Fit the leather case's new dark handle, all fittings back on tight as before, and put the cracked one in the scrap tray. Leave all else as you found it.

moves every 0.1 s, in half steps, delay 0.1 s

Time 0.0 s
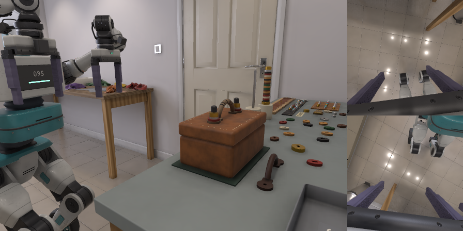C514 R402528418500600500533500595128e340473376 L435534479500600500467500406128e427479553

hold
R500494500 L500494500
R500480500e500482500 L500480500e500482500
R500464500e500464500 L500464500e500464500
R499454502e500456500 L500454500e500456500
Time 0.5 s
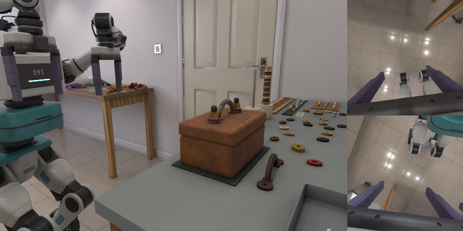C514 R402526418500600500533500595128e340472376 L435532479500600500467500406128e427477553

R500454500e500456500 L500454500e498456499
R500458500e500458500 L500458500e500458500
R500470500e501462498 L500470500e502464501
hold
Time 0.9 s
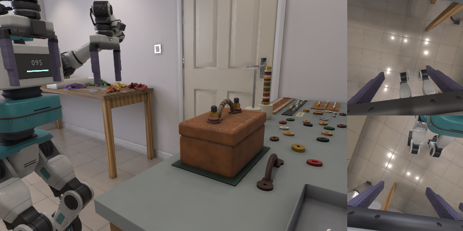C514 R402516418500600500533500595128e340462376 L435521479500600500467500406128e426467553

hold
hold
hold
hold
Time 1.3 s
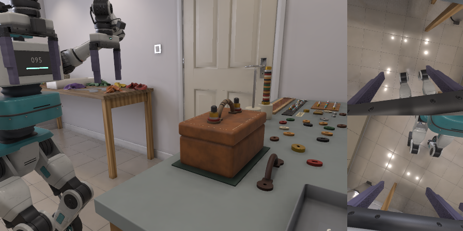C514 R402515418500600500533500595128e341460376 L435520479500600500467500405128e427465553

hold
B504500499
B511500498
B520500496
B528500495
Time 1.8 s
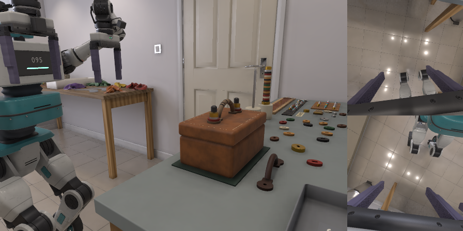C514 R402514417500600500533500594128e342459375 L436520479500600500467500406128e429465552

B535500493
B541500492
B548499491
B553499490
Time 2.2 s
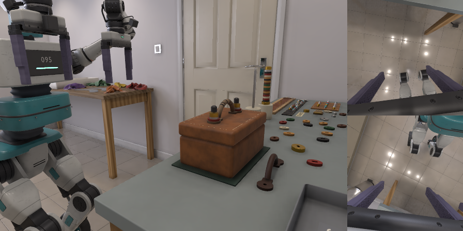C514 R415514411500600500535500594128e354459370 L451520471500600500465500406128e444465545

B558499489
B562500488
B565500487
B568499487
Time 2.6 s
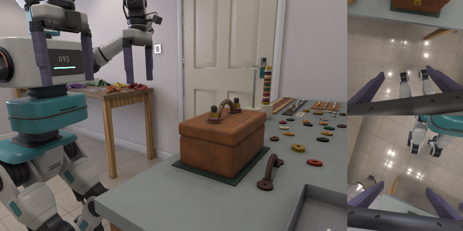C514 R436514399500600500538500593128e373459360 L473520459500600500462500407128e469465533

B569499487
B570499487
B569499486
B568499487
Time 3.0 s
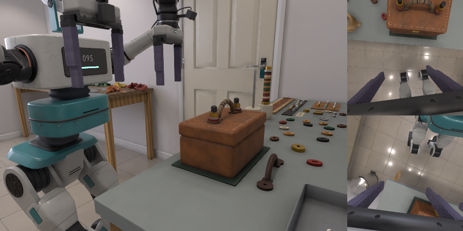C514 R461514384500600500542500591128e396459348 L501520442500600500458500409128e499465516

B566499487
B563499488
B558500489
B553500490
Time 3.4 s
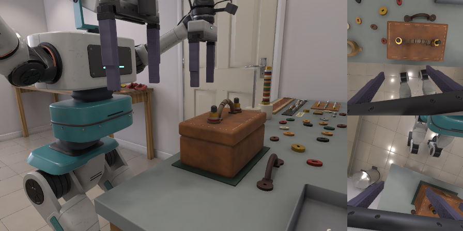C514 R484514368500600500545500589128e418459335 L526520425500600500455500411128e527465499

B548499490
B542499492
B535500493
B528500495
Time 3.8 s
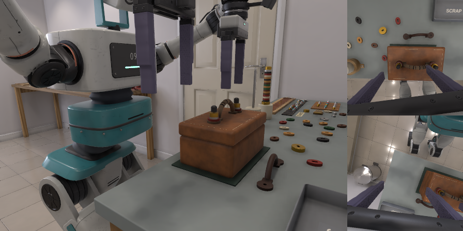C514 R501515356500600500548500588128e433459325 L544520412500600500452500412128e548465486

B521500496
B513500497
hold
hold
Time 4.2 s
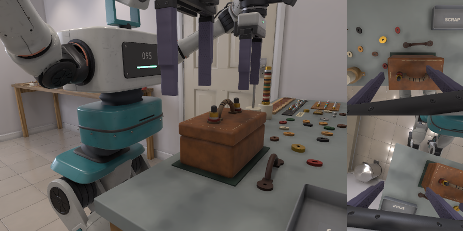C514 R508515351500600500549500587128e440459321 L552520405500600500451500413128e557465480

hold
hold
hold
hold
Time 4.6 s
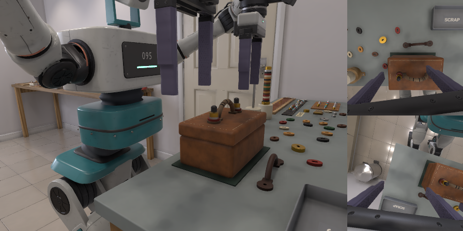C514 R508514351500600500549500587128e440459321 L552520406500600500451500413128e557465480

hold
R507502516500516500460 L506500507493476508460
R515504532500534500460 L512502513485448518460
R524506554500554500460 L517504522479426526460
R531508568500570500500e539460539 L519502523480414535460e513528589
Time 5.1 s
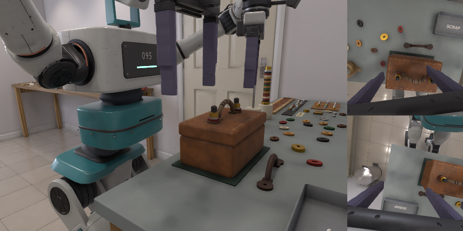C514 R509515354500600500560500580128e442458322 L553520407495600494469492405122e558467485

R534510578500580500460e544454552 L521502523483410545460e506530588
R538512584501588498460e548456559 L519502523487410551460
R539512586501590498460e548458564 L516506519492414555460
R538510584501588498460e546460569 L509510510493422555460
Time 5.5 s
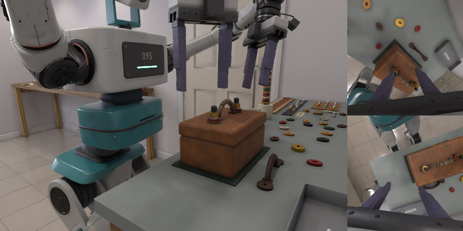C514 R517517371500600499594501533077e452449333 L558521412476592470539481410052e560474505

R535514576503578499472e541468565 L483528478494442547467
R529518563503564499500 L456544446493466534500
R518526537501538498500 L449546439495486519500
R509532516501514498500 L457536451494496509500
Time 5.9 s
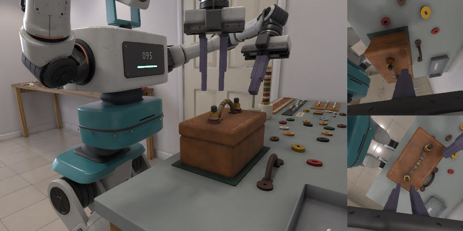C514 R524520386500600499598500480028e462441348 L556525410463580453576497436000e561481512

R502530505 L475528471
R502522501 L492524488
R501510498 L499514497
hold
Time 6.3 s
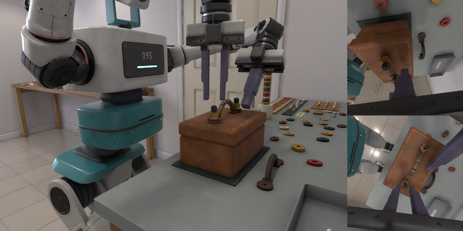C514 R526526390500600500595500469028e465442349 L548534401460577449579500439000e563484509

R498500499
L499500502
hold
L500502500
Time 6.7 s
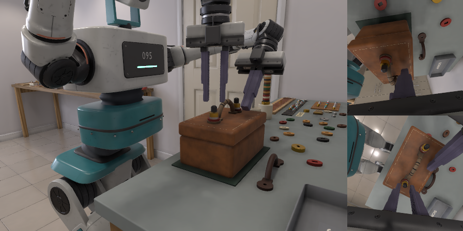C514 R525527390500600500595500469028e464442349 L548534401460577449579500439000e563485509

L502514501
R500502500 L502526501
R500514500 L500526500
R499526502 L500522500
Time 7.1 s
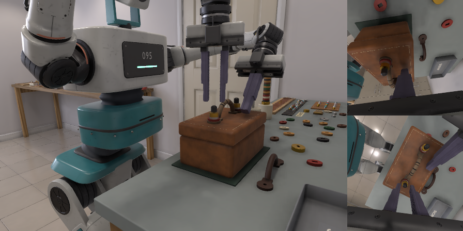C514 R525527390501600500595499469028e464442349 L548537401460577449579500439000e563486509

R499528502 L499522502
R500522500 L499528502
R503512499 L499530502
hold
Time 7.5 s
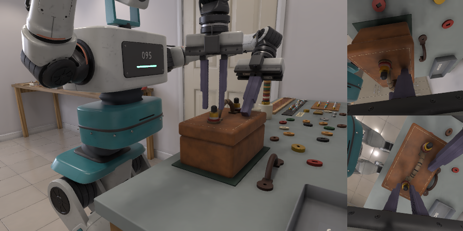C514 R525532390500600500595500469028e466443348 L548538401461576448579499439000e563487510

hold
R503500499501500503472
hold
R503500499500500500500
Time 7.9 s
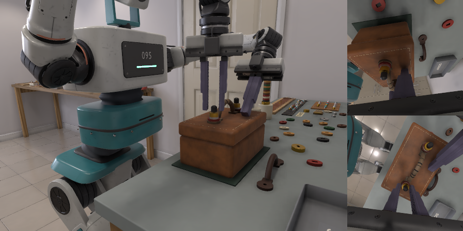C514 R525532390500600500595500469028e467444348 L548538401460575447579499439000e563487510

hold
hold
hold
R500492500
R500484500e492492505
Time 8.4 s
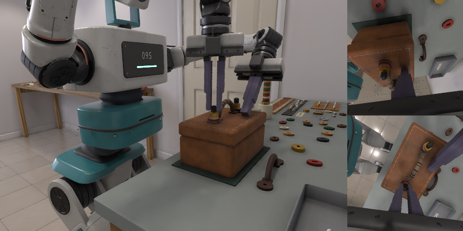C514 R525532390500600500595500469013e467444348 L548538401460575447579499439000e563487510

R500476500e489490506
R501476498
R503480497
R503482499
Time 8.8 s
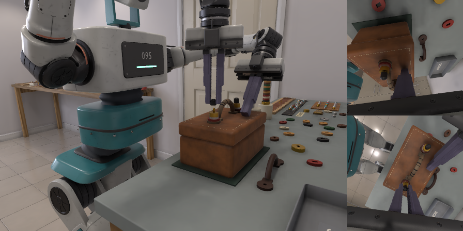C514 R525528390500600500595500469013e465442349 L548538401460575447579499439000e563488510

R503490499
hold
hold
hold
hold
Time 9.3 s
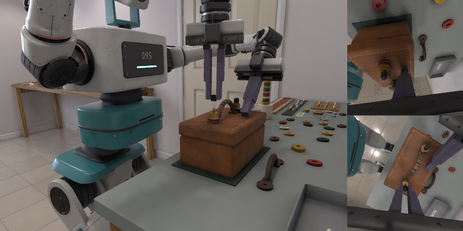C514 R525526390500600500595500469013e464442349 L548538401460575447579499439000e563488510

hold
R503504497
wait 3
R509502482500512500500 L499518502
R518502464500526500500 L499506502
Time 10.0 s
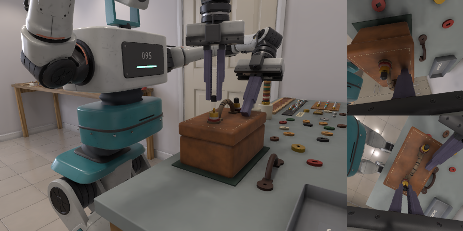C514 R525526390500600500595500469013e465442349 L548538401460575447579499439000e563488510

R523504447500538500500 L499492502e498484495
R523512440500544500500 L500478500
R517534455500534500500e507506494 L500470500
R511554477500518500500e514508497 L500476500
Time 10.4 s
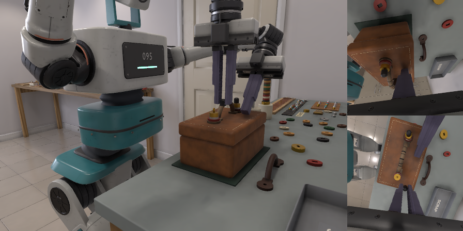C514 R530527380500600500584500445013e464444347 L548536401460576449579500439000e563485509

R506552491 L500486500
R501538498
R498526499
R500518500e506510491
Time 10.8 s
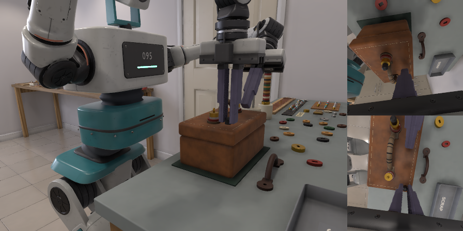C514 R531537376500600500579500439013e467446346 L548533401460577449579500439000e562484509

Re504508491
hold
hold
hold
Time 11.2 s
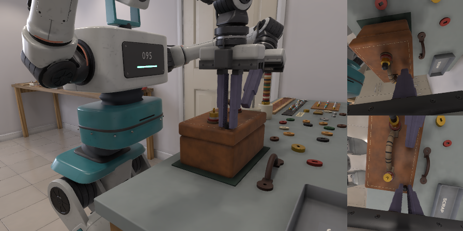C514 R531539376500600500579500439013e468447345 L548532401460577449579500439000e562483509

R500504500500500500513
hold
hold
hold
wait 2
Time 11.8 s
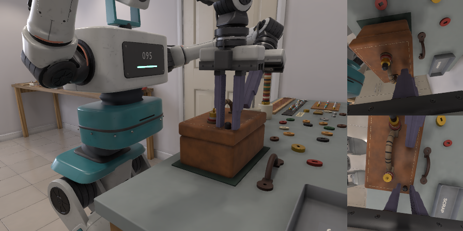C514 R531540376500600500579500439026e468447345 L548533401460577449579500439000e562484509

R500494500 L501498503501500498528
R500476500503500497500 L505482510507502492500
R502460505510500491474 L506468522515506482500
R515460523528500479500 L500464539532518463500
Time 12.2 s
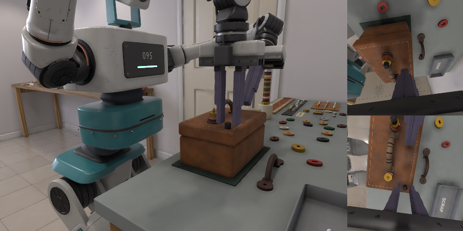C514 R531536376502600502579500439026e466447344 L549530403463580453578499438010e562482509

R530468544545500466500 L494468554544530448500
R538484556555500459500 L491472557549536446500e469410436
R541494561555500457500 L492480555547536452500e465422435
R534502550544500465500 L495498539534526468500
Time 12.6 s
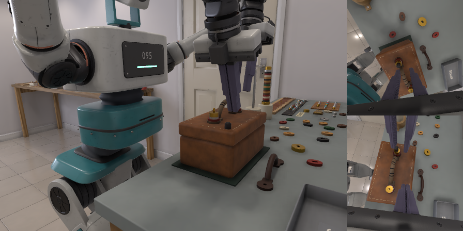C514 R538531386527590535579500439000e456453331 L548523414490599487561496421028e557465499

R524510533528500477500 L496514520518512486500
R514516518515500489500 L499522508508504495500
R503520508506500496500 L499520502503502499500
R499514502503500499500 L500512500
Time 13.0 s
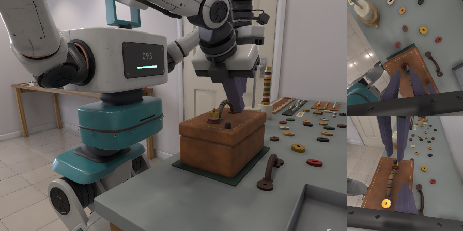C514 R542533393539577550579500439000e453463322 L547526418500600500553500415028e554460493

hold
hold
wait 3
R497500501
hold
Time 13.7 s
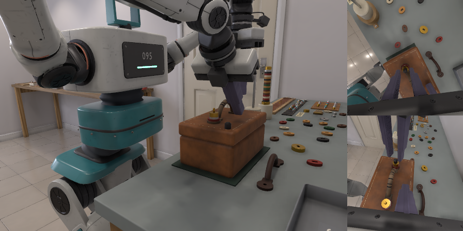C514 R542534393539577551579500439000e453464321 L547527418500600500553500415028e555460493

hold
hold
R500514500
R500526500e506502500 L500502500
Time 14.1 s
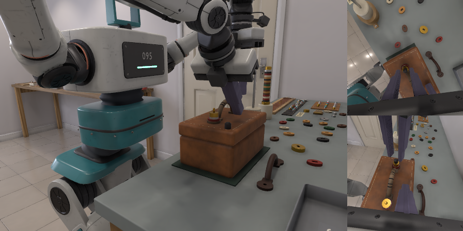C514 R542535393539577551579500439000e453464321 L547527418500600500553500415028e555460493

R500528500e506502500 L499514497
R500524500 L499526497
R500522500 L500526500
R498528499 L502522501
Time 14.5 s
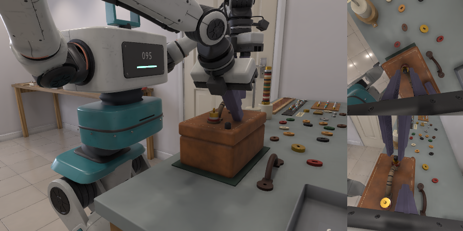C514 R542539393540576551579500439000e454465321 L547530417500600500553500415028e556461492

R498530499
R498530499499500504500 L503504499
L503502499
L503502499500500500472
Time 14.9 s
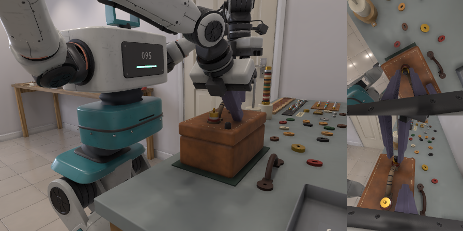C514 R542539393541575552579499439000e453465321 L546532418500600500553500415028e556462492

hold
hold
hold
hold
hold
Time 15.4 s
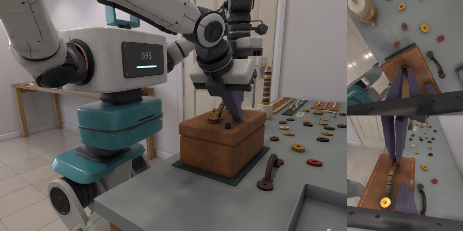C514 R542539393541575552579499439000e453466321 L547532417500600500553499415014e556463492

hold
hold
L502492501
L502484501
L502476501
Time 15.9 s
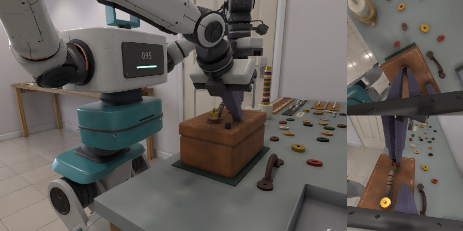C514 R542539393541575552579499439000e453466320 L547532417500600500553500415014e556463492

L502466501
L503478499
L503484499
L503490499
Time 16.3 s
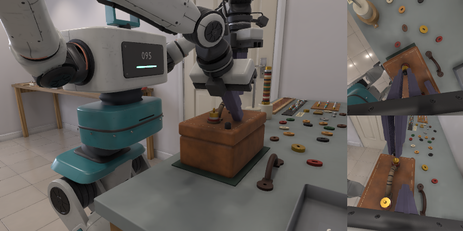C514 R542539393541575552579499439000e453466321 L546527418500600500553500415014e555461492

hold
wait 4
L505504498
L507504498
hold
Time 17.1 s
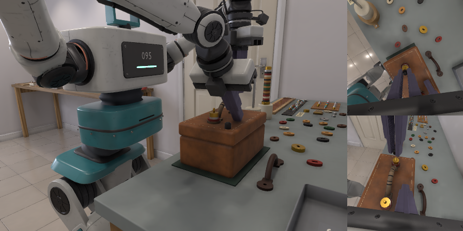C514 R542539393541575552579499439000e453466321 L547526417500600500553500415014e555461492

hold
hold
R500510500 L510482506500502500500
R498490499496500505530 L524464516500506500500e493488519
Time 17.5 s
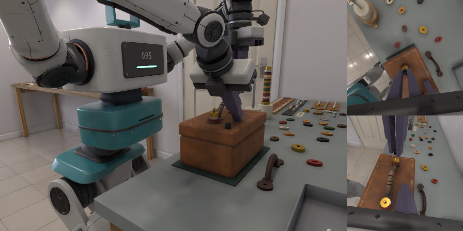C514 R542539393541575552579499439000e453466321 L547525418500600500553500415014e555461492

R495466496493500506500 L550464537500514500500e498500538
R488448493487502510500 L574476559500520500500e506518552
R472448485472508528500 L587486568502524501500e508526557
R455452478462518543500 L588488571502526501500e504524551
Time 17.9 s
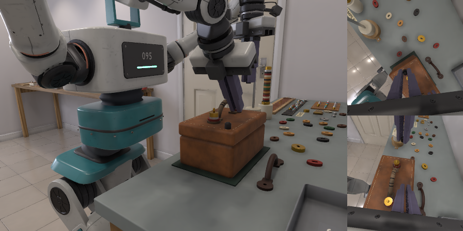C514 R540531392535582545578501438017e452461323 L560519427500600499543500410014e555462500

R455468484468546550500 L588486571501524498500e501522546
R458486497477574549500e526430594 L589484569501524498500e500520539
R463496503479586543500e533454580 L588484567501524498500
R466500504477586536500e536470572 L581488562501524498500
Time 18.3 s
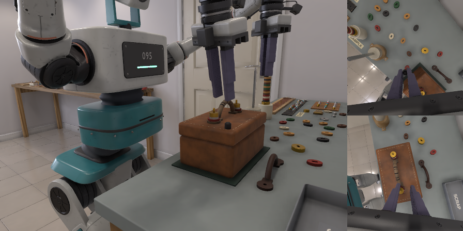C514 R530525389513598516545508411030e456443342 L579515443499600499525500403014e556467511

R475508503482566525500e531486553 L563490548501518498500
R484518502488540515500e527500525 L543494534501512498500
R492524499493518506500e519506507 L522496515
R498522499 L507500503503502499500
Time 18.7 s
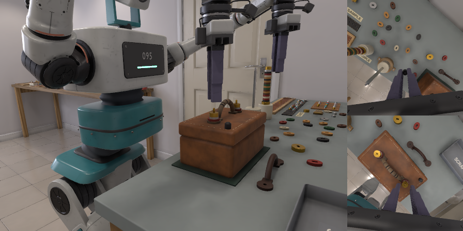C514 R525526390501600501504501400030e462439353 L591513452499600499514499401014e556469514

R499512502500500500500
R500504500
hold
hold
hold
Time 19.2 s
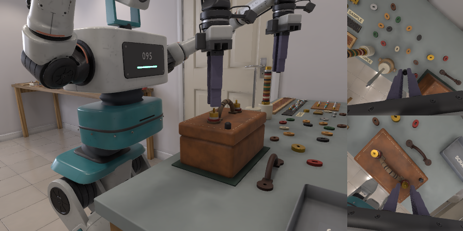C514 R525529390500600500502500400030e464440353 L592513452500600500513500401014e556469514

hold
L497498501
hold
L498498499
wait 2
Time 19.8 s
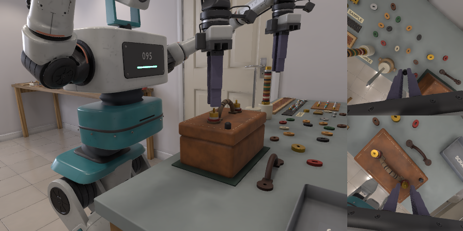C514 R525529390500600500502500400030e464440353 L591513453500600500513500401014e556469514

R500518500
R500532500
R502532501
R502522501
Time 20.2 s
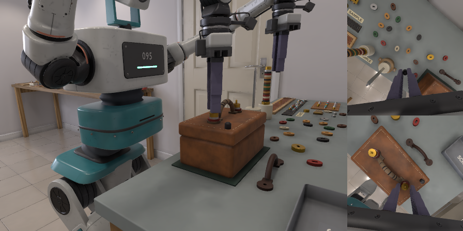C514 R525534390500600500502500400030e465440353 L591513452500600500513500401014e556469514

R500512500
hold
hold
R500500500500500500470
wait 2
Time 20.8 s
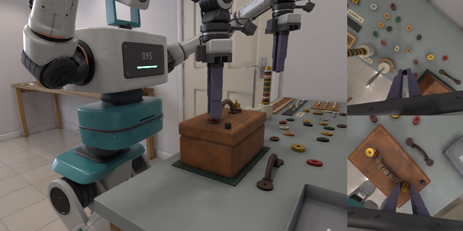C514 R525536390500600500502500400030e466441353 L591513452500600500513500401014e556469514

hold
hold
hold
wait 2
R500500500500452500500
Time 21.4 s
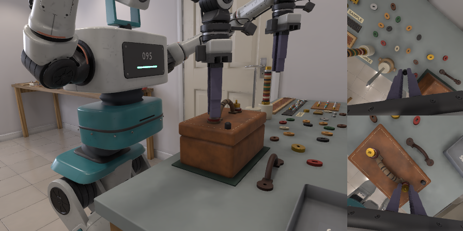C514 R525536390500600500502500400021e466441353 L591513452500600500513500401014e556469514

R500500500500402500500e512526464
R500500500500384500500
R500500500500384500500
R500500500500384500500e512536468
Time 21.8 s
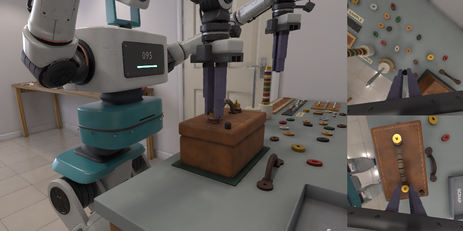C514 R525536390500600500566500425021e468446346 L591513452500600500513500401014e556469514

R500500500500384500500
R500500500500382500500e513534473
R500500500500390500510
R500500500500434500506
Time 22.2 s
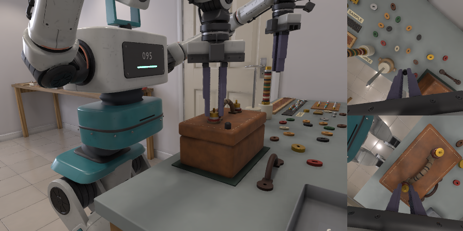C514 R525536390500600500600500493021e471454340 L591513452500600500513500401014e556469514

R500500500502488501500
R500500500502548501500e494484510
R500500500500592500500
R500500500500612500500
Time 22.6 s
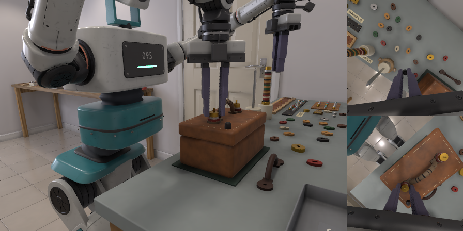C514 R525536390500600500600500496027e472455339 L591513452500600500513500401014e556469514

R499500502500616500500e486464531
R500500500500616500500
R500498500500616500500e484462537
R500500500500616500500
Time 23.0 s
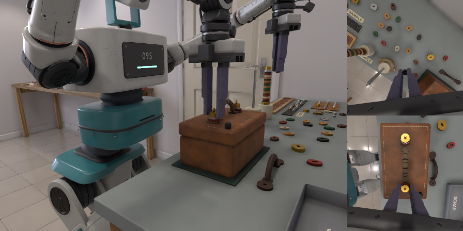C514 R525536390500600500569500428027e469448345 L591513452500600500513500401014e556469514

R500500500500608500484
R500500500500566500500
R500500500500512500500
R500500500500452500500e503510486
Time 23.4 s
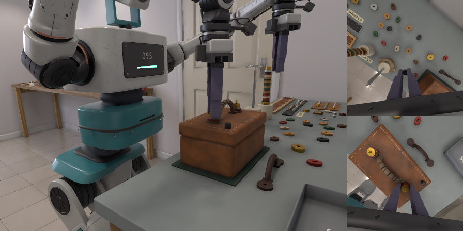C514 R525536390500600500504500400024e466442352 L591513452500600500513500401014e556469514

R500500500500408500500
R500500500500390500500
R500500500500384500500e513534462
R500500500500384500500
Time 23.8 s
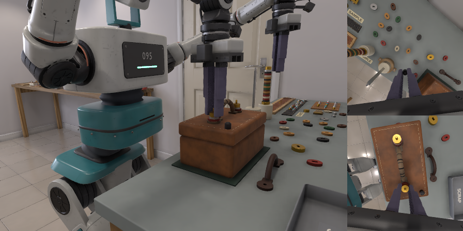C514 R525536390500600500566500425021e468446346 L591513452500600500513500401014e556469514

R500500500500384500500
R500500500500382500500e511534472
R500500500500392500510
R500500500500436500508
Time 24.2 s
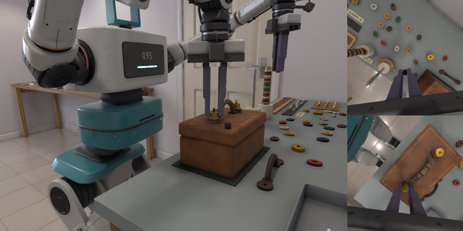C514 R525536390500600500600500503020e471454340 L591513452500600500513500401014e556469514

R500500500502488501500
R500500500502546501500
R500500500500592500500e488470521
R500500500500612500500
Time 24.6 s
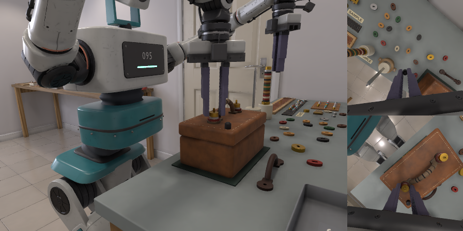C514 R525536390500600500600500496028e472456338 L591513452500600500513500401014e556469514

R500500500500616500500e486462529
R500500500500616500500
R500500500500616500500e484462537
R500500500500616500500
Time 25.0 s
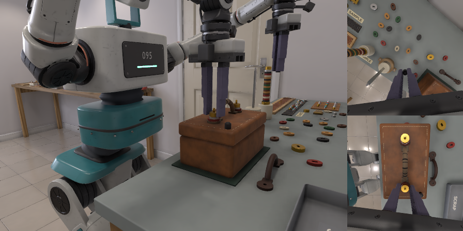C514 R525536390500600500561500421028e469448345 L591513452500600500513500401014e556469514

R500498500500608500484
R500500500500566500500
R500500500500512500500
R500500500500452500500
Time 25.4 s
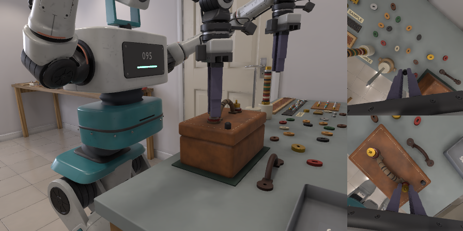C514 R525536390500600500504500400021e466442352 L591513452500600500513500401014e556469514

R498500499500408500500e510524469
R500500500500388500500
R500500500500384500490
R500500500500384500500e512536468
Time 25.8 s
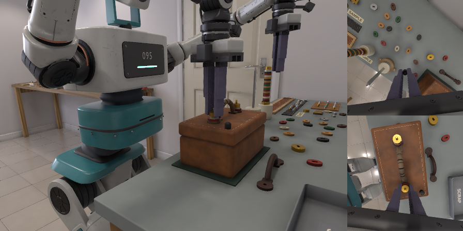C514 R525536390500600500557500418020e468446346 L591513452500600500513500401014e556469514

R500500500500384500500
R501500498500382500500e513534473
R501500498500392500510
R501500498500436500508
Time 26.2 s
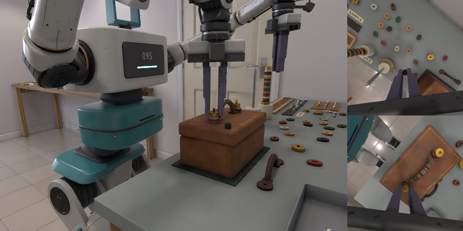C514 R525536390500600500600500503020e471454340 L591513452500600500513500401014e556469514

R501500498500488500500
R499500502500546500500
R499500502500592500500e488470521
R500500500500612500500
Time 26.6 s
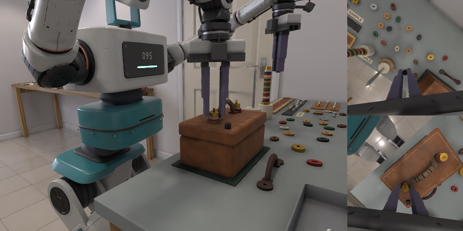C514 R525536390500600500600500496028e472456338 L591513452500600500513500401014e556469514

R500500500500616500500e485464528
R500500500500616500500
R500500500500616500500e485462533
R500500500501616498500
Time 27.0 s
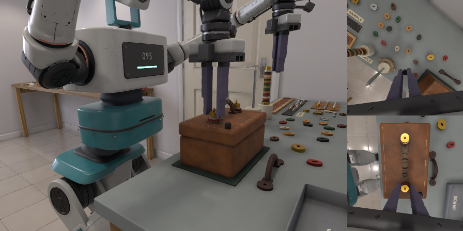C514 R525536390500600500561500421028e469448345 L591513452500600500513500401014e556469514

R499500502501608498484
R500500500500566500500
R500500500500512500500
R500500500500452500500e503512486
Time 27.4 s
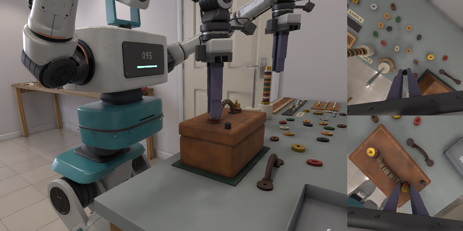C514 R525536390500600500504500400024e466442351 L591513452500600500513500401014e556469514

R498500499500408500500
R500500500500390500500
R500500500500384500500e516534465
R500500500500382500500
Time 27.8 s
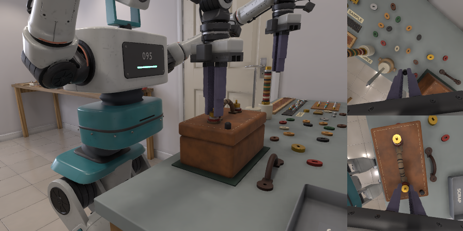C514 R525536390500600500557500418020e468447346 L592513452500600500513500401014e556469514

R500500500500384500500
R500500500500384500500e511534477
R500500500500392500500
R500500500500432500500
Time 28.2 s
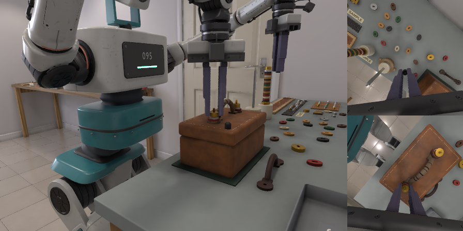C514 R525536390500600500600500493020e471455339 L592513452500600500513500401014e556469514

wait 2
R500500500500500500500
R500500500500500500510
R500500500500502500508
R500500500500512500500
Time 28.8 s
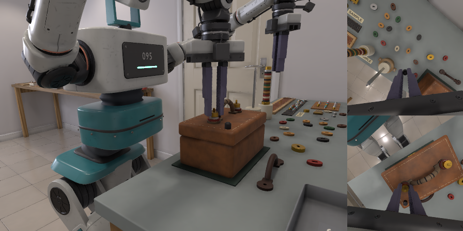C514 R525536390500600500597500523020e472457338 L591513452500600500513500401014e556469514

R500500500500550500500
R500500500500590500500e490470520
R500500500500610500500
R500500500500616500500e485462528
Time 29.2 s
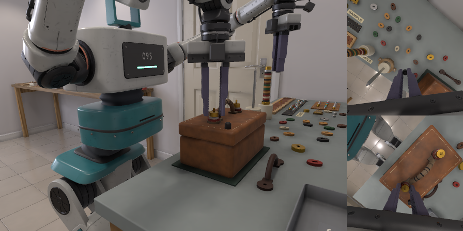C514 R525536390500600500599500486028e471454340 L591513452500600500513500401014e556469514

R500500500500618500500
R500498500500616500500
R500500500500616500500e484464537
R500500500500608500484
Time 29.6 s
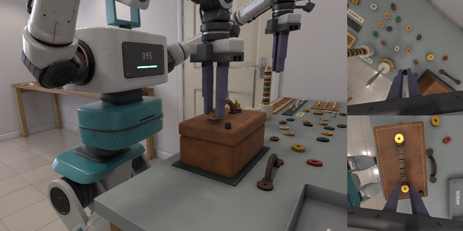C514 R525536390500600500552500414028e468447346 L591513452500600500513500401014e556469514

R500498500500566500500
R500500500500512500500
R500500500500452500500
R500500500500408500500e510524469
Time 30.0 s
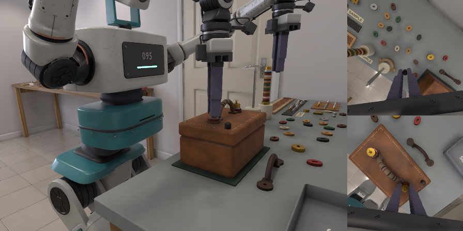C514 R525536390500600500505500400021e467442351 L591513452500600500513500401014e556469514

R500500500500388500500
R500500500500384500500
R500500500500384500500e511536466
R500500500502384501500
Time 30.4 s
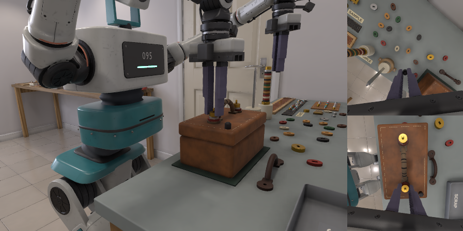C514 R525536390500600499574500433021e469449344 L591513452500600500513500401014e556469514

R500500500502384501500e512534475
R500500500500392500510
R500500500500434500507
R500500500500488500500
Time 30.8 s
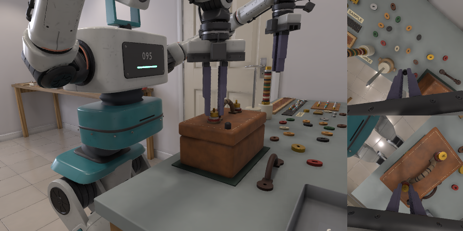C514 R525535390500600500599500512020e472456338 L591513452500600500513500401014e556469514

R500502500500546500500
R499502502500590500500e490470520
R500500500500612500500
R500498500500616500500e485462528
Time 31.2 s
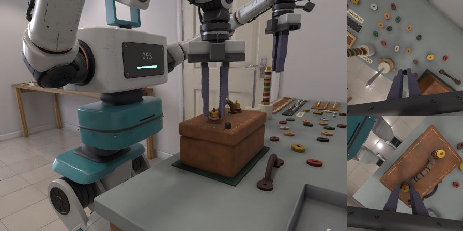C514 R525536390500600500599500486028e471454340 L591513452500600500513500401014e556469514

R500500500502616501500
R500500500500618500500
R500500500500618500500e483462538
R500498500501608498484
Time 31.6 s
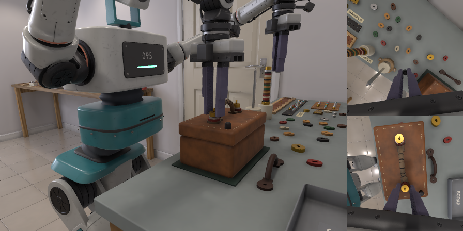C514 R525536390500600500552500414028e469447346 L591513452500600500513500401014e556469514

R500498500500564500500
R500500500500512500500
R500502500500454500500
R500500500500408500500e510526469
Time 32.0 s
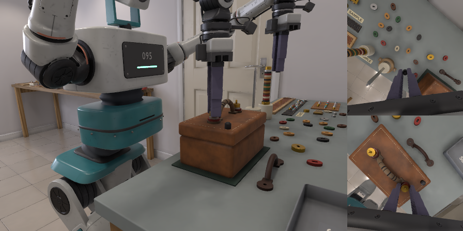C514 R525535390500600500505500400024e466442351 L591513452500600500513500401014e556469514

R500500500500388500500
R500500500500384500500
R500500500500384500500e515536467
R500500500500384500500
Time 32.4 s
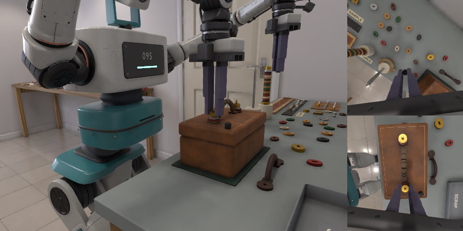C514 R525535390500600500566500425020e469449343 L591513452500600500513500401014e556469514

R500500500500382500500e512534475
R501500498500390500510
R501500498500436500508
R501500498500488500500
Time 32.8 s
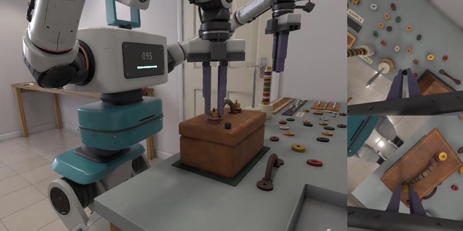C514 R525535390500600500599500513020e472457338 L591513452500600500513500401014e556469514

R499502502500546500500
R499500502500592500500e488468519
R499500502500612500500
R500500500500616500500e485462528
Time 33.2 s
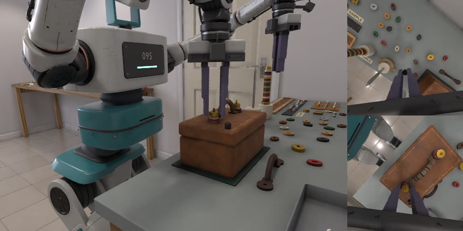C514 R525536390500600500599500486028e471454339 L591513452500600500513500401014e556469514

R500500500500616500500
R500498500500616500500
R500500500501616498500e484464537
R500500500501608498484
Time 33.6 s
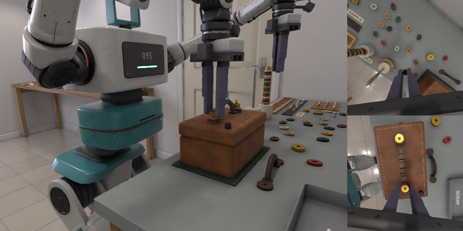C514 R525535390500600500552500415028e469447346 L591513452500600500513500401014e556469514

R500500500500566500500
R500500500500512500500
R500500500500454500500
R498500499500408500500e512526470
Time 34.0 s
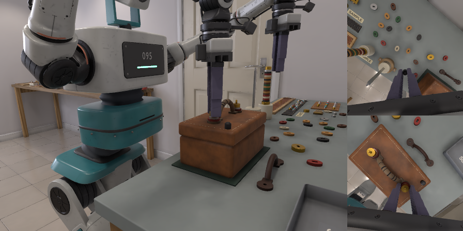C514 R525535390500600500504500400028e466442351 L591513452500600500513500401014e556469514

R498500499500388500500
R500500500500384500500
R500500500499384502500e516536470
R500500500500384500500
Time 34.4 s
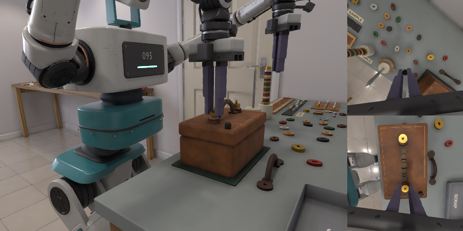C514 R525535390500600500574500433020e469449343 L592513452500600500513500401014e556469514

R500500500500384500500e512534475
R501500498500392500510
R501500498500434500508
R501500498500488500500
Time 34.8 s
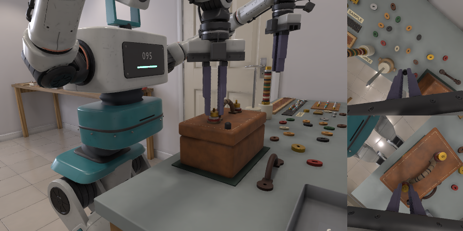C514 R525535390500600500599500512020e472457338 L591513452500600500513500401014e556469514

R500500500500546500500e494482510
R499500502500592500500
R499500502500612500500e488466525
R500502500500616500500
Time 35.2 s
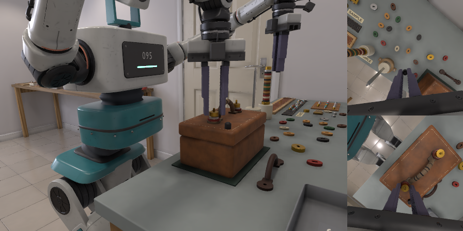C514 R525535390500600500599500486028e471454339 L591513452500600500513500401014e556469514

R500500500500616500500e486464531
R499500502502616501500
R499500502500616500500e484462537
R500500500500608500484
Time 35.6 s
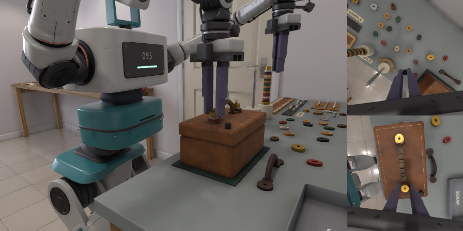C514 R525535390500600500552500415028e468447346 L591513452500600500513500401014e556469514

R500498500500566500500
R501500498500512500500
R501500498500454500500
R500500500500408500500e510526469
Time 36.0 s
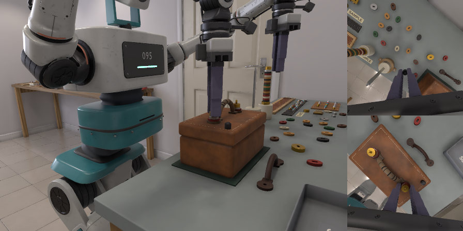C514 R525535390500600500505500400028e467443350 L591513452500600500513500401014e556469514

R500500500500388500500
R500500500500384500500
R500500500500384500500e512534468
R500500500500384500490
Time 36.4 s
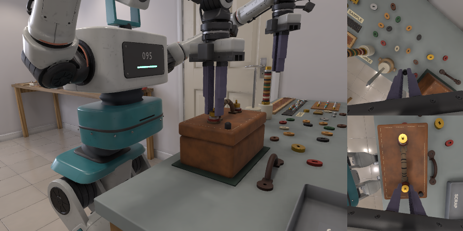C514 R525535390500600500574500433020e470450343 L591513452500600500513500401014e556469514

R500500500500384500500e510534474
R500500500500392500500
R501500498500432500500
hold
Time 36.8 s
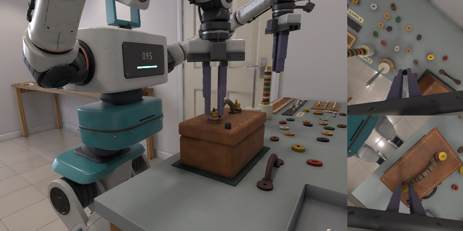C514 R525535390500600500600500503020e472457338 L591513452500600500513500401014e556469514

R501500498500496500500
hold
hold
R501500498500504500510
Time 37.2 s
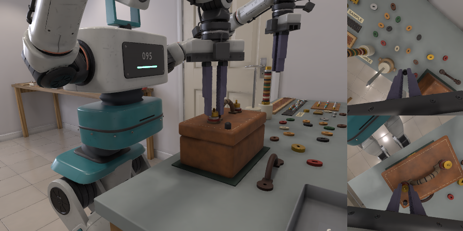C514 R525535390500600500597500524020e473458337 L591513452500600500513500401014e556469514

R501500498500514500508
R501500498500552500500e492480510
R500500500500592500500
R500500500500612500500e486464525
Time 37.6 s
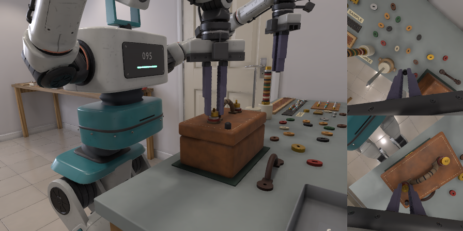C514 R525535390500600500600500507021e472457338 L591513452500600500513500401014e556469514

R500500500500618500500
R500500500500618500500e484464530
R500500500500616500500
R500500500500616500500e484462535
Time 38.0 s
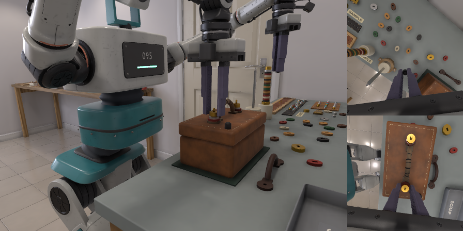C514 R525535390500600500577500436028e469449344 L591513452500600500513500401014e556469514

R500500500501608498484
R500500500501566498500
R500500500500512500500
R500500500500452500500
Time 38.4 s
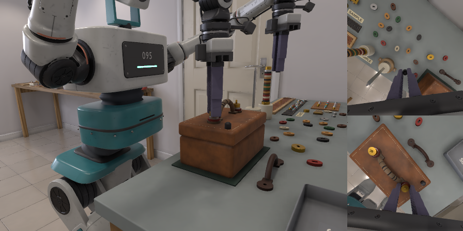C514 R525535390500600500506500400028e466442350 L591513452500600500513500401014e556469514

R500500500500408500500e511526472
R500500500500390500500
R500500500500384500500
R500500500500384500500e514536469
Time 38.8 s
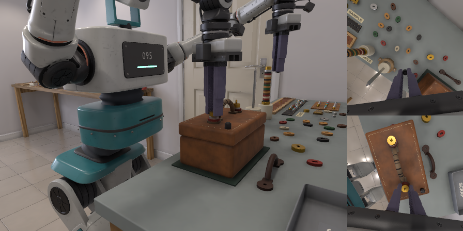C514 R525535390500600500557500418020e468447345 L591513452500600500513500401014e556469514

R500500500500384500500
R500500500500384500500
R500500500500392500510e512530481
R500500500500434500508
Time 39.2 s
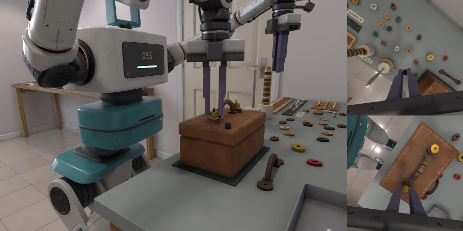C514 R525535390500600500600500493020e472456338 L591513452500600500513500401014e556469514

R500500500500488500500
R500500500500546500500
R500500500500590500500
R500500500500612500500e486464525
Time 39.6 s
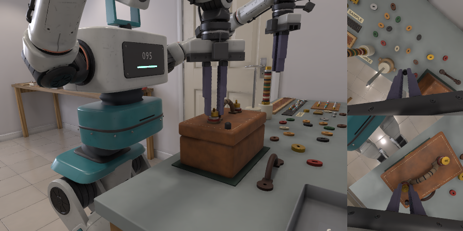C514 R525535390500600500599500514020e472457338 L591513452500600500513500401014e556469514

R500500500500616500500
R500498500500616500500e484462530
R500500500500616500500
R500500500500618500500
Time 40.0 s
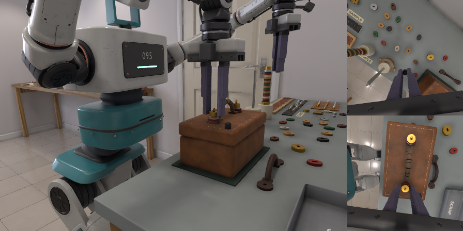C514 R525535390500600500570500428028e469449344 L591513452500600500513500401014e556469514

R500500500500610500484e485466537
R500500500500566500500
R500498500500512500500
R500500500500452500500
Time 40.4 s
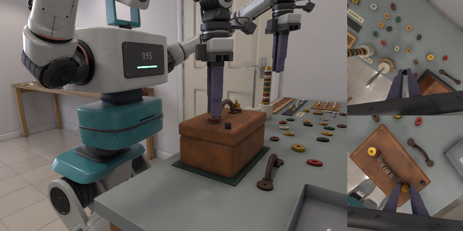C514 R525535390500600500503500400028e467443350 L591513452500600500513500401014e556469514

R500500500500408500500
R500502500500388500500e512534464
R500502500500384500500
R500502500500382500500e514536469
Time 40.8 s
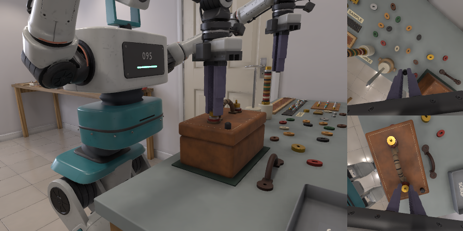C514 R525535390500600500557500418020e469448345 L591513452500600500513500401014e556469514

R500502500500382500500
R500502500500382500500e513534473
R500502500500392500510
R500502500500434500508
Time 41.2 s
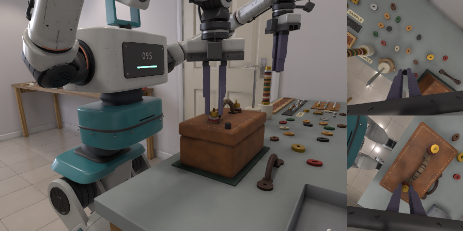C514 R525535390500600500600500493020e472455339 L591513452500600500513500401014e556469514

R500502500500488500500
R500500500500546500500
R500500500502592501500e488472519
R500500500502612501500
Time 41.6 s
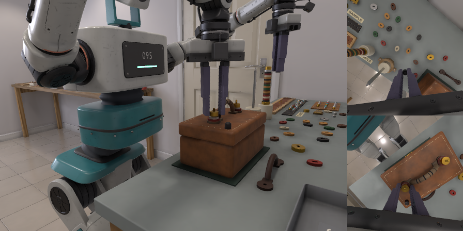C514 R525535390500600500600500506028e472457338 L591513452500600500513500401014e556469514

R500498500500616500500
R500498500500616500500e486462531
R500500500500616500500
R500500500500616500500
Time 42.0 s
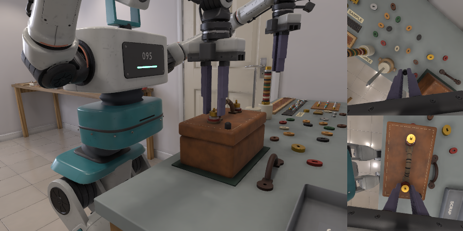C514 R525535390500600500569500428028e469449343 L591513452500600500513500401014e556469514

R500500500500608500484e486466535
R500500500500566500500
R500500500500512500500
R500500500500454500500
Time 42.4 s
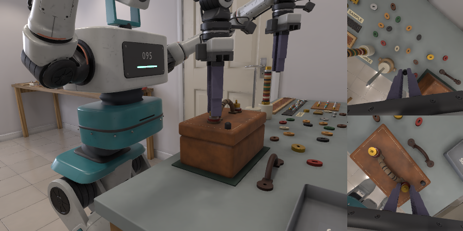C514 R525535390500600500504500400028e467443350 L591513452500600500513500401014e556469514

R500500500500408500500
R500500500500388500500e511534466
R500500500500384500500
R500500500500384500490
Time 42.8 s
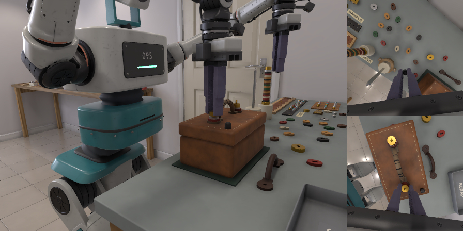C514 R525535390500600500557500418020e469448345 L591513452500600500513500401014e556469514

R500500500500384500500e513532473
R500500500500384500500
R500500500500392500510
R500500500500434500508
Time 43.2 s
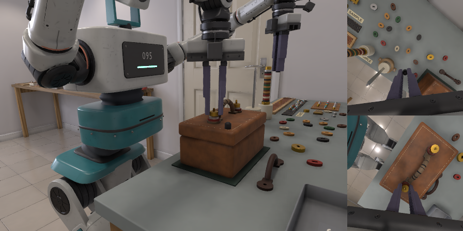C514 R525535390500600500600500493020e472456338 L591513452500600500513500401014e556469514

R500500500500488500500
R498502499500546500500e491480512
R500500500500592500500
R500498500500612500500
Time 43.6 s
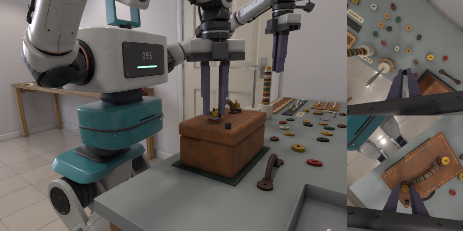C514 R525535390500600500600500506028e472457338 L591513452500600500513500401014e556469514

R500500500500616500500e486464525
R500500500500616500500
R500500500500616500500e483464532
R500500500501616498500
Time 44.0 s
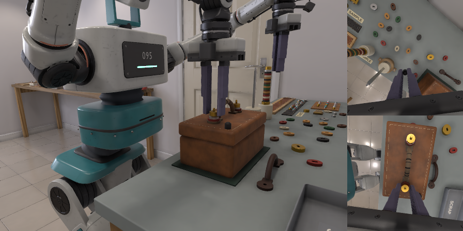C514 R525535390500600500569500428028e469449343 L591513452500600500513500401014e556469514

R502500501501608498484
R500500500500566500500
R500500500500512500500
R500500500500452500500e505510487
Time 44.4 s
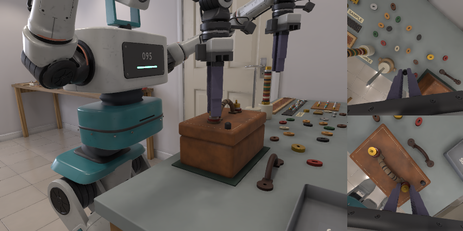C514 R525535390500600500504500400022e467444349 L591513452500600500513500401014e556469514

R500500500500408500500
R500500500500390500500
R500500500500384500500e514534469
R500500500500382500500
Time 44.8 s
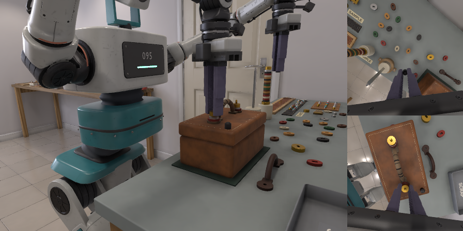C514 R525535390500600500548500412020e469448344 L591513452500600500513500401014e556469514

R500500500500384500500
R500500500500384500500e513534477
R500500500500392500500
R500500500500432500500
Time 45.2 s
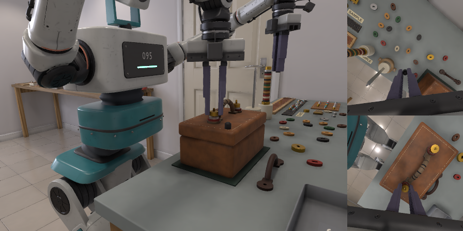C514 R525535390500600500600500493020e472456338 L591513452500600500513500401014e556469514

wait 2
R500500500500500500500
hold
R500500500500500500510
R500500500500502500508
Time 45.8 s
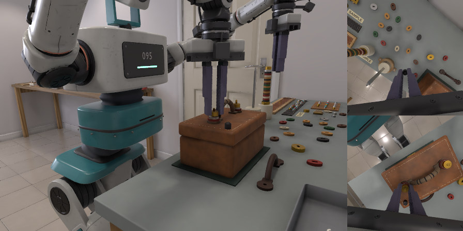C514 R525535390500600500597500523020e473459337 L591513452500600500513500401014e556469514

R500500500500512500500
R500500500500550500500
R500500500500590500500e488470519
R500498500500610500500
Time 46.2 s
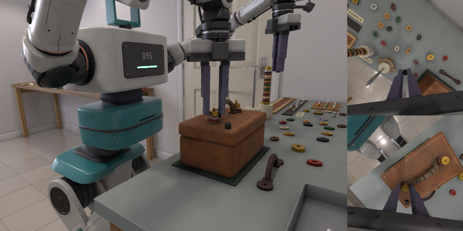C514 R525535390500600500600500506028e472458337 L591513452500600500513500401014e556469514

R500498500500616500500
R500500500500618500500e485462528
R500500500500616500500
R500500500500616500500
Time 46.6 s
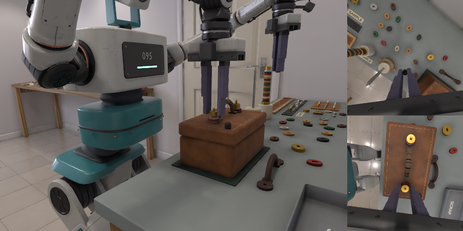C514 R525535390500600500569500428028e469450343 L591513452500600500513500401014e556469514

R500500500500608500484e485466537
R500500500500566500500
R500498500500512500500
R500500500500452500500
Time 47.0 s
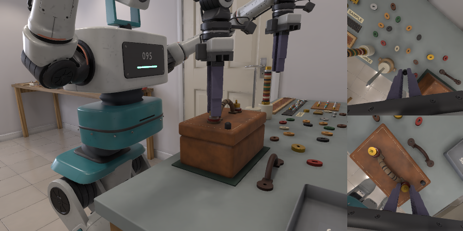C514 R525535390500600500504500400022e467443350 L591513452500600500513500401014e556469514

R500500500500408500500
R500500500500388500500e514532465
R500500500500384500500
R500500500500384500500
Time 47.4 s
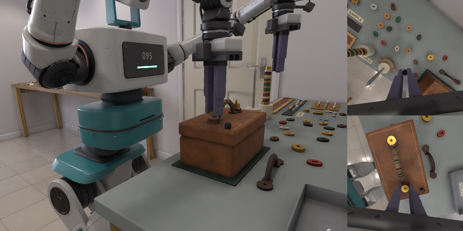C514 R525535390500600500557500418021e469448344 L591513452500600500513500401014e556469514

R500500500500384500500e510534474
R500500500500384500500
R500500500500392500510
R500500500500434500507
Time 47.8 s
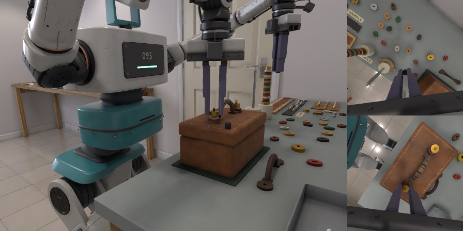C514 R525535390500600500598500482021e472456338 L591513452500600500513500401014e556469514

R500500500500488500500
R500500500500546500500e492482510
R500500500500592500500
R500500500500612500500e485464522
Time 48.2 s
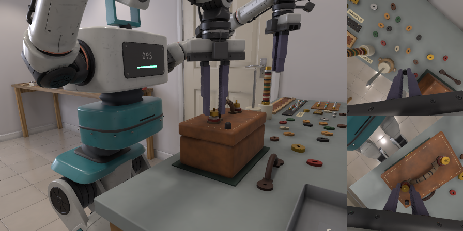C514 R525535390500600500599500514028e472457338 L591513452500600500513500401014e556469514

R500500500501616498500
R500500500501616498500
R500500500500616500500e486464531
R500500500502616501500
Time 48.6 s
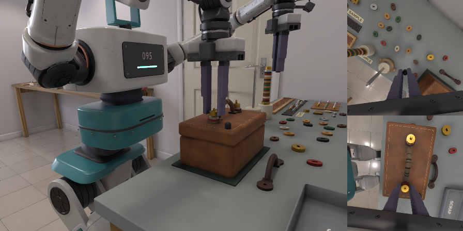C514 R525535390500600500569500428028e469450342 L591513452500600500513500401014e556469514

R499498502500608500484e484466535
R500498500500566500500
R500500500500512500500
R500500500500452500500
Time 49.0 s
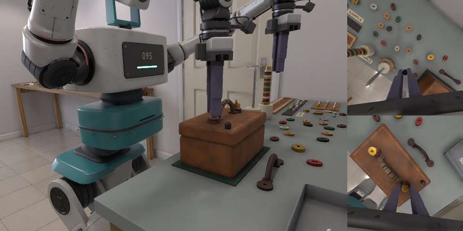C514 R525535390500600500506500400028e467444349 L591513452500600500513500401014e556469514

R500500500500408500500e511526472
R500500500500390500500
R500500500500384500500
R500500500500382500500e514534471
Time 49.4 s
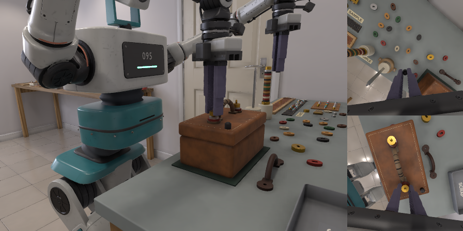C514 R525535390500600500557500418022e469449344 L591513452500600500513500401014e556469514

R500500500500384500500
R500500500500384500500
R500500500500392500510e512530481
R500500500500434500506
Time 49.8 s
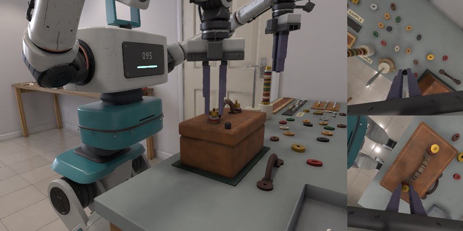C514 R525535390500600500600500493022e472457338 L591513452500600500513500401014e556469514

R500500500500488500500
R500500500500546500500
R500500500500592500500e489472517
R500500500500612500500
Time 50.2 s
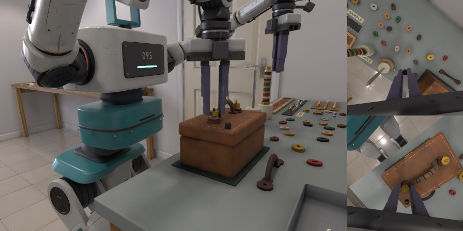C514 R525535390500600500600500506028e473458337 L591513452500600500513500401014e556469514

R500500500500616500500e484464524
R500500500500616500500
R499500502501616498500
R499500502501616498500e482462534
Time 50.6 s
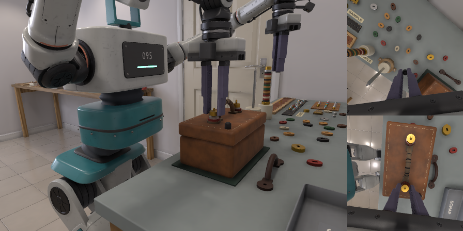C514 R525535390500600500569500428028e470450343 L591513452500600500513500401014e556469514

R500500500500608500484
R502498501500566500500
R500500500500512500500
R501500498500454500500
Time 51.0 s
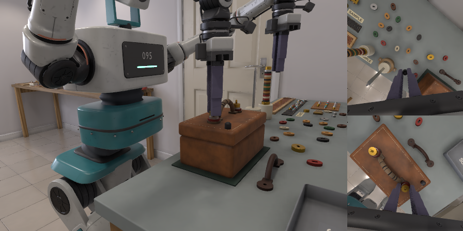C514 R525535390500600500507500400028e467444349 L591513452500600500513500401014e556469514

R500500500500408500500e509526471
R500500500500388500500
R500500500500384500500
R500500500500384500500e514536471
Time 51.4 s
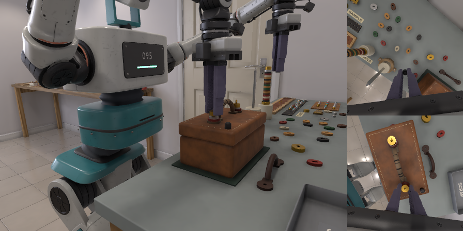C514 R525535390500600500557500418021e469449344 L591513452500600500513500401014e556469514

R500500500500384500500
R500500500500384500500e513534477
R500500500500392500510
R500500500500434500506
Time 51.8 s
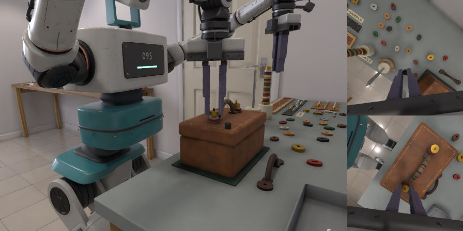C514 R525535390500600500600500493021e472457338 L591513452500600500513500401014e556469514

R500500500500488500500
R500500500500546500500e494482510
R500500500500592500500
R500500500500612500500
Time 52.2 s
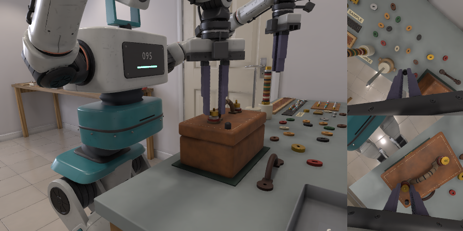C514 R525535390500600500600500506027e472458337 L591513452500600500513500401014e556469514

R500500500500616500500e486464525
R500500500500616500500
R500500500500616500500e484462530
R500500500502616501500
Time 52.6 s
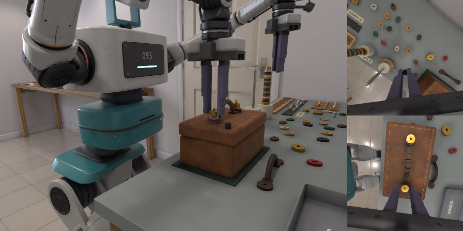C514 R525535390500600500569500428027e470450342 L591513452500600500513500401014e556469514

R500498500500608500484
R500500500500566500500
R500500500500512500500
R500500500500454500500e503510488
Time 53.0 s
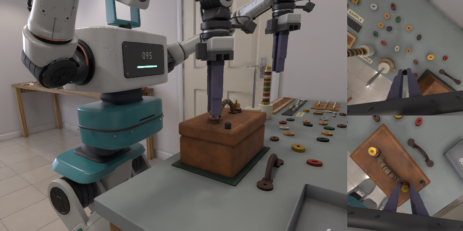C514 R525535390500600500504500400027e467444348 L591513452500600500513500401014e556469514

R500498500500408500500
R500498500500388500500
R500498500500384500500e512534470
R500496500501384498500
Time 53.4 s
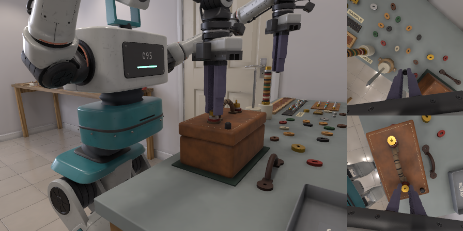C514 R525535390500600500557500418021e469449343 L592513452500600500513500401014e556469514

R500496500500384500500
R500498500500384500500e513532477
R500498500500392500500
R500500500500432500500
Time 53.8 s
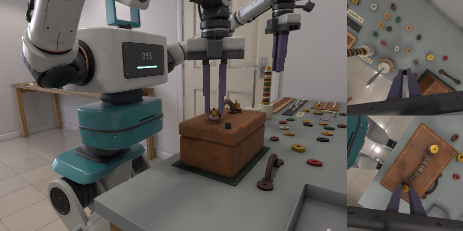C514 R525534390500600500600500493021e472457338 L591513452500600500513500401014e556469514

R500502500499476502500
hold
hold
R498480499
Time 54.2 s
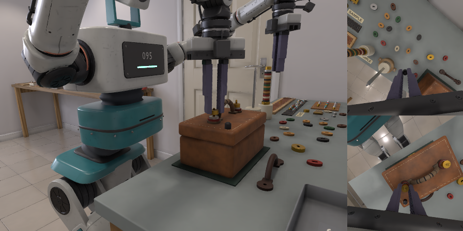C514 R525534390500600500597500523021e473459336 L591513452500600500513500401014e556469514

R503464497
R530470490
R553490480e520504514
R558516478e525512512
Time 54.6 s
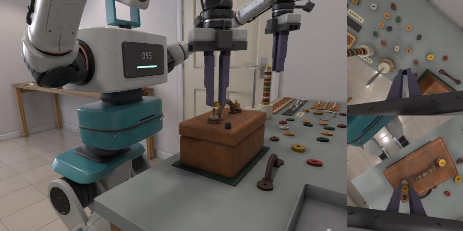C514 R526529389500600500597500523020e473458337 L591513452500600500513500401014e556469514

R548534480
R528542489
R510542497
R502532501
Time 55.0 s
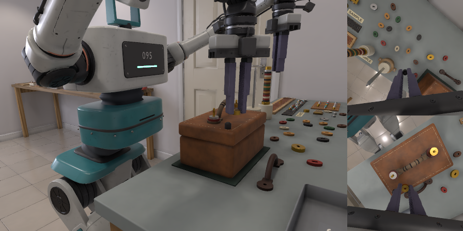C514 R538535385499600500597501523020e479462339 L592513452500600500513500401014e556469514

R500520500
R498510499
hold
hold
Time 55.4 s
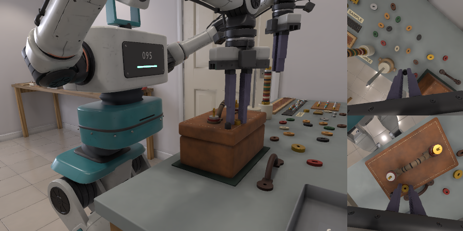C514 R538540385500600500597500523020e480464338 L591513452500600500513500401014e556469514

hold
R500500500500500500513
hold
hold
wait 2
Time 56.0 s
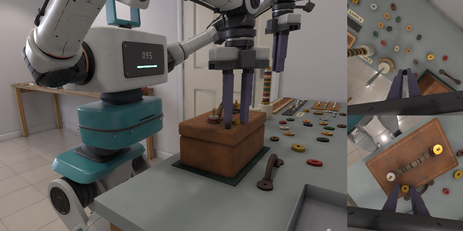C514 R538540385500600500597500523033e480464338 L591513452500600500513500401014e556469514

hold
R500496500
R500472500
R497448501500504500509
R487440506500526500500
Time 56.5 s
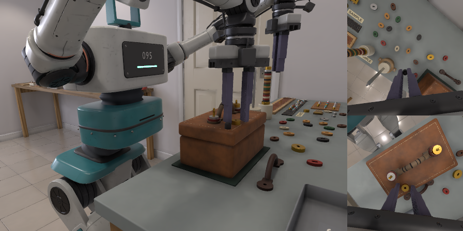C514 R538537385500600500597500523033e479463339 L592513452500600500513500401014e556469514

R474444511500554500500e472456512
R462466515500578500500e463452511
R453488516500592500500e462458509
R457500516500586500500e467466507
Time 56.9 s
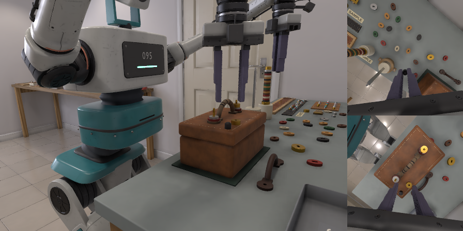C514 R533526387500600500599500486042e473455341 L591513452500600500513500401014e556469514

R467504513500568500500e476474508
R482514508502540501500
R493522502
R498518499
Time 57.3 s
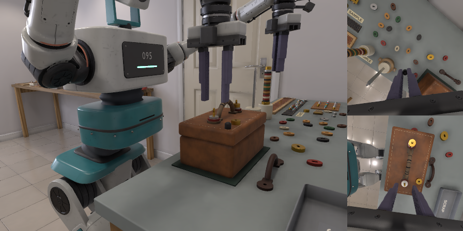C514 R525527390501600500580499439042e468449342 L591513452500600500513500401014e556469514

R500506500500500500500
hold
hold
R502518501
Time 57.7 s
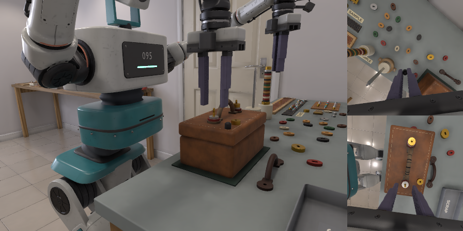C514 R525530390500600500579500438042e468450342 L591513452500600500513500401014e556469514

R502534501
R500534500
R500526500
R498520499
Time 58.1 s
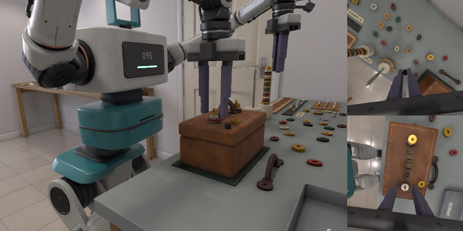C514 R525536390500600500579500439042e470452341 L591513452500600500513500401014e556469514

R500516500
hold
R500502500
R500500500500500500460
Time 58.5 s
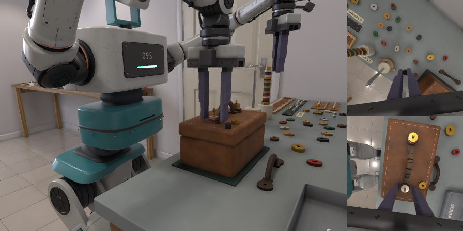C514 R525539390500600500579500439042e471453341 L591513452500600500513500401014e556469514

R500500500500500500460
R500500500500500500460
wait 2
R500500500500500500490
R500500500500500500490
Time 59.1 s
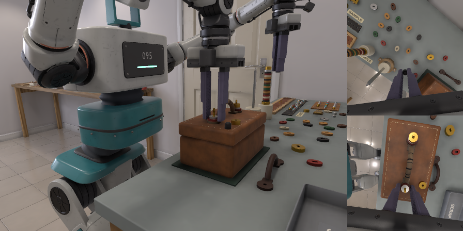C514 R525539390500600500579500439029e471453341 L591513452500600500513500401014e556469514

R500500500500500500490
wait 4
R500482500
R500464500
R500456500e488482508
R495458502
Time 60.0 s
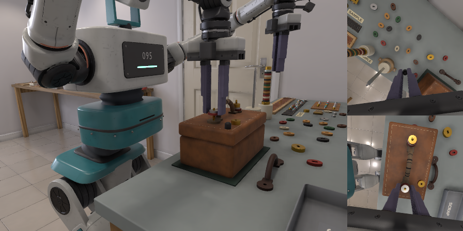C514 R525534390500600500579500439029e470452341 L591513452500600500513500401014e556469514

R473474520
R453494538
R452520539
R463538529
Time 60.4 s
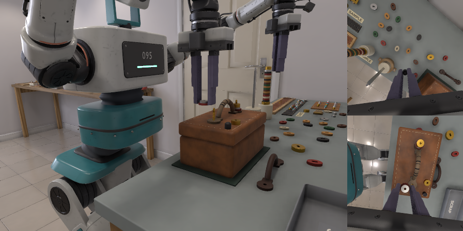C514 R520529394501600500579499439029e467448342 L591513452500600500513500401014e556469514

R479544515
R493540506e509506504
R500528500
R501518498
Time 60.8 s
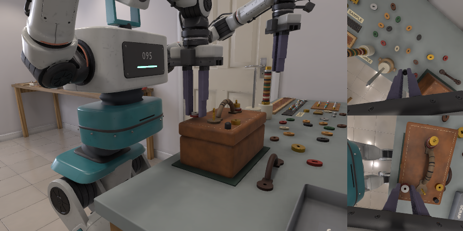C514 R515538398500600500579500439029e468448343 L591513452500600500513500401014e556469514

R500510500
hold
hold
R500502500500500500510
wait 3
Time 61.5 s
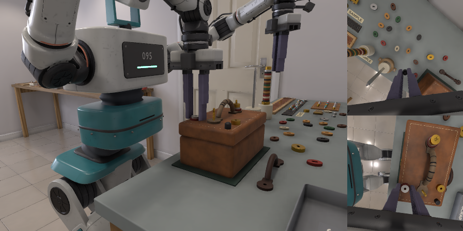C514 R515540398500600500579500439029e469449343 L591513452500600500513500401014e556469514

hold
hold
R500496500
R500476500
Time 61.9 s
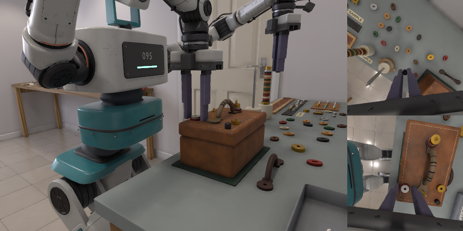C514 R515540398500600500579500439039e469449343 L591513452500600500513500401014e556469514

R502450501500502500490
R509428506500508500500
R521420512499516502500
R550448530499540502500e521476556
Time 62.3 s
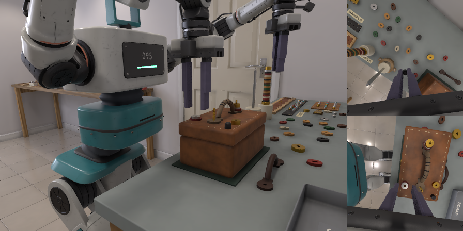C514 R515533398500600500578500437039e466447344 L591513452500600500513500401014e556469514

R580484548500562500500e548482581
R594502556500572500500e559496590
R592506555501572498500
R583504552499566497500
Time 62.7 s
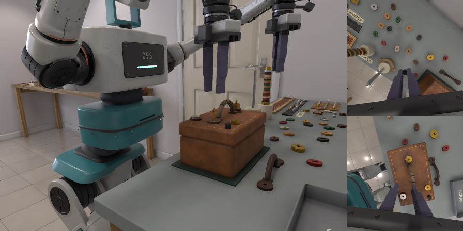C514 R531524408499600500546501411033e475444359 L592513452500600500513500401014e556469514

R571506545499558497500
R549516528501540498500
R527522513501520496500
R509524504
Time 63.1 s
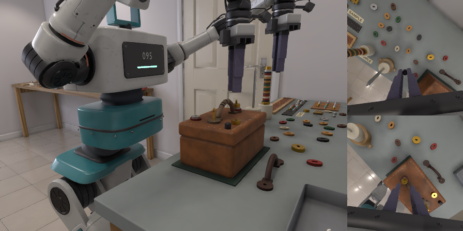C514 R546525417499600500505500400029e485448375 L592513453500600500513500401014e556469514

R501520503
R500512500500500500500
hold
hold
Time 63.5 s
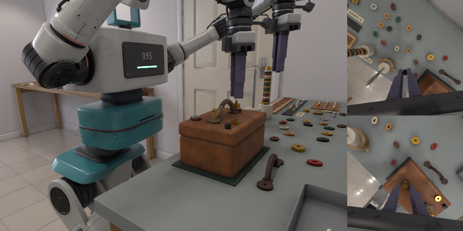C514 R547530418500600500502500400029e486449375 L591513452500600500513500401014e556469514

hold
R500516500
R499530502
R502530501
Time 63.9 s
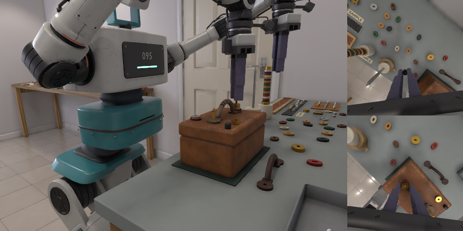C514 R547531417500600500502500400029e486449375 L591513452500600500513500401014e556469514

R500522500
R499512502
hold
R500500500
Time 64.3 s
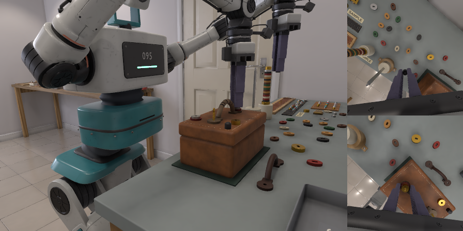C514 R547536418500600500502500400029e488451375 L591513452500600500513500401014e556469514

R500500500500500500470
hold
hold
hold
hold
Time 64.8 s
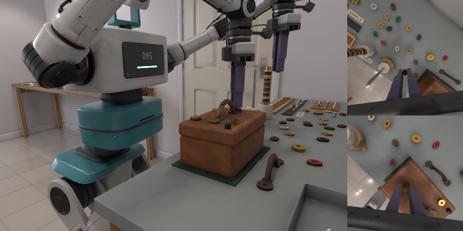C514 R547536418500600500502500400022e488451375 L591513452500600500513500401014e556469514

hold
R500500500500450500500
R500500500500400500500e511518477
R500500500500384500500
R500500500500384500500
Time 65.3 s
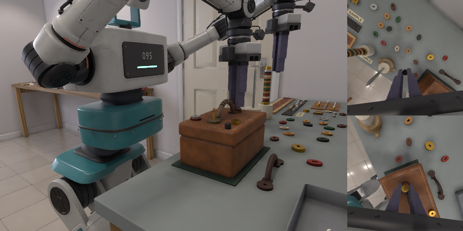C514 R547536418500600500548500412021e489453372 L591513452500600500513500401014e556469514

R500500500500382500500
R500500500500382500500e512524481
R500500500500384500500
R500500500500392500510
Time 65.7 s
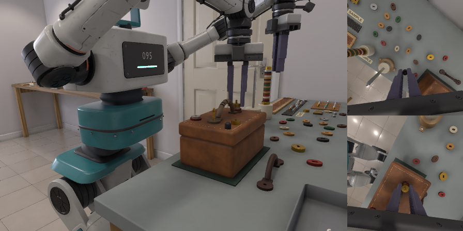C514 R547536418500600500598500482021e492459367 L591513452500600500513500401014e556469514

R500500500500434500506
R500500500500488500500
R500500500502548501500
R500500500502592501500e490476515
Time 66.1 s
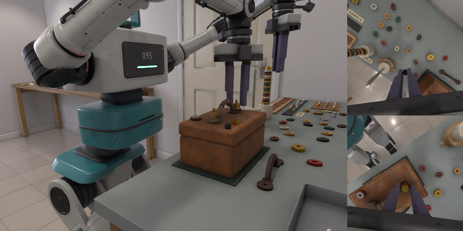C514 R547536418500600500598500520031e494462365 L591513452500600500513500401014e556469514

R500500500500610500500
R499498502500616500500
R500500500500618500500
R501500498500616500500e485470528
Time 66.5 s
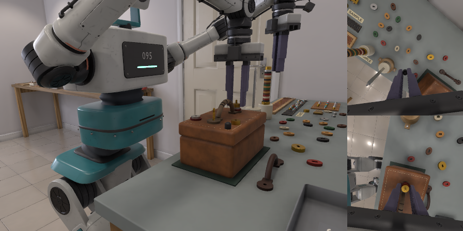C514 R547536418500600500577500436027e491457368 L591513452500600500513500401014e556469514

R500500500500616500500
R499500502500608500484
R500500500500566500500
R500500500500512500500
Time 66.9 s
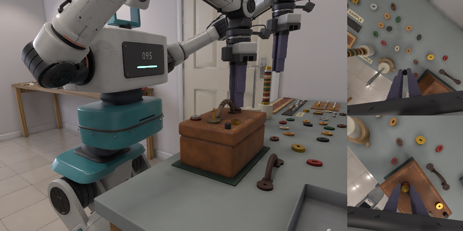C514 R547536418500600500507500400027e488451374 L591513452500600500513500401014e556469514

R500500500500454500500
R500500500500408500500
R500500500500388500500e512522475
R500500500500384500500
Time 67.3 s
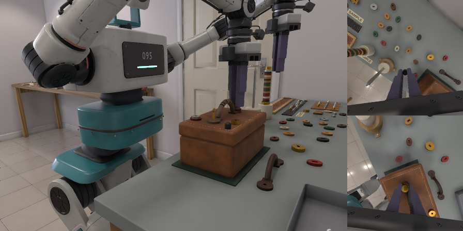C514 R547536418500600500538500408020e489453372 L591513452500600500513500401014e556469514

R500500500500384500500
R500500500500384500500
R500500500500384500500e511524483
R500500500500392500510
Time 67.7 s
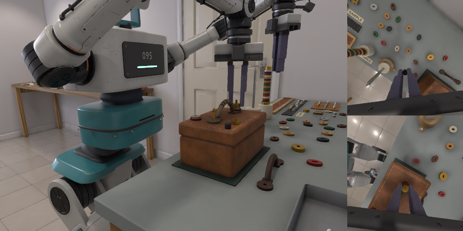C514 R547536418500600500596500471020e492459366 L591513452500600500513500401014e556469514

R500500500500434500508
R500500500500486500500
R500500500500546500500
R500500500500592500500
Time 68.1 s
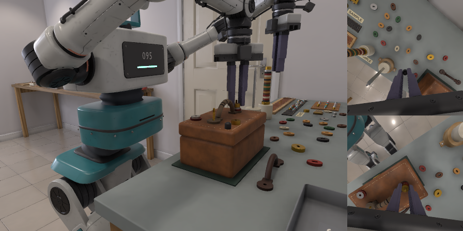C514 R547536418500600500599500515020e494462365 L591513452500600500513500401014e556469514

R500500500500612500500e486472518
R500500500500616500500
R500500500500616500500
R500500500500616500500e483470526
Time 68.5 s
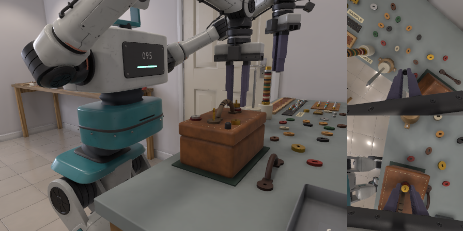C514 R547536418500600500584500445028e491457368 L591513452500600500513500401014e556469514

R500500500500618500500
R500500500500610500484
R500500500501566498500
R500500500501512498500
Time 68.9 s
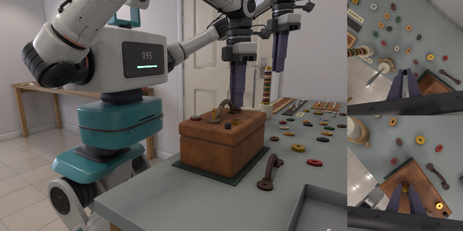C514 R547536418500600500506500400021e488451374 L591513452500600500513500401014e556469514

R500500500500452500500
R500500500500408500500e512520481
R500500500500388500500
R500500500500384500500
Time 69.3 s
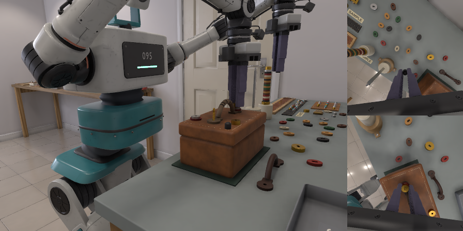C514 R547536418500600500548500412021e489453372 L591513452500600500513500401014e556469514

R500500500500384500500
R500500500500384500500e514524482
R500500500500382500500
R500500500500392500510
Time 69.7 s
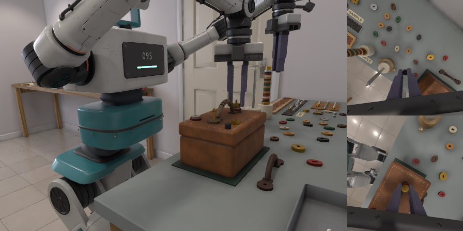C514 R547536418500600500598500482021e492459366 L591513452500600500513500401014e556469514

R500500500500436500507
R500500500500488500500
R499500502500546500500
R500500500500590500500e489476517
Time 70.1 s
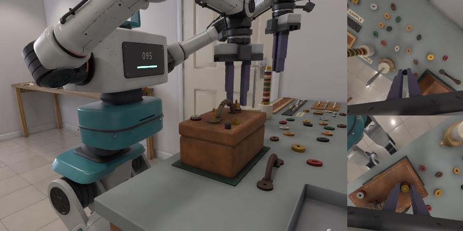C514 R547536418500600500599500515031e494462364 L591513452500600500513500401014e556469514

R500500500500610500500
R500498500500616500500
R500500500502618501500e487472523
R500500500500618500500
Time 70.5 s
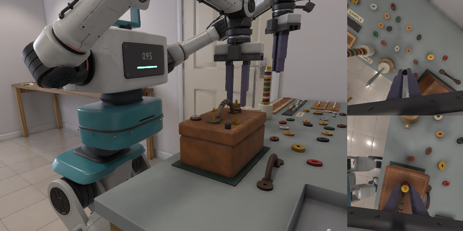C514 R547536418500600500577500437028e491457368 L591513452500600500513500401014e556469514

R500500500500616500500
R500500500500608500484
R500500500500566500500
R502498501501512498500
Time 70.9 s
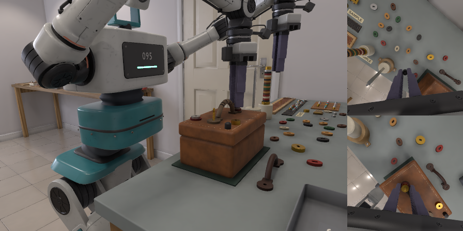C514 R547536417500600500513500401028e488452373 L591513452500600500513500401014e556469514

R500500500500452500500e504506491
R500500500500408500500
R500500500500390500500
R500500500500384500500
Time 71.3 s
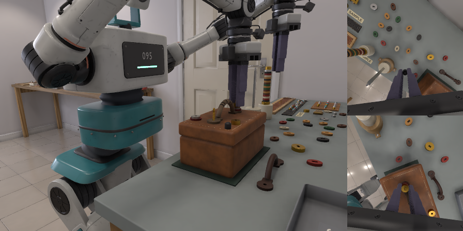C514 R547536418500600500548500412021e489453372 L591513452500600500513500401014e556469514

R500500500500384500500e514526480
R500500500500384500500
R500500500500384500500
R501500498500390500500
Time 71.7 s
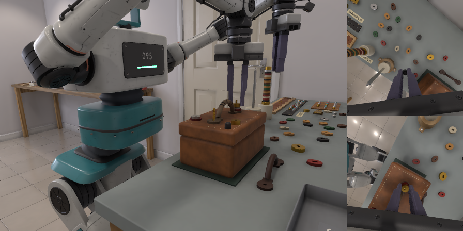C514 R547535418500600500598500482021e492459366 L591513452500600500513500401014e556469514

R501500498500432500500
R501500498500478500500
hold
hold
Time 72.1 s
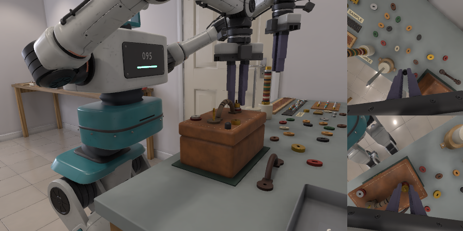C514 R547535418500600500597500523021e494463364 L591513452500600500513500401014e556469514

R501502498500502500510
R501502498500512500506e496490505
R501502498500552500500
R501502498500592500500
R499500502500610500500
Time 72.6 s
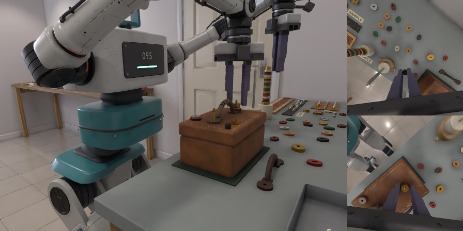C514 R547536417500600500600500497028e493461365 L591513452500600500513500401014e556469514

R499498502500616500500e486470525
R500500500500618500500
R500500500500616500500
R500500500500616500500
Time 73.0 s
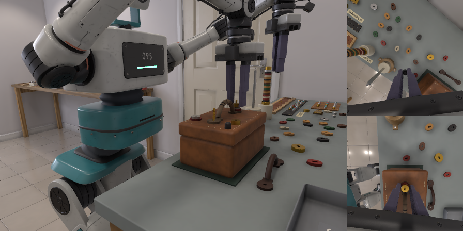C514 R547536418500600500561500421027e490456369 L591513452500600500513500401014e556469514

R500500500500608500484e485474528
R500500500500566500500
R500498500500512500500
R500500500500454500500
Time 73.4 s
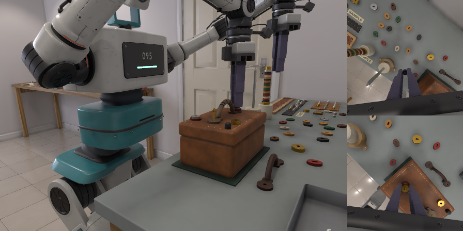C514 R547536418500600500504500400022e488451374 L591513452500600500513500401014e556469514

R500500500500408500500
R500500500500388500500
R500500500500384500500e513524477
R500500500500384500500
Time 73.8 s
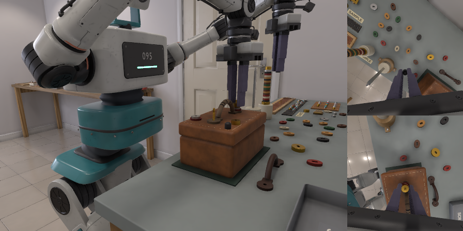C514 R547536418500600500558500418021e490455370 L591513452500600500513500401014e556469514

R500500500500384500500
R500500500500382500500
R500500500500392500510e511522487
R500500500500434500506
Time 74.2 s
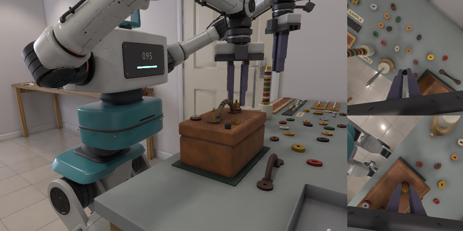C514 R547536418500600500600500504021e493461365 L591513452500600500513500401014e556469514

R500500500500488500500
R500500500500546500500
R500500500500592500500
R500500500500612500500e488472519
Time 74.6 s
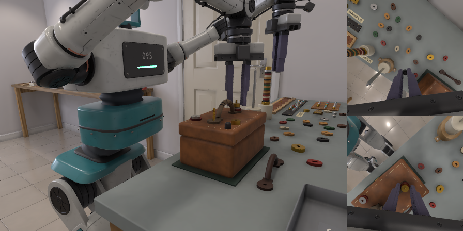C514 R547536418500600500600500507030e493462365 L591513452500600500513500401014e556469514

R500500500500616500500
R500500500500616500500
R499500502500616500500e484472524
R500500500500616500500
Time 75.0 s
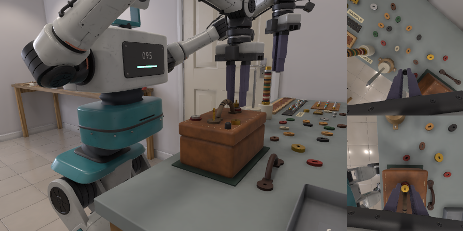C514 R547536418500600500570500428027e491456369 L591513452500600500513500401014e556469514

R500500500500608500484
R500500500501566498500
R500498500500512500500
R500500500500454500500
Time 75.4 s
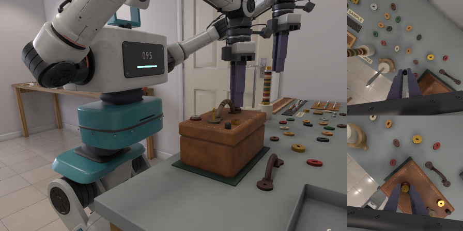C514 R547536418500600500504500400027e488451374 L591513452500600500513500401014e556469514

R500502500500410500500e510518480
R500502500500388500500
R500502500500382500500
R500502500500382500500
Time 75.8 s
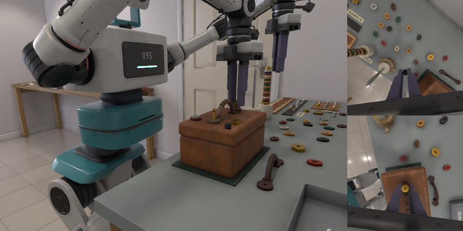C514 R547535418500600500566500425021e490455370 L591513452500600500513500401014e556469514

R500502500500382500500e512526481
R500502500500382500500
R500502500500390500510
R500502500500432500507
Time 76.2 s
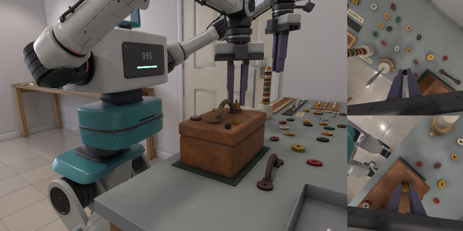C514 R547535418500600500600500503021e493461365 L591513452500600500513500401014e556469514

R500502500500486500500
R500502500500546500500
R500500500500592500500e490476515
R500498500500612500500
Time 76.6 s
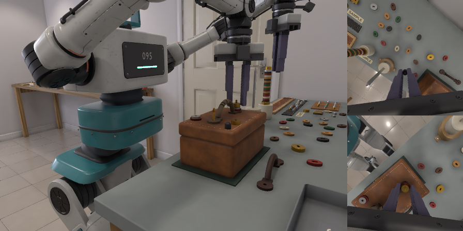C514 R547536418500600500600500507030e494462365 L591513452500600500513500401014e556469514

R500498500500616500500
R500500500500616500500e485470522
R500500500501616498500
R500500500501616498500
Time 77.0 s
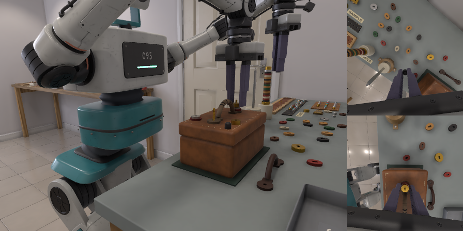C514 R547535417500600500561500421028e491456369 L591513452500600500513500401014e556469514

R500500500500608500484
R500500500500566500500
R500500500500512500500
R500500500500454500500e506508491
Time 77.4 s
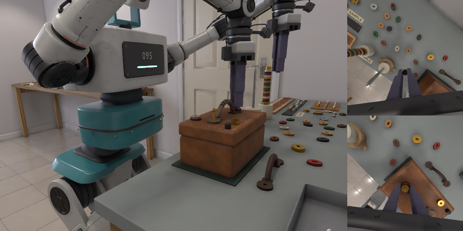C514 R547535418500600500504500400028e488451373 L591513452500600500513500401014e556469514

R502500501500410500500
R500500500500388500500
R500500500500384500500e513526477
R500500500500384500500
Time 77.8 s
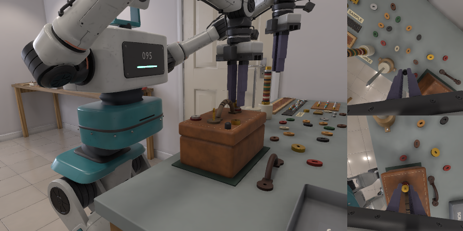C514 R547535418500600500566500425020e490455370 L591513452500600500513500401014e556469514

R500500500500382500490
R500500500500382500500e513526484
R500500500500392500510
R500500500500436500508
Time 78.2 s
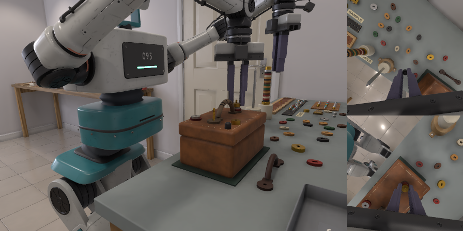C514 R547535417501600500600500504020e493461365 L591513452500600500513500401014e556469514

R500500500500488500500
R500500500500546500500
R500500500500592500500
R499500502500612500500e488472519
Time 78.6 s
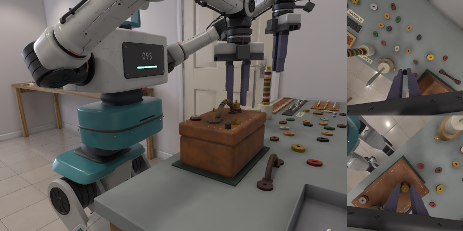C514 R547535417500600500600500497028e493462365 L591513452500600500513500401014e556469514

R499500502502616501500
R500500500502616501500e485470522
R500500500500616500500
R502498501500616500500
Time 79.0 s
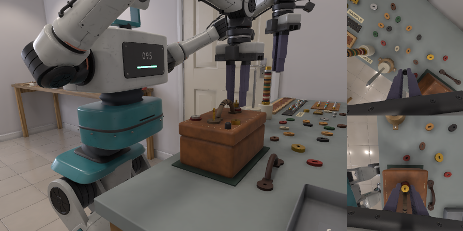C514 R547536418500600500570500428028e491456369 L591513452500600500513500401014e556469514

R500500500500608500484
R500500500500566500500
R500500500500512500500
R500500500500454500500
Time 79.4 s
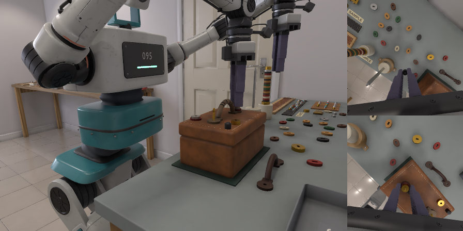C514 R547535418500600500504500400028e488452373 L591513452500600500513500401014e556469514

R500500500500408500500e510516480
R500500500500388500500
R500500500500384500500
R500500500500384500500
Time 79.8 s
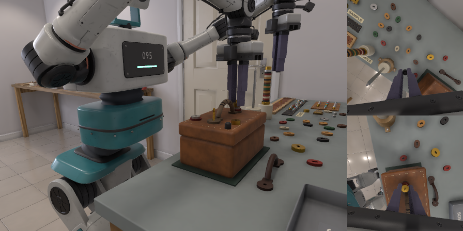C514 R547535418500600500566500425020e490455370 L591513452500600500513500401014e556469514

R500500500500384500500
R500500500500384500500e510524485
R500500500500392500500
R500500500500432500500
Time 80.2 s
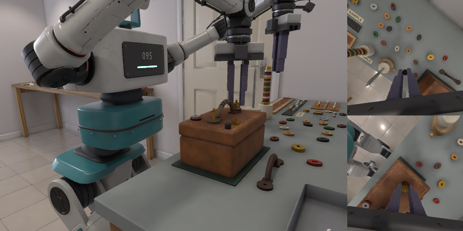C514 R547535418500600500600500503020e493461365 L591513452500600500513500401014e556469514

R500500500500476500500
hold
hold
R500500500500502500510
R500500500500512500508
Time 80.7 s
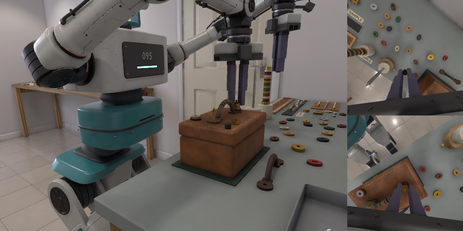C514 R547535418500600500597500523020e494463364 L591513452500600500513500401014e556469514

R500500500500550500500
R500500500500590500500
R500500500500610500500e486472518
R500500500502616501500
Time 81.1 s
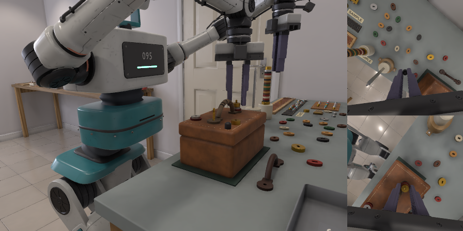C514 R547535418500600500597500476028e493461365 L591513452500600500513500401014e556469514

R500498500502618501500
R500500500500618500500e486470525
R499500502498616499500
R499500502500608500484
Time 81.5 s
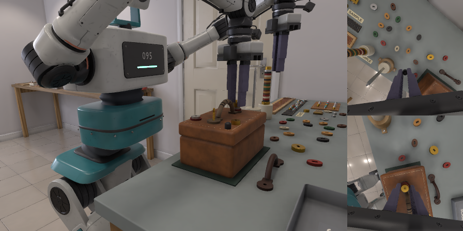C514 R547535417500600500552500414028e490455370 L591513452500600500513500401014e556469514

R500500500500566500500
R501500498500512500500
R502500501500452500500
R500500500500408500500e510518480
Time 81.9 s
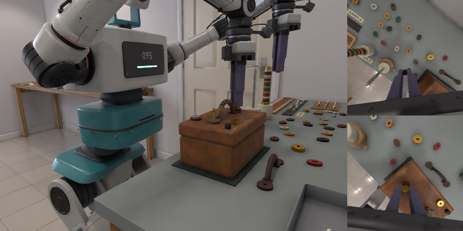C514 R547535418500600500511500401021e488452373 L591513452500600500513500401014e556469514

R500500500500390500500
R500500500500384500500
R500500500502382501500
R500500500502384501500e512526481
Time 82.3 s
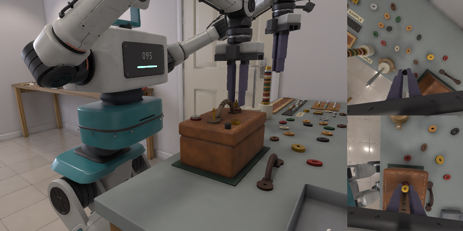C514 R547535418500600499581500442020e491457368 L591513452500600500513500401014e556469514

R500500500500384500500
R500500500500392500510
R500500500500434500508
R500500500500488500500
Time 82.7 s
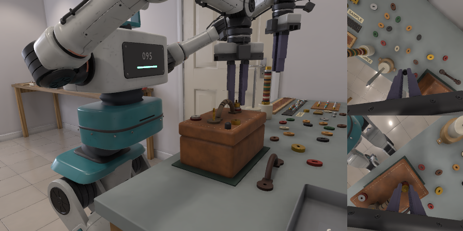C514 R547535418500600500598500519020e494463364 L591513452500600500513500401014e556469514

R500500500500546500500
R500500500500592500500e490476513
R500500500502612501500
R500500500502616501500
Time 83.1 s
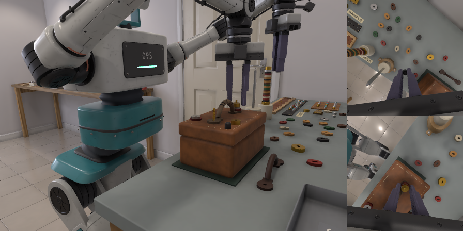C514 R547535418500600500597500476028e493461365 L591513452500600500513500401014e556469514

R500500500500616500500e484472524
R500500500500616500500
R499500502500616500500
R500500500500608500484
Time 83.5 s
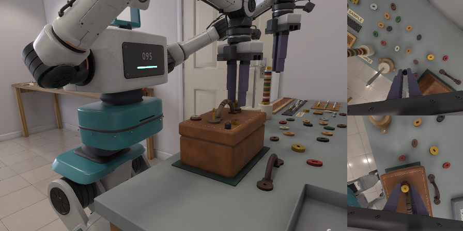C514 R547535418500600500552500415028e490455370 L591513452500600500513500401014e556469514

R500500500500566500500
R500498500500512500500
R500500500500454500500e503504493
R500500500500410500500
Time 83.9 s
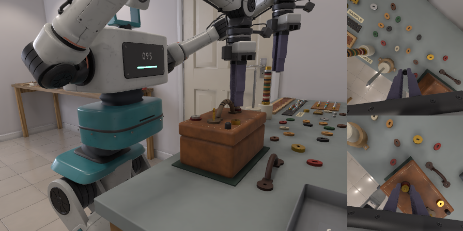C514 R547535418500600500511500401022e488452373 L591513452500600500513500401014e556469514

R500500500500388500500
R500500500500384500500
R500500500500384500500e512526479
R500500500500384500500
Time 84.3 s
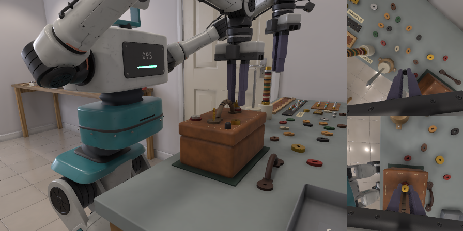C514 R547535418500600500574500433020e491457368 L591513452500600500513500401014e556469514

R500500500500382500490
R500500500500390500510
R500500500500434500508
R500500500500488500500e499498502
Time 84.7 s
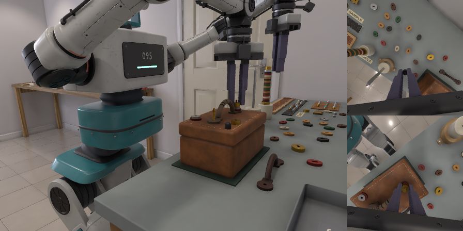C514 R547535418500600500598500519020e494463364 L591513452500600500513500401014e556469514

R500500500500548500500
R500500500500592500500
R500500500500612500500e487472516
R500500500500616500500
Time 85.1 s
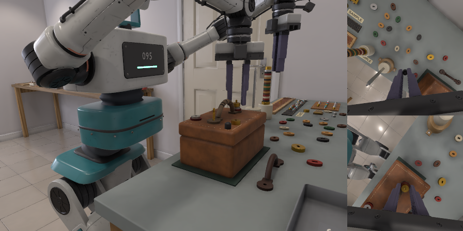C514 R547535418500600500599500486028e493461365 L591513452500600500513500401014e556469514

R500500500500616500500
R500500500500616500500e485472522
R500500500501616498500
R500500500501608498484
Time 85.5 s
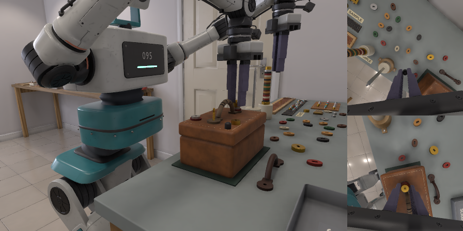C514 R547535417500600500542500409028e490455370 L591513452500600500513500401014e556469514

R500500500500566500500
R500500500500512500500
R500500500500454500500
R500500500500410500500e509518482
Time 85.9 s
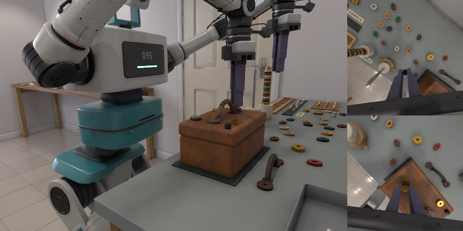C514 R547535418500600500506500400022e488452373 L591513452500600500513500401014e556469514

R500500500500388500500
R500500500500384500500
R500500500500384500500
R500500500500382500490e513524484
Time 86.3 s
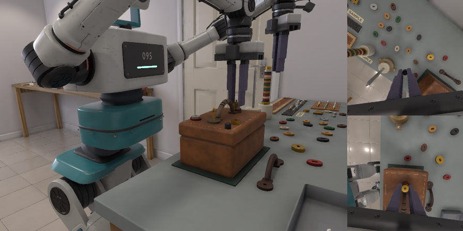C514 R547535418500600500581500441020e491457368 L591513452500600500513500401014e556469514

R500500500500382500500
R500500500500392500510
R500500500500436500508
R500500500500488500500
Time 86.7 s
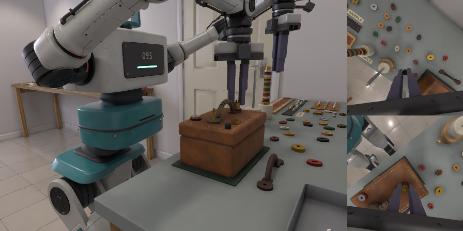C514 R547535418500600500598500519020e494463364 L591513452500600500513500401014e556469514

R500500500500546500500
R500500500500592500500
R500500500500612500500e488470521
R500500500500616500500
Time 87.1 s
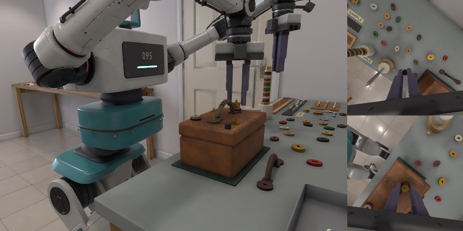C514 R547535418500600500597500476028e493461365 L591513452500600500513500401014e556469514

R500500500500616500500
R500500500500616500500
R500500500500616500500e483470526
R500500500500608500484
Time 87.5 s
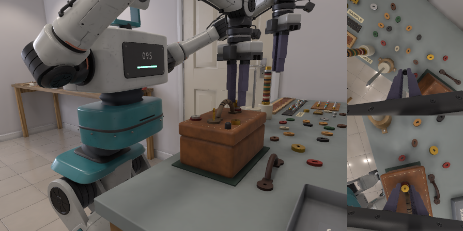C514 R547535417500600500542500409028e490455369 L591513452500600500513500401014e556469514

R499500502500566500500
R500500500500512500500
R501500498500454500500
R500500500500408500500
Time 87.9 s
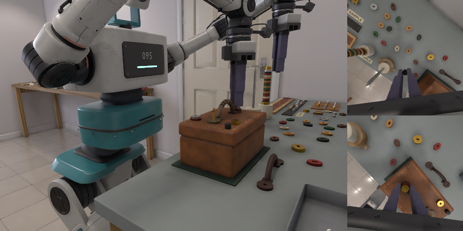C514 R547535418500600500511500401022e488452373 L591513452500600500513500401014e556469514

R500500500500388500500
R500500500500384500500e512524479
R500500500500384500500
R500500500500384500500
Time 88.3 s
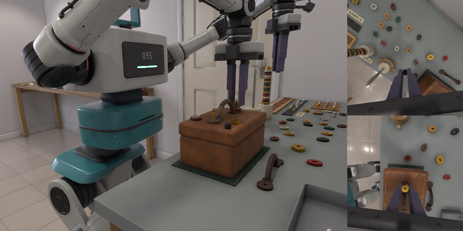C514 R547535418500600500581500442020e491457368 L591513452500600500513500401014e556469514

R500500500500384500500
R500500500500392500500e510522487
R500500500500432500500
R500500500500476500500
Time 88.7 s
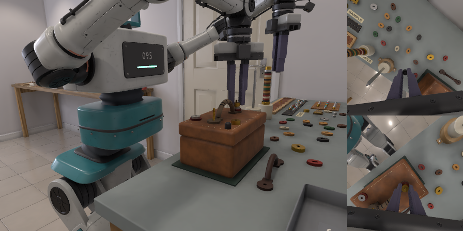C514 R547535418500600500599500513020e494463364 L591513452500600500513500401014e556469514

hold
hold
R500500500500502500510
R500500500500512500508
R500500500500550500500
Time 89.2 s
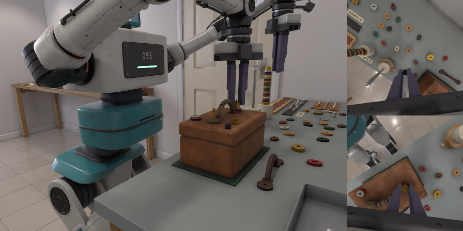C514 R547535418500600500597500523020e494463364 L591513452500600500513500401014e556469514

R500500500500592500500
R500500500500610500500e487472516
R500498500500616500500
R500498500500618500500
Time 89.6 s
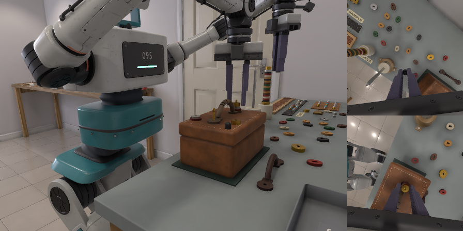C514 R547535417500600499589500455028e493460366 L591513452500600500513500401014e556469514

R500500500500616500500e485472522
R502500501501616498500
R500500500501608498484
R498500499500566500500
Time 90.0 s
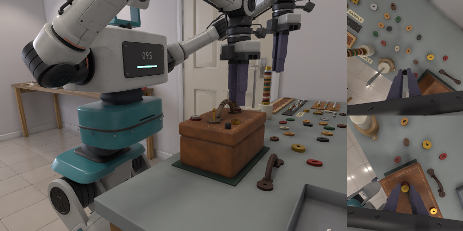C514 R547535418500600500522500402028e490454371 L591513452500600500513500401014e556469514

R500500500500512500500
R500500500500452500500
R500500500500408500500e511520483
R500500500500390500500
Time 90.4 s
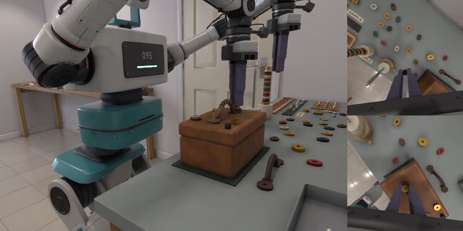C514 R547535418500600500529500404020e489453371 L591513452500600500513500401014e556469514

R500500500500384500500
R500500500500382500490
R500500500500384500500e513524484
R500500500500384500500
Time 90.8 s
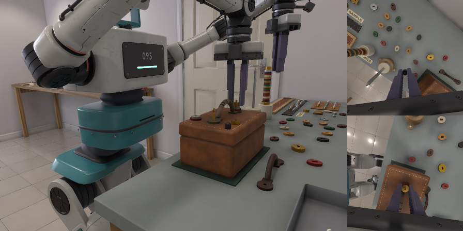C514 R547535418500600500592500461020e492459366 L591513452500600500513500401014e556469514

R500500500500392500510
R500500500500434500508
R500500500500488500500
R500500500500546500500
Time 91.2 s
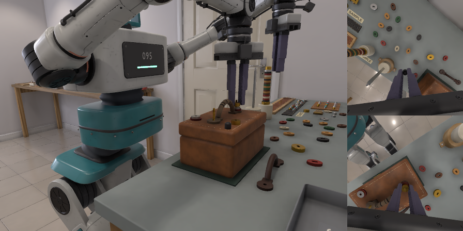C514 R547535418500600500598500521020e494464364 L591513452500600500513500401014e556469514

R499500502500592500500e490474515
R500500500500612500500
R502500501500616500500
R500500500500616500500e485472522
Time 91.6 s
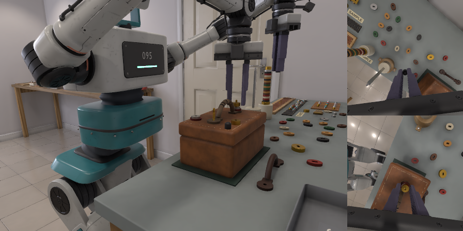C514 R547535418500600500594500465028e493460366 L591513452500600500513500401014e556469514

R500500500500616500500
R500500500500616500500
R500500500500608500484
R500500500500566500500
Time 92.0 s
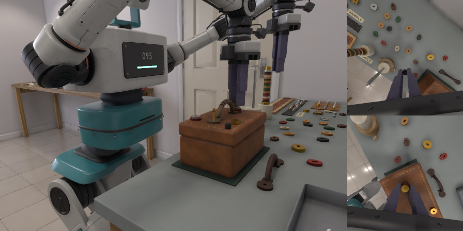C514 R547535418500600500522500402028e490454371 L591513452500600500513500401014e556469514

R500500500500512500500
R500500500500454500500e503504493
R500500500500408500500
R500500500500388500500
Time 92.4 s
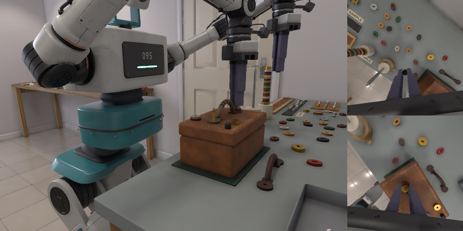C514 R547535418500600500528500404021e489453372 L591513452500600500513500401014e556469514

R500500500500384500500
R500500500500384500500
R500500500502384501500e511524483
R500500500500384500500
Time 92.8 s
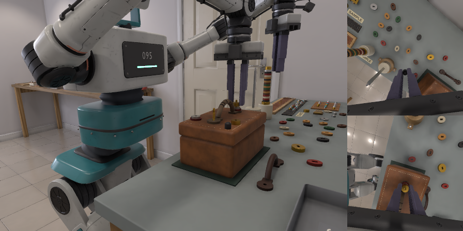C514 R547535418500600500587500451020e492459366 L591513452500600500513500401014e556469514

R500500500500392500510
R500500500500434500508
R500500500500488500500
R500500500500546500500
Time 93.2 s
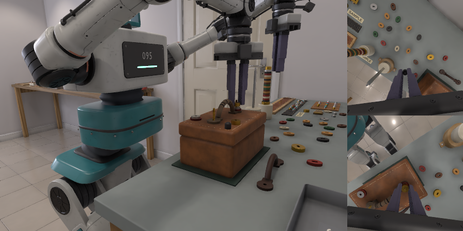C514 R547535418500600500598500521020e494464364 L591513452500600500513500401014e556469514

R500500500500592500500
R500500500500612500500e487472516
R500500500500616500500
R500500500500616500500
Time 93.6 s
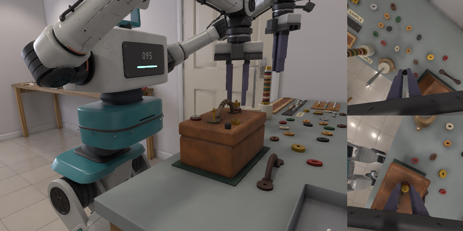C514 R547535418500600499589500455028e493460366 L591513452500600500513500401014e556469514

R500500500500616500500e485472522
R500500500501616498500
R500498500501608498484
R500500500500566500500
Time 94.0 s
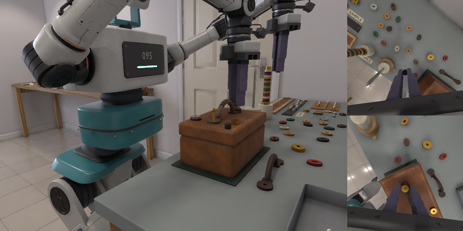C514 R547535418500600500522500402028e490454371 L591513452500600500513500401014e556469514

R500500500500512500500
R500500500500452500500e503508493
R500500500500408500500
R500500500500390500500
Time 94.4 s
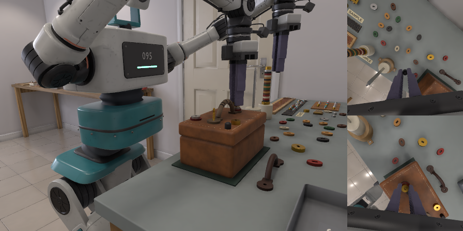C514 R547535418500600500529500404020e489453372 L591513452500600500513500401014e556469514

R500500500500386500500
R500500500499384502500e514526482
R500500500499382502490
R500500500500382500500
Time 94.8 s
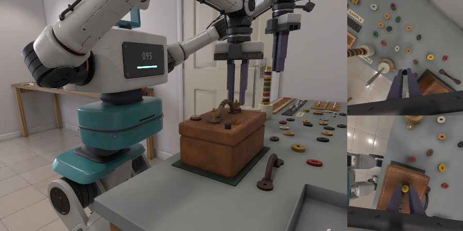C514 R547535418500600500592500461020e492459367 L591513452500600500513500401014e556469514

R500500500500392500510
R500500500500436500508
R500500500500488500500
R500500500500546500500e494484509
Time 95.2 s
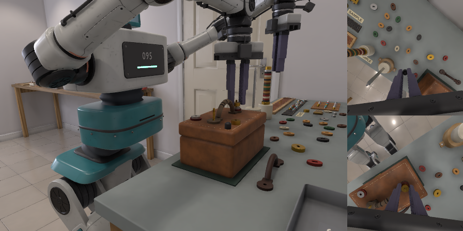C514 R547535418500600500598500521030e495464363 L591513452500600500513500401014e556469514

R500500500500592500500
R500500500500612500500
R500500500502616501500e486472518
R500500500500616500500
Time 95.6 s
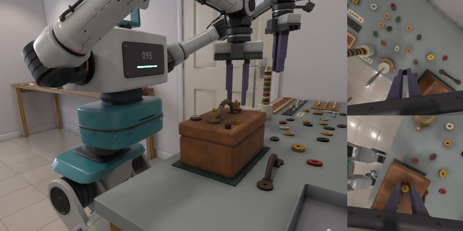C514 R547535418500600500589500455028e493460366 L591513452500600500513500401014e556469514

R500500500500616500500
R499500502500616500500
R500500500500608500484
R500500500500566500500
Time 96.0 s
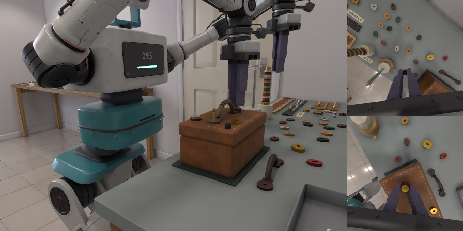C514 R547535418500600500522500402028e490454370 L591513452500600500513500401014e556469514

R500500500500512500500
R500500500500452500500e503506493
R500498500500408500500
R500498500500390500500
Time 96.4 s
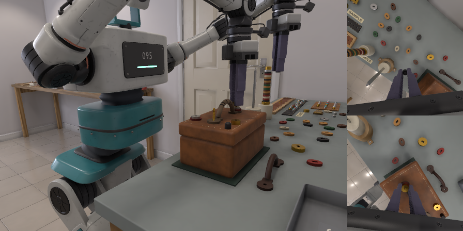C514 R547535418500600500529500404020e489453371 L591513452500600500513500401014e556469514

R500498500500384500500
R500496500500382500500e510524480
R500496500500384500500
R500494500500384500500
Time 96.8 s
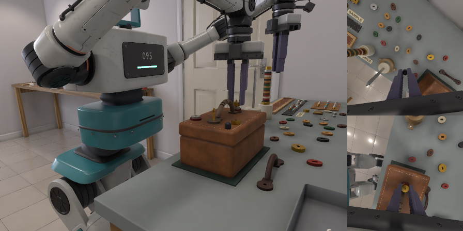C514 R547535418500600500592500461020e492459367 L592513452500600500513500401014e556469514

R500494500500392500500
R500498500500432500500
hold
hold
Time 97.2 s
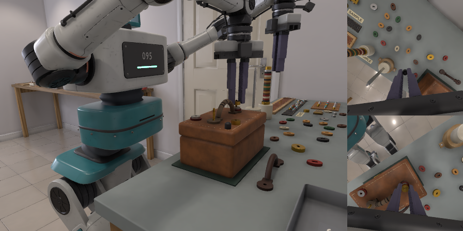C514 R547534418501600500598499522020e494464364 L591513452500600500513500401014e556469514

hold
R500482500
R502466494
R517470474e494490498
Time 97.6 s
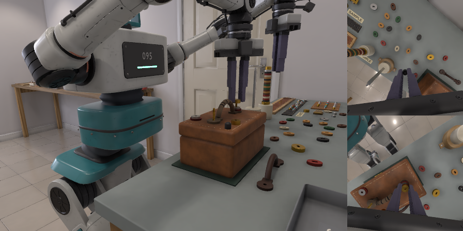C514 R547533418500600500597500523020e494464364 L591513452500600500513500401014e556469514

R533488453500500500500e499502491
R537514450e505516487
R530536456
R517542474
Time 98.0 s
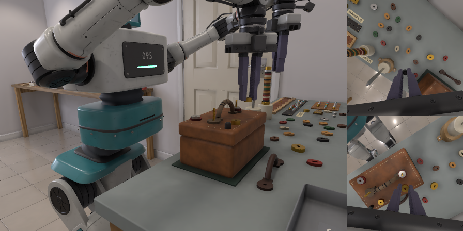C514 R552530410500600500597500523020e494464362 L591513452500600500513500401014e556469514

R506540491
R500532500
R499522502
hold
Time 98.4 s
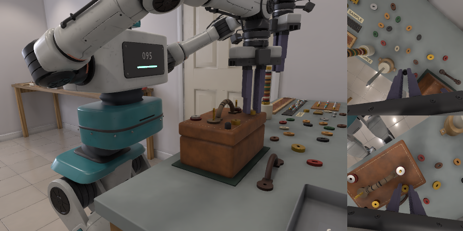C514 R555539406500600500597500523020e496468360 L591513452500600500513500401014e556469514

R500502500
hold
hold
R500502500500500500513
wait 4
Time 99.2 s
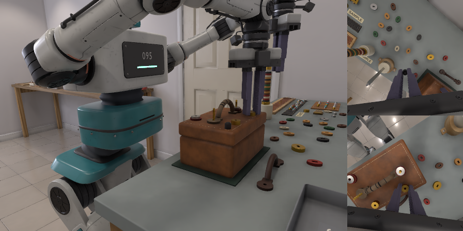C514 R555540406500600500597500523020e496469360 L591513452500600500513500401014e556469514

hold
R500484500
R500458500
R497440507500514500509
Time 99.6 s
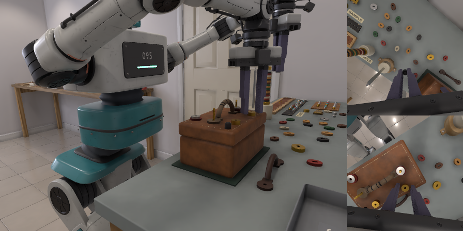C514 R555538406500600500597500523033e496468360 L591513452500600500513500401014e556469514

R488438519500540500500
R479454531500566500500
R472478538500588500500e483462526
R472496538500590500500e484464524
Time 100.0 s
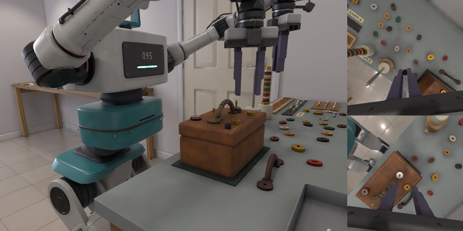C514 R551526411500600500599500486042e493462363 L591513452500600500513500401014e556469514

R476502534500578500500e488474521
R485510522502554501500e493486512
R492520510502526501500
R499520504
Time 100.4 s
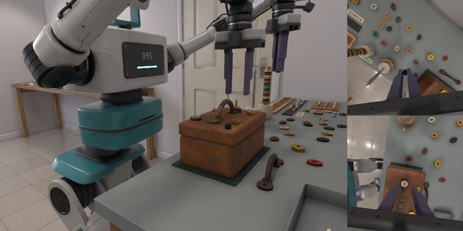C514 R547527417500600500581500442042e490456368 L591513452500600500513500401014e556469514

R499512502
R500504500500500500500
hold
hold
R500516500
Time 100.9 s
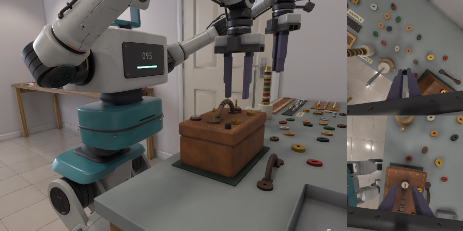C514 R547530418500600500579500439042e491457368 L591513452500600500513500401014e556469514

R500532500
R500534500
R500526500
R500520500
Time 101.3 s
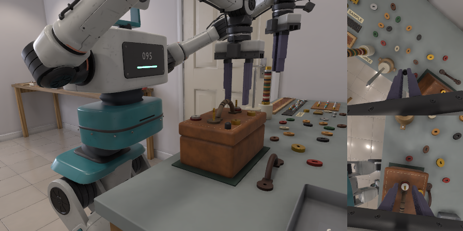C514 R547535418500600500579500439042e492458367 L591513452500600500513500401014e556469514

R500514500
R500508500
hold
hold
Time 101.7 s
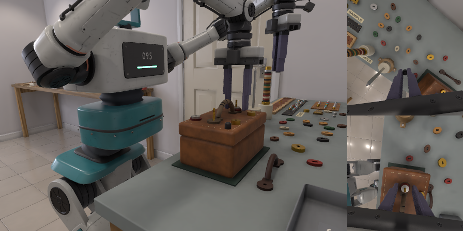C514 R547538418500600500579500439042e493459367 L591513452500600500513500401014e556469514

R500500500500500500460
R500500500500500500460
R500500500500500500460
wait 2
R500500500500500500470
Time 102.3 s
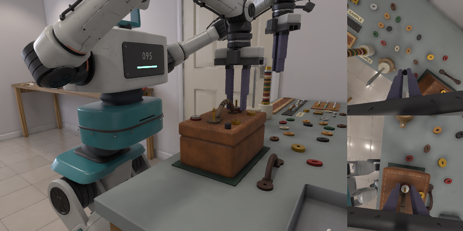C514 R547538418500600500579500439030e493460367 L591513452500600500513500401014e556469514

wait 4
R500482500
R500466500
R500456500
R495458502
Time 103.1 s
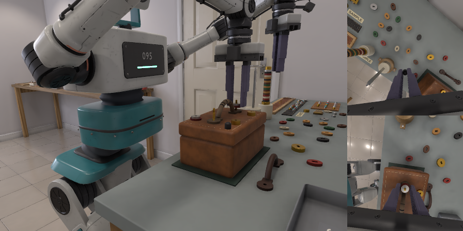C514 R547535418500600500579500439029e492458367 L591513452500600500513500401014e556469514

R475472520
R453492538
R451518539
R463538529e498494506
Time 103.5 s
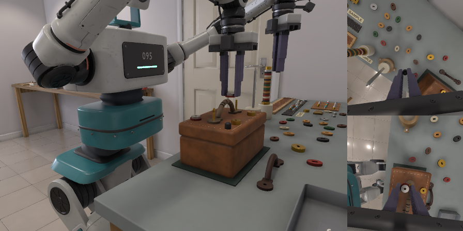C514 R541529422500600500579500439029e489455368 L591513452500600500513500401014e556469514

R482544514
R493538506
R497530501
R500520500
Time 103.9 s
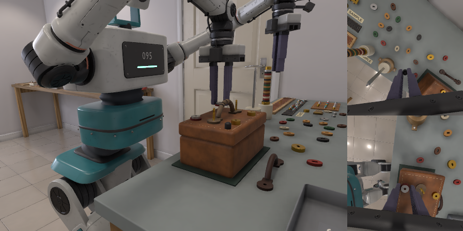C514 R536537426500600500579500439029e490455369 L591513452500600500513500401014e556469514

R501510498
hold
hold
R500500500500500500510
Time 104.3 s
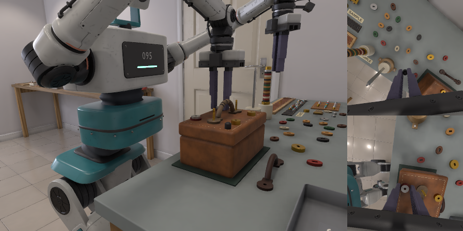C514 R536540426500600500579500439029e490456368 L591513452500600500513500401014e556469514

hold
hold
hold
R500494500
R500470500
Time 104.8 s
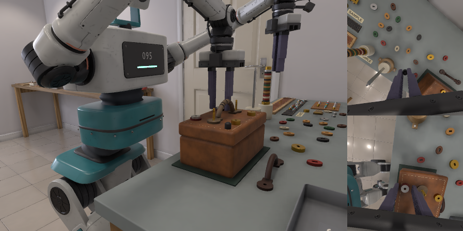C514 R536540426500600500579500439039e490456368 L591513452500600500513500401014e556469514

R501444496500500500495
R501422486
R499422465
R499450431
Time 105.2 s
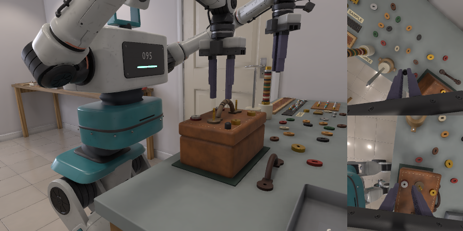C514 R536529424500600500579500439034e488453367 L591513452500600500513500401014e556469514

R499482409e469494441
R499500416
R497506441
R498516471
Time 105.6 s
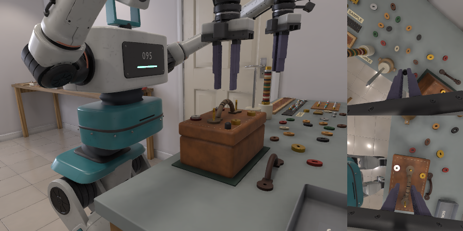C514 R536522408500600501579500439034e481451356 L591513452500600500513500401014e556469514

R499520491
R501512498
hold
hold
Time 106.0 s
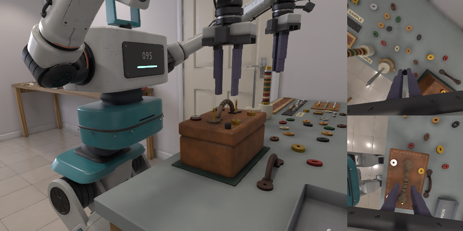C514 R536525404500600500579500439034e481452353 L591513452500600500513500401014e556469514

R500518500
R500534500
R500534500
R499522502
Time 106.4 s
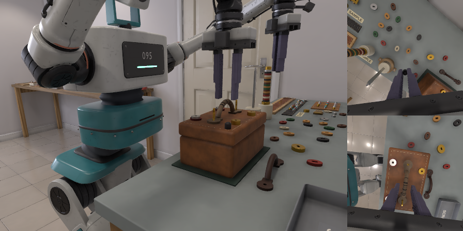C514 R536528404500600500579500439034e481453352 L591513452500600500513500401014e556469514

R500512500
hold
R500500500
R500498500500500500465
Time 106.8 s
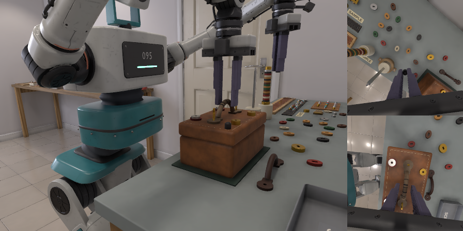C514 R536532404500600500579500439034e482455352 L591513452500600500513500401014e556469514

hold
R500500500
hold
hold
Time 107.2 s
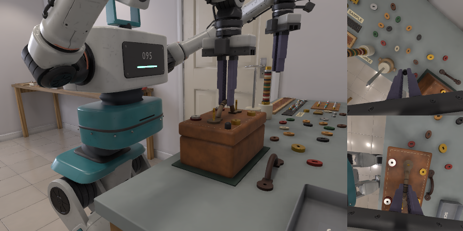C514 R536532404500600500579500439012e482454352 L591513452500600500513500401014e556469514

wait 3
R500484500
R500468500
R500458500
R500458500
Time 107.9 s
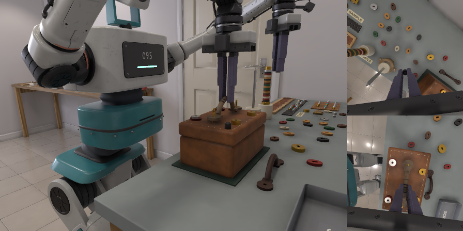C514 R536529404500600500579500439012e482454352 L591513452500600500513500401014e556469514

R500462500
R500468500e492486510
R500480500
hold
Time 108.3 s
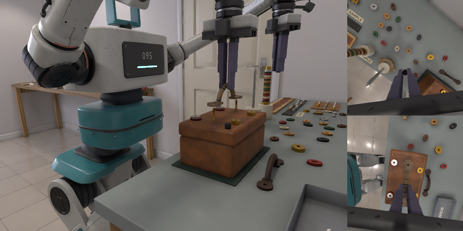C514 R536520404500600500579500439012e480451354 L591513452500600500513500401014e556469514

hold
R506500474
R513500445
R518500415
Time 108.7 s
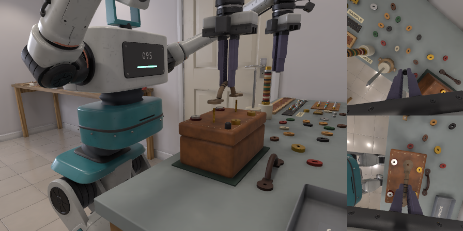C514 R536520402500600500579500439012e479451353 L591513453500600500513500401014e556469514

R523502397
R525502387
R525506385
R524520389e488524465
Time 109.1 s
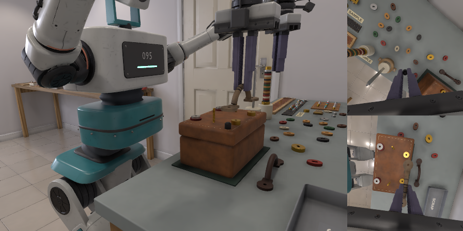C514 R541520380500600501579500439012e476455343 L591513452500600500513500401014e556469514

R523534393e493526469
R523546397e497534469
R522554399498498499500e501538470
R522558399e505540476
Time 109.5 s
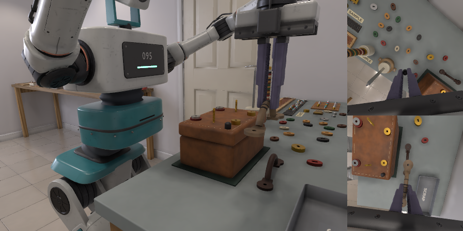C514 R546527357500600501579501439012e474462335 L591513452500600500513500401014e556469514

R521556401e508542480
R522556405e511544483
R520554409e515540489
R515546429
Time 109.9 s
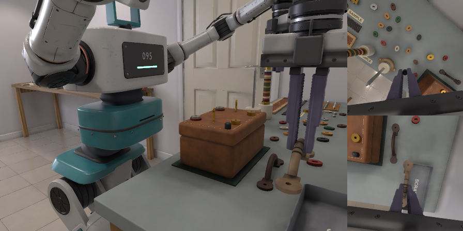C514 R551539335500600500580501440012e476472330 L591513452500600500513500401014e556469514

R511538455
R506532479
R503528493
R501516498
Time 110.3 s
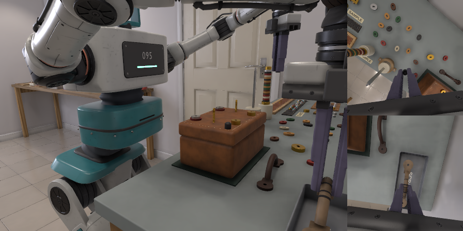C514 R554548324500600500580500440012e479478329 L591513452500600500513500401014e556469514

hold
hold
hold
hold
R500520500
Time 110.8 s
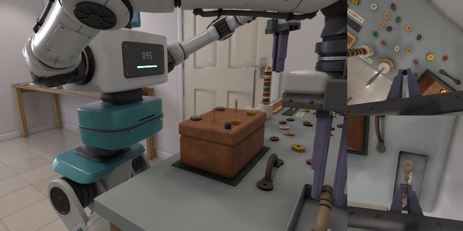C514 R554551323500600500580500440012e479479329 L591513452500600500513500401014e556469514

R500538500
R500542500
R500534500
R500526500
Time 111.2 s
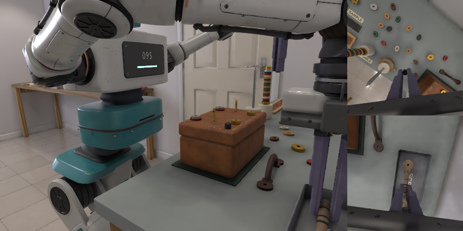C514 R554558323500600500580500440012e479482328 L591513452500600500513500401014e556469514

R500518500
hold
R498502499
hold
hold
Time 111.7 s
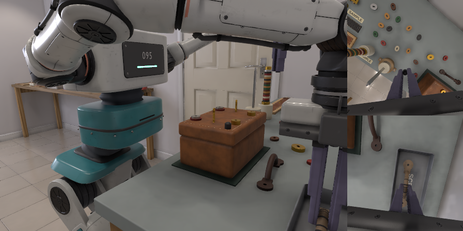C514 R554561323500600500580500440012e479484328 L591513452500600500513500401014e556469514

R500502500502500501522
hold
R500502500500500500500
hold
hold
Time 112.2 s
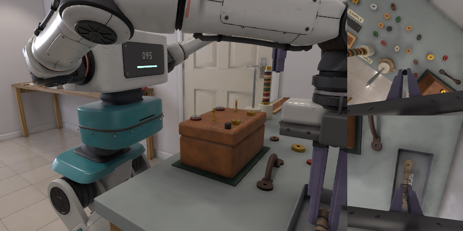C514 R554561323500600500580500440012e479484328 L591513452500600500513500401014e556469514

hold
R502486501
R501462503
R503444520500498500506
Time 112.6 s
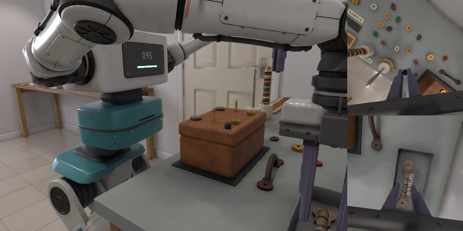C514 R554560323500600500580500440034e479483328 L591513452500600500513500401014e556469514

R505444553
R510460585500498500500
R511482605500496500500e515472527
R510498611500496500500e520476531
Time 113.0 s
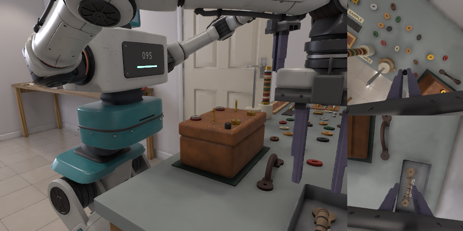C514 R555549334500600500580500441040e480477331 L591513452500600500513500401014e556469514

R509500613500496500500
R511500614
R512500612502496501500
R510502601
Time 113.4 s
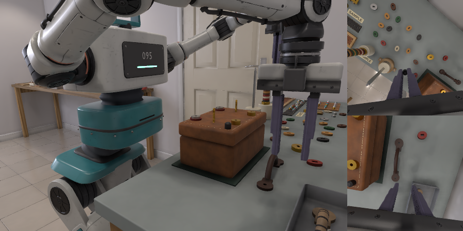C514 R557549359500600499582500443040e485473338 L591513452500600500513500401014e556469514

R508508578500498500500
R506516552
R501524524
R500524506
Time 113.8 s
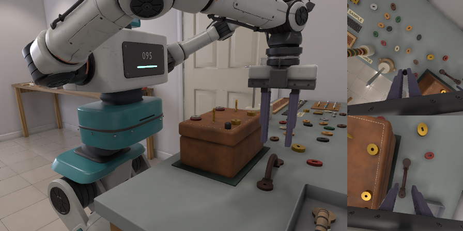C514 R559551376500600499583500444040e491473346 L591513452500600500513500401014e556469514

hold
hold
hold
R500516500
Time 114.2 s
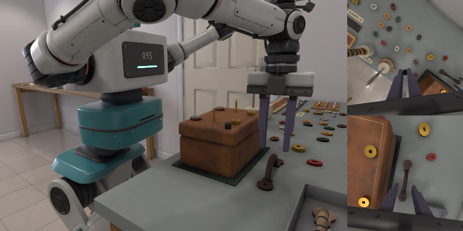C514 R559554377500600500583500444040e492475346 L591513452500600500513500401014e556469514

R499532502
R499532502
R500524500
R500520500
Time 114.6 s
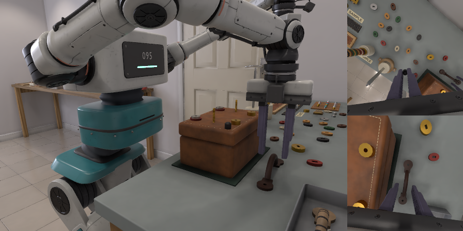C514 R559558378500600500583500444040e492477346 L591513452500600500513500401014e556469514

R501516498
R500508500
Re499496502
hold
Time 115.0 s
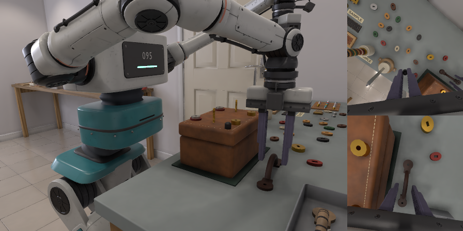C514 R559562378500600500583500444040e493479346 L591513452500600500513500401014e556469514

R500498500500500500460
hold
hold
hold
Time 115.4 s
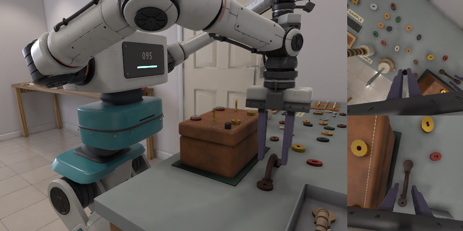C514 R559562378500600500583500444040e493478346 L591513452500600500513500401014e556469514

hold
hold
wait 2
R500474500
R499444502
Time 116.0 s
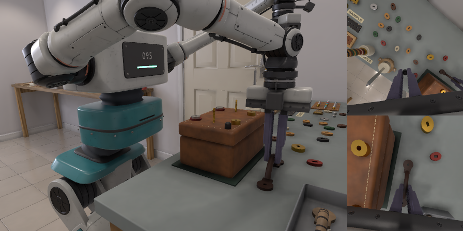C514 R559561378500600500583500444012e493478346 L591513452500600500513500401014e556469514

R496416505
R493398508
R491388512e481448516
R485388518e481448521
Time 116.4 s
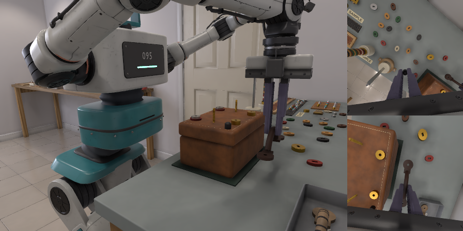C514 R558545378500600500583500444012e490470347 L591513452500600500513500401014e556469514

R477394525500502500500e481450521
R468406537502504501500e479454520
R450438558502504501500
R434470575499506502500
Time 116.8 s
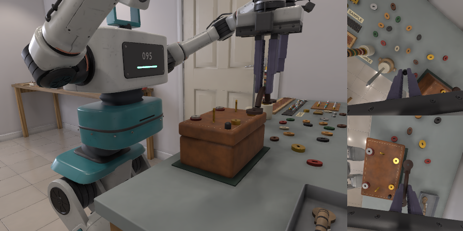C514 R552520386501600501582500442012e485459351 L591513452500600500513500401014e556469514

R433490577499506502500
R441498569502506501500
R458506548502504501500
R476512527
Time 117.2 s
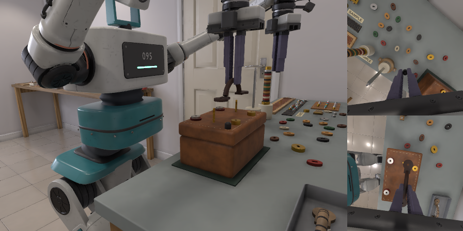C514 R538518401500600500579499439012e480452353 L591513452500600500513500401014e556469514

R490518513
R499520504
hold
hold
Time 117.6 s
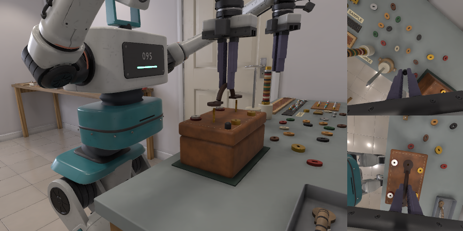C514 R536521404500600500579500439012e481452353 L591513452500600500513500401014e556469514

R500500500
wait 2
R500506500
R500510500
R500512500e500498500
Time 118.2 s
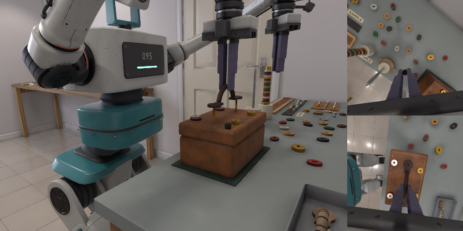C514 R536522404500600500579500439012e481453353 L591513452500600500513500401014e556469514

R500512500e499496502
hold
R500502500
hold
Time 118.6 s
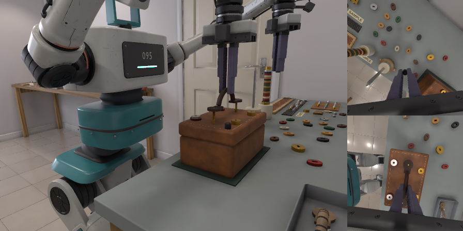C514 R536524404500600500579500439012e481452353 L591513452500600500513500401014e556469514

hold
R500514500
R500528500
R500530500
R500526500
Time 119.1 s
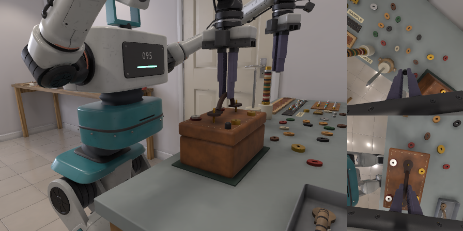C514 R536528404500600500579500439012e481453353 L591513452500600500513500401014e556469514

R500520500
R500514500
hold
R500502500
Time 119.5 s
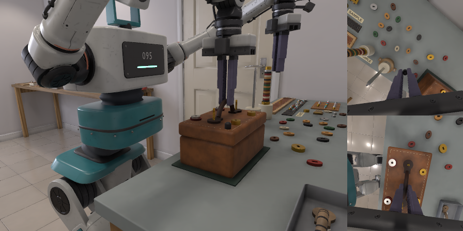C514 R536532404500600500579500439012e482455352 L591513452500600500513500401014e556469514

hold
hold
R500500500500500500522
hold
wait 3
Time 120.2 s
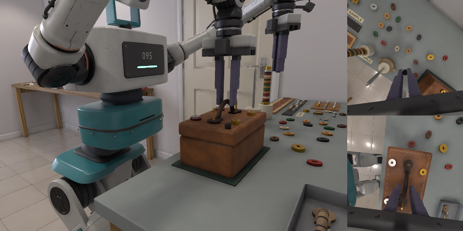C514 R536532404500600500579500439034e483455352 L591513452500600500513500401014e556469514

hold
R500486500
R500462500
R499454523500500500506
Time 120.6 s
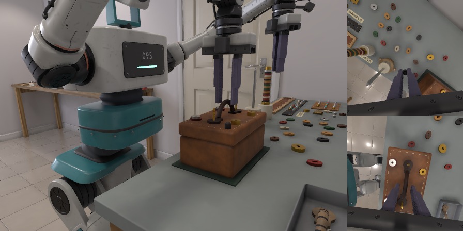C514 R536530404500600500579500439034e482455352 L591513452500600500513500401014e556469514

R500468566
R502492595
R501512597
R500530571e522504554
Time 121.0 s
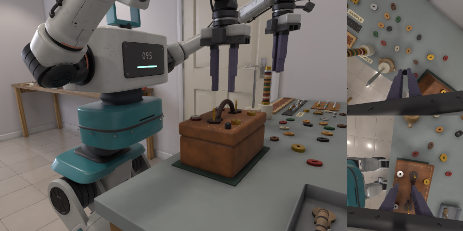C514 R536524416500600500579500439039e485452361 L591513452500600500513500401014e556469514

R501550535
R501552509
R500538500
R501520498
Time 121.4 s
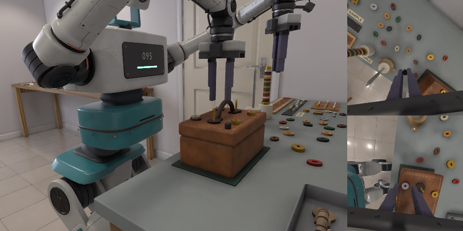C514 R536533426500600500579500439040e489455369 L591513452500600500513500401014e556469514

R500508500
R500502500
hold
hold
R500508500
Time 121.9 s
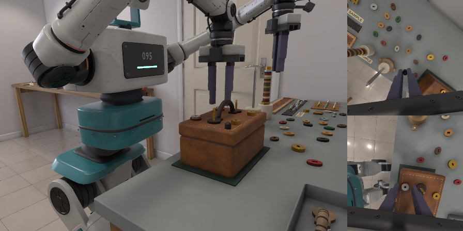C514 R536536426500600500579500439040e490456368 L591513452500600500513500401014e556469514

R501516498
R501518498
R500516500
hold
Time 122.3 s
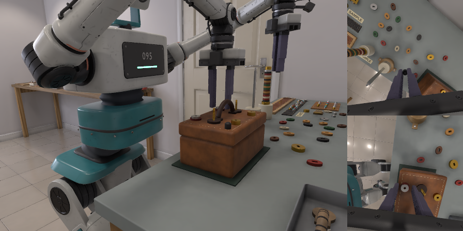C514 R536539425500600500579500439040e491457368 L591513452500600500513500401014e556469514

hold
R500500500500500500460
hold
hold
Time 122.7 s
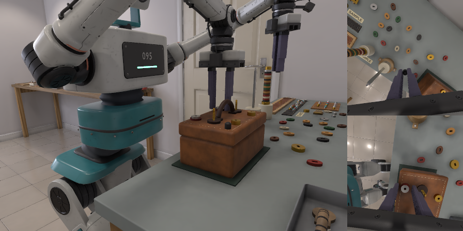C514 R536540426500600500579500439038e491457368 L591513452500600500513500401014e556469514

hold
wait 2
R500472500
R503444497
R519438484
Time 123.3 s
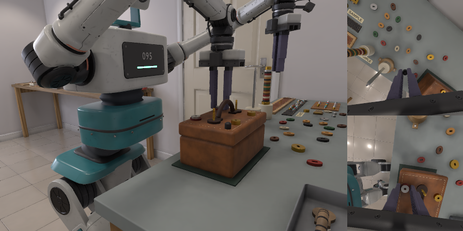C514 R536540426500600500579500439029e490456368 L591513452500600500513500401014e556469514

R537448471
R546470464
R544494465
R528510479
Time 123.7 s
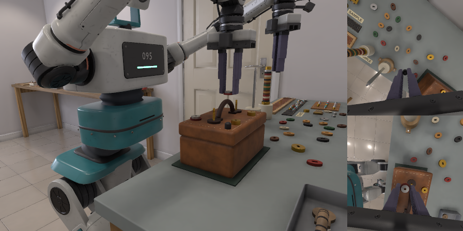C514 R542527421500600500579500439029e490456367 L591513452500600500513500401014e556469514

R512516492
R503512499
hold
hold
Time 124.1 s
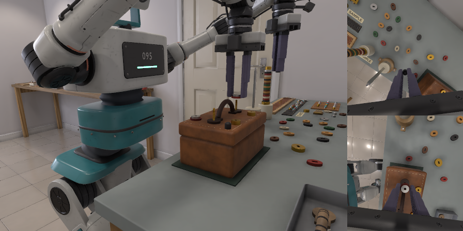C514 R547529417500600500579500439029e492458367 L591513452500600500513500401014e556469514

hold
R499506502
R499510502
R499512502e499498502
R500512500
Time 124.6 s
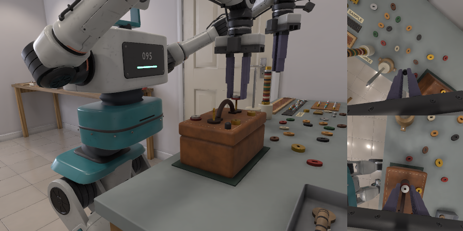C514 R547530418500600500579500439029e492458367 L591513452500600500513500401014e556469514

hold
hold
R500500500
hold
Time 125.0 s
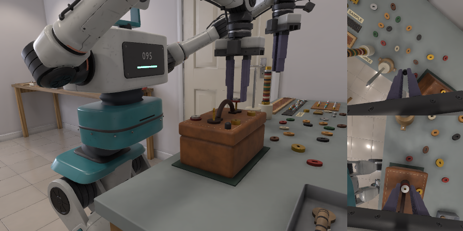C514 R547532418500600500579500439029e492458367 L591513452500600500513500401014e556469514

R500502500
R500508500
R500516500
R500520500
R500522500
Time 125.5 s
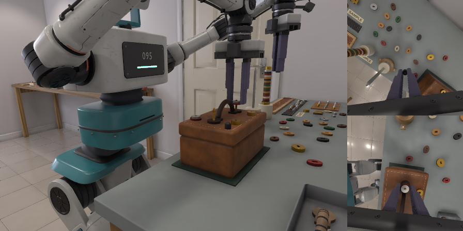C514 R547534418500600500579500439029e492459367 L591513452500600500513500401014e556469514

R500520500
R500516500
R500510500
hold
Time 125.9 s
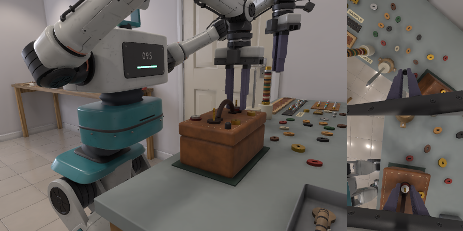C514 R547538418500600500579500439029e493460366 L591513452500600500513500401014e556469514

hold
R500500500500500500510
hold
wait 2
R500496500
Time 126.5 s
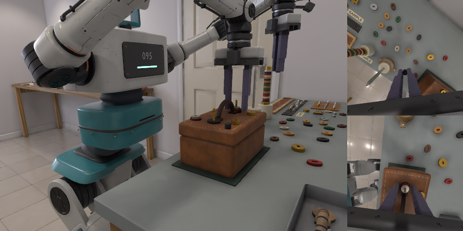C514 R547539418500600500579500439039e493461366 L591513452500600500513500401014e556469514

R500478500
R503458499500496500494
R508450490500478500500
R514454480500456500500
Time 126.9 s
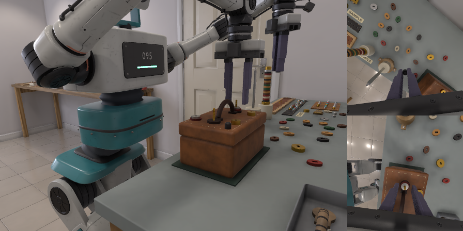C514 R547534418500600500580500440039e492459367 L591513452500600500513500401014e556469514

R521472469500434500500
R523492462500418500500
R526504461500414500500e509522482
R525510465500420500500
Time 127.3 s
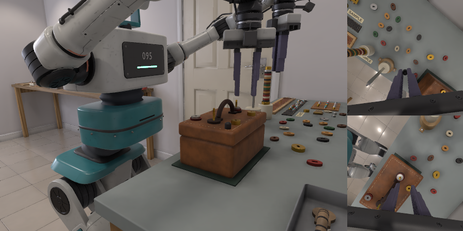C514 R551527411500600500598500483033e493462363 L591513452500600500513500401014e556469514

R515526478500448500500
R506540491500478500500
R501538498
R500526500
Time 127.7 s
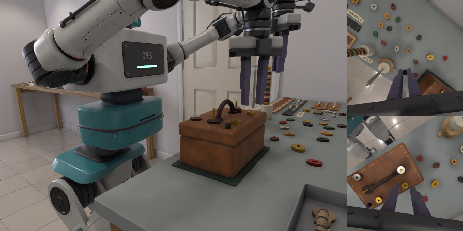C514 R554534406500600500597500523033e495467360 L591513452500600500513500401014e556469514

R502512501
R500504500
hold
hold
R500506500
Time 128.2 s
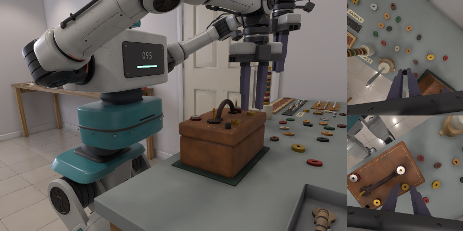C514 R555536406500600500597500523033e496468360 L591513452500600500513500401014e556469514

R500514500
R500518500
R500514500
R500508500
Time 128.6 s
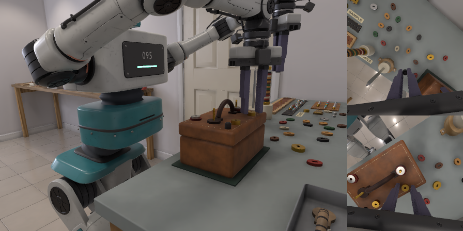C514 R555539406500600500597500523033e496469359 L591513452500600500513500401014e556469514

hold
hold
R500500500500500500466
hold
hold
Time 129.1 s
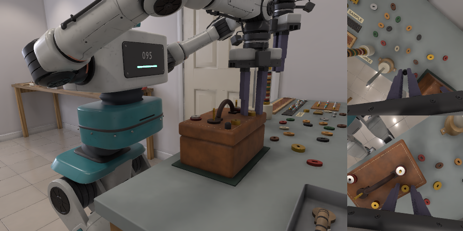C514 R555540406500600500597500523033e496470359 L591513452500600500513500401014e556469514

hold
hold
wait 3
R500480500
R499458502
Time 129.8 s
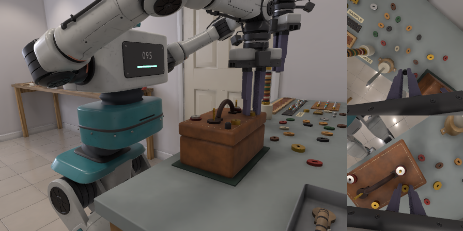C514 R555540406500600500597500523020e496470359 L591513452500600500513500401014e556469514

R494444509
R486442518
R475460535
R467482547
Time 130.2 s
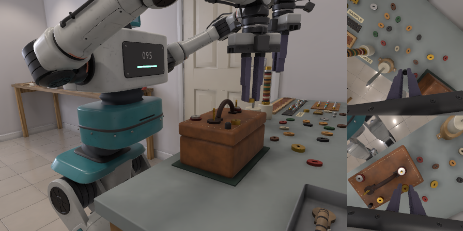C514 R553529408500600500597500523020e495465361 L591513452500600500513500401014e556469514

R471498542
R480504529500500500500e496490511
R490512515
R496514505
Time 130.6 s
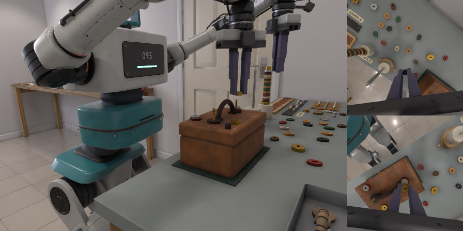C514 R548527416500600500597500523020e494462364 L591513452500600500513500401014e556469514

R500510500
hold
hold
hold
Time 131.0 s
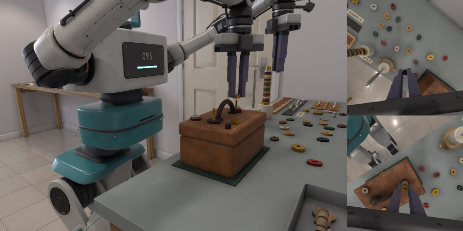C514 R547529418500600500597500523020e494463364 L591513452500600500513500401014e556469514

R500504500
R500510500
R500514500
R500512500
R500506500
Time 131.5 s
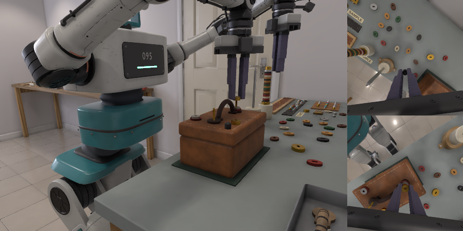C514 R547531418500600500597500523020e494463364 L591513452500600500513500401014e556469514

hold
R500500500
hold
R500502500
R500508500
R500514500
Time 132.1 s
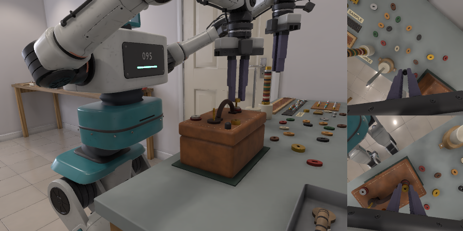C514 R547532418500600500597500523020e494464364 L591513452500600500513500401014e556469514

R500514500
R500510500500508500500
R500506500500548500500
R500502500500594500500
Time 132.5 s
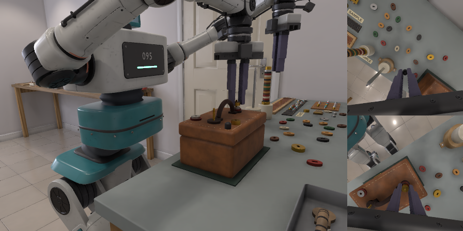C514 R547535418500600500598500520020e495465363 L591513452500600500513500401014e556469514

R500502500500614500500e488470515
R500502500500616500500
R500502500500616500500
R500502500500616500500
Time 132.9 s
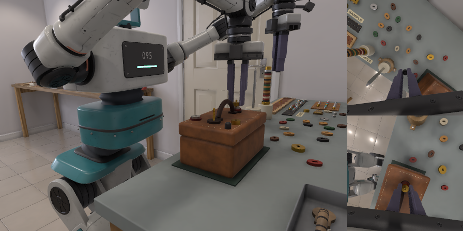C514 R547535418500600500584500445020e493459366 L591513452500600500513500401014e556469514

R500502500500616500500e484472524
R500502500500608500510
R500500500500566500508
R500500500500514500500
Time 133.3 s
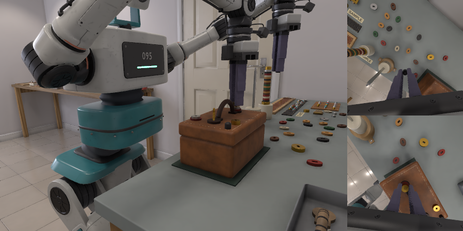C514 R547535418500600500513500401020e489454371 L591513452500600500513500401014e556469514

R500500500500454500500
R500500500500408500500
R501498498500388500500e512524479
R503498499500384500500
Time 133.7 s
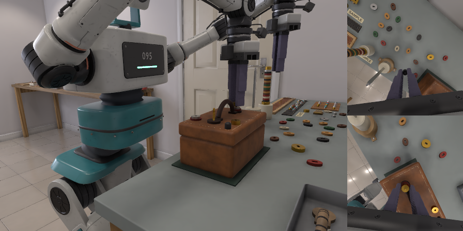C514 R547535418500600500538500408028e491456369 L591513452500600500513500401014e556469514

R502500501500384500500
R500502500500384500500
R498500499500384500500e510522487
R500500500500392500484
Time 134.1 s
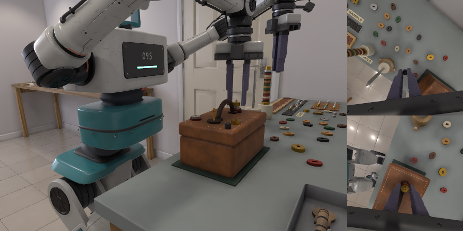C514 R547535418500600500592500461028e494462365 L591513452500600500513500401014e556469514

R500500500500434500500
R500500500500488500500
R500500500500546500500
R500500500500590500500
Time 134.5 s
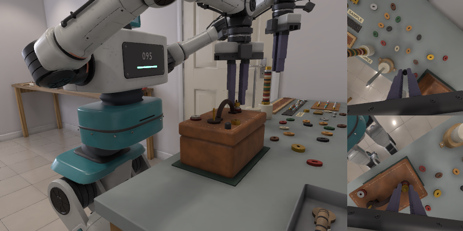C514 R547535417500600500598500519021e495465363 L591513452500600500513500401014e556469514

R500500500500612500500e487470516
R500500500500616500500
R500500500500616500500
R502500501500616500500
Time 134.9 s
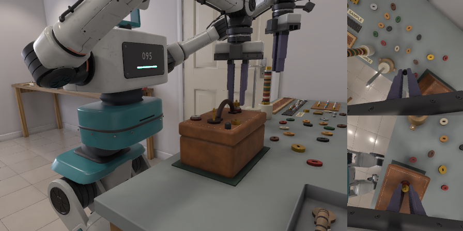C514 R547535417500600500589500455020e492460366 L591513452500600500513500401014e556469514

R502500501500618500500
R502500501500610500510e485472526
R502500501500566500508
R502500501500512500500
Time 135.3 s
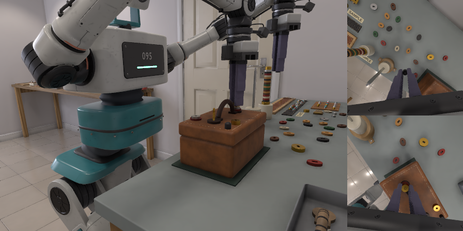C514 R547535418500600500512500401020e489454370 L591513452500600500513500401014e556469514

R502500501500452500500
R500500500498408499500
R498500499500390500500
R499500497500384500500e512524479
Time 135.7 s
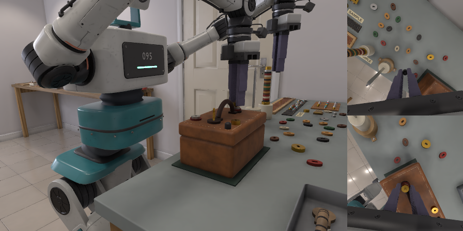C514 R547535418500600500538500408028e491456369 L591513452500600500513500401014e556469514

R501500498500382500500
R500500500500384500500
R500500500500384500500
R500500500500392500484
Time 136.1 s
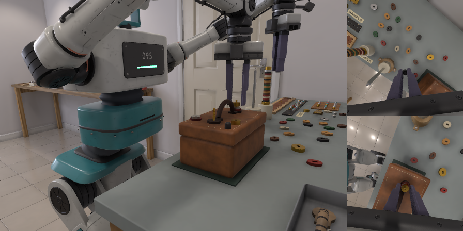C514 R547535418500600500596500471028e494462364 L591513452500600500513500401014e556469514

R500502500500434500500e505510498
R500502500500488500500
R499500502500546500500
R500500500500590500500
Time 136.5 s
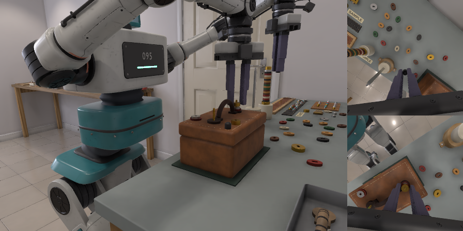C514 R547535417500600500598500519028e495465363 L591513452500600500513500401014e556469514

R500500500500610500500
R500500500500616500500
R500500500500618500500e486468520
R500500500500618500490
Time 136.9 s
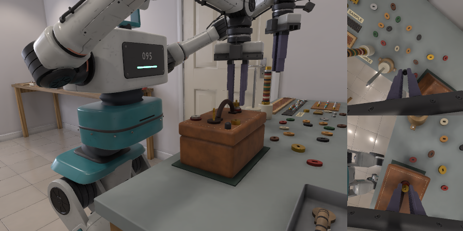C514 R547535417500600500589500455020e493460365 L591513452500600500513500401014e556469514

R500500500500616500500
R500500500500608500510
R502500501500566500508
R502500501500512500500
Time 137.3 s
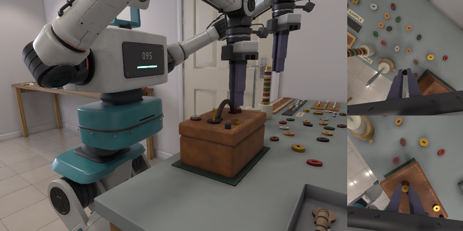C514 R547535418500600500513500401020e490454370 L591513452500600500513500401014e556469514

R500500500500454500500e505508493
R500500500500408500500
R501500498500388500500
R501500498500384500500
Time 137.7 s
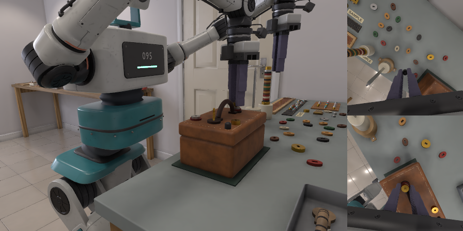C514 R547535418500600500528500404028e491456369 L591513452500600500513500401014e556469514

R500500500500384500500e510522485
R500500500500384500500
R500500500500384500500
R500500500500392500484
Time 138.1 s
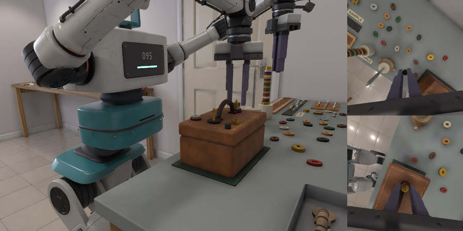C514 R547535418500600500596500471028e493462365 L591513452500600500513500401014e556469514

R500500500500434500500
R500500500500488500500
R500500500500546500500
R500500500500590500500e490474513
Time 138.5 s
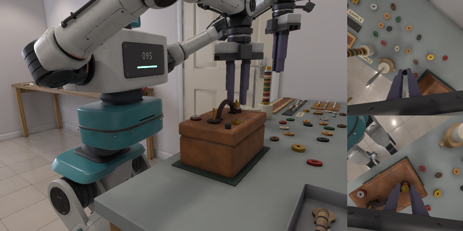C514 R547535417500600500598500519028e495466363 L591513452500600500513500401014e556469514

R500500500500612500500
R500500500500616500500
R500500500500616500500
R502500501500616500500e487470523
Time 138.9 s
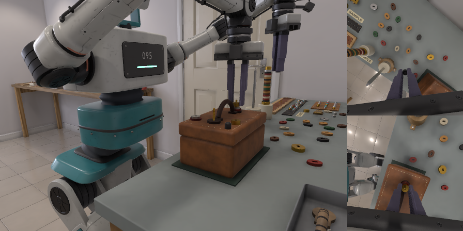C514 R547535417500600500584500445020e493460365 L591513452500600500513500401014e556469514

R502500501500618500500
R502500501500610500500
R502500501500568500500
hold
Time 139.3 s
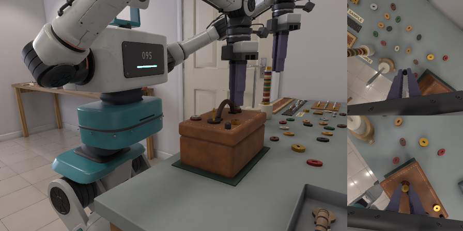C514 R547535418500600500512500401020e490454370 L591513452500600500513500401014e556469514

hold
R503500499500500500500
R503500499500500500510
R502500501500498500508
R502500501500488500500
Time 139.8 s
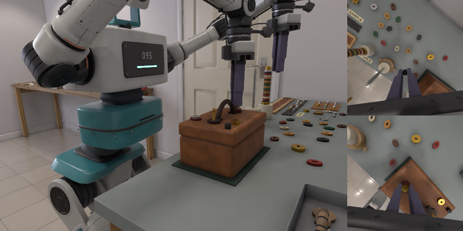C514 R547535418500600500502500400020e490454371 L591513452500600500513500401014e556469514

R502500501500448500500
R502500501500406500500
R501500498500388500500e510524480
R499500497500384500500
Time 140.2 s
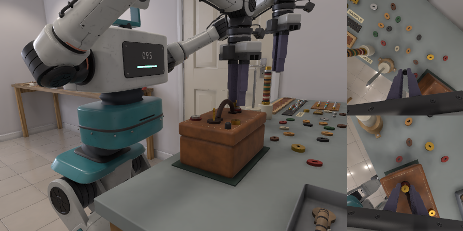C514 R547535418500600500548500412028e491457368 L592513452500600500513500401014e556469514

R498500499500384500500
R500500500500384500500
R500500500500384500500e511524487
R500502500500392500484
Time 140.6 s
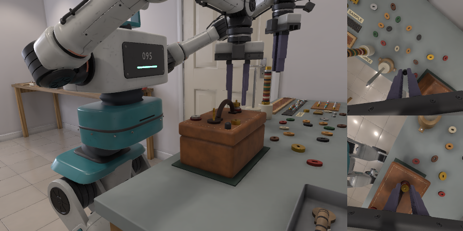C514 R547535418500600500598500482028e494463364 L591513452500600500513500401014e556469514

R500502500500434500500
R500500500500488500500
R500500500500546500500
R500500500500590500500
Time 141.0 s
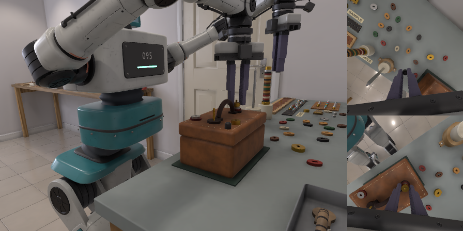C514 R547535417500600500598500519024e495466363 L591513452500600500513500401014e556469514

R500500500500610500500e487470516
R500500500500616500500
R502500501500618500500
R502500501500618500490
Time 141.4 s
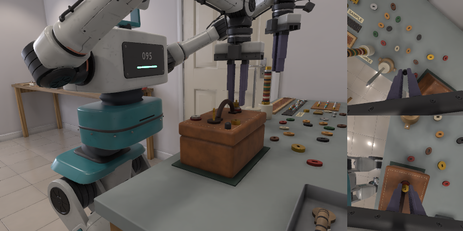C514 R547535417500600500577500436020e493460366 L591513452500600500513500401014e556469514

R502500501500616500500
R502500501500608500510e486472525
R502500501500566500508
R502500501500512500500
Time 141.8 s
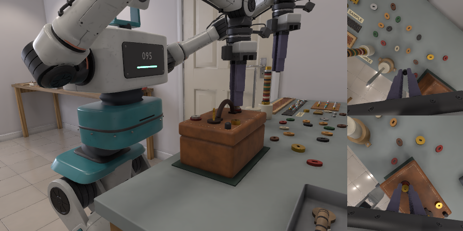C514 R547535418500600500507500400020e490455370 L591513452500600500513500401014e556469514

R502500501500454500500
R500500500500408500500
R499500497500388500500
R499500497500384500500e512524481
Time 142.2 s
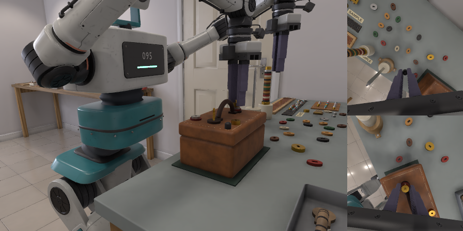C514 R547535418500600500538500408028e491457368 L591513452500600500513500401014e556469514

R500500500500384500500
R500500500500384500500
R500500500500384500500
R500500500500392500484
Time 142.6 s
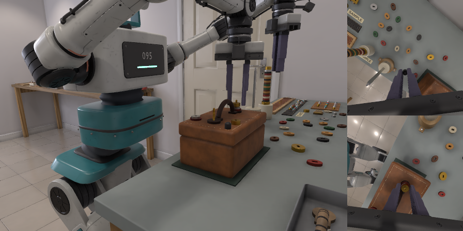C514 R547535417500600500598500482028e494463364 L591513452500600500513500401014e556469514

R500500500500434500500
R500502500500488500500e497496501
R500500500500546500500
R500500500500590500500
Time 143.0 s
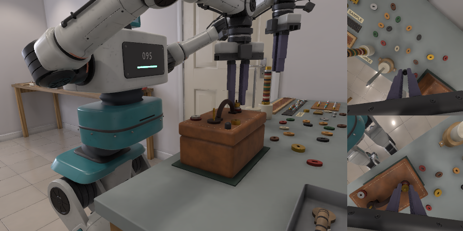C514 R547535417500600500599500514021e495465363 L591513452500600500513500401014e556469514

R500500500500612500500
R500500500500616500500
R500500500500616500500e486470518
R502500501500618500500
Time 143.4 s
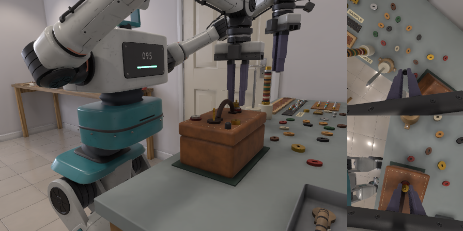C514 R547535417500600500577500436020e493461365 L591513452500600500513500401014e556469514

R502500501500618500500
R502500501500608500510
R502500501500564500508
R502500501500512500500
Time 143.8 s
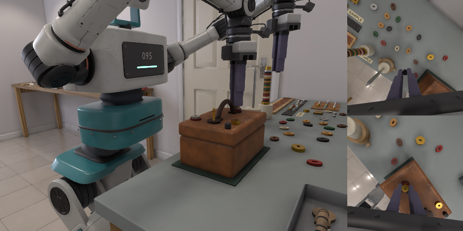C514 R547535418500600500507500400020e490455369 L591513452500600500513500401014e556469514

R501500498500454500500e504506495
R498500499500408500500
R498500499500388500500
R500502500500384500500
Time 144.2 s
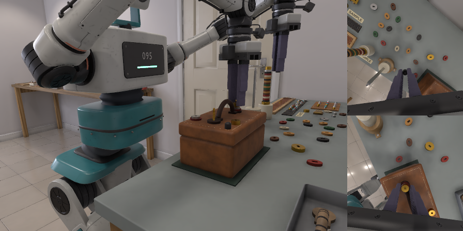C514 R547535418500600500548500412028e491456368 L591513452500600500513500401014e556469514

R502500501500384500500
R500500500500384500500e510522487
R500500500500384500500
R500500500500392500484
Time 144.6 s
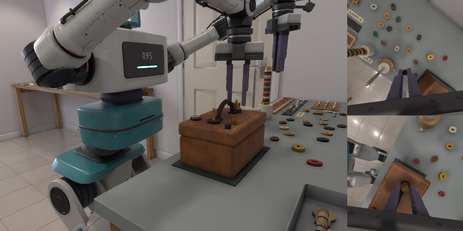C514 R547535418500600500596500471028e494463364 L591513452500600500513500401014e556469514

R500500500500434500500
R500500500500488500500
R500500500500546500500
R500500500500592500500
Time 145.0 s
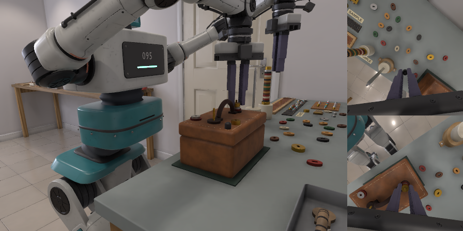C514 R547535417500600500599500514021e495466363 L591513452500600500513500401014e556469514

R500500500500612500500e488470515
R500500500500616500500
R500500500500616500500
R502500501500616500500
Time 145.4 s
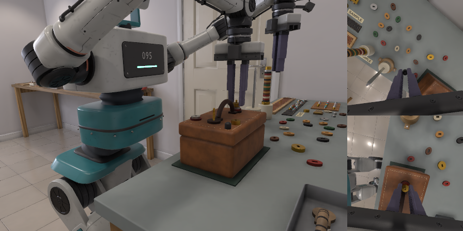C514 R547535417500600500577500436020e493461365 L591513452500600500513500401014e556469514

R502500501500616500500e485470526
R502500501500608500510
R502500501500566500508
R502500501500514500500
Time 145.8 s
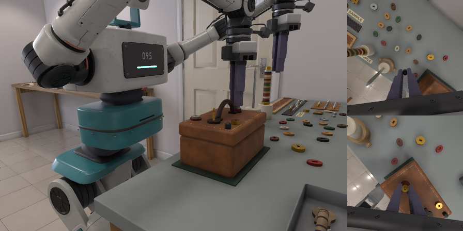C514 R547535418500600500507500400020e490455370 L591513452500600500513500401014e556469514

R502500501498454499500
R500500500498408499500
R499500497500388500500
R499500497500384500500
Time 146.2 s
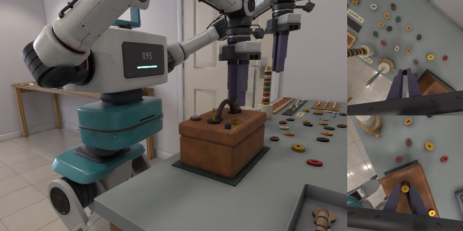C514 R547535418500600500538500408028e491457368 L591513452500600500513500401014e556469514

R500500500500384500500e512524485
R499500502500384500500
R500500500500382500500
R500502500500392500484
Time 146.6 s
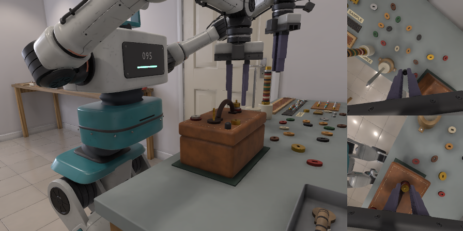C514 R547535418500600500598500482028e494463364 L591513452500600500513500401014e556469514

R500500500500434500500
R500500500499488502500
R500500500500548500500e494484509
R500500500500592500500
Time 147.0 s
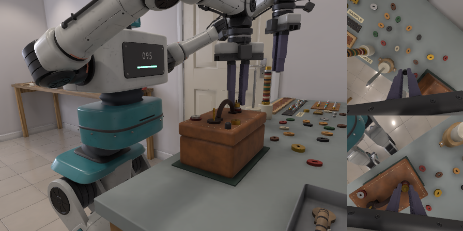C514 R547535417500600500599500514021e495466362 L591513452500600500513500401014e556469514

R500500500500610500500
R500500500500616500500
R502500501500616500500e488470521
R502500501500616500490
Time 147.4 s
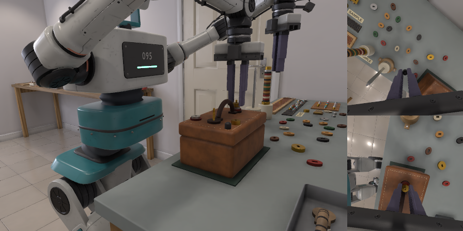C514 R547535417500600500584500445020e493461365 L591513452500600500513500401014e556469514

R502500501500618500500
R502500501500610500500
R502500501500568500500
hold
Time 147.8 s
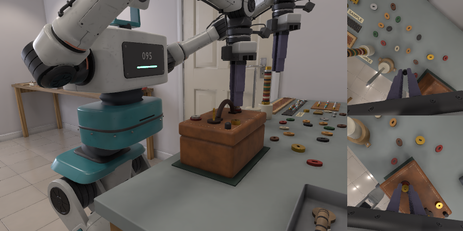C514 R547535418500600500512500401020e490455369 L591513452500600500513500401014e556469514

hold
R503500499500500500500
hold
hold
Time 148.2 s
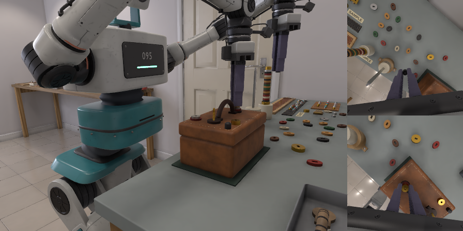C514 R547535418500600500502500400020e490455370 L591513452500600500513500401014e556469514

R502500501500496500510
R502500501500486500508
R502500501500448500500e505508493
R503500499500408500500
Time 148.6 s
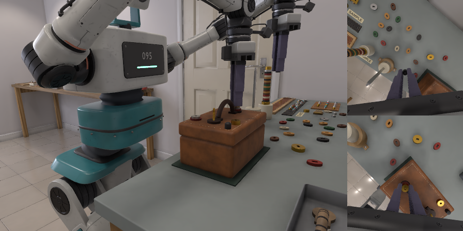C514 R547535418500600500505500400020e490455370 L591513452500600500513500401014e556469514

R502500501500388500500
R500500500500384500500
R498500499500382500500
R498500499500382500500e510524485
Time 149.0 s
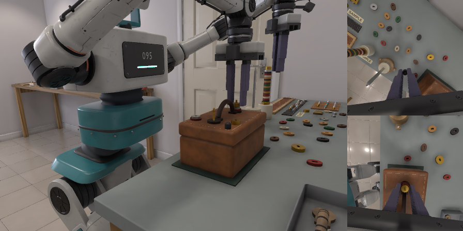C514 R547535418500600500581500441028e493460366 L591513452500600500513500401014e556469514

R500500500500384500500
R500500500500392500484
R500502500500434500500
R500502500500488500500
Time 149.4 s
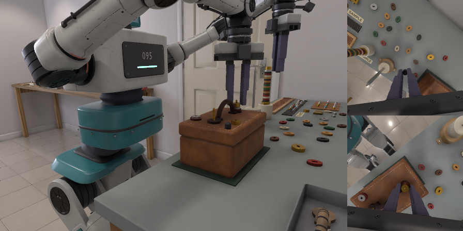C514 R547535417500600500598500519028e495466363 L591513452500600500513500401014e556469514

R500500500500546500500
R500500500500592500500e490474513
R500500500500612500500
R500500500500616500500
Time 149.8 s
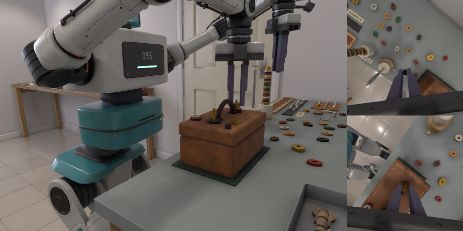C514 R547535417500600500597500475020e494464363 L591513452500600500513500401014e556469514

R500500500500616500500
R500500500500616500500e488470521
R500500500500616500500
R502500501500608500510
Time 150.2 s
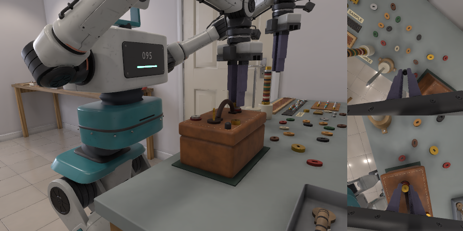C514 R547536418500600500542500409020e492458367 L591513452500600500513500401014e556469514

R502498501500566500508
R502498501500512500500
R500498500500454500500
R498500499500408500500
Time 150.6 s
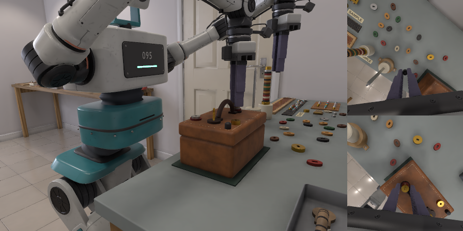C514 R547535418500600500511500401030e490455370 L591513452500600500513500401014e556469514

R501502498500388500500e511524483
R501502498500384500500
R500500500500384500500
R500500500500384500500
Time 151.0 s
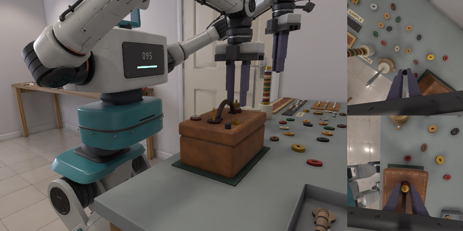C514 R547535417500600500581500442028e493460366 L591513452500600500513500401014e556469514

R500500500500384500500
R500500500500392500484e508520490
R500500500500434500500
R499500502500488500500
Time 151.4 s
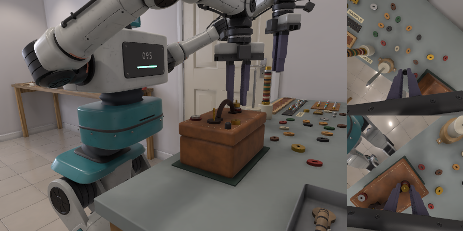C514 R547535417500600500598500518028e495466362 L591513452500600500513500401014e556469514

R500500500500546500500
R500500500500590500500
R500500500500612500500
R500500500500616500500e486468518
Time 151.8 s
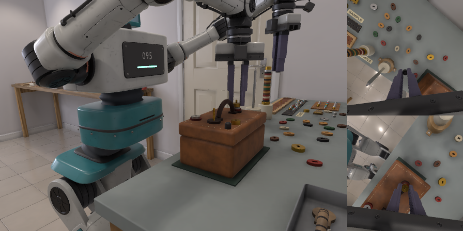C514 R547535417500600500599500486020e495464363 L591513452500600500513500401014e556469514

R500500500500616500500
R500500500500618500500
R500500500500618500500
R500500500500608500510
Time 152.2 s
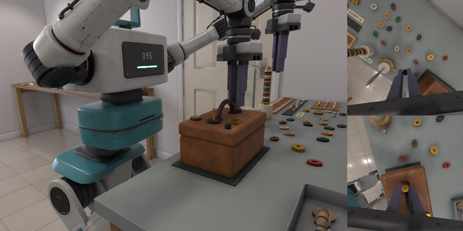C514 R547535418500600500542500409020e492458367 L591513452500600500513500401014e556469514

R502500501500564500508
R502500501500512500500
R500500500500454500500
R500500500500408500500e510518487
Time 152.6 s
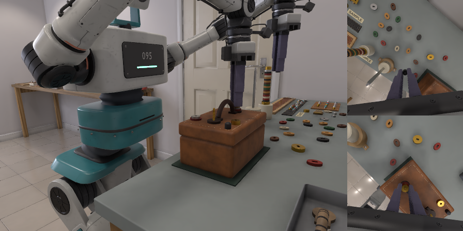C514 R547536418500600500511500401020e490455369 L591513452500600500513500401014e556469514

R500500500500388500500
R500500500500384500500
R500500500500384500500
R503500499500384500500
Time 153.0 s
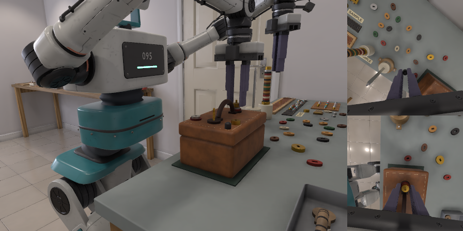C514 R547535418500600500574500433028e493460365 L591513452500600500513500401014e556469514

R501500498500384500500e511522489
R500500500500392500484
R499500502500434500500
R500500500500488500500
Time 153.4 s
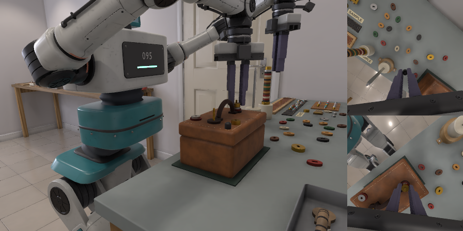C514 R547535417500600500599500512022e495466363 L591513452500600500513500401014e556469514

R500502500500546500500
R500502500500590500500
R500502500500610500500e490472515
R500502500500616500500
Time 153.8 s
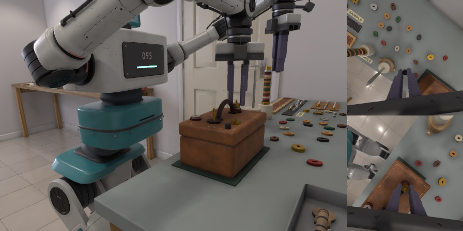C514 R547535417500600500597500476022e495465363 L591513452500600500513500401014e556469514

R500502500500618500500
R502502501500618500500
R502502501500616500500
R502502501500608500510e486472525
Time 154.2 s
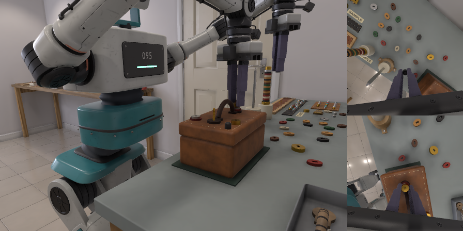C514 R547535417500600500542500409022e492458367 L591513452500600500513500401014e556469514

R502502501500566500506
R502500501500512500500
R502500501500454500500
R501502498500408500500
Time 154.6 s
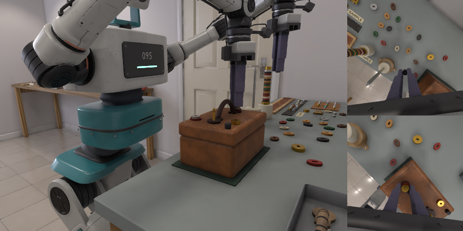C514 R547535418500600500511500401032e490455370 L591513452500600500513500401014e556469514

R501500498500388500500
R500500500500384500500
R500500500500384500500e510524485
R500500500500384500500
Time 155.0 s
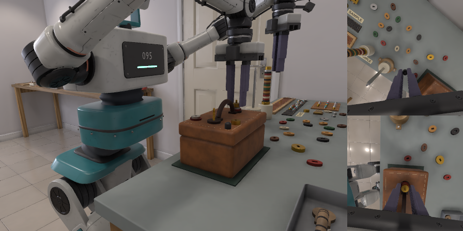C514 R547536418500600500581500441028e493461365 L591513452500600500513500401014e556469514

R500500500500382500500
R500500500500390500484
R500500500500434500500
R500500500500488500500
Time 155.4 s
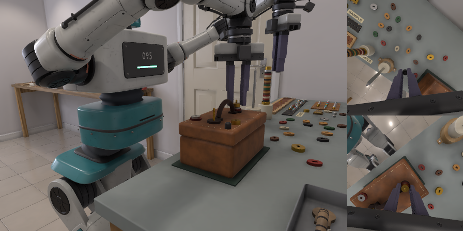C514 R547536417500600500599500513028e495467362 L591513452500600500513500401014e556469514

R500500500500548500500e493484506
R500500500500592500500
R500500500500610500500
R500500500500616500500
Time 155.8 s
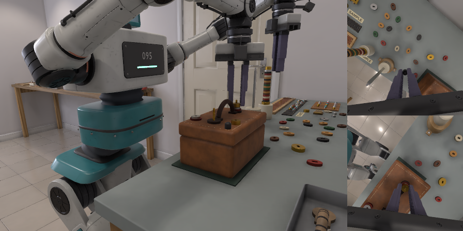C514 R547536417500600500597500476021e495464363 L591513452500600500513500401014e556469514

R500500500500618500500e488470521
R500500500500616500500
R500500500500616500500
R500500500500610500500
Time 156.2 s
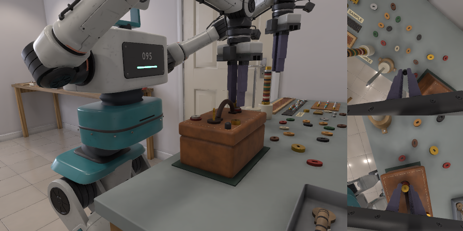C514 R547536418500600500552500415021e492458367 L591513452500600500513500401014e556469514

R502500501500568500500
R502500501500524500500
hold
hold
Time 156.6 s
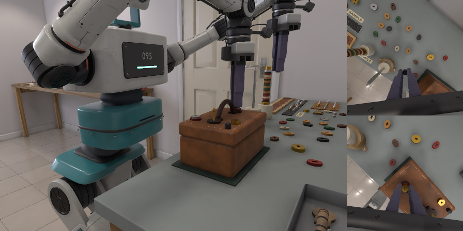C514 R547536418500600500502500400021e490455369 L591513452500600500513500401014e556469514

R500500500500496500510
R500500500500488500506
R500500500500450500500e505508493
R500500500500408500500
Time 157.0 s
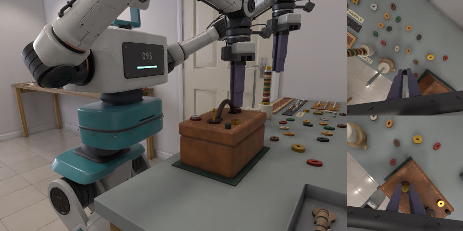C514 R547536418500600500510500401021e490456369 L591513452500600500513500401014e556469514

R500500500500388500500
R502500501500384500500
R500500500500384500500e512524485
R500500500500384500500
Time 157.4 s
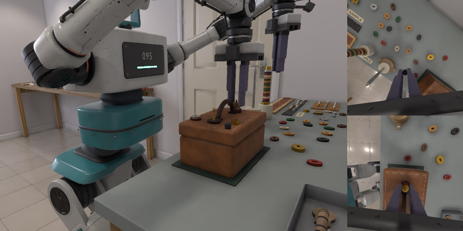C514 R547535418500600500581500441027e493461365 L591513452500600500513500401014e556469514

R500502500500384500500
R500502500500392500484
R500500500500434500500
R500500500500486500500
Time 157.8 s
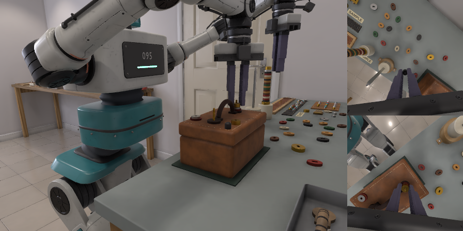C514 R547536418500600500599500512022e495467362 L591513452500600500513500401014e556469514

R500500500500546500500e495486507
R500500500500592500500
R500500500500612500500
R500500500500616500500e488472515
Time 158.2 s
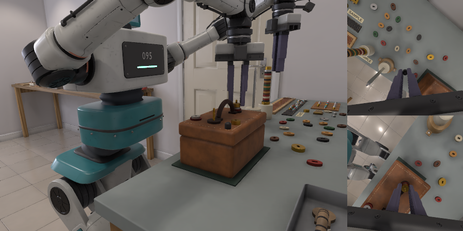C514 R547536418500600500597500475022e495465363 L591513452500600500513500401014e556469514

R500500500500616500500
R500500500500616500500
R500500500500618500500e487470523
R500500500500610500510
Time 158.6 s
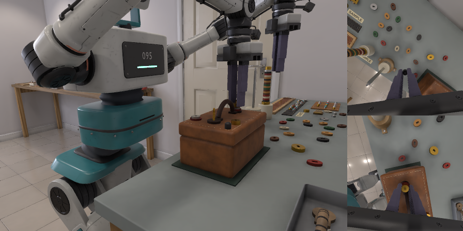C514 R547536418500600500542500409022e492459366 L591513452500600500513500401014e556469514

R500500500500566500506
R500500500500512500500
R500500500500452500500
R500500500500408500500
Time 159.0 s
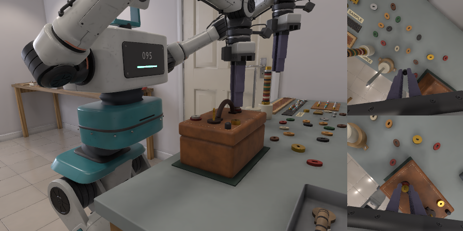C514 R547536418500600500510500401028e490455369 L591513452500600500513500401014e556469514

R500500500500388500500
R500500500500384500500e512524485
R501500498500384500500
R501500498500384500500
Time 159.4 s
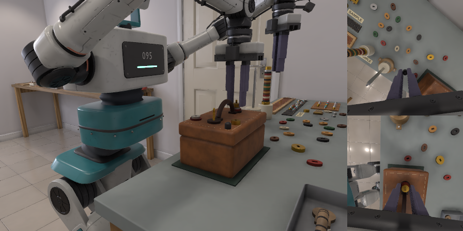C514 R547536418500600500581500441028e493461365 L591513452500600500513500401014e556469514

R500502500500384500500
R500502500500392500484
R500500500498434499500
R500500500498488499500
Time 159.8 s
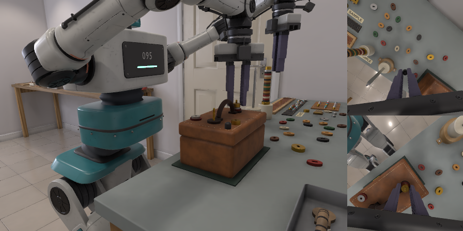C514 R547536417500600500598500518028e496467362 L591513452500600500513500401014e556469514

R499500502500546500500e494484509
R500500500502590501500
R500500500500610500500
R500500500500616500500
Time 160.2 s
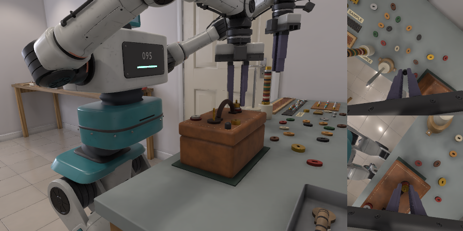C514 R547536418500600500597500476021e495465363 L591513452500600500513500401014e556469514

R500500500500618500500e486470518
R500500500500618500500
R500500500500616500500
R500500500500608500510
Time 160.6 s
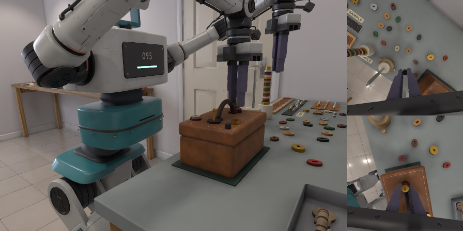C514 R547536418500600500552500414021e492459367 L591513452500600500513500401014e556469514

R500500500500566500506
R500500500500512500500
R500500500500454500500e503506493
R500500500500408500500
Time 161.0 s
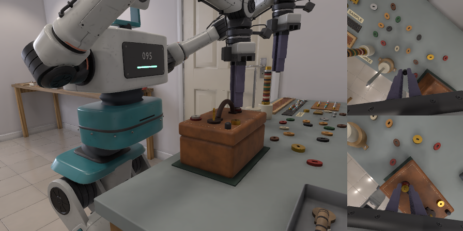C514 R547536418500600500511500401027e491456369 L591513452500600500513500401014e556469514

R500500500500388500500
R501500498500384500500
R501500498500384500500e510524485
R500500500500384500500
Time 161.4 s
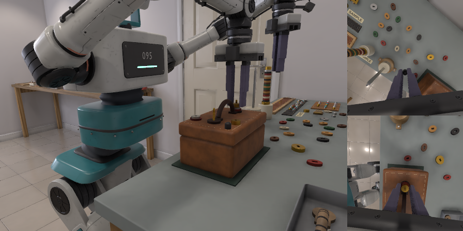C514 R547536417500600500581500441027e493461365 L591513452500600500513500401014e556469514

R500500500500384500500
R500500500500392500484
R500500500500434500500
R500500500500488500500
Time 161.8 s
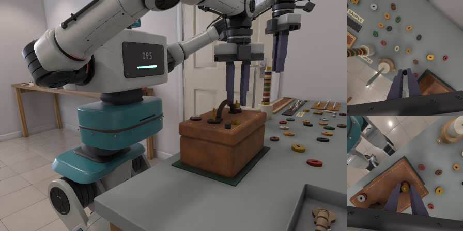C514 R547536417500600500598500518027e496467362 L591513452500600500513500401014e556469514

R500500500500546500500
R500500500500590500500e491476512
R500500500499612502500
R500500500499616502500
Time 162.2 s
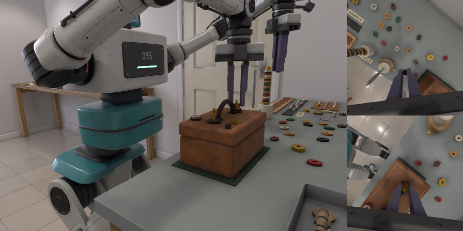C514 R547536417500600500597500476021e495465363 L591513452500600500513500401014e556469514

R500500500500616500500e487470516
R500500500501618498500
R500500500500618500500
R500500500500608500510
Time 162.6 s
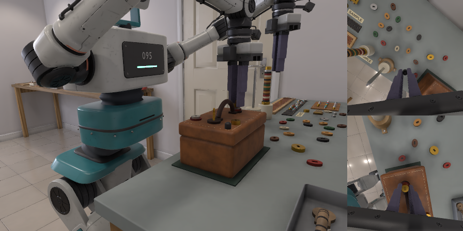C514 R547536418500600500542500409020e492459366 L591513452500600500513500401014e556469514

R500500500500566500508
R500500500500512500500
R500500500498452499500
R500500500498408499500e509518488
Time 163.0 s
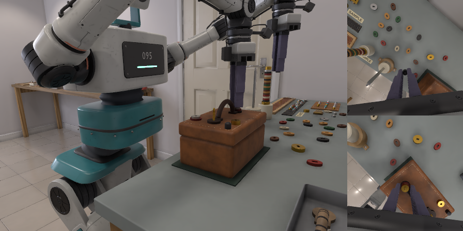C514 R547536417500600500511500401028e491456368 L591513452500600500513500401014e556469514

R500500500500390500500
R503500499500384500500
R501500498500382500500
R500500500500384500500e511522489
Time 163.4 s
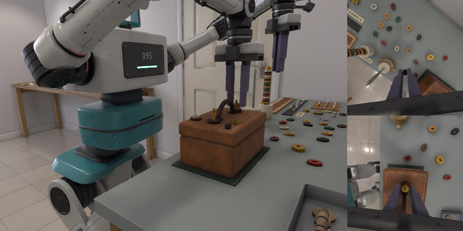C514 R547536418500600500581500442028e493461365 L591513452500600500513500401014e556469514

R500500500500384500500
R500500500500392500484
R500500500500434500500
R500500500500488500500
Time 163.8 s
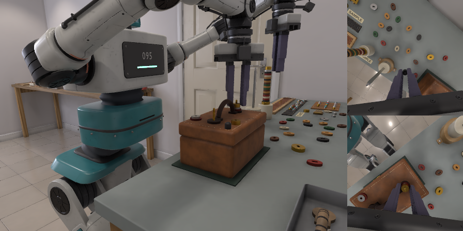C514 R547536417500600500599500513028e495467362 L591513452500600500513500401014e556469514

R499500502500546500500
R500500500500592500500
R500500500500612500500e490472515
R500500500500616500500
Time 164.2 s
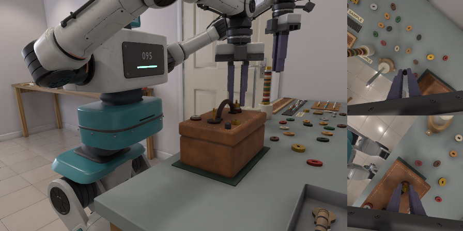C514 R547536417500600500597500476020e495465363 L591513452500600500513500401014e556469514

R500500500500616500490
R502500501500616500500
R502500501500618500500e487470523
R502500501500610500500
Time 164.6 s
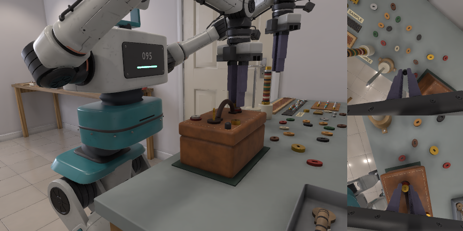C514 R547536417500600500542500409020e492460366 L591513452500600500513500401014e556469514

R502500501500568500500
hold
hold
R503500499500500500500
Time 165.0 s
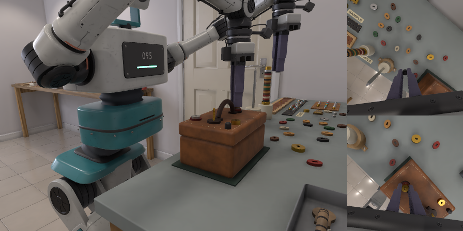C514 R547536418500600500502500400020e491456369 L591513452500600500513500401014e556469514

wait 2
R502500501500498500510
R502500501500488500508
R502500501500448500500
R502500501500408500500
R501500498500388500500e512524481
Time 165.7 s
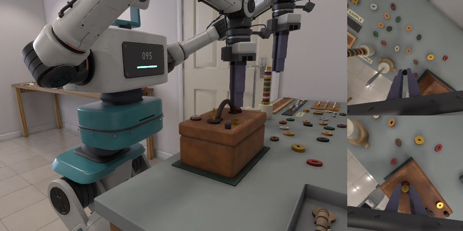C514 R547536418500600500518500402030e491457368 L591513452500600500513500401014e556469514

R501500498500384500500
R498500499500382500500
R500500500500382500500
R500500500500384500500
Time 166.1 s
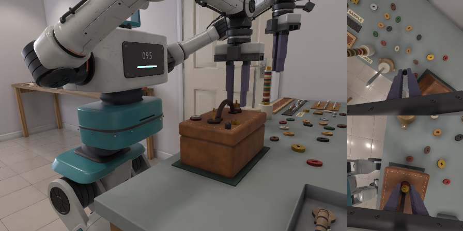C514 R547536418500600500587500451028e494463364 L591513452500600500513500401014e556469514

R500500500500392500472e508520495
R500500500500434500500
hold
hold
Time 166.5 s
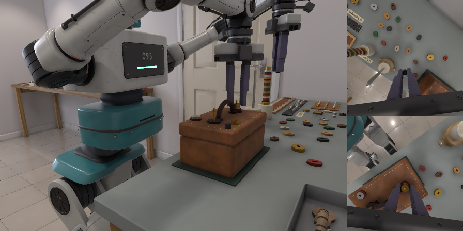C514 R547536417500600500598500519028e496467362 L591513452500600500513500401014e556469514

hold
hold
R500502500500518500500
R500502500500534500500
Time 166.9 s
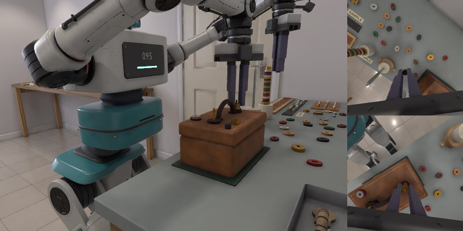C514 R547536417500600500598500520021e496467362 L591513452500600500513500401014e556469514

R500500500500538500500
R500500500500538500500
R500500500500538500500
R500500500500538500500
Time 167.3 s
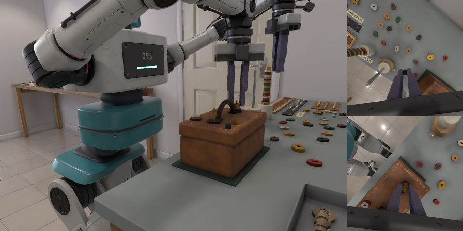C514 R547536417500600501600500491020e495466363 L591513452500600500513500401014e556469514

R500500500500538500500
R500500500500538500500
R500500500500538500500
R500500500500538500500
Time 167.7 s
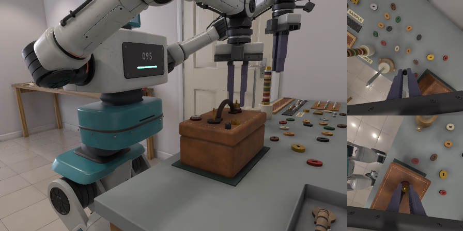C514 R547536417500600501593500463020e494464363 L591513452500600500513500401014e556469514

R500500500500528500500
R500500500500496500500
R500500500500486500500
hold
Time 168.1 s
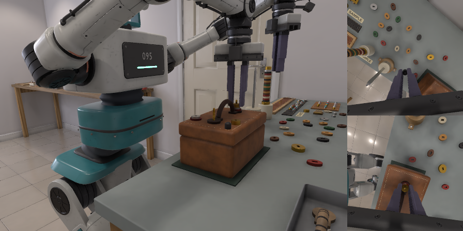C514 R547536417500600501589500454020e494463364 L591513452500600500513500401014e556469514

hold
hold
R500500500500514500500
R500500500500528500500
R500500500500522500500
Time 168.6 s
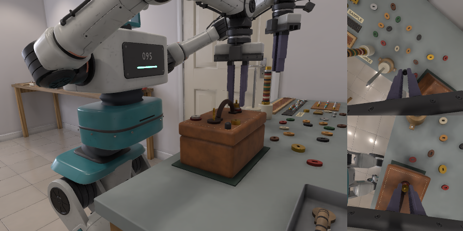C514 R547536417500600501587500451020e494463364 L591513452500600500513500401014e556469514

hold
hold
R500500500500516500500
R500500500500532500500
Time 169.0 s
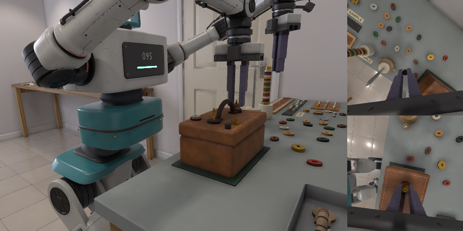C514 R547536417500600501583500444020e494463364 L591513452500600500513500401014e556469514

R500500500500538500500
R500500500500536500500
R500500500500536500500
R500500500500536500500
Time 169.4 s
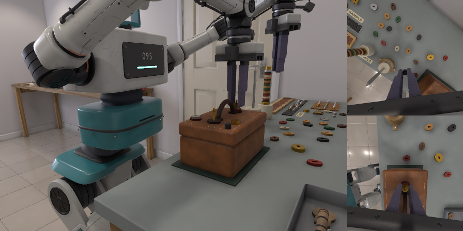C514 R547536418500600501567500426020e493462365 L591513452500600500513500401014e556469514

R500500500500492500500
hold
hold
hold
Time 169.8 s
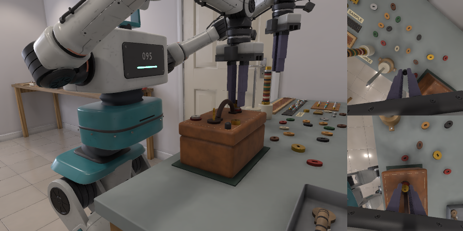C514 R547536418500600500564500423020e493462365 L591513452500600500513500401014e556469514

hold
R500500500500514500500
R500500500500528500500
R500500500500524500500
hold
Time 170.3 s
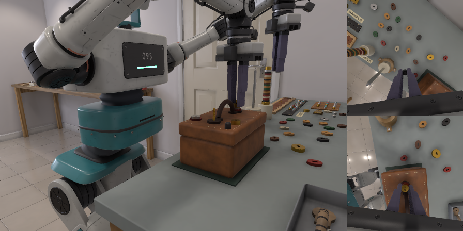C514 R547536418500600500558500418021e493461365 L591513452500600500513500401014e556469514

hold
R500500500500504500510
hold
hold
hold
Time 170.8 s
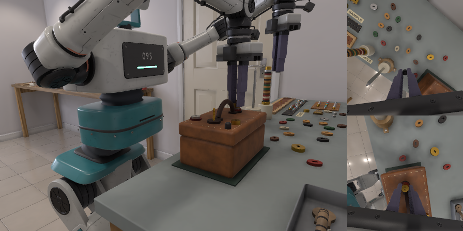C514 R547536418501600500555500416021e493461365 L591513452500600500513500401014e556469514

hold
hold
R500496500
R500472500
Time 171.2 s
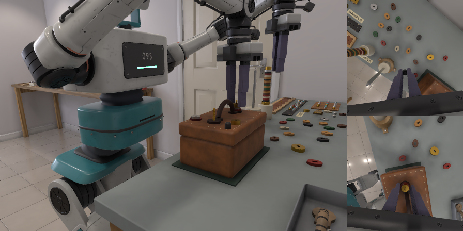C514 R547536417500600500554500416031e493461365 L591513452500600500513500401014e556469514

R495446496500498500509
R466446478499488502500
R432462459499478502500
R412480444500472500500e440474423
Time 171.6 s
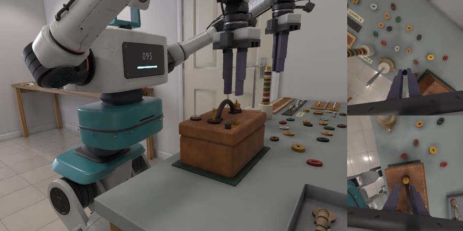C514 R542526414500600500559500419039e490457363 L592513453500600500513500401014e556469514

R402494438500470500500e432482415
R399504439499468502500e432496415
R407514442499470502500e437506424
R439536463499482502500
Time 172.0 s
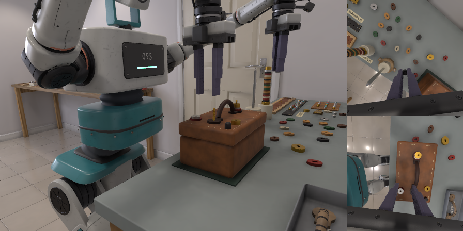C514 R523525403501600500574499432040e475453345 L591513452500600500513500401014e556469514

R474556485499492502500
R493552497
R498534499
R498516499
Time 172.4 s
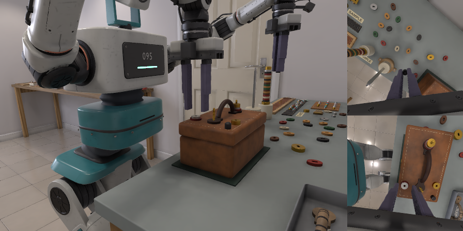C514 R515535398501600500579499439040e471457337 L592513452500600500513500401014e556469514

R500506500
hold
hold
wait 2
R499508502
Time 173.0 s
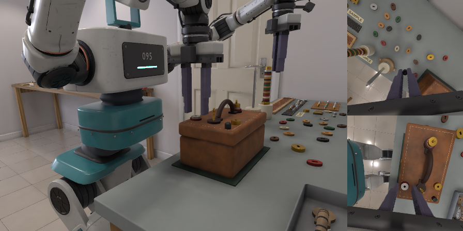C514 R515536398500600500579500439040e472458337 L591513452500600500513500401014e556469514

R499516502501500503500
R499518502
R500516500500500500500
hold
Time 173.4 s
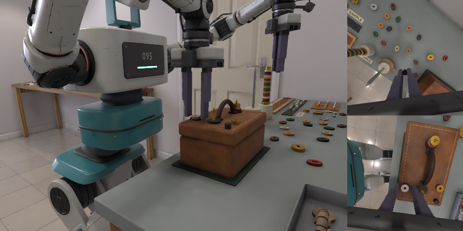C514 R515539398499600500579501439040e473459337 L591513452500600500513500401014e556469514

hold
hold
R500500500500500500460
hold
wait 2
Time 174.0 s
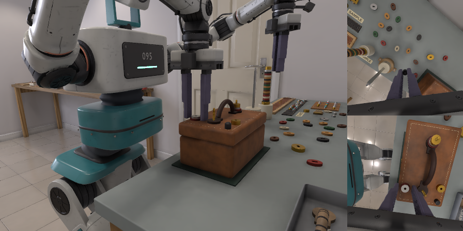C514 R515540398500600500579500439036e473459337 L591513452500600500513500401014e556469514

hold
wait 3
R502472501
R505444498
R519438484
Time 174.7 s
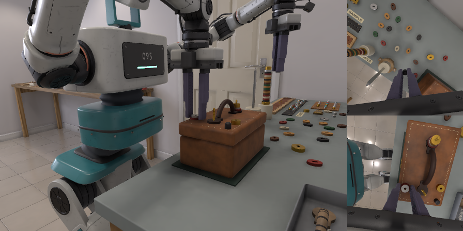C514 R515538398500600500579500439029e473459337 L592513452500600500513500401014e556469514

R535448471
R544472464e500498500
R545494466
R528510477
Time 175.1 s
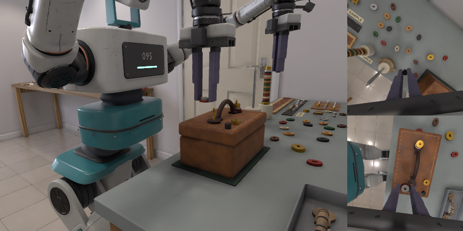C514 R522527393499600501579501439029e471457337 L591513452500600500513500401014e556469514

R510518491
R503512499
hold
hold
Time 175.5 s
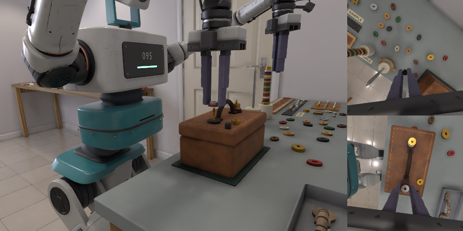C514 R525529390499600500580501439029e473459337 L591513452500600500513500401014e556469514

hold
R498506499
R498510499
R498512499
R500512500
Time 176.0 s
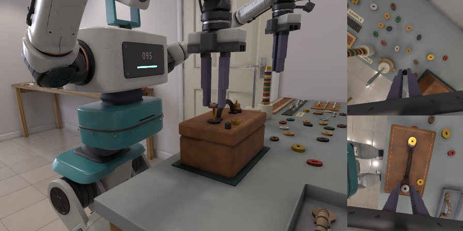C514 R525530390500600500579500439029e473459336 L591513452500600500513500401014e556469514

R500508500
hold
hold
hold
R500508500
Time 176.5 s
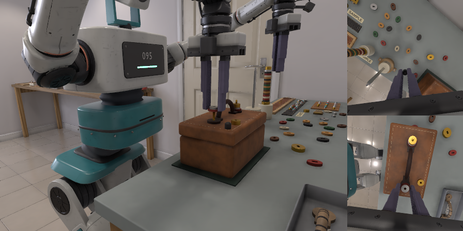C514 R525532390500600500579500439029e473460336 L591513452500600500513500401014e556469514

R500516500
R500520500
R500522500
R500520500
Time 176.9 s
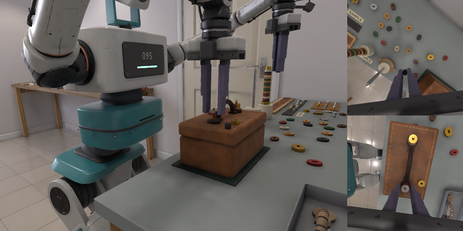C514 R525534390499600500579500439029e474461336 L591513452500600500513500401014e556469514

R500516500
R500510500
hold
hold
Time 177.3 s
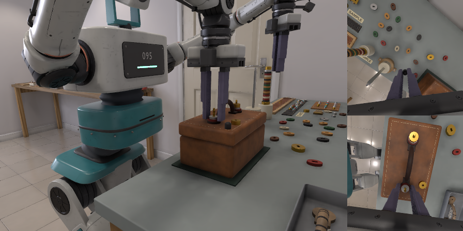C514 R525538390499600500580500439029e474462335 L591513452500600500513500401014e556469514

R500500500500502500510
hold
hold
hold
hold
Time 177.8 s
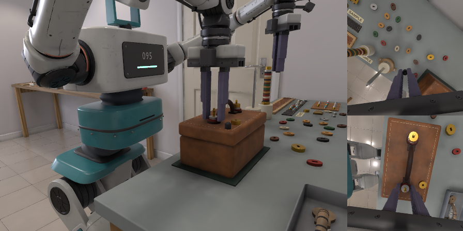C514 R525538390499600500579500439029e474462335 L591513452500600500513500401014e556469514

hold
R500488500
R500466500
R507452498500488500494
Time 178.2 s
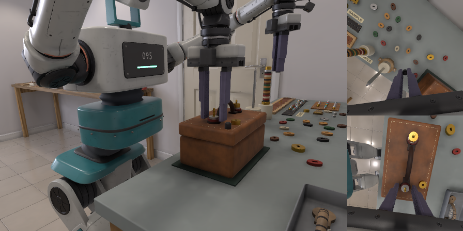C514 R525538390499600500579500439039e474462335 L591513452500600500513500401014e556469514

R517450494500466500500
R528464489500444500500e509504506
R537484487500424500500e519516505
R543500484500414500500e526528504
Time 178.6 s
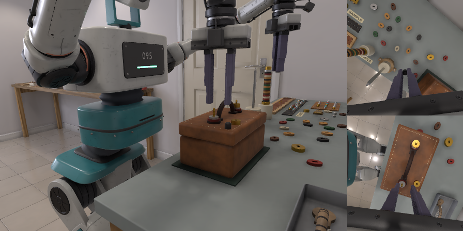C514 R528528389500600500589500454034e475461336 L591513452500600500513500401014e556469514

R543506483500414500500e527532502
R533518487500434500500e522528500
R517534494501466498500
R505540498499488497500
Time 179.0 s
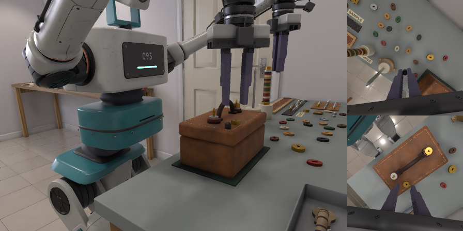C514 R537529385499600501598501517033e480467337 L591513452500600500513500401014e556469514

R501532498
R500520500500500500500
hold
hold
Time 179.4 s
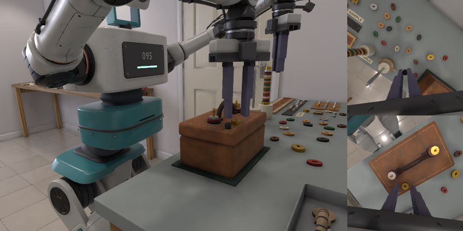C514 R538536385500600500597500523033e481471336 L591513452500600500513500401014e556469514

hold
hold
R500508500
R499514502
R499516502
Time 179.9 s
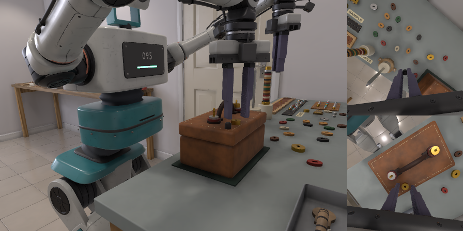C514 R538536385500600500597500523033e481471336 L591513452500600500513500401014e556469514

R500514500
R500510500
hold
hold
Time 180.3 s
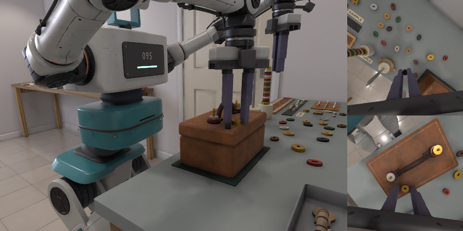C514 R538540385500600500597500523033e482472335 L591513452500600500513500401014e556469514

R500500500500500500466
hold
hold
hold
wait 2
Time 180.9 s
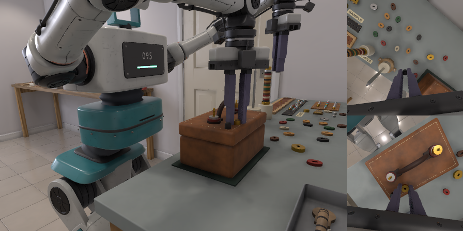C514 R538540385500600500597500523020e482472335 L591513452500600500513500401014e556469514

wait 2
R500472500
R497444501
R477438508
R455448517
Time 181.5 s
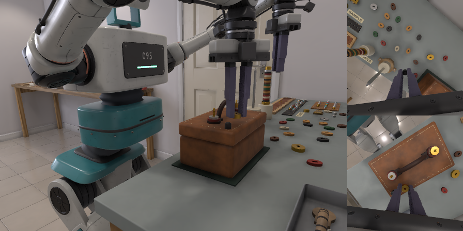C514 R538534385500600500597500523020e481470336 L591513452500600500513500401014e556469514

R444470521e472474494
R447492520
R467510513
R487516506
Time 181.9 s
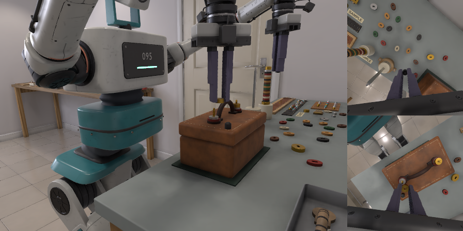C514 R528527389500600500597500523020e475465334 L591513452500600500513500401014e556469514

R497512501
R500504500
hold
hold
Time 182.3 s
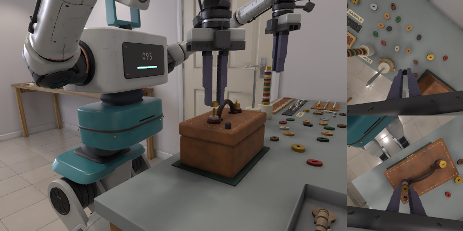C514 R525529390500600500597500523020e475466334 L591513452500600500513500401014e556469514

R500506500
R500510500
R500512500
R500512500
R500508500
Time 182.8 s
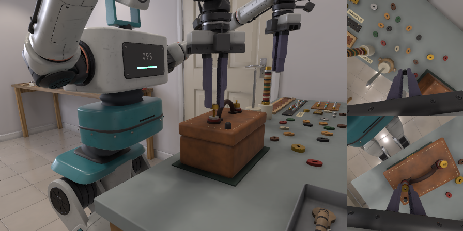C514 R525531390500600500597500523020e476466333 L591513452500600500513500401014e556469514

hold
hold
R500508500
R500516500
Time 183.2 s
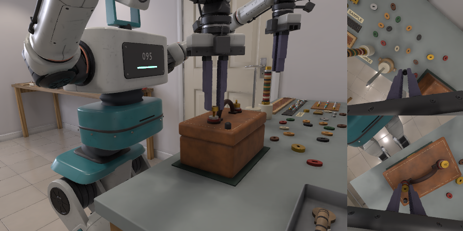C514 R525532390500600500597500523020e476467333 L591513452500600500513500401014e556469514

R500516500
R500510500500508500500
R500504500500550500500
R500502500500594500500e491472512
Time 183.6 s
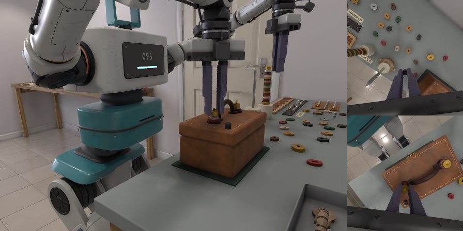C514 R525535390500600500598500520020e476468333 L591513452500600500513500401014e556469514

R500502500498612499500
R500502500498616499500
R500502500500616500500e488468515
R500502500500616500500
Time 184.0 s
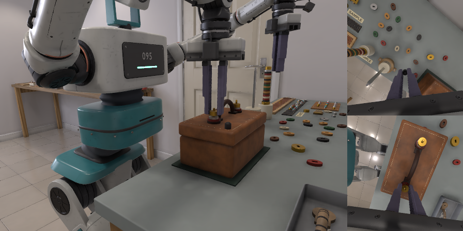C514 R525535390500600500589500455020e474462335 L591513452500600500513500401014e556469514

R500502500500616500500
R500502500500608500510e488468521
R500500500500566500508
R500500500500514500500
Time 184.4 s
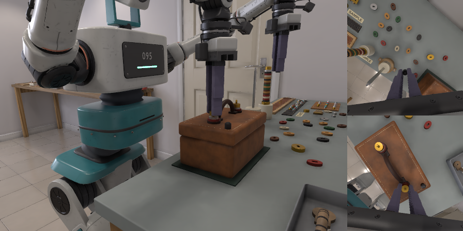C514 R525535390500600500513500401020e471455339 L591513452500600500513500401014e556469514

R500500500500454500500
R500500500500408500500
R500500500500388500500e512530481
R500498500500384500500
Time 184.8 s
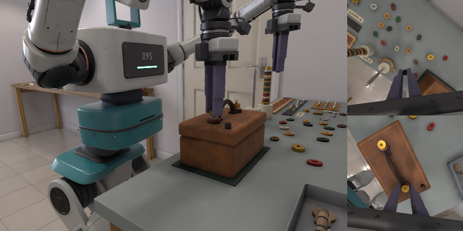C514 R525535390500600500538500408028e472457338 L591513452500600500513500401014e556469514

R500498500500384500500
R501500498500384500500e511530487
R501502498500384500500
R500500500500392500484
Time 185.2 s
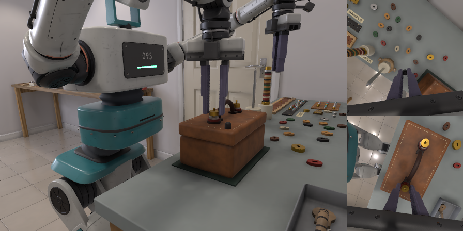C514 R525535390500600500596500471028e475464334 L591513452500600500513500401014e556469514

R500500500500434500500
R500500500500488500500
R499500502500546500500e495484507
R499500502500590500500
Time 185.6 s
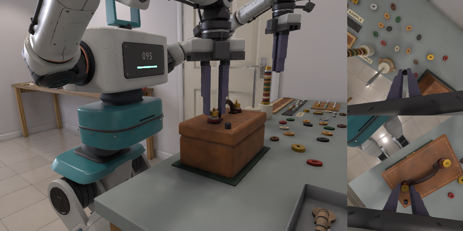C514 R525535390500600500598500521028e476468333 L591513452500600500513500401014e556469514

R500500500500610500500
R500500500500616500500e488466515
R500500500500618500500
R500500500500618500500
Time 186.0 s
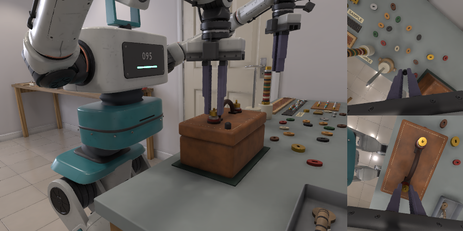C514 R525535390500600500584500445020e474462335 L591513452500600500513500401014e556469514

R500500500500616500500e487466523
R502500501500608500510
R502500501500566500508
R500500500500512500500
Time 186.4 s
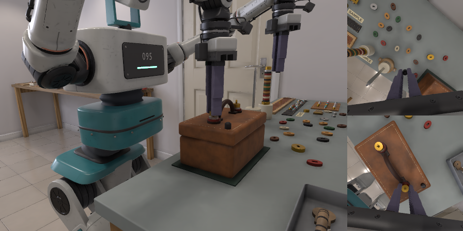C514 R525535390500600500522500402020e471455339 L591513452500600500513500401014e556469514

R501500498500454500500
R500500500500408500500
R500500500500388500500e513528484
R500500500500384500500
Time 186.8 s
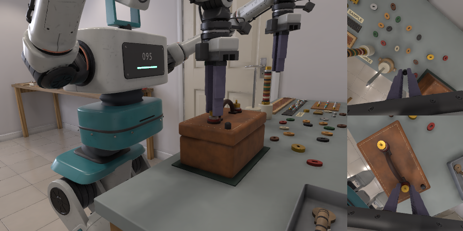C514 R525535390500600500528500404028e472458337 L591513452500600500513500401014e556469514

R500500500500384500500
R500502500500384500500
R500500500500384500500e511526489
R498500499500392500484
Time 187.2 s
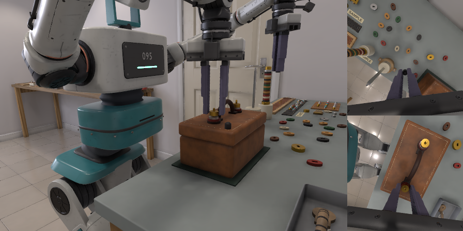C514 R525535390500600500592500461028e475465334 L591513452500600500513500401014e556469514

R500500500500434500500
R500502500500488500500
R500500500500546500500
R500500500500590500500e489474511
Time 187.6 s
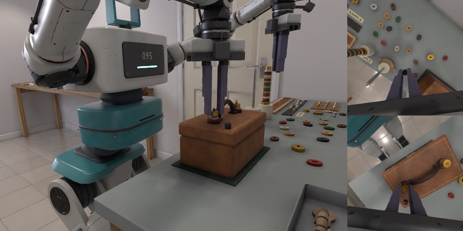C514 R525535390500600500598500519021e476468333 L591513452500600500513500401014e556469514

R500500500500612500500
R500500500500616500500
R500500500500616500500e489466517
R500500500500616500490
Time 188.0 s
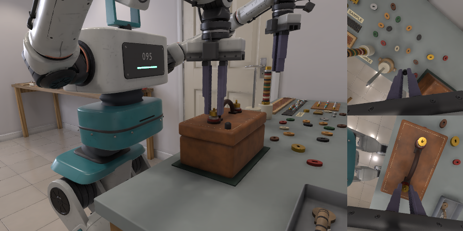C514 R525535390500600500584500445020e474462335 L591513452500600500513500401014e556469514

R500500500500618500500
R500500500500610500510
R500500500500566500508
R500500500500512500500e499492508
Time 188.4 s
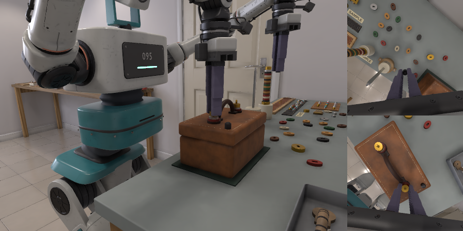C514 R525535390500600500512500401020e471455339 L591513452500600500513500401014e556469514

R500500500500452500500
R500500500500408500500
R500500500500390500500
R503500499500384500500e514530486
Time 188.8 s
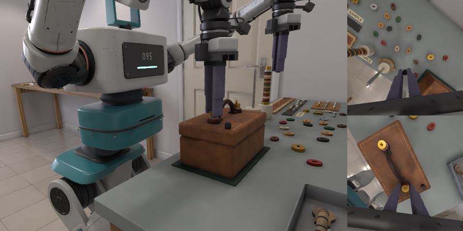C514 R525535390500600500528500404028e472458337 L591513452500600500513500401014e556469514

R500500500500382500500
R500500500500384500500
R500500500500384500500e513528490
R500500500500392500484
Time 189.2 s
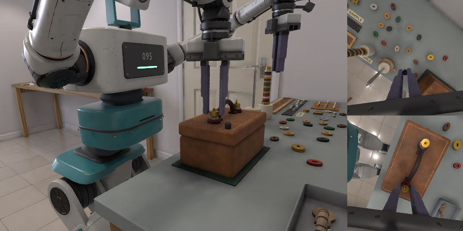C514 R525535390500600500596500471028e475465334 L591513452500600500513500401014e556469514

R500500500500434500500
R500502500500488500500
R500500500500546500500
R500500500498590499500e491474512
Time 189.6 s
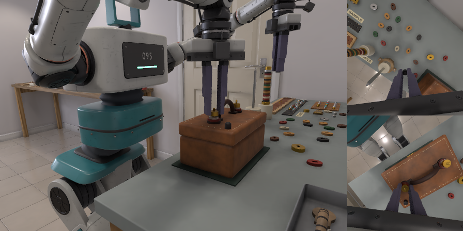C514 R525535390500600500598500519021e476468333 L591513452500600500513500401014e556469514

R500500500500612500500
R500500500500616500500
R500500500500618500500e487464516
R500500500500618500500
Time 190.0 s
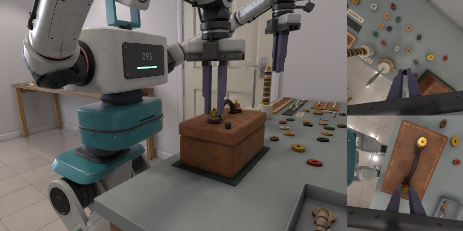C514 R525535390500600500584500445020e474463335 L591513452500600500513500401014e556469514

R500500500500616500500
R500500500500608500490e488468521
R500500500500568500500
hold
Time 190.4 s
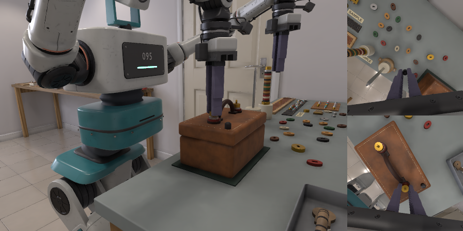C514 R525535390500600500522500402020e471455339 L591513452500600500513500401014e556469514

hold
R500500500500500500500
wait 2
R500500500500498500510
R500500500500488500508
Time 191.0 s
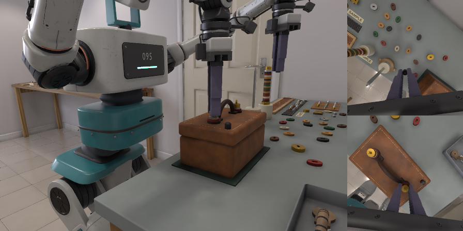C514 R525535390500600500502500400020e471454340 L591513452500600500513500401014e556469514

R500500500500450500500
R500500500500410500500
R500502500500390500500e514530482
R500500500500384500500
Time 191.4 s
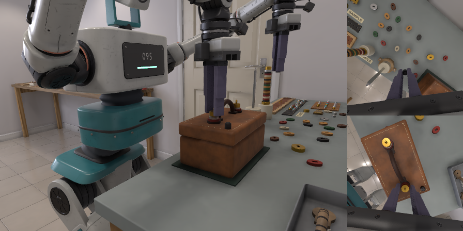C514 R525535390500600500548500412028e472458337 L591513452500600500513500401014e556469514

R500500500500382500500
R500502500499384502500e511530487
R500500500499384502500
R500500500500392500484
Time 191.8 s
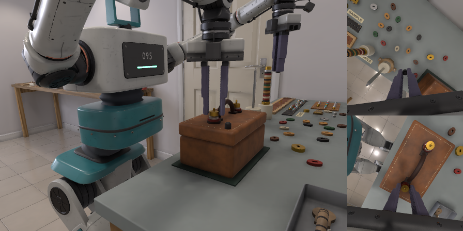C514 R525535390500600500598500482028e475465334 L591513452500600500513500401014e556469514

R501500498500434500500
R501500498500488500500
R501500498500548500500e492484503
R501500498500592500500
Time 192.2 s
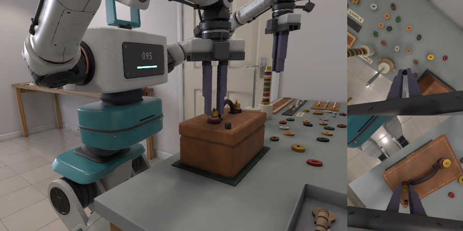C514 R525535390500600500599500515020e477469333 L591513452500600500513500401014e556469514

R501500498500612500500
R501500498500618500500e488466515
R501502498500618500500
R500502500498618499500
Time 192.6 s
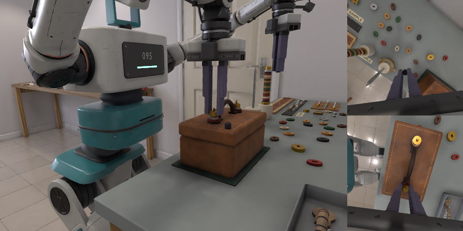C514 R525535390500600500578500437020e474463335 L591513452500600500513500401014e556469514

R498500499499618502500e487464523
R498500499500610500510
R498500499498566499508
R500500500500512500500
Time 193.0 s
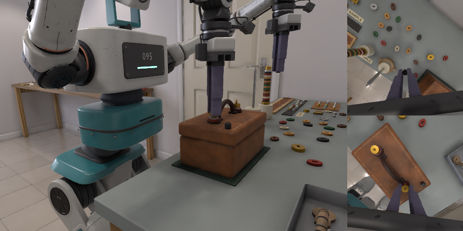C514 R525535390500600500506500400020e471455339 L592513452500600500513500401014e556469514

R500500500499454502500
R500500500500408500500
R500500500500388500500e511528483
R500500500500384500500
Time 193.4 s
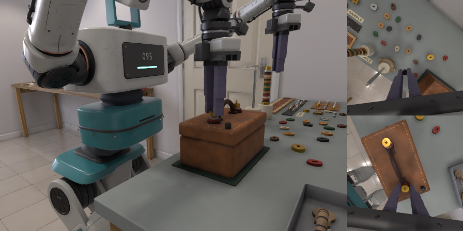C514 R525535390500600500548500412028e473458337 L591513452500600500513500401014e556469514

R500500500500384500500
R501502498500384500500
R500502500500382500500e511528489
R500500500500392500484
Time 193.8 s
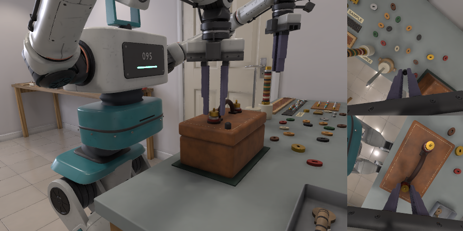C514 R525535390500600500598500482028e475465334 L591513452500600500513500401014e556469514

R500500500500434500500
R500500500500488500500
R500500500500548500500
R500500500500592500500e491472512
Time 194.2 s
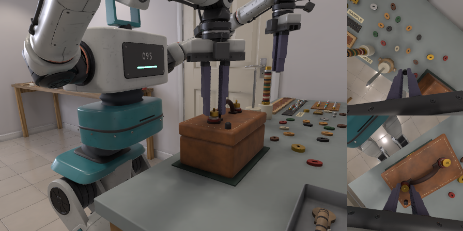C514 R525535390500600500599500514024e476469333 L591513452500600500513500401014e556469514

R500500500500610500500
R500500500500614500500
R500500500500616500500
R500500500500618500490e488464519
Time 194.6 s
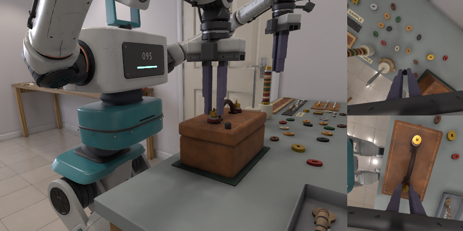C514 R525535390500600500577500437020e474463335 L591513452500600500513500401014e556469514

R500500500500618500500
R500500500500608500510
R500500500500566500508
R500500500500512500500
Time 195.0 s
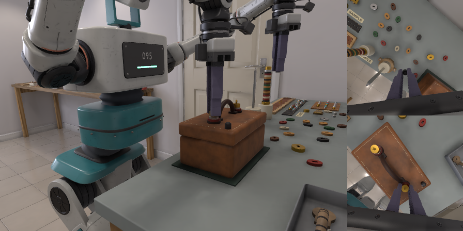C514 R525535390500600500507500400020e472456338 L591513452500600500513500401014e556469514

R500500500500452500500e506510496
R500500500500408500500
R501500498500390500500
R501500498500384500500
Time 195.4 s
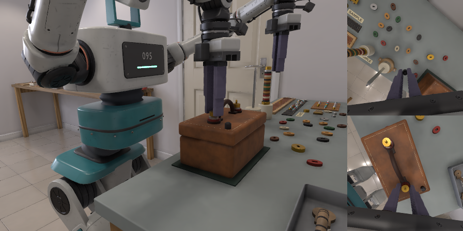C514 R525535390500600500548500412028e472458337 L591513452500600500513500401014e556469514

R502500501500384500500e513528490
R499500502500384500500
R500500500500382500500
R500500500500392500484
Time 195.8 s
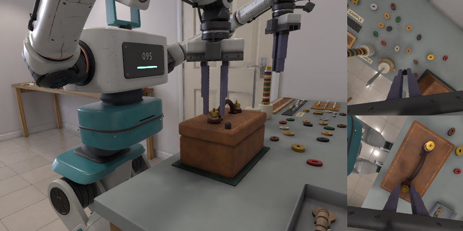C514 R525535390500600500598500482028e475465334 L591513452500600500513500401014e556469514

R500500500500436500500
R500500500500488500500
R500500500500546500500e494480509
R500500500500590500500
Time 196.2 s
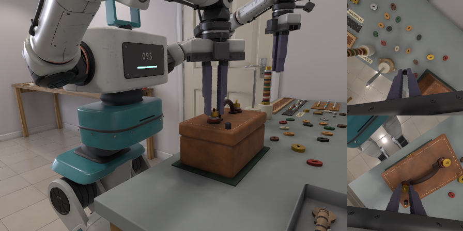C514 R525535390500600500599500514021e477469332 L591513452500600500513500401014e556469514

R500500500500610500500
R500500500500616500500
R500500500500618500500e489464517
R500500500500618500500
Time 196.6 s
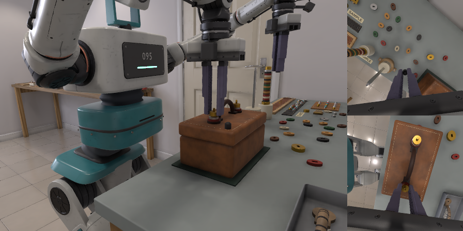C514 R525535390500600500577500436021e474463334 L591513452500600500513500401014e556469514

R500500500500616500500
R500500500500608500510e489468522
R500500500500566500508
R500500500500512500500
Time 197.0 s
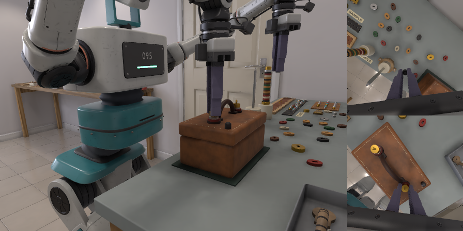C514 R525535390500600500507500400020e472456338 L591513452500600500513500401014e556469514

R500500500500454500500
R500500500500408500500
R501500498500388500500
R501500498500384500500e511530487
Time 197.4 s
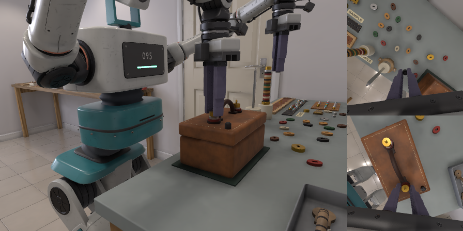C514 R525535390500600500548500412028e473458337 L591513452500600500513500401014e556469514

R500500500500384500500
R501500503500384500500
R500502500500384500500e513528490
R501500498500392500484
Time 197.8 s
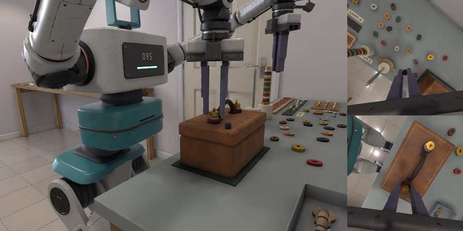C514 R525535390500600500598500482028e475466334 L591513452500600500513500401014e556469514

R500500500500434500500
R500500500500488500500
R500500500500546500500
R500500500500592500500
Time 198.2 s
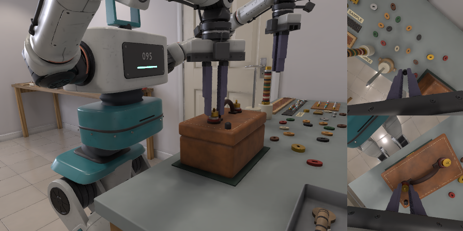C514 R525535390500600500599500514021e477469332 L591513452500600500513500401014e556469514

R499500502500612500500e490468513
R499500502500616500500
R501500503500616500500
R502500501500616500500e488464519
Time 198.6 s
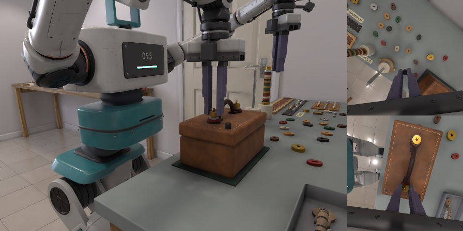C514 R525535390500600500577500436020e474463334 L591513452500600500513500401014e556469514

R502500501500616500500
R502500501500608500500
R502500501500568500500
R502500501500524500490
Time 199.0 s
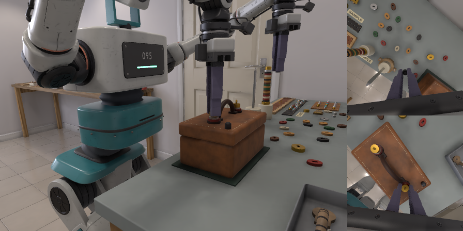C514 R525535390500600500507500400020e472456338 L591513452500600500513500401014e556469514

hold
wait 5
R502500501500498500510
R502500501500488500508
R502500501500448500500
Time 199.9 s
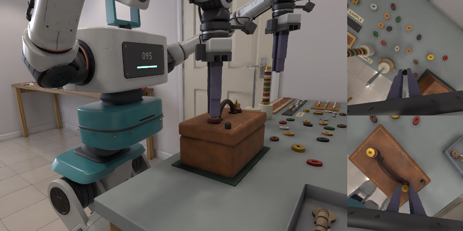C514 R525535390500600500502500400020e472455339 L591513452500600500513500401014e556469514

R502500501500408500500e510524487
R501500498500388500500
R501500498500384500500
R500502500500382500500e512532485
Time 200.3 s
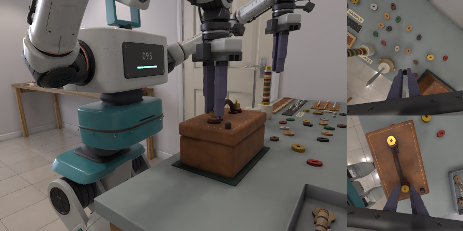C514 R525535390500600500557500418028e473460336 L591513452500600500513500401014e556469514

R500500500500382500500
R500500500500384500500
R500500500500392500484e509524493
R500500500500434500500
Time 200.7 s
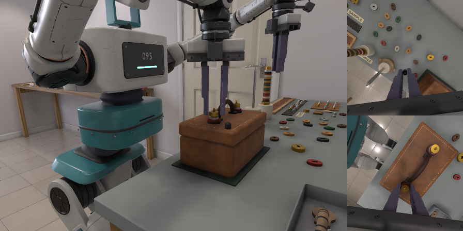C514 R525535390500600500600500493028e476467333 L591513452500600500513500401014e556469514

R500500500500488500500
R500500500499546502500
R500500500500592500500
R500500500500612500500e489470511
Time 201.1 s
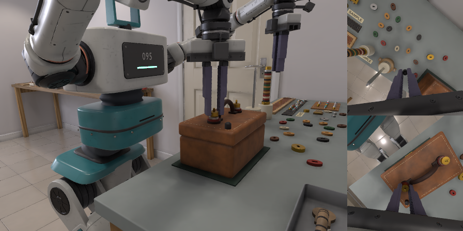C514 R525535390500600500600500507020e476468333 L591513452500600500513500401014e556469514

R500500500500616500500
R500500500500616500500
R502500501500616500500e487466516
R502500501500618500500
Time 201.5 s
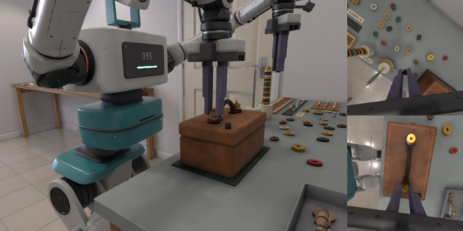C514 R525535390500600500570500428020e474462335 L591513452500600500513500401014e556469514

R502500501500610500510
R502500501500566500508
R502500501498512499500
R500500500498452499500
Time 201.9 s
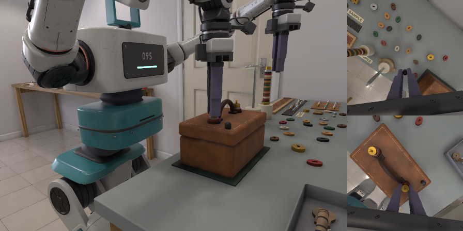C514 R525535390500600500504500400028e472456339 L591513452500600500513500401014e556469514

R498500499500408500500e508524486
R498500499502388501500
R500500500500384500500
R500502500500384500500e513530488
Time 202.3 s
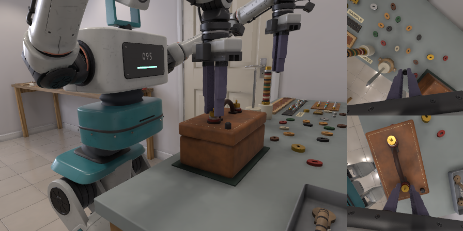C514 R525535390500600500557500418028e473460336 L591513452500600500513500401014e556469514

R500500500500384500500
R500500500500384500500
R501500498500392500484
R500500500500434500500
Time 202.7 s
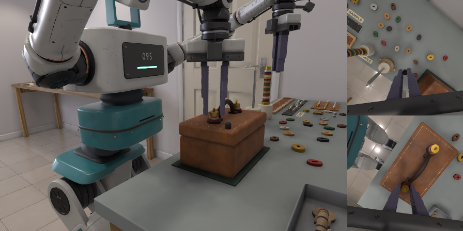C514 R525535390500600500600500493028e476467333 L591513452500600500513500401014e556469514

R500500500500488500500e501496503
R500500500499546502500
R500500500500590500500
R499500502500610500500e489470513
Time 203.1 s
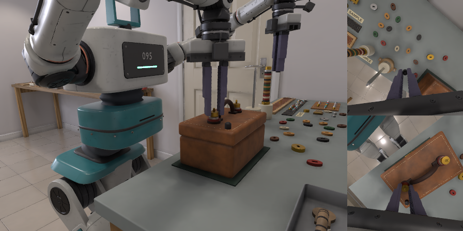C514 R525535390500600500599500514021e476468333 L591513452500600500513500401014e556469514

R499500502500616500500
R502500501500618500500
R502500501500618500490e489466517
R502500501500616500500
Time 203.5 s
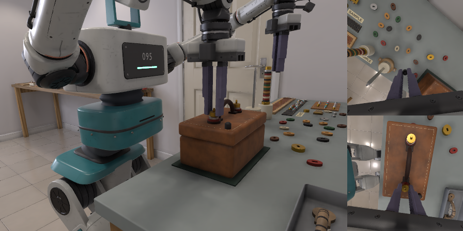C514 R525535390500600500570500428020e474462335 L591513452500600500513500401014e556469514

R502500501500608500510
R502500501500566500508
R502500501500512500500
R502500501500454500500
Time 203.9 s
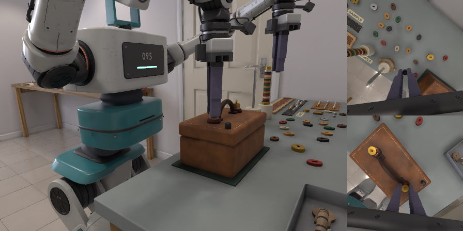C514 R525535390500600500504500400020e472456338 L591513452500600500513500401014e556469514

R502500501500408500500e510522487
R502500501500386500500
R502500501500382500500
R501502498500382500500
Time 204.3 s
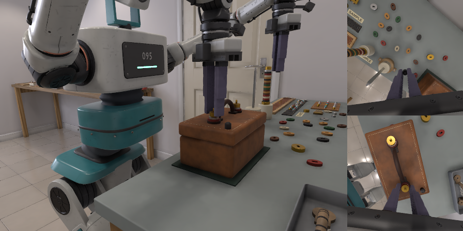C514 R525535390500600500547500412028e474460336 L591513452500600500513500401014e556469514

R501500498500382500500e509528488
R500500500500382500500
R500500500500392500484
R500500500500436500500
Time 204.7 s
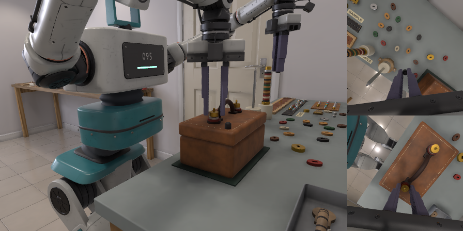C514 R525535390500600500598500482028e476467333 L591513452500600500513500401014e556469514

R501500498500488500500
R500500500500546500500
R500500500500592500500e490472509
R500500500500612500500
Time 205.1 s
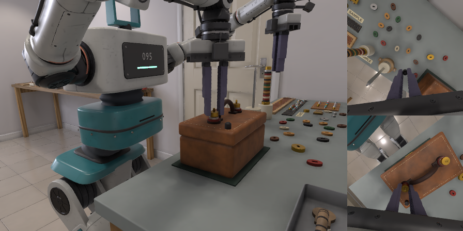C514 R525535390500600500600500506022e477469333 L591513452500600500513500401014e556469514

R500500500500616500500
R500500500500616500500e488466515
R500500500500616500500
R500500500500616500500
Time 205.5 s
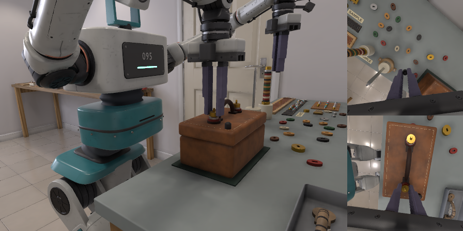C514 R525536390500600500569500428022e474462335 L591513452500600500513500401014e556469514

R500500500500608500510e488468519
R500500500500566500506
R500500500500512500500
R500500500500454500500
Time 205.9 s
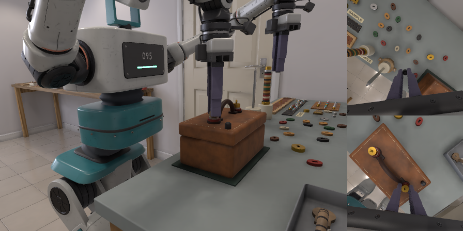C514 R525536390500600500504500400022e472456339 L591513452500600500513500401014e556469514

R500500500500410500500
R500500500500388500500
R500500500500384500500e510530485
R498500499500384500500
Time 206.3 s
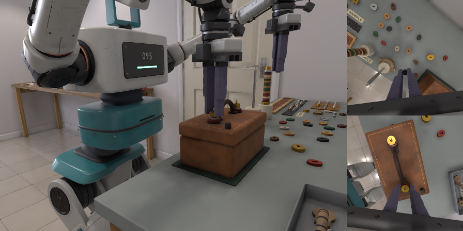C514 R525535390500600500557500418028e474461336 L591513452500600500513500401014e556469514

R500500500500382500500
R501502498500382500500e512528492
R501502498500392500484
R500500500500436500500
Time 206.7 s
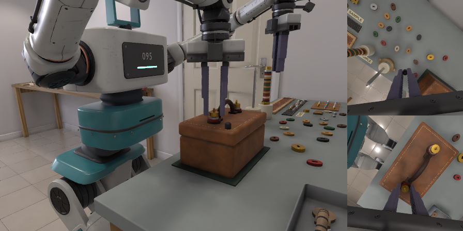C514 R525536390500600500600500493028e476468333 L591513452500600500513500401014e556469514

R499500502500488500500
R500500500499546502500
R500500500499592502500
R500500500500612500500e489466513
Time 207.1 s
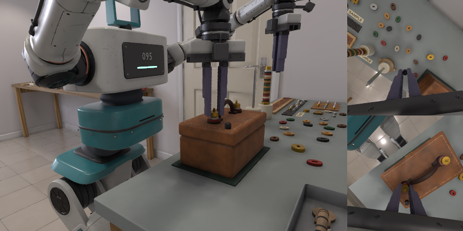C514 R525536390500600500600500506021e477469333 L591513452500600500513500401014e556469514

R500500500500616500500
R500500500500616500500
R502500501498616499500
R502500501498618499500e488464521
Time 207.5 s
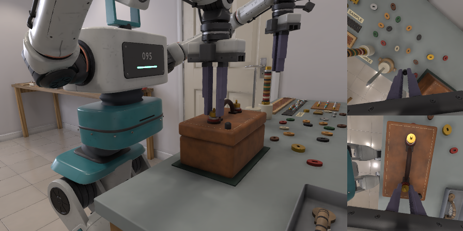C514 R525536390500600500570500428021e474462335 L591513452500600500513500401014e556469514

R502500501500610500500
R502500501500568500500
hold
hold
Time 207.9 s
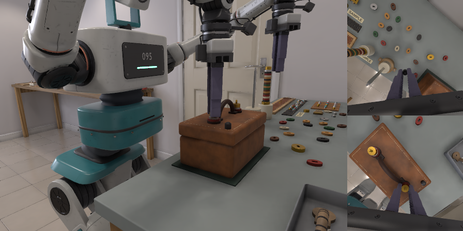C514 R525536390499600500503500400021e472456338 L591513452500600500513500401014e556469514

hold
R502500501498498499510
R502500501498488499507
R502500501501448498500
R502500501501408498500e508524484
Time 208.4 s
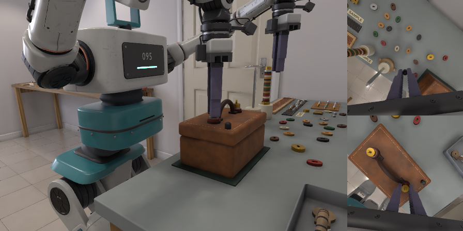C514 R525536390499600500505500400021e472456339 L591513452500600500513500401014e556469514

R498500499500388500500
R498500499499382502500
R501500498500382500500e511530487
R501500498500384500500
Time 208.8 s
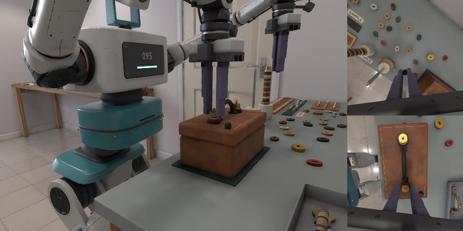C514 R525536390500600500574500433028e475463335 L591513452500600500513500401014e556469514

R500500500500384500500
R500500500500392500484
R500500500500434500500
R500500500500488500500
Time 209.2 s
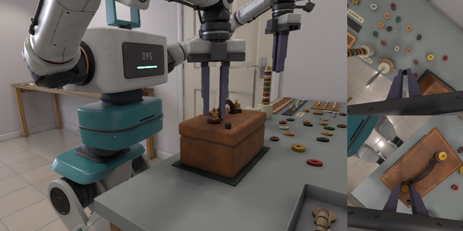C514 R525536390500600500599500512028e477470332 L591513452500600500513500401014e556469514

R500500500500546500500e495482507
R500500500500590500500
R500500500500612500500
R500500500500616500500e490468515
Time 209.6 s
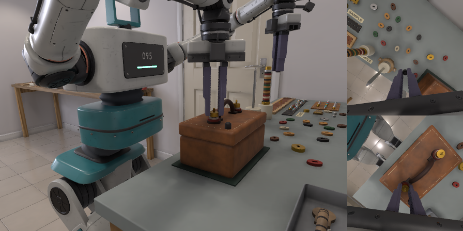C514 R525536390500600500599500486020e476467333 L591513452500600500513500401014e556469514

R500500500500616500500
R500500500500618500490
R500500500500618500500e488466519
R500500500500608500510
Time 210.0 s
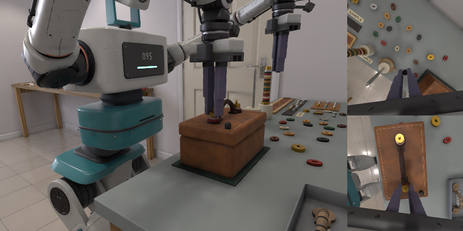C514 R525536390500600500552500415020e473461336 L591513452500600500513500401014e556469514

R500500500500566500508
R500500500500512500500
R500500500500454500500
R500500500500408500500
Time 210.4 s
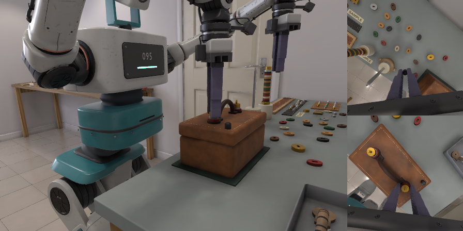C514 R525536390500600500506500400030e472457338 L591513452500600500513500401014e556469514

R501502498500388500500e512528485
R500500500500384500500
R500500500500384500500
R500500500500384500500
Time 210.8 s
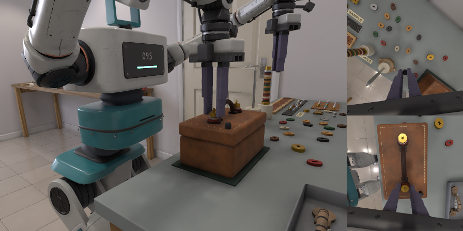C514 R525536390500600500574500433028e474463335 L591513452500600500513500401014e556469514

R500500500500384500500e512528492
R500500500500392500484
R500500500500434500500
R500502500500486500500
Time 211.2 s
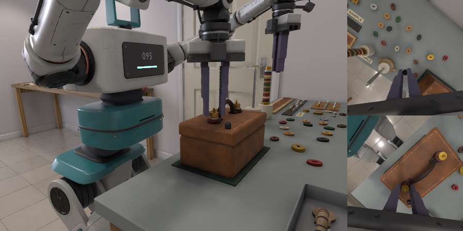C514 R525536390500600500599500512028e477469332 L591513452500600500513500401014e556469514

R500500500499546502500
R500500500499592502500e491472512
R500500500500612500500
R500500500500616500500
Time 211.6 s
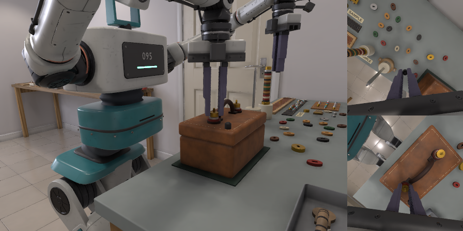C514 R525536390500600500599500486020e476467333 L591513452500600500513500401014e556469514

R500500500500616500500
R500500500500616500500e489464517
R500500500500618500500
R500500500498610499510
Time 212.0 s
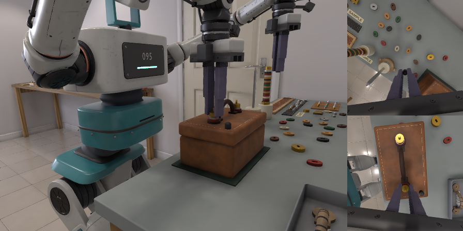C514 R525536390500600500552500415020e473461336 L591513452500600500513500401014e556469514

R500500500498566499508
R500500500500512500500
R500500500500452500500
R500500500500408500500e509524488
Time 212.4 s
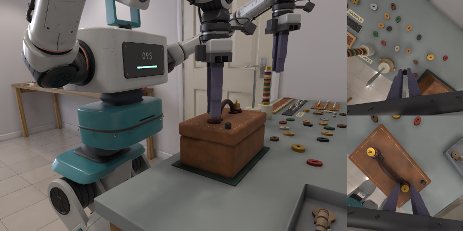C514 R525536390500600500504500400030e472457338 L591513452500600500513500401014e556469514

R501500498500388500500
R500500500500384500500
R500500500500384500500e513528488
R500500500500384500500
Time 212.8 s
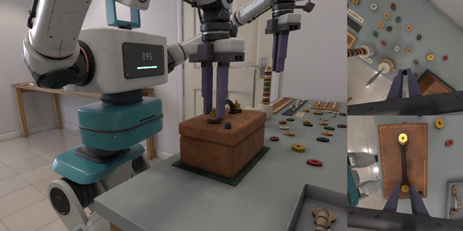C514 R525536390500600500574500433028e474463335 L591513452500600500513500401014e556469514

R500500500500384500500
R501502498500392500484
R501502498500434500500
R500500500500488500500
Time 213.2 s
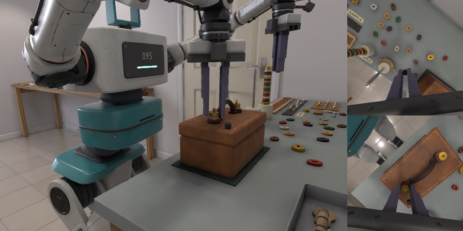C514 R525536390500600500599500512028e477470332 L591513452500600500513500401014e556469514

R499500502498546499500e494480509
R499500502498590499500
R500500500500610500500
R500500500502616501500e489470511
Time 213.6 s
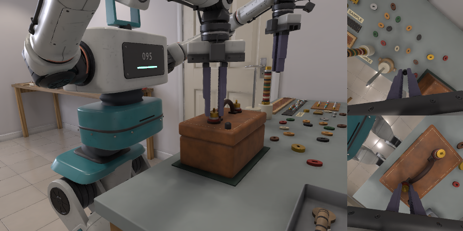C514 R525536390500600500600500497020e476467333 L591513452500600500513500401014e556469514

R500500500500618500500
R500500500500618500490
R500500500500616500500e486466518
R502500501500608500510
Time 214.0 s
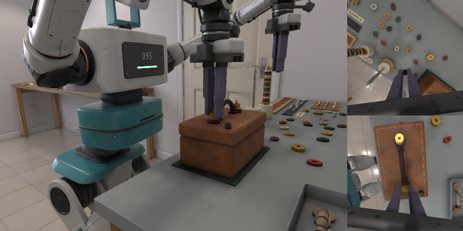C514 R525536390500600500561500421020e474461336 L591513452500600500513500401014e556469514

R502500501500566500508
R502500501500512500500
R500500500500454500500
R500500500500408500500
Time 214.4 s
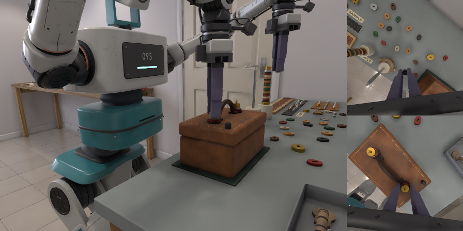C514 R525536390500600500506500400029e472457338 L591513452500600500513500401014e556469514

R500500500500388500500e510528485
R500500500500384500500
R498500499500384500500
R501500498500384500500
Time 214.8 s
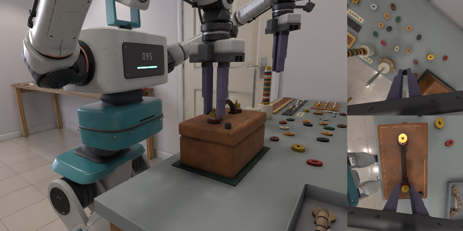C514 R525536390500600500574500433028e475463335 L591513452500600500513500401014e556469514

R501500498500384500500e510526491
R500500500500392500484
R500500500500434500500
R500502500500488500500
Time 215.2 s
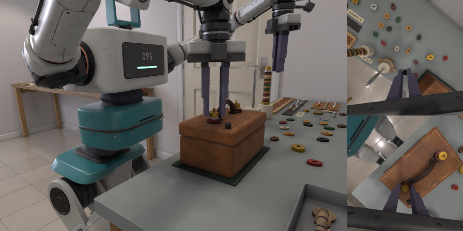C514 R525536390500600500599500512028e477470332 L591513452500600500513500401014e556469514

R500500500500546500500
R500502500500590500500e492474510
R500500500500612500500
R500500500500616500500
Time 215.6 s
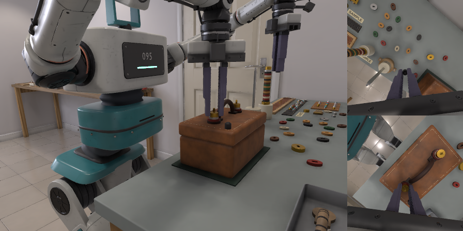C514 R525536390500600500599500486020e476468333 L591513452500600500513500401014e556469514

R500500500500616500500
R500500500500616500500e489466517
R502500501500618500500
R502500501500610500500
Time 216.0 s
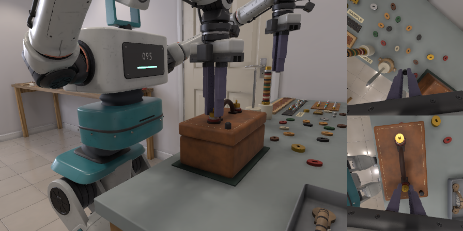C514 R525536390500600500552500415020e474461336 L591513452500600500513500401014e556469514

R502500501500568500500
R500500500500524500500
hold
R500500500500504500500
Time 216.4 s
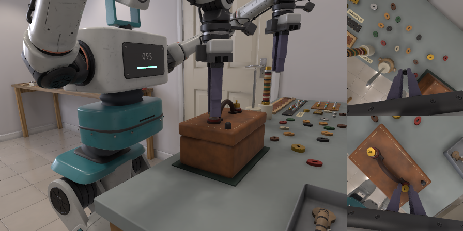C514 R525536390500600500504500400020e472457338 L591513452500600500513500401014e556469514

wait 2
R500500500500500500510
R500500500500490500508
R500500500500452500500e504508495
R500500500500410500500
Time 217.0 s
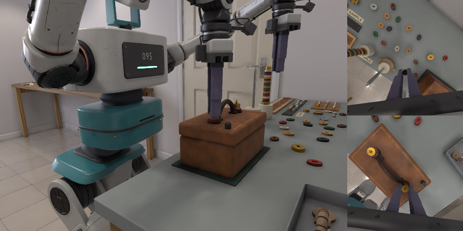C514 R525536390500600500505500400020e472458338 L591513452500600500513500401014e556469514

R500500500500390500500
R500502500500384500500
R500500500500384500500e511528489
R500500500500384500500
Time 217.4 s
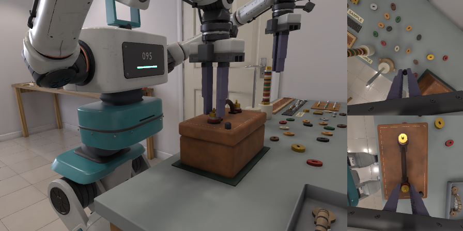C514 R525536390500600500574500433028e475464334 L591513452500600500513500401014e556469514

R500500500500384500500
R500500500500392500472
R501500498500434500500e503510497
hold
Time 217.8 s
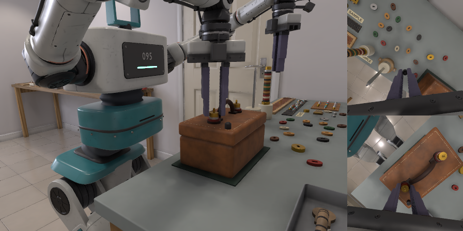C514 R525536390500600500599500512028e477470332 L591513452500600500513500401014e556469514

R500500500
hold
hold
R499500502500518500500
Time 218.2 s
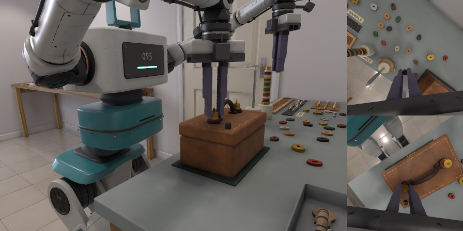C514 R525536390500600500598500522021e477470332 L591513452500600500513500401014e556469514

R499500502500534500500
R500500500500538500500
R500500500500538500500
R500500500500492500500
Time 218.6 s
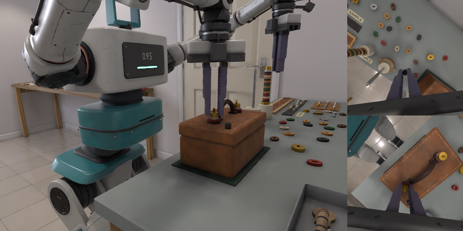C514 R525536390500600500600500500020e477469333 L591513452500600500513500401014e556469514

hold
hold
hold
hold
R500500500500512500500
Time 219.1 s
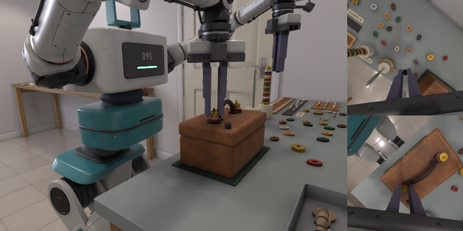C514 R525536390500600500600500505020e477469333 L591513452500600500513500401014e556469514

R500500500500526500500
R500500500500522500500
hold
R500500500500506500500
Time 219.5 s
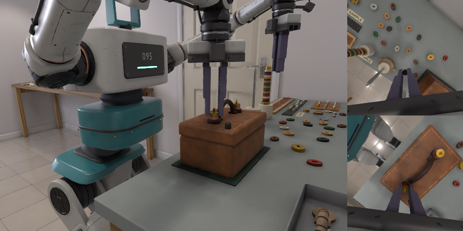C514 R525536390500600500600500495020e477469333 L591513452500600500513500401014e556469514

hold
hold
R500500500500504500511
hold
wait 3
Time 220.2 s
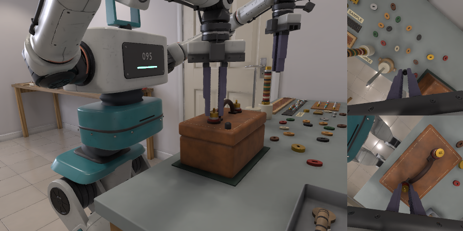C514 R525536390500600500600500494026e477469333 L591513452500600500513500401014e556469514

hold
R500488500
R500468500
R505460487500516500497
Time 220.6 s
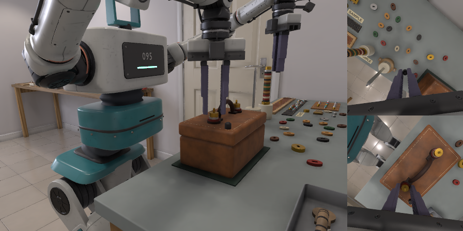C514 R525534390500600500600500492031e476468333 L591513452500600500513500401014e556469514

R514468465500542500500e480480496
R523482447500562500500e478484491
R528494440500570500500e482492491
R522510450500558500500
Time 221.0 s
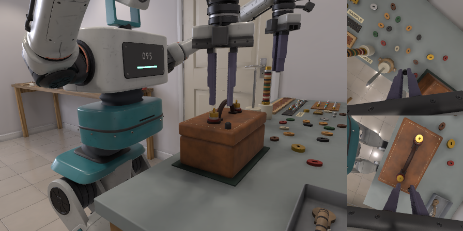C514 R528528383500600500594500465028e473465332 L591513452500600500513500401014e556469514

R510528474500532500500
R504534491498512499500
R501528498
R500518500
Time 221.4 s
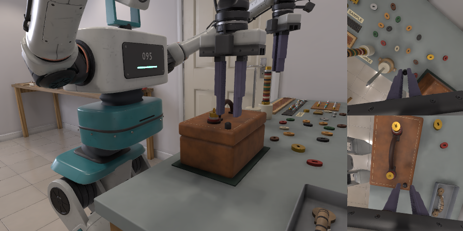C514 R531533376500600500580500439028e472466330 L591513452500600500513500401014e556469514

hold
hold
hold
R500510500
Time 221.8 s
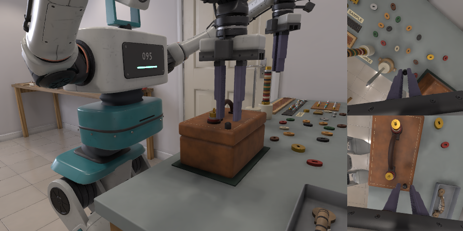C514 R531535376500600500580500440028e472467330 L591513452500600500513500401014e556469514

R500520500
R498522499
R500518500
R500510500
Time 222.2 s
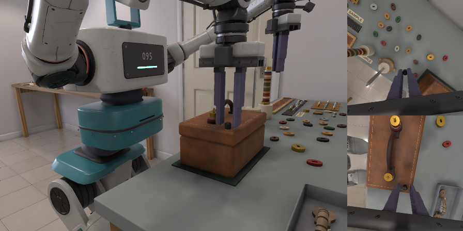C514 R531539376500600500580500440028e472468329 L591513452500600500513500401014e556469514

R500504500
hold
R500500500502500501472
hold
R500500500500500500500
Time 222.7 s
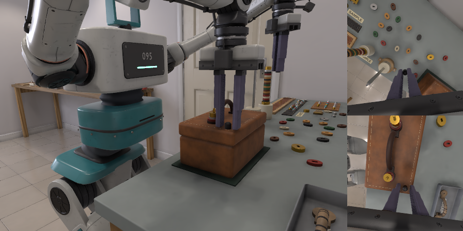C514 R531540376500600500580500440028e473469329 L591513452500600500513500401014e556469514

hold
hold
hold
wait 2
R500478500
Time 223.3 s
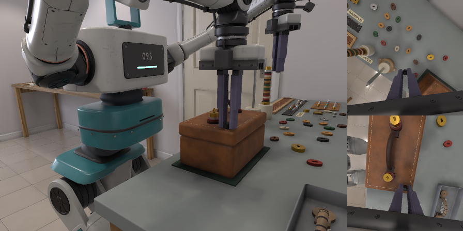C514 R531540376500600500580500440013e473469329 L591513452500600500513500401014e556469514

R499456502
R496442511
R491444522
R483462543e500470522
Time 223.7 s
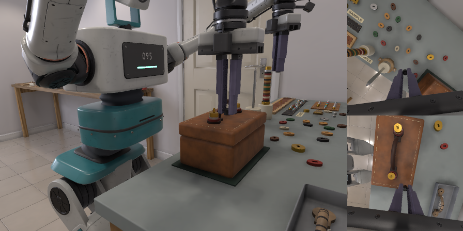C514 R530530378500600500580500440013e472466330 L591513452500600500513500401014e556469514

R476484557
R478498551500502500500
R484506535
R493512519
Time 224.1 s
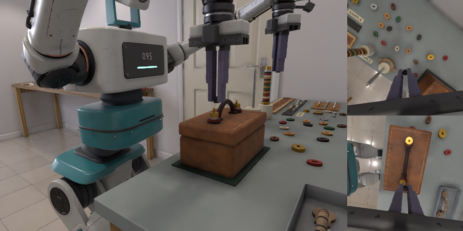C514 R526527388500600500579500439013e473461335 L591513452500600500513500401014e556469514

R497514507
R500510500
R501504498
hold
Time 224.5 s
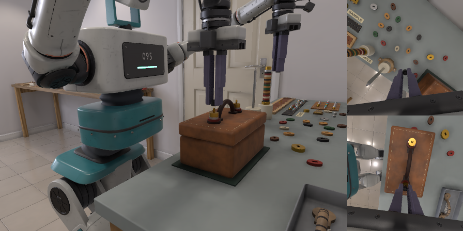C514 R525529390500600500579500439013e474461335 L591513452500600500513500401014e556469514

hold
R500504500
R500510500
R500514500
R500512500
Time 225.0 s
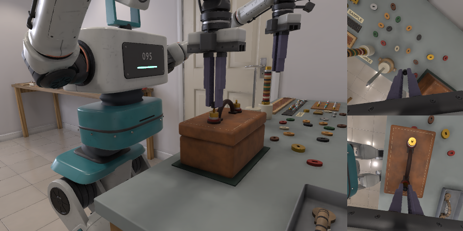C514 R525531390500600500579500439013e474462335 L591513452500600500513500401014e556469514

R500506500
R500502500
hold
hold
R500510500
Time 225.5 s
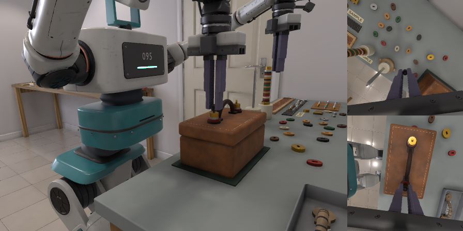C514 R525532390500600500579500439013e474463335 L591513452500600500513500401014e556469514

R500518500
R500522500
R500526500
R500520500
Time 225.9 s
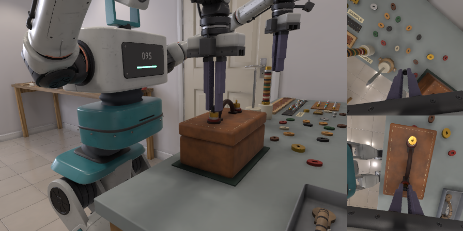C514 R525533390501600500579499439013e474463334 L591512452500600500513500401014e556469514

R500510500
R500502500
R500494500
hold
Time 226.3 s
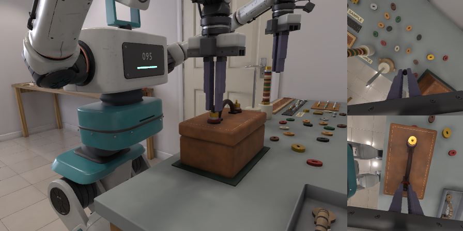C514 R525533390500600500579500439013e474463335 L592513452500600500513500401014e556469514

hold
R500500500
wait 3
R500500500500500500525
hold
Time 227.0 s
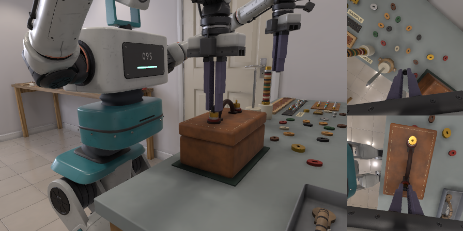C514 R525533390500600500579500439013e474463335 L591513452500600500513500401014e556469514

hold
hold
R500498500
R499476497
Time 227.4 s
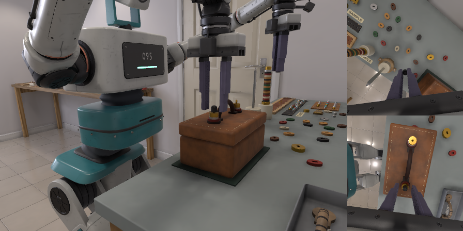C514 R525533390500600500579500439038e474463335 L591513452500600500513500401014e556469514

R497448492500496500500 L498500499
R481446460500482500500 L484504487500496500500
R465460420500466500500 L462508470500490500500
R455472396500456500500 L438514450500482500500
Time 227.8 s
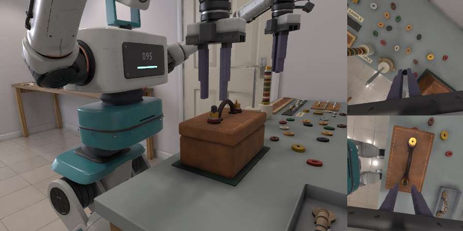C514 R525525388500600500581500442038e470461333 L591513452500600500513500401014e556469514

R452478391499454502500e423526444 L421518437500478500500
R452478391499454502500e422526452 L413522432500476500500
R452478393499452502500e426530458 L409522430499474502500
R453478396497454501500e430528466 L409522430499474502500
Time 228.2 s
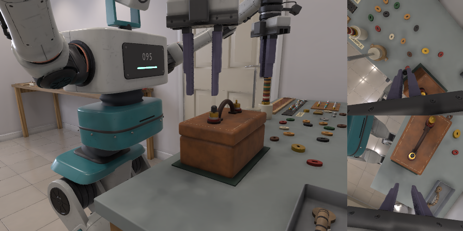C514 R515519366500600501596500471038e453467320 L577516441501600501527500404014e556467509

R456480399497456501500e430516477 L412522429499476502500e496474449
R466482418497464501500e443506486 L417520433497476501500e493474446
R475488443499476502500e462502494 L426518443497478501500e494480450
R486494469499486502500e479498498 L449520461499486502500e496490462
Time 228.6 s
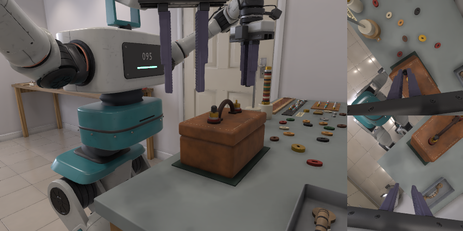C514 R504514342500600501600499507038e439472314 L555522423500600501547501412014e555461498

L472522478499492502500
R501500498498500499500 L488524491
R502500501 L497524497
L499516497
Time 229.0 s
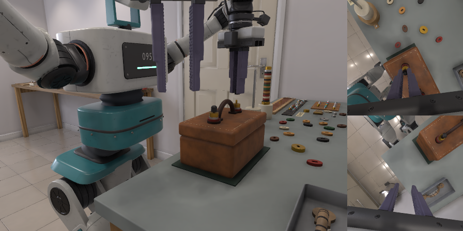C514 R502513338500600500599500513038e436472314 L547527418500600501553501415014e555461492

L500506500
hold
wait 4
L502500501
hold
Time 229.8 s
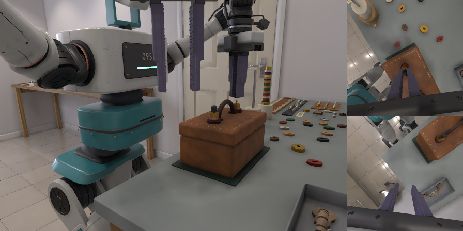C514 R503513338500600500599500513038e436472314 L547529417500600500553500415014e555461492

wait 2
L499504497
L499508497
L499512497
L498514499
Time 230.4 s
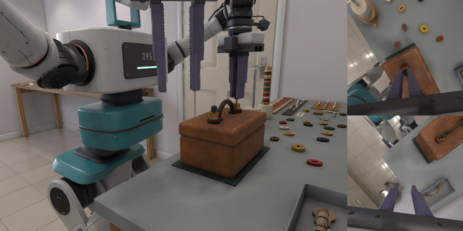C514 R503513338500600500599500513038e436472314 L547530417500600500553501415014e556462492

hold
hold
hold
hold
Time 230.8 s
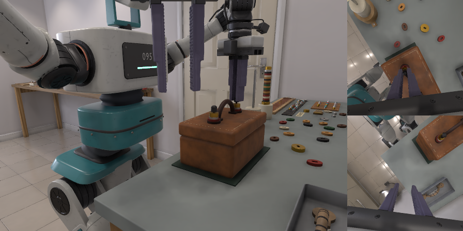C514 R503513338500600500599500513038e436472314 L547532417500600500553501415014e556462491

L501508498
L500518500
L500522500
L500528500
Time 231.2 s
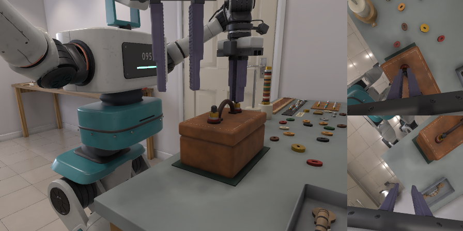C514 R502513338500600500599500513038e436471314 L547532417500600500553500415014e556463492

L500522500
L500512500
L501502498
L501494498
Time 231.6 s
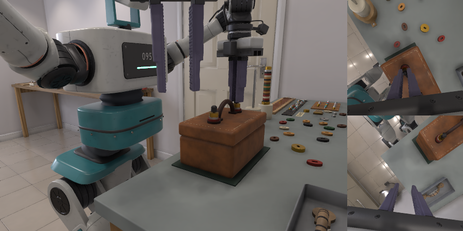C514 R502513338500600500599500513038e436472314 L547532417500600500553500415014e556463492

hold
hold
L500500500500500500500
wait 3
L500500500500500500525
hold
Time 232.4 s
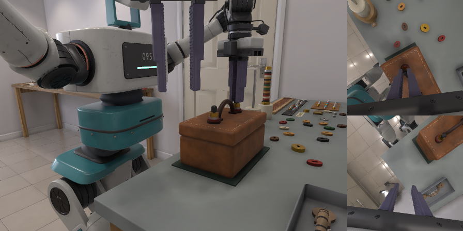C514 R503513338500600500599500513038e436472314 L547532417500600501553501415014e556463492

hold
hold
L500498500
L500480500
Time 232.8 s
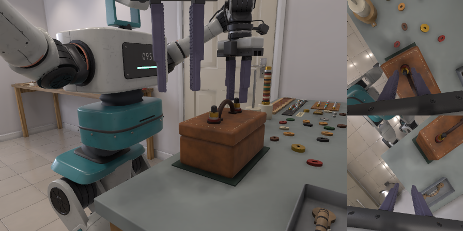C514 R503513338500600500599500513038e436472314 L547532417500600500553500415039e556463492

L504456501
L522442515
L544442535
L562454550
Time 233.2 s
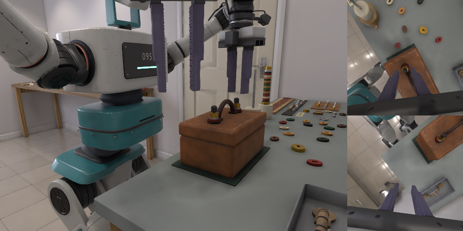C514 R503513338500600500599500513038e436472314 L548526418500600500553500415039e555461493

L574468559e497506552
L575476561
L569476559
L557482546501498498500
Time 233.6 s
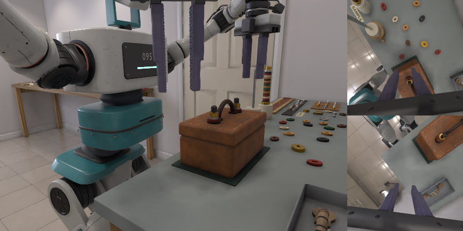C514 R503513338500600500599500513038e436472314 L564516431499600500553500415039e555463504

L541488533
R500500500 L521494517
L507498505
hold
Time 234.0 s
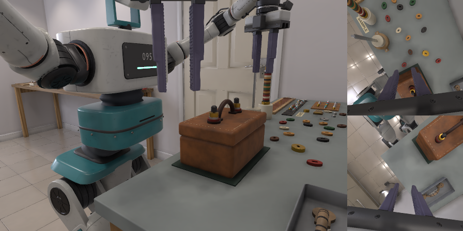C514 R503513338500600500599500513038e436472314 L573513438500600500554500416039e555465509

hold
L500500500
hold
hold
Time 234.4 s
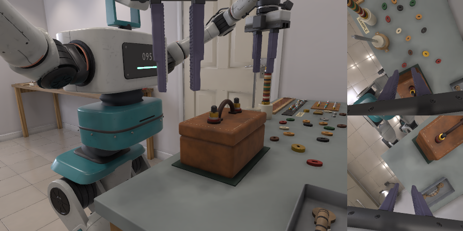C514 R503513338500600500599500513038e436472314 L573513438500600500554500416039e555465509

hold
hold
hold
hold
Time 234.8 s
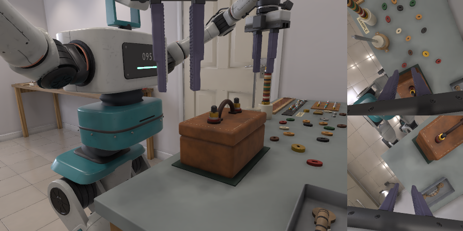C514 R503513338500600500599500513038e436472314 L573513438500600500554500416039e555465509

hold
hold
hold
hold
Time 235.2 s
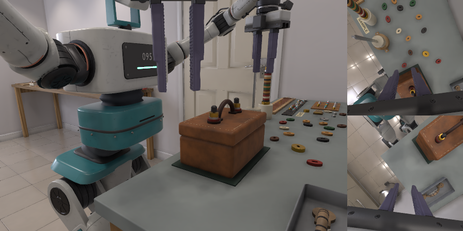C514 R503513338500600500599500513038e436472314 L573513438500600500554500416039e555465509

done
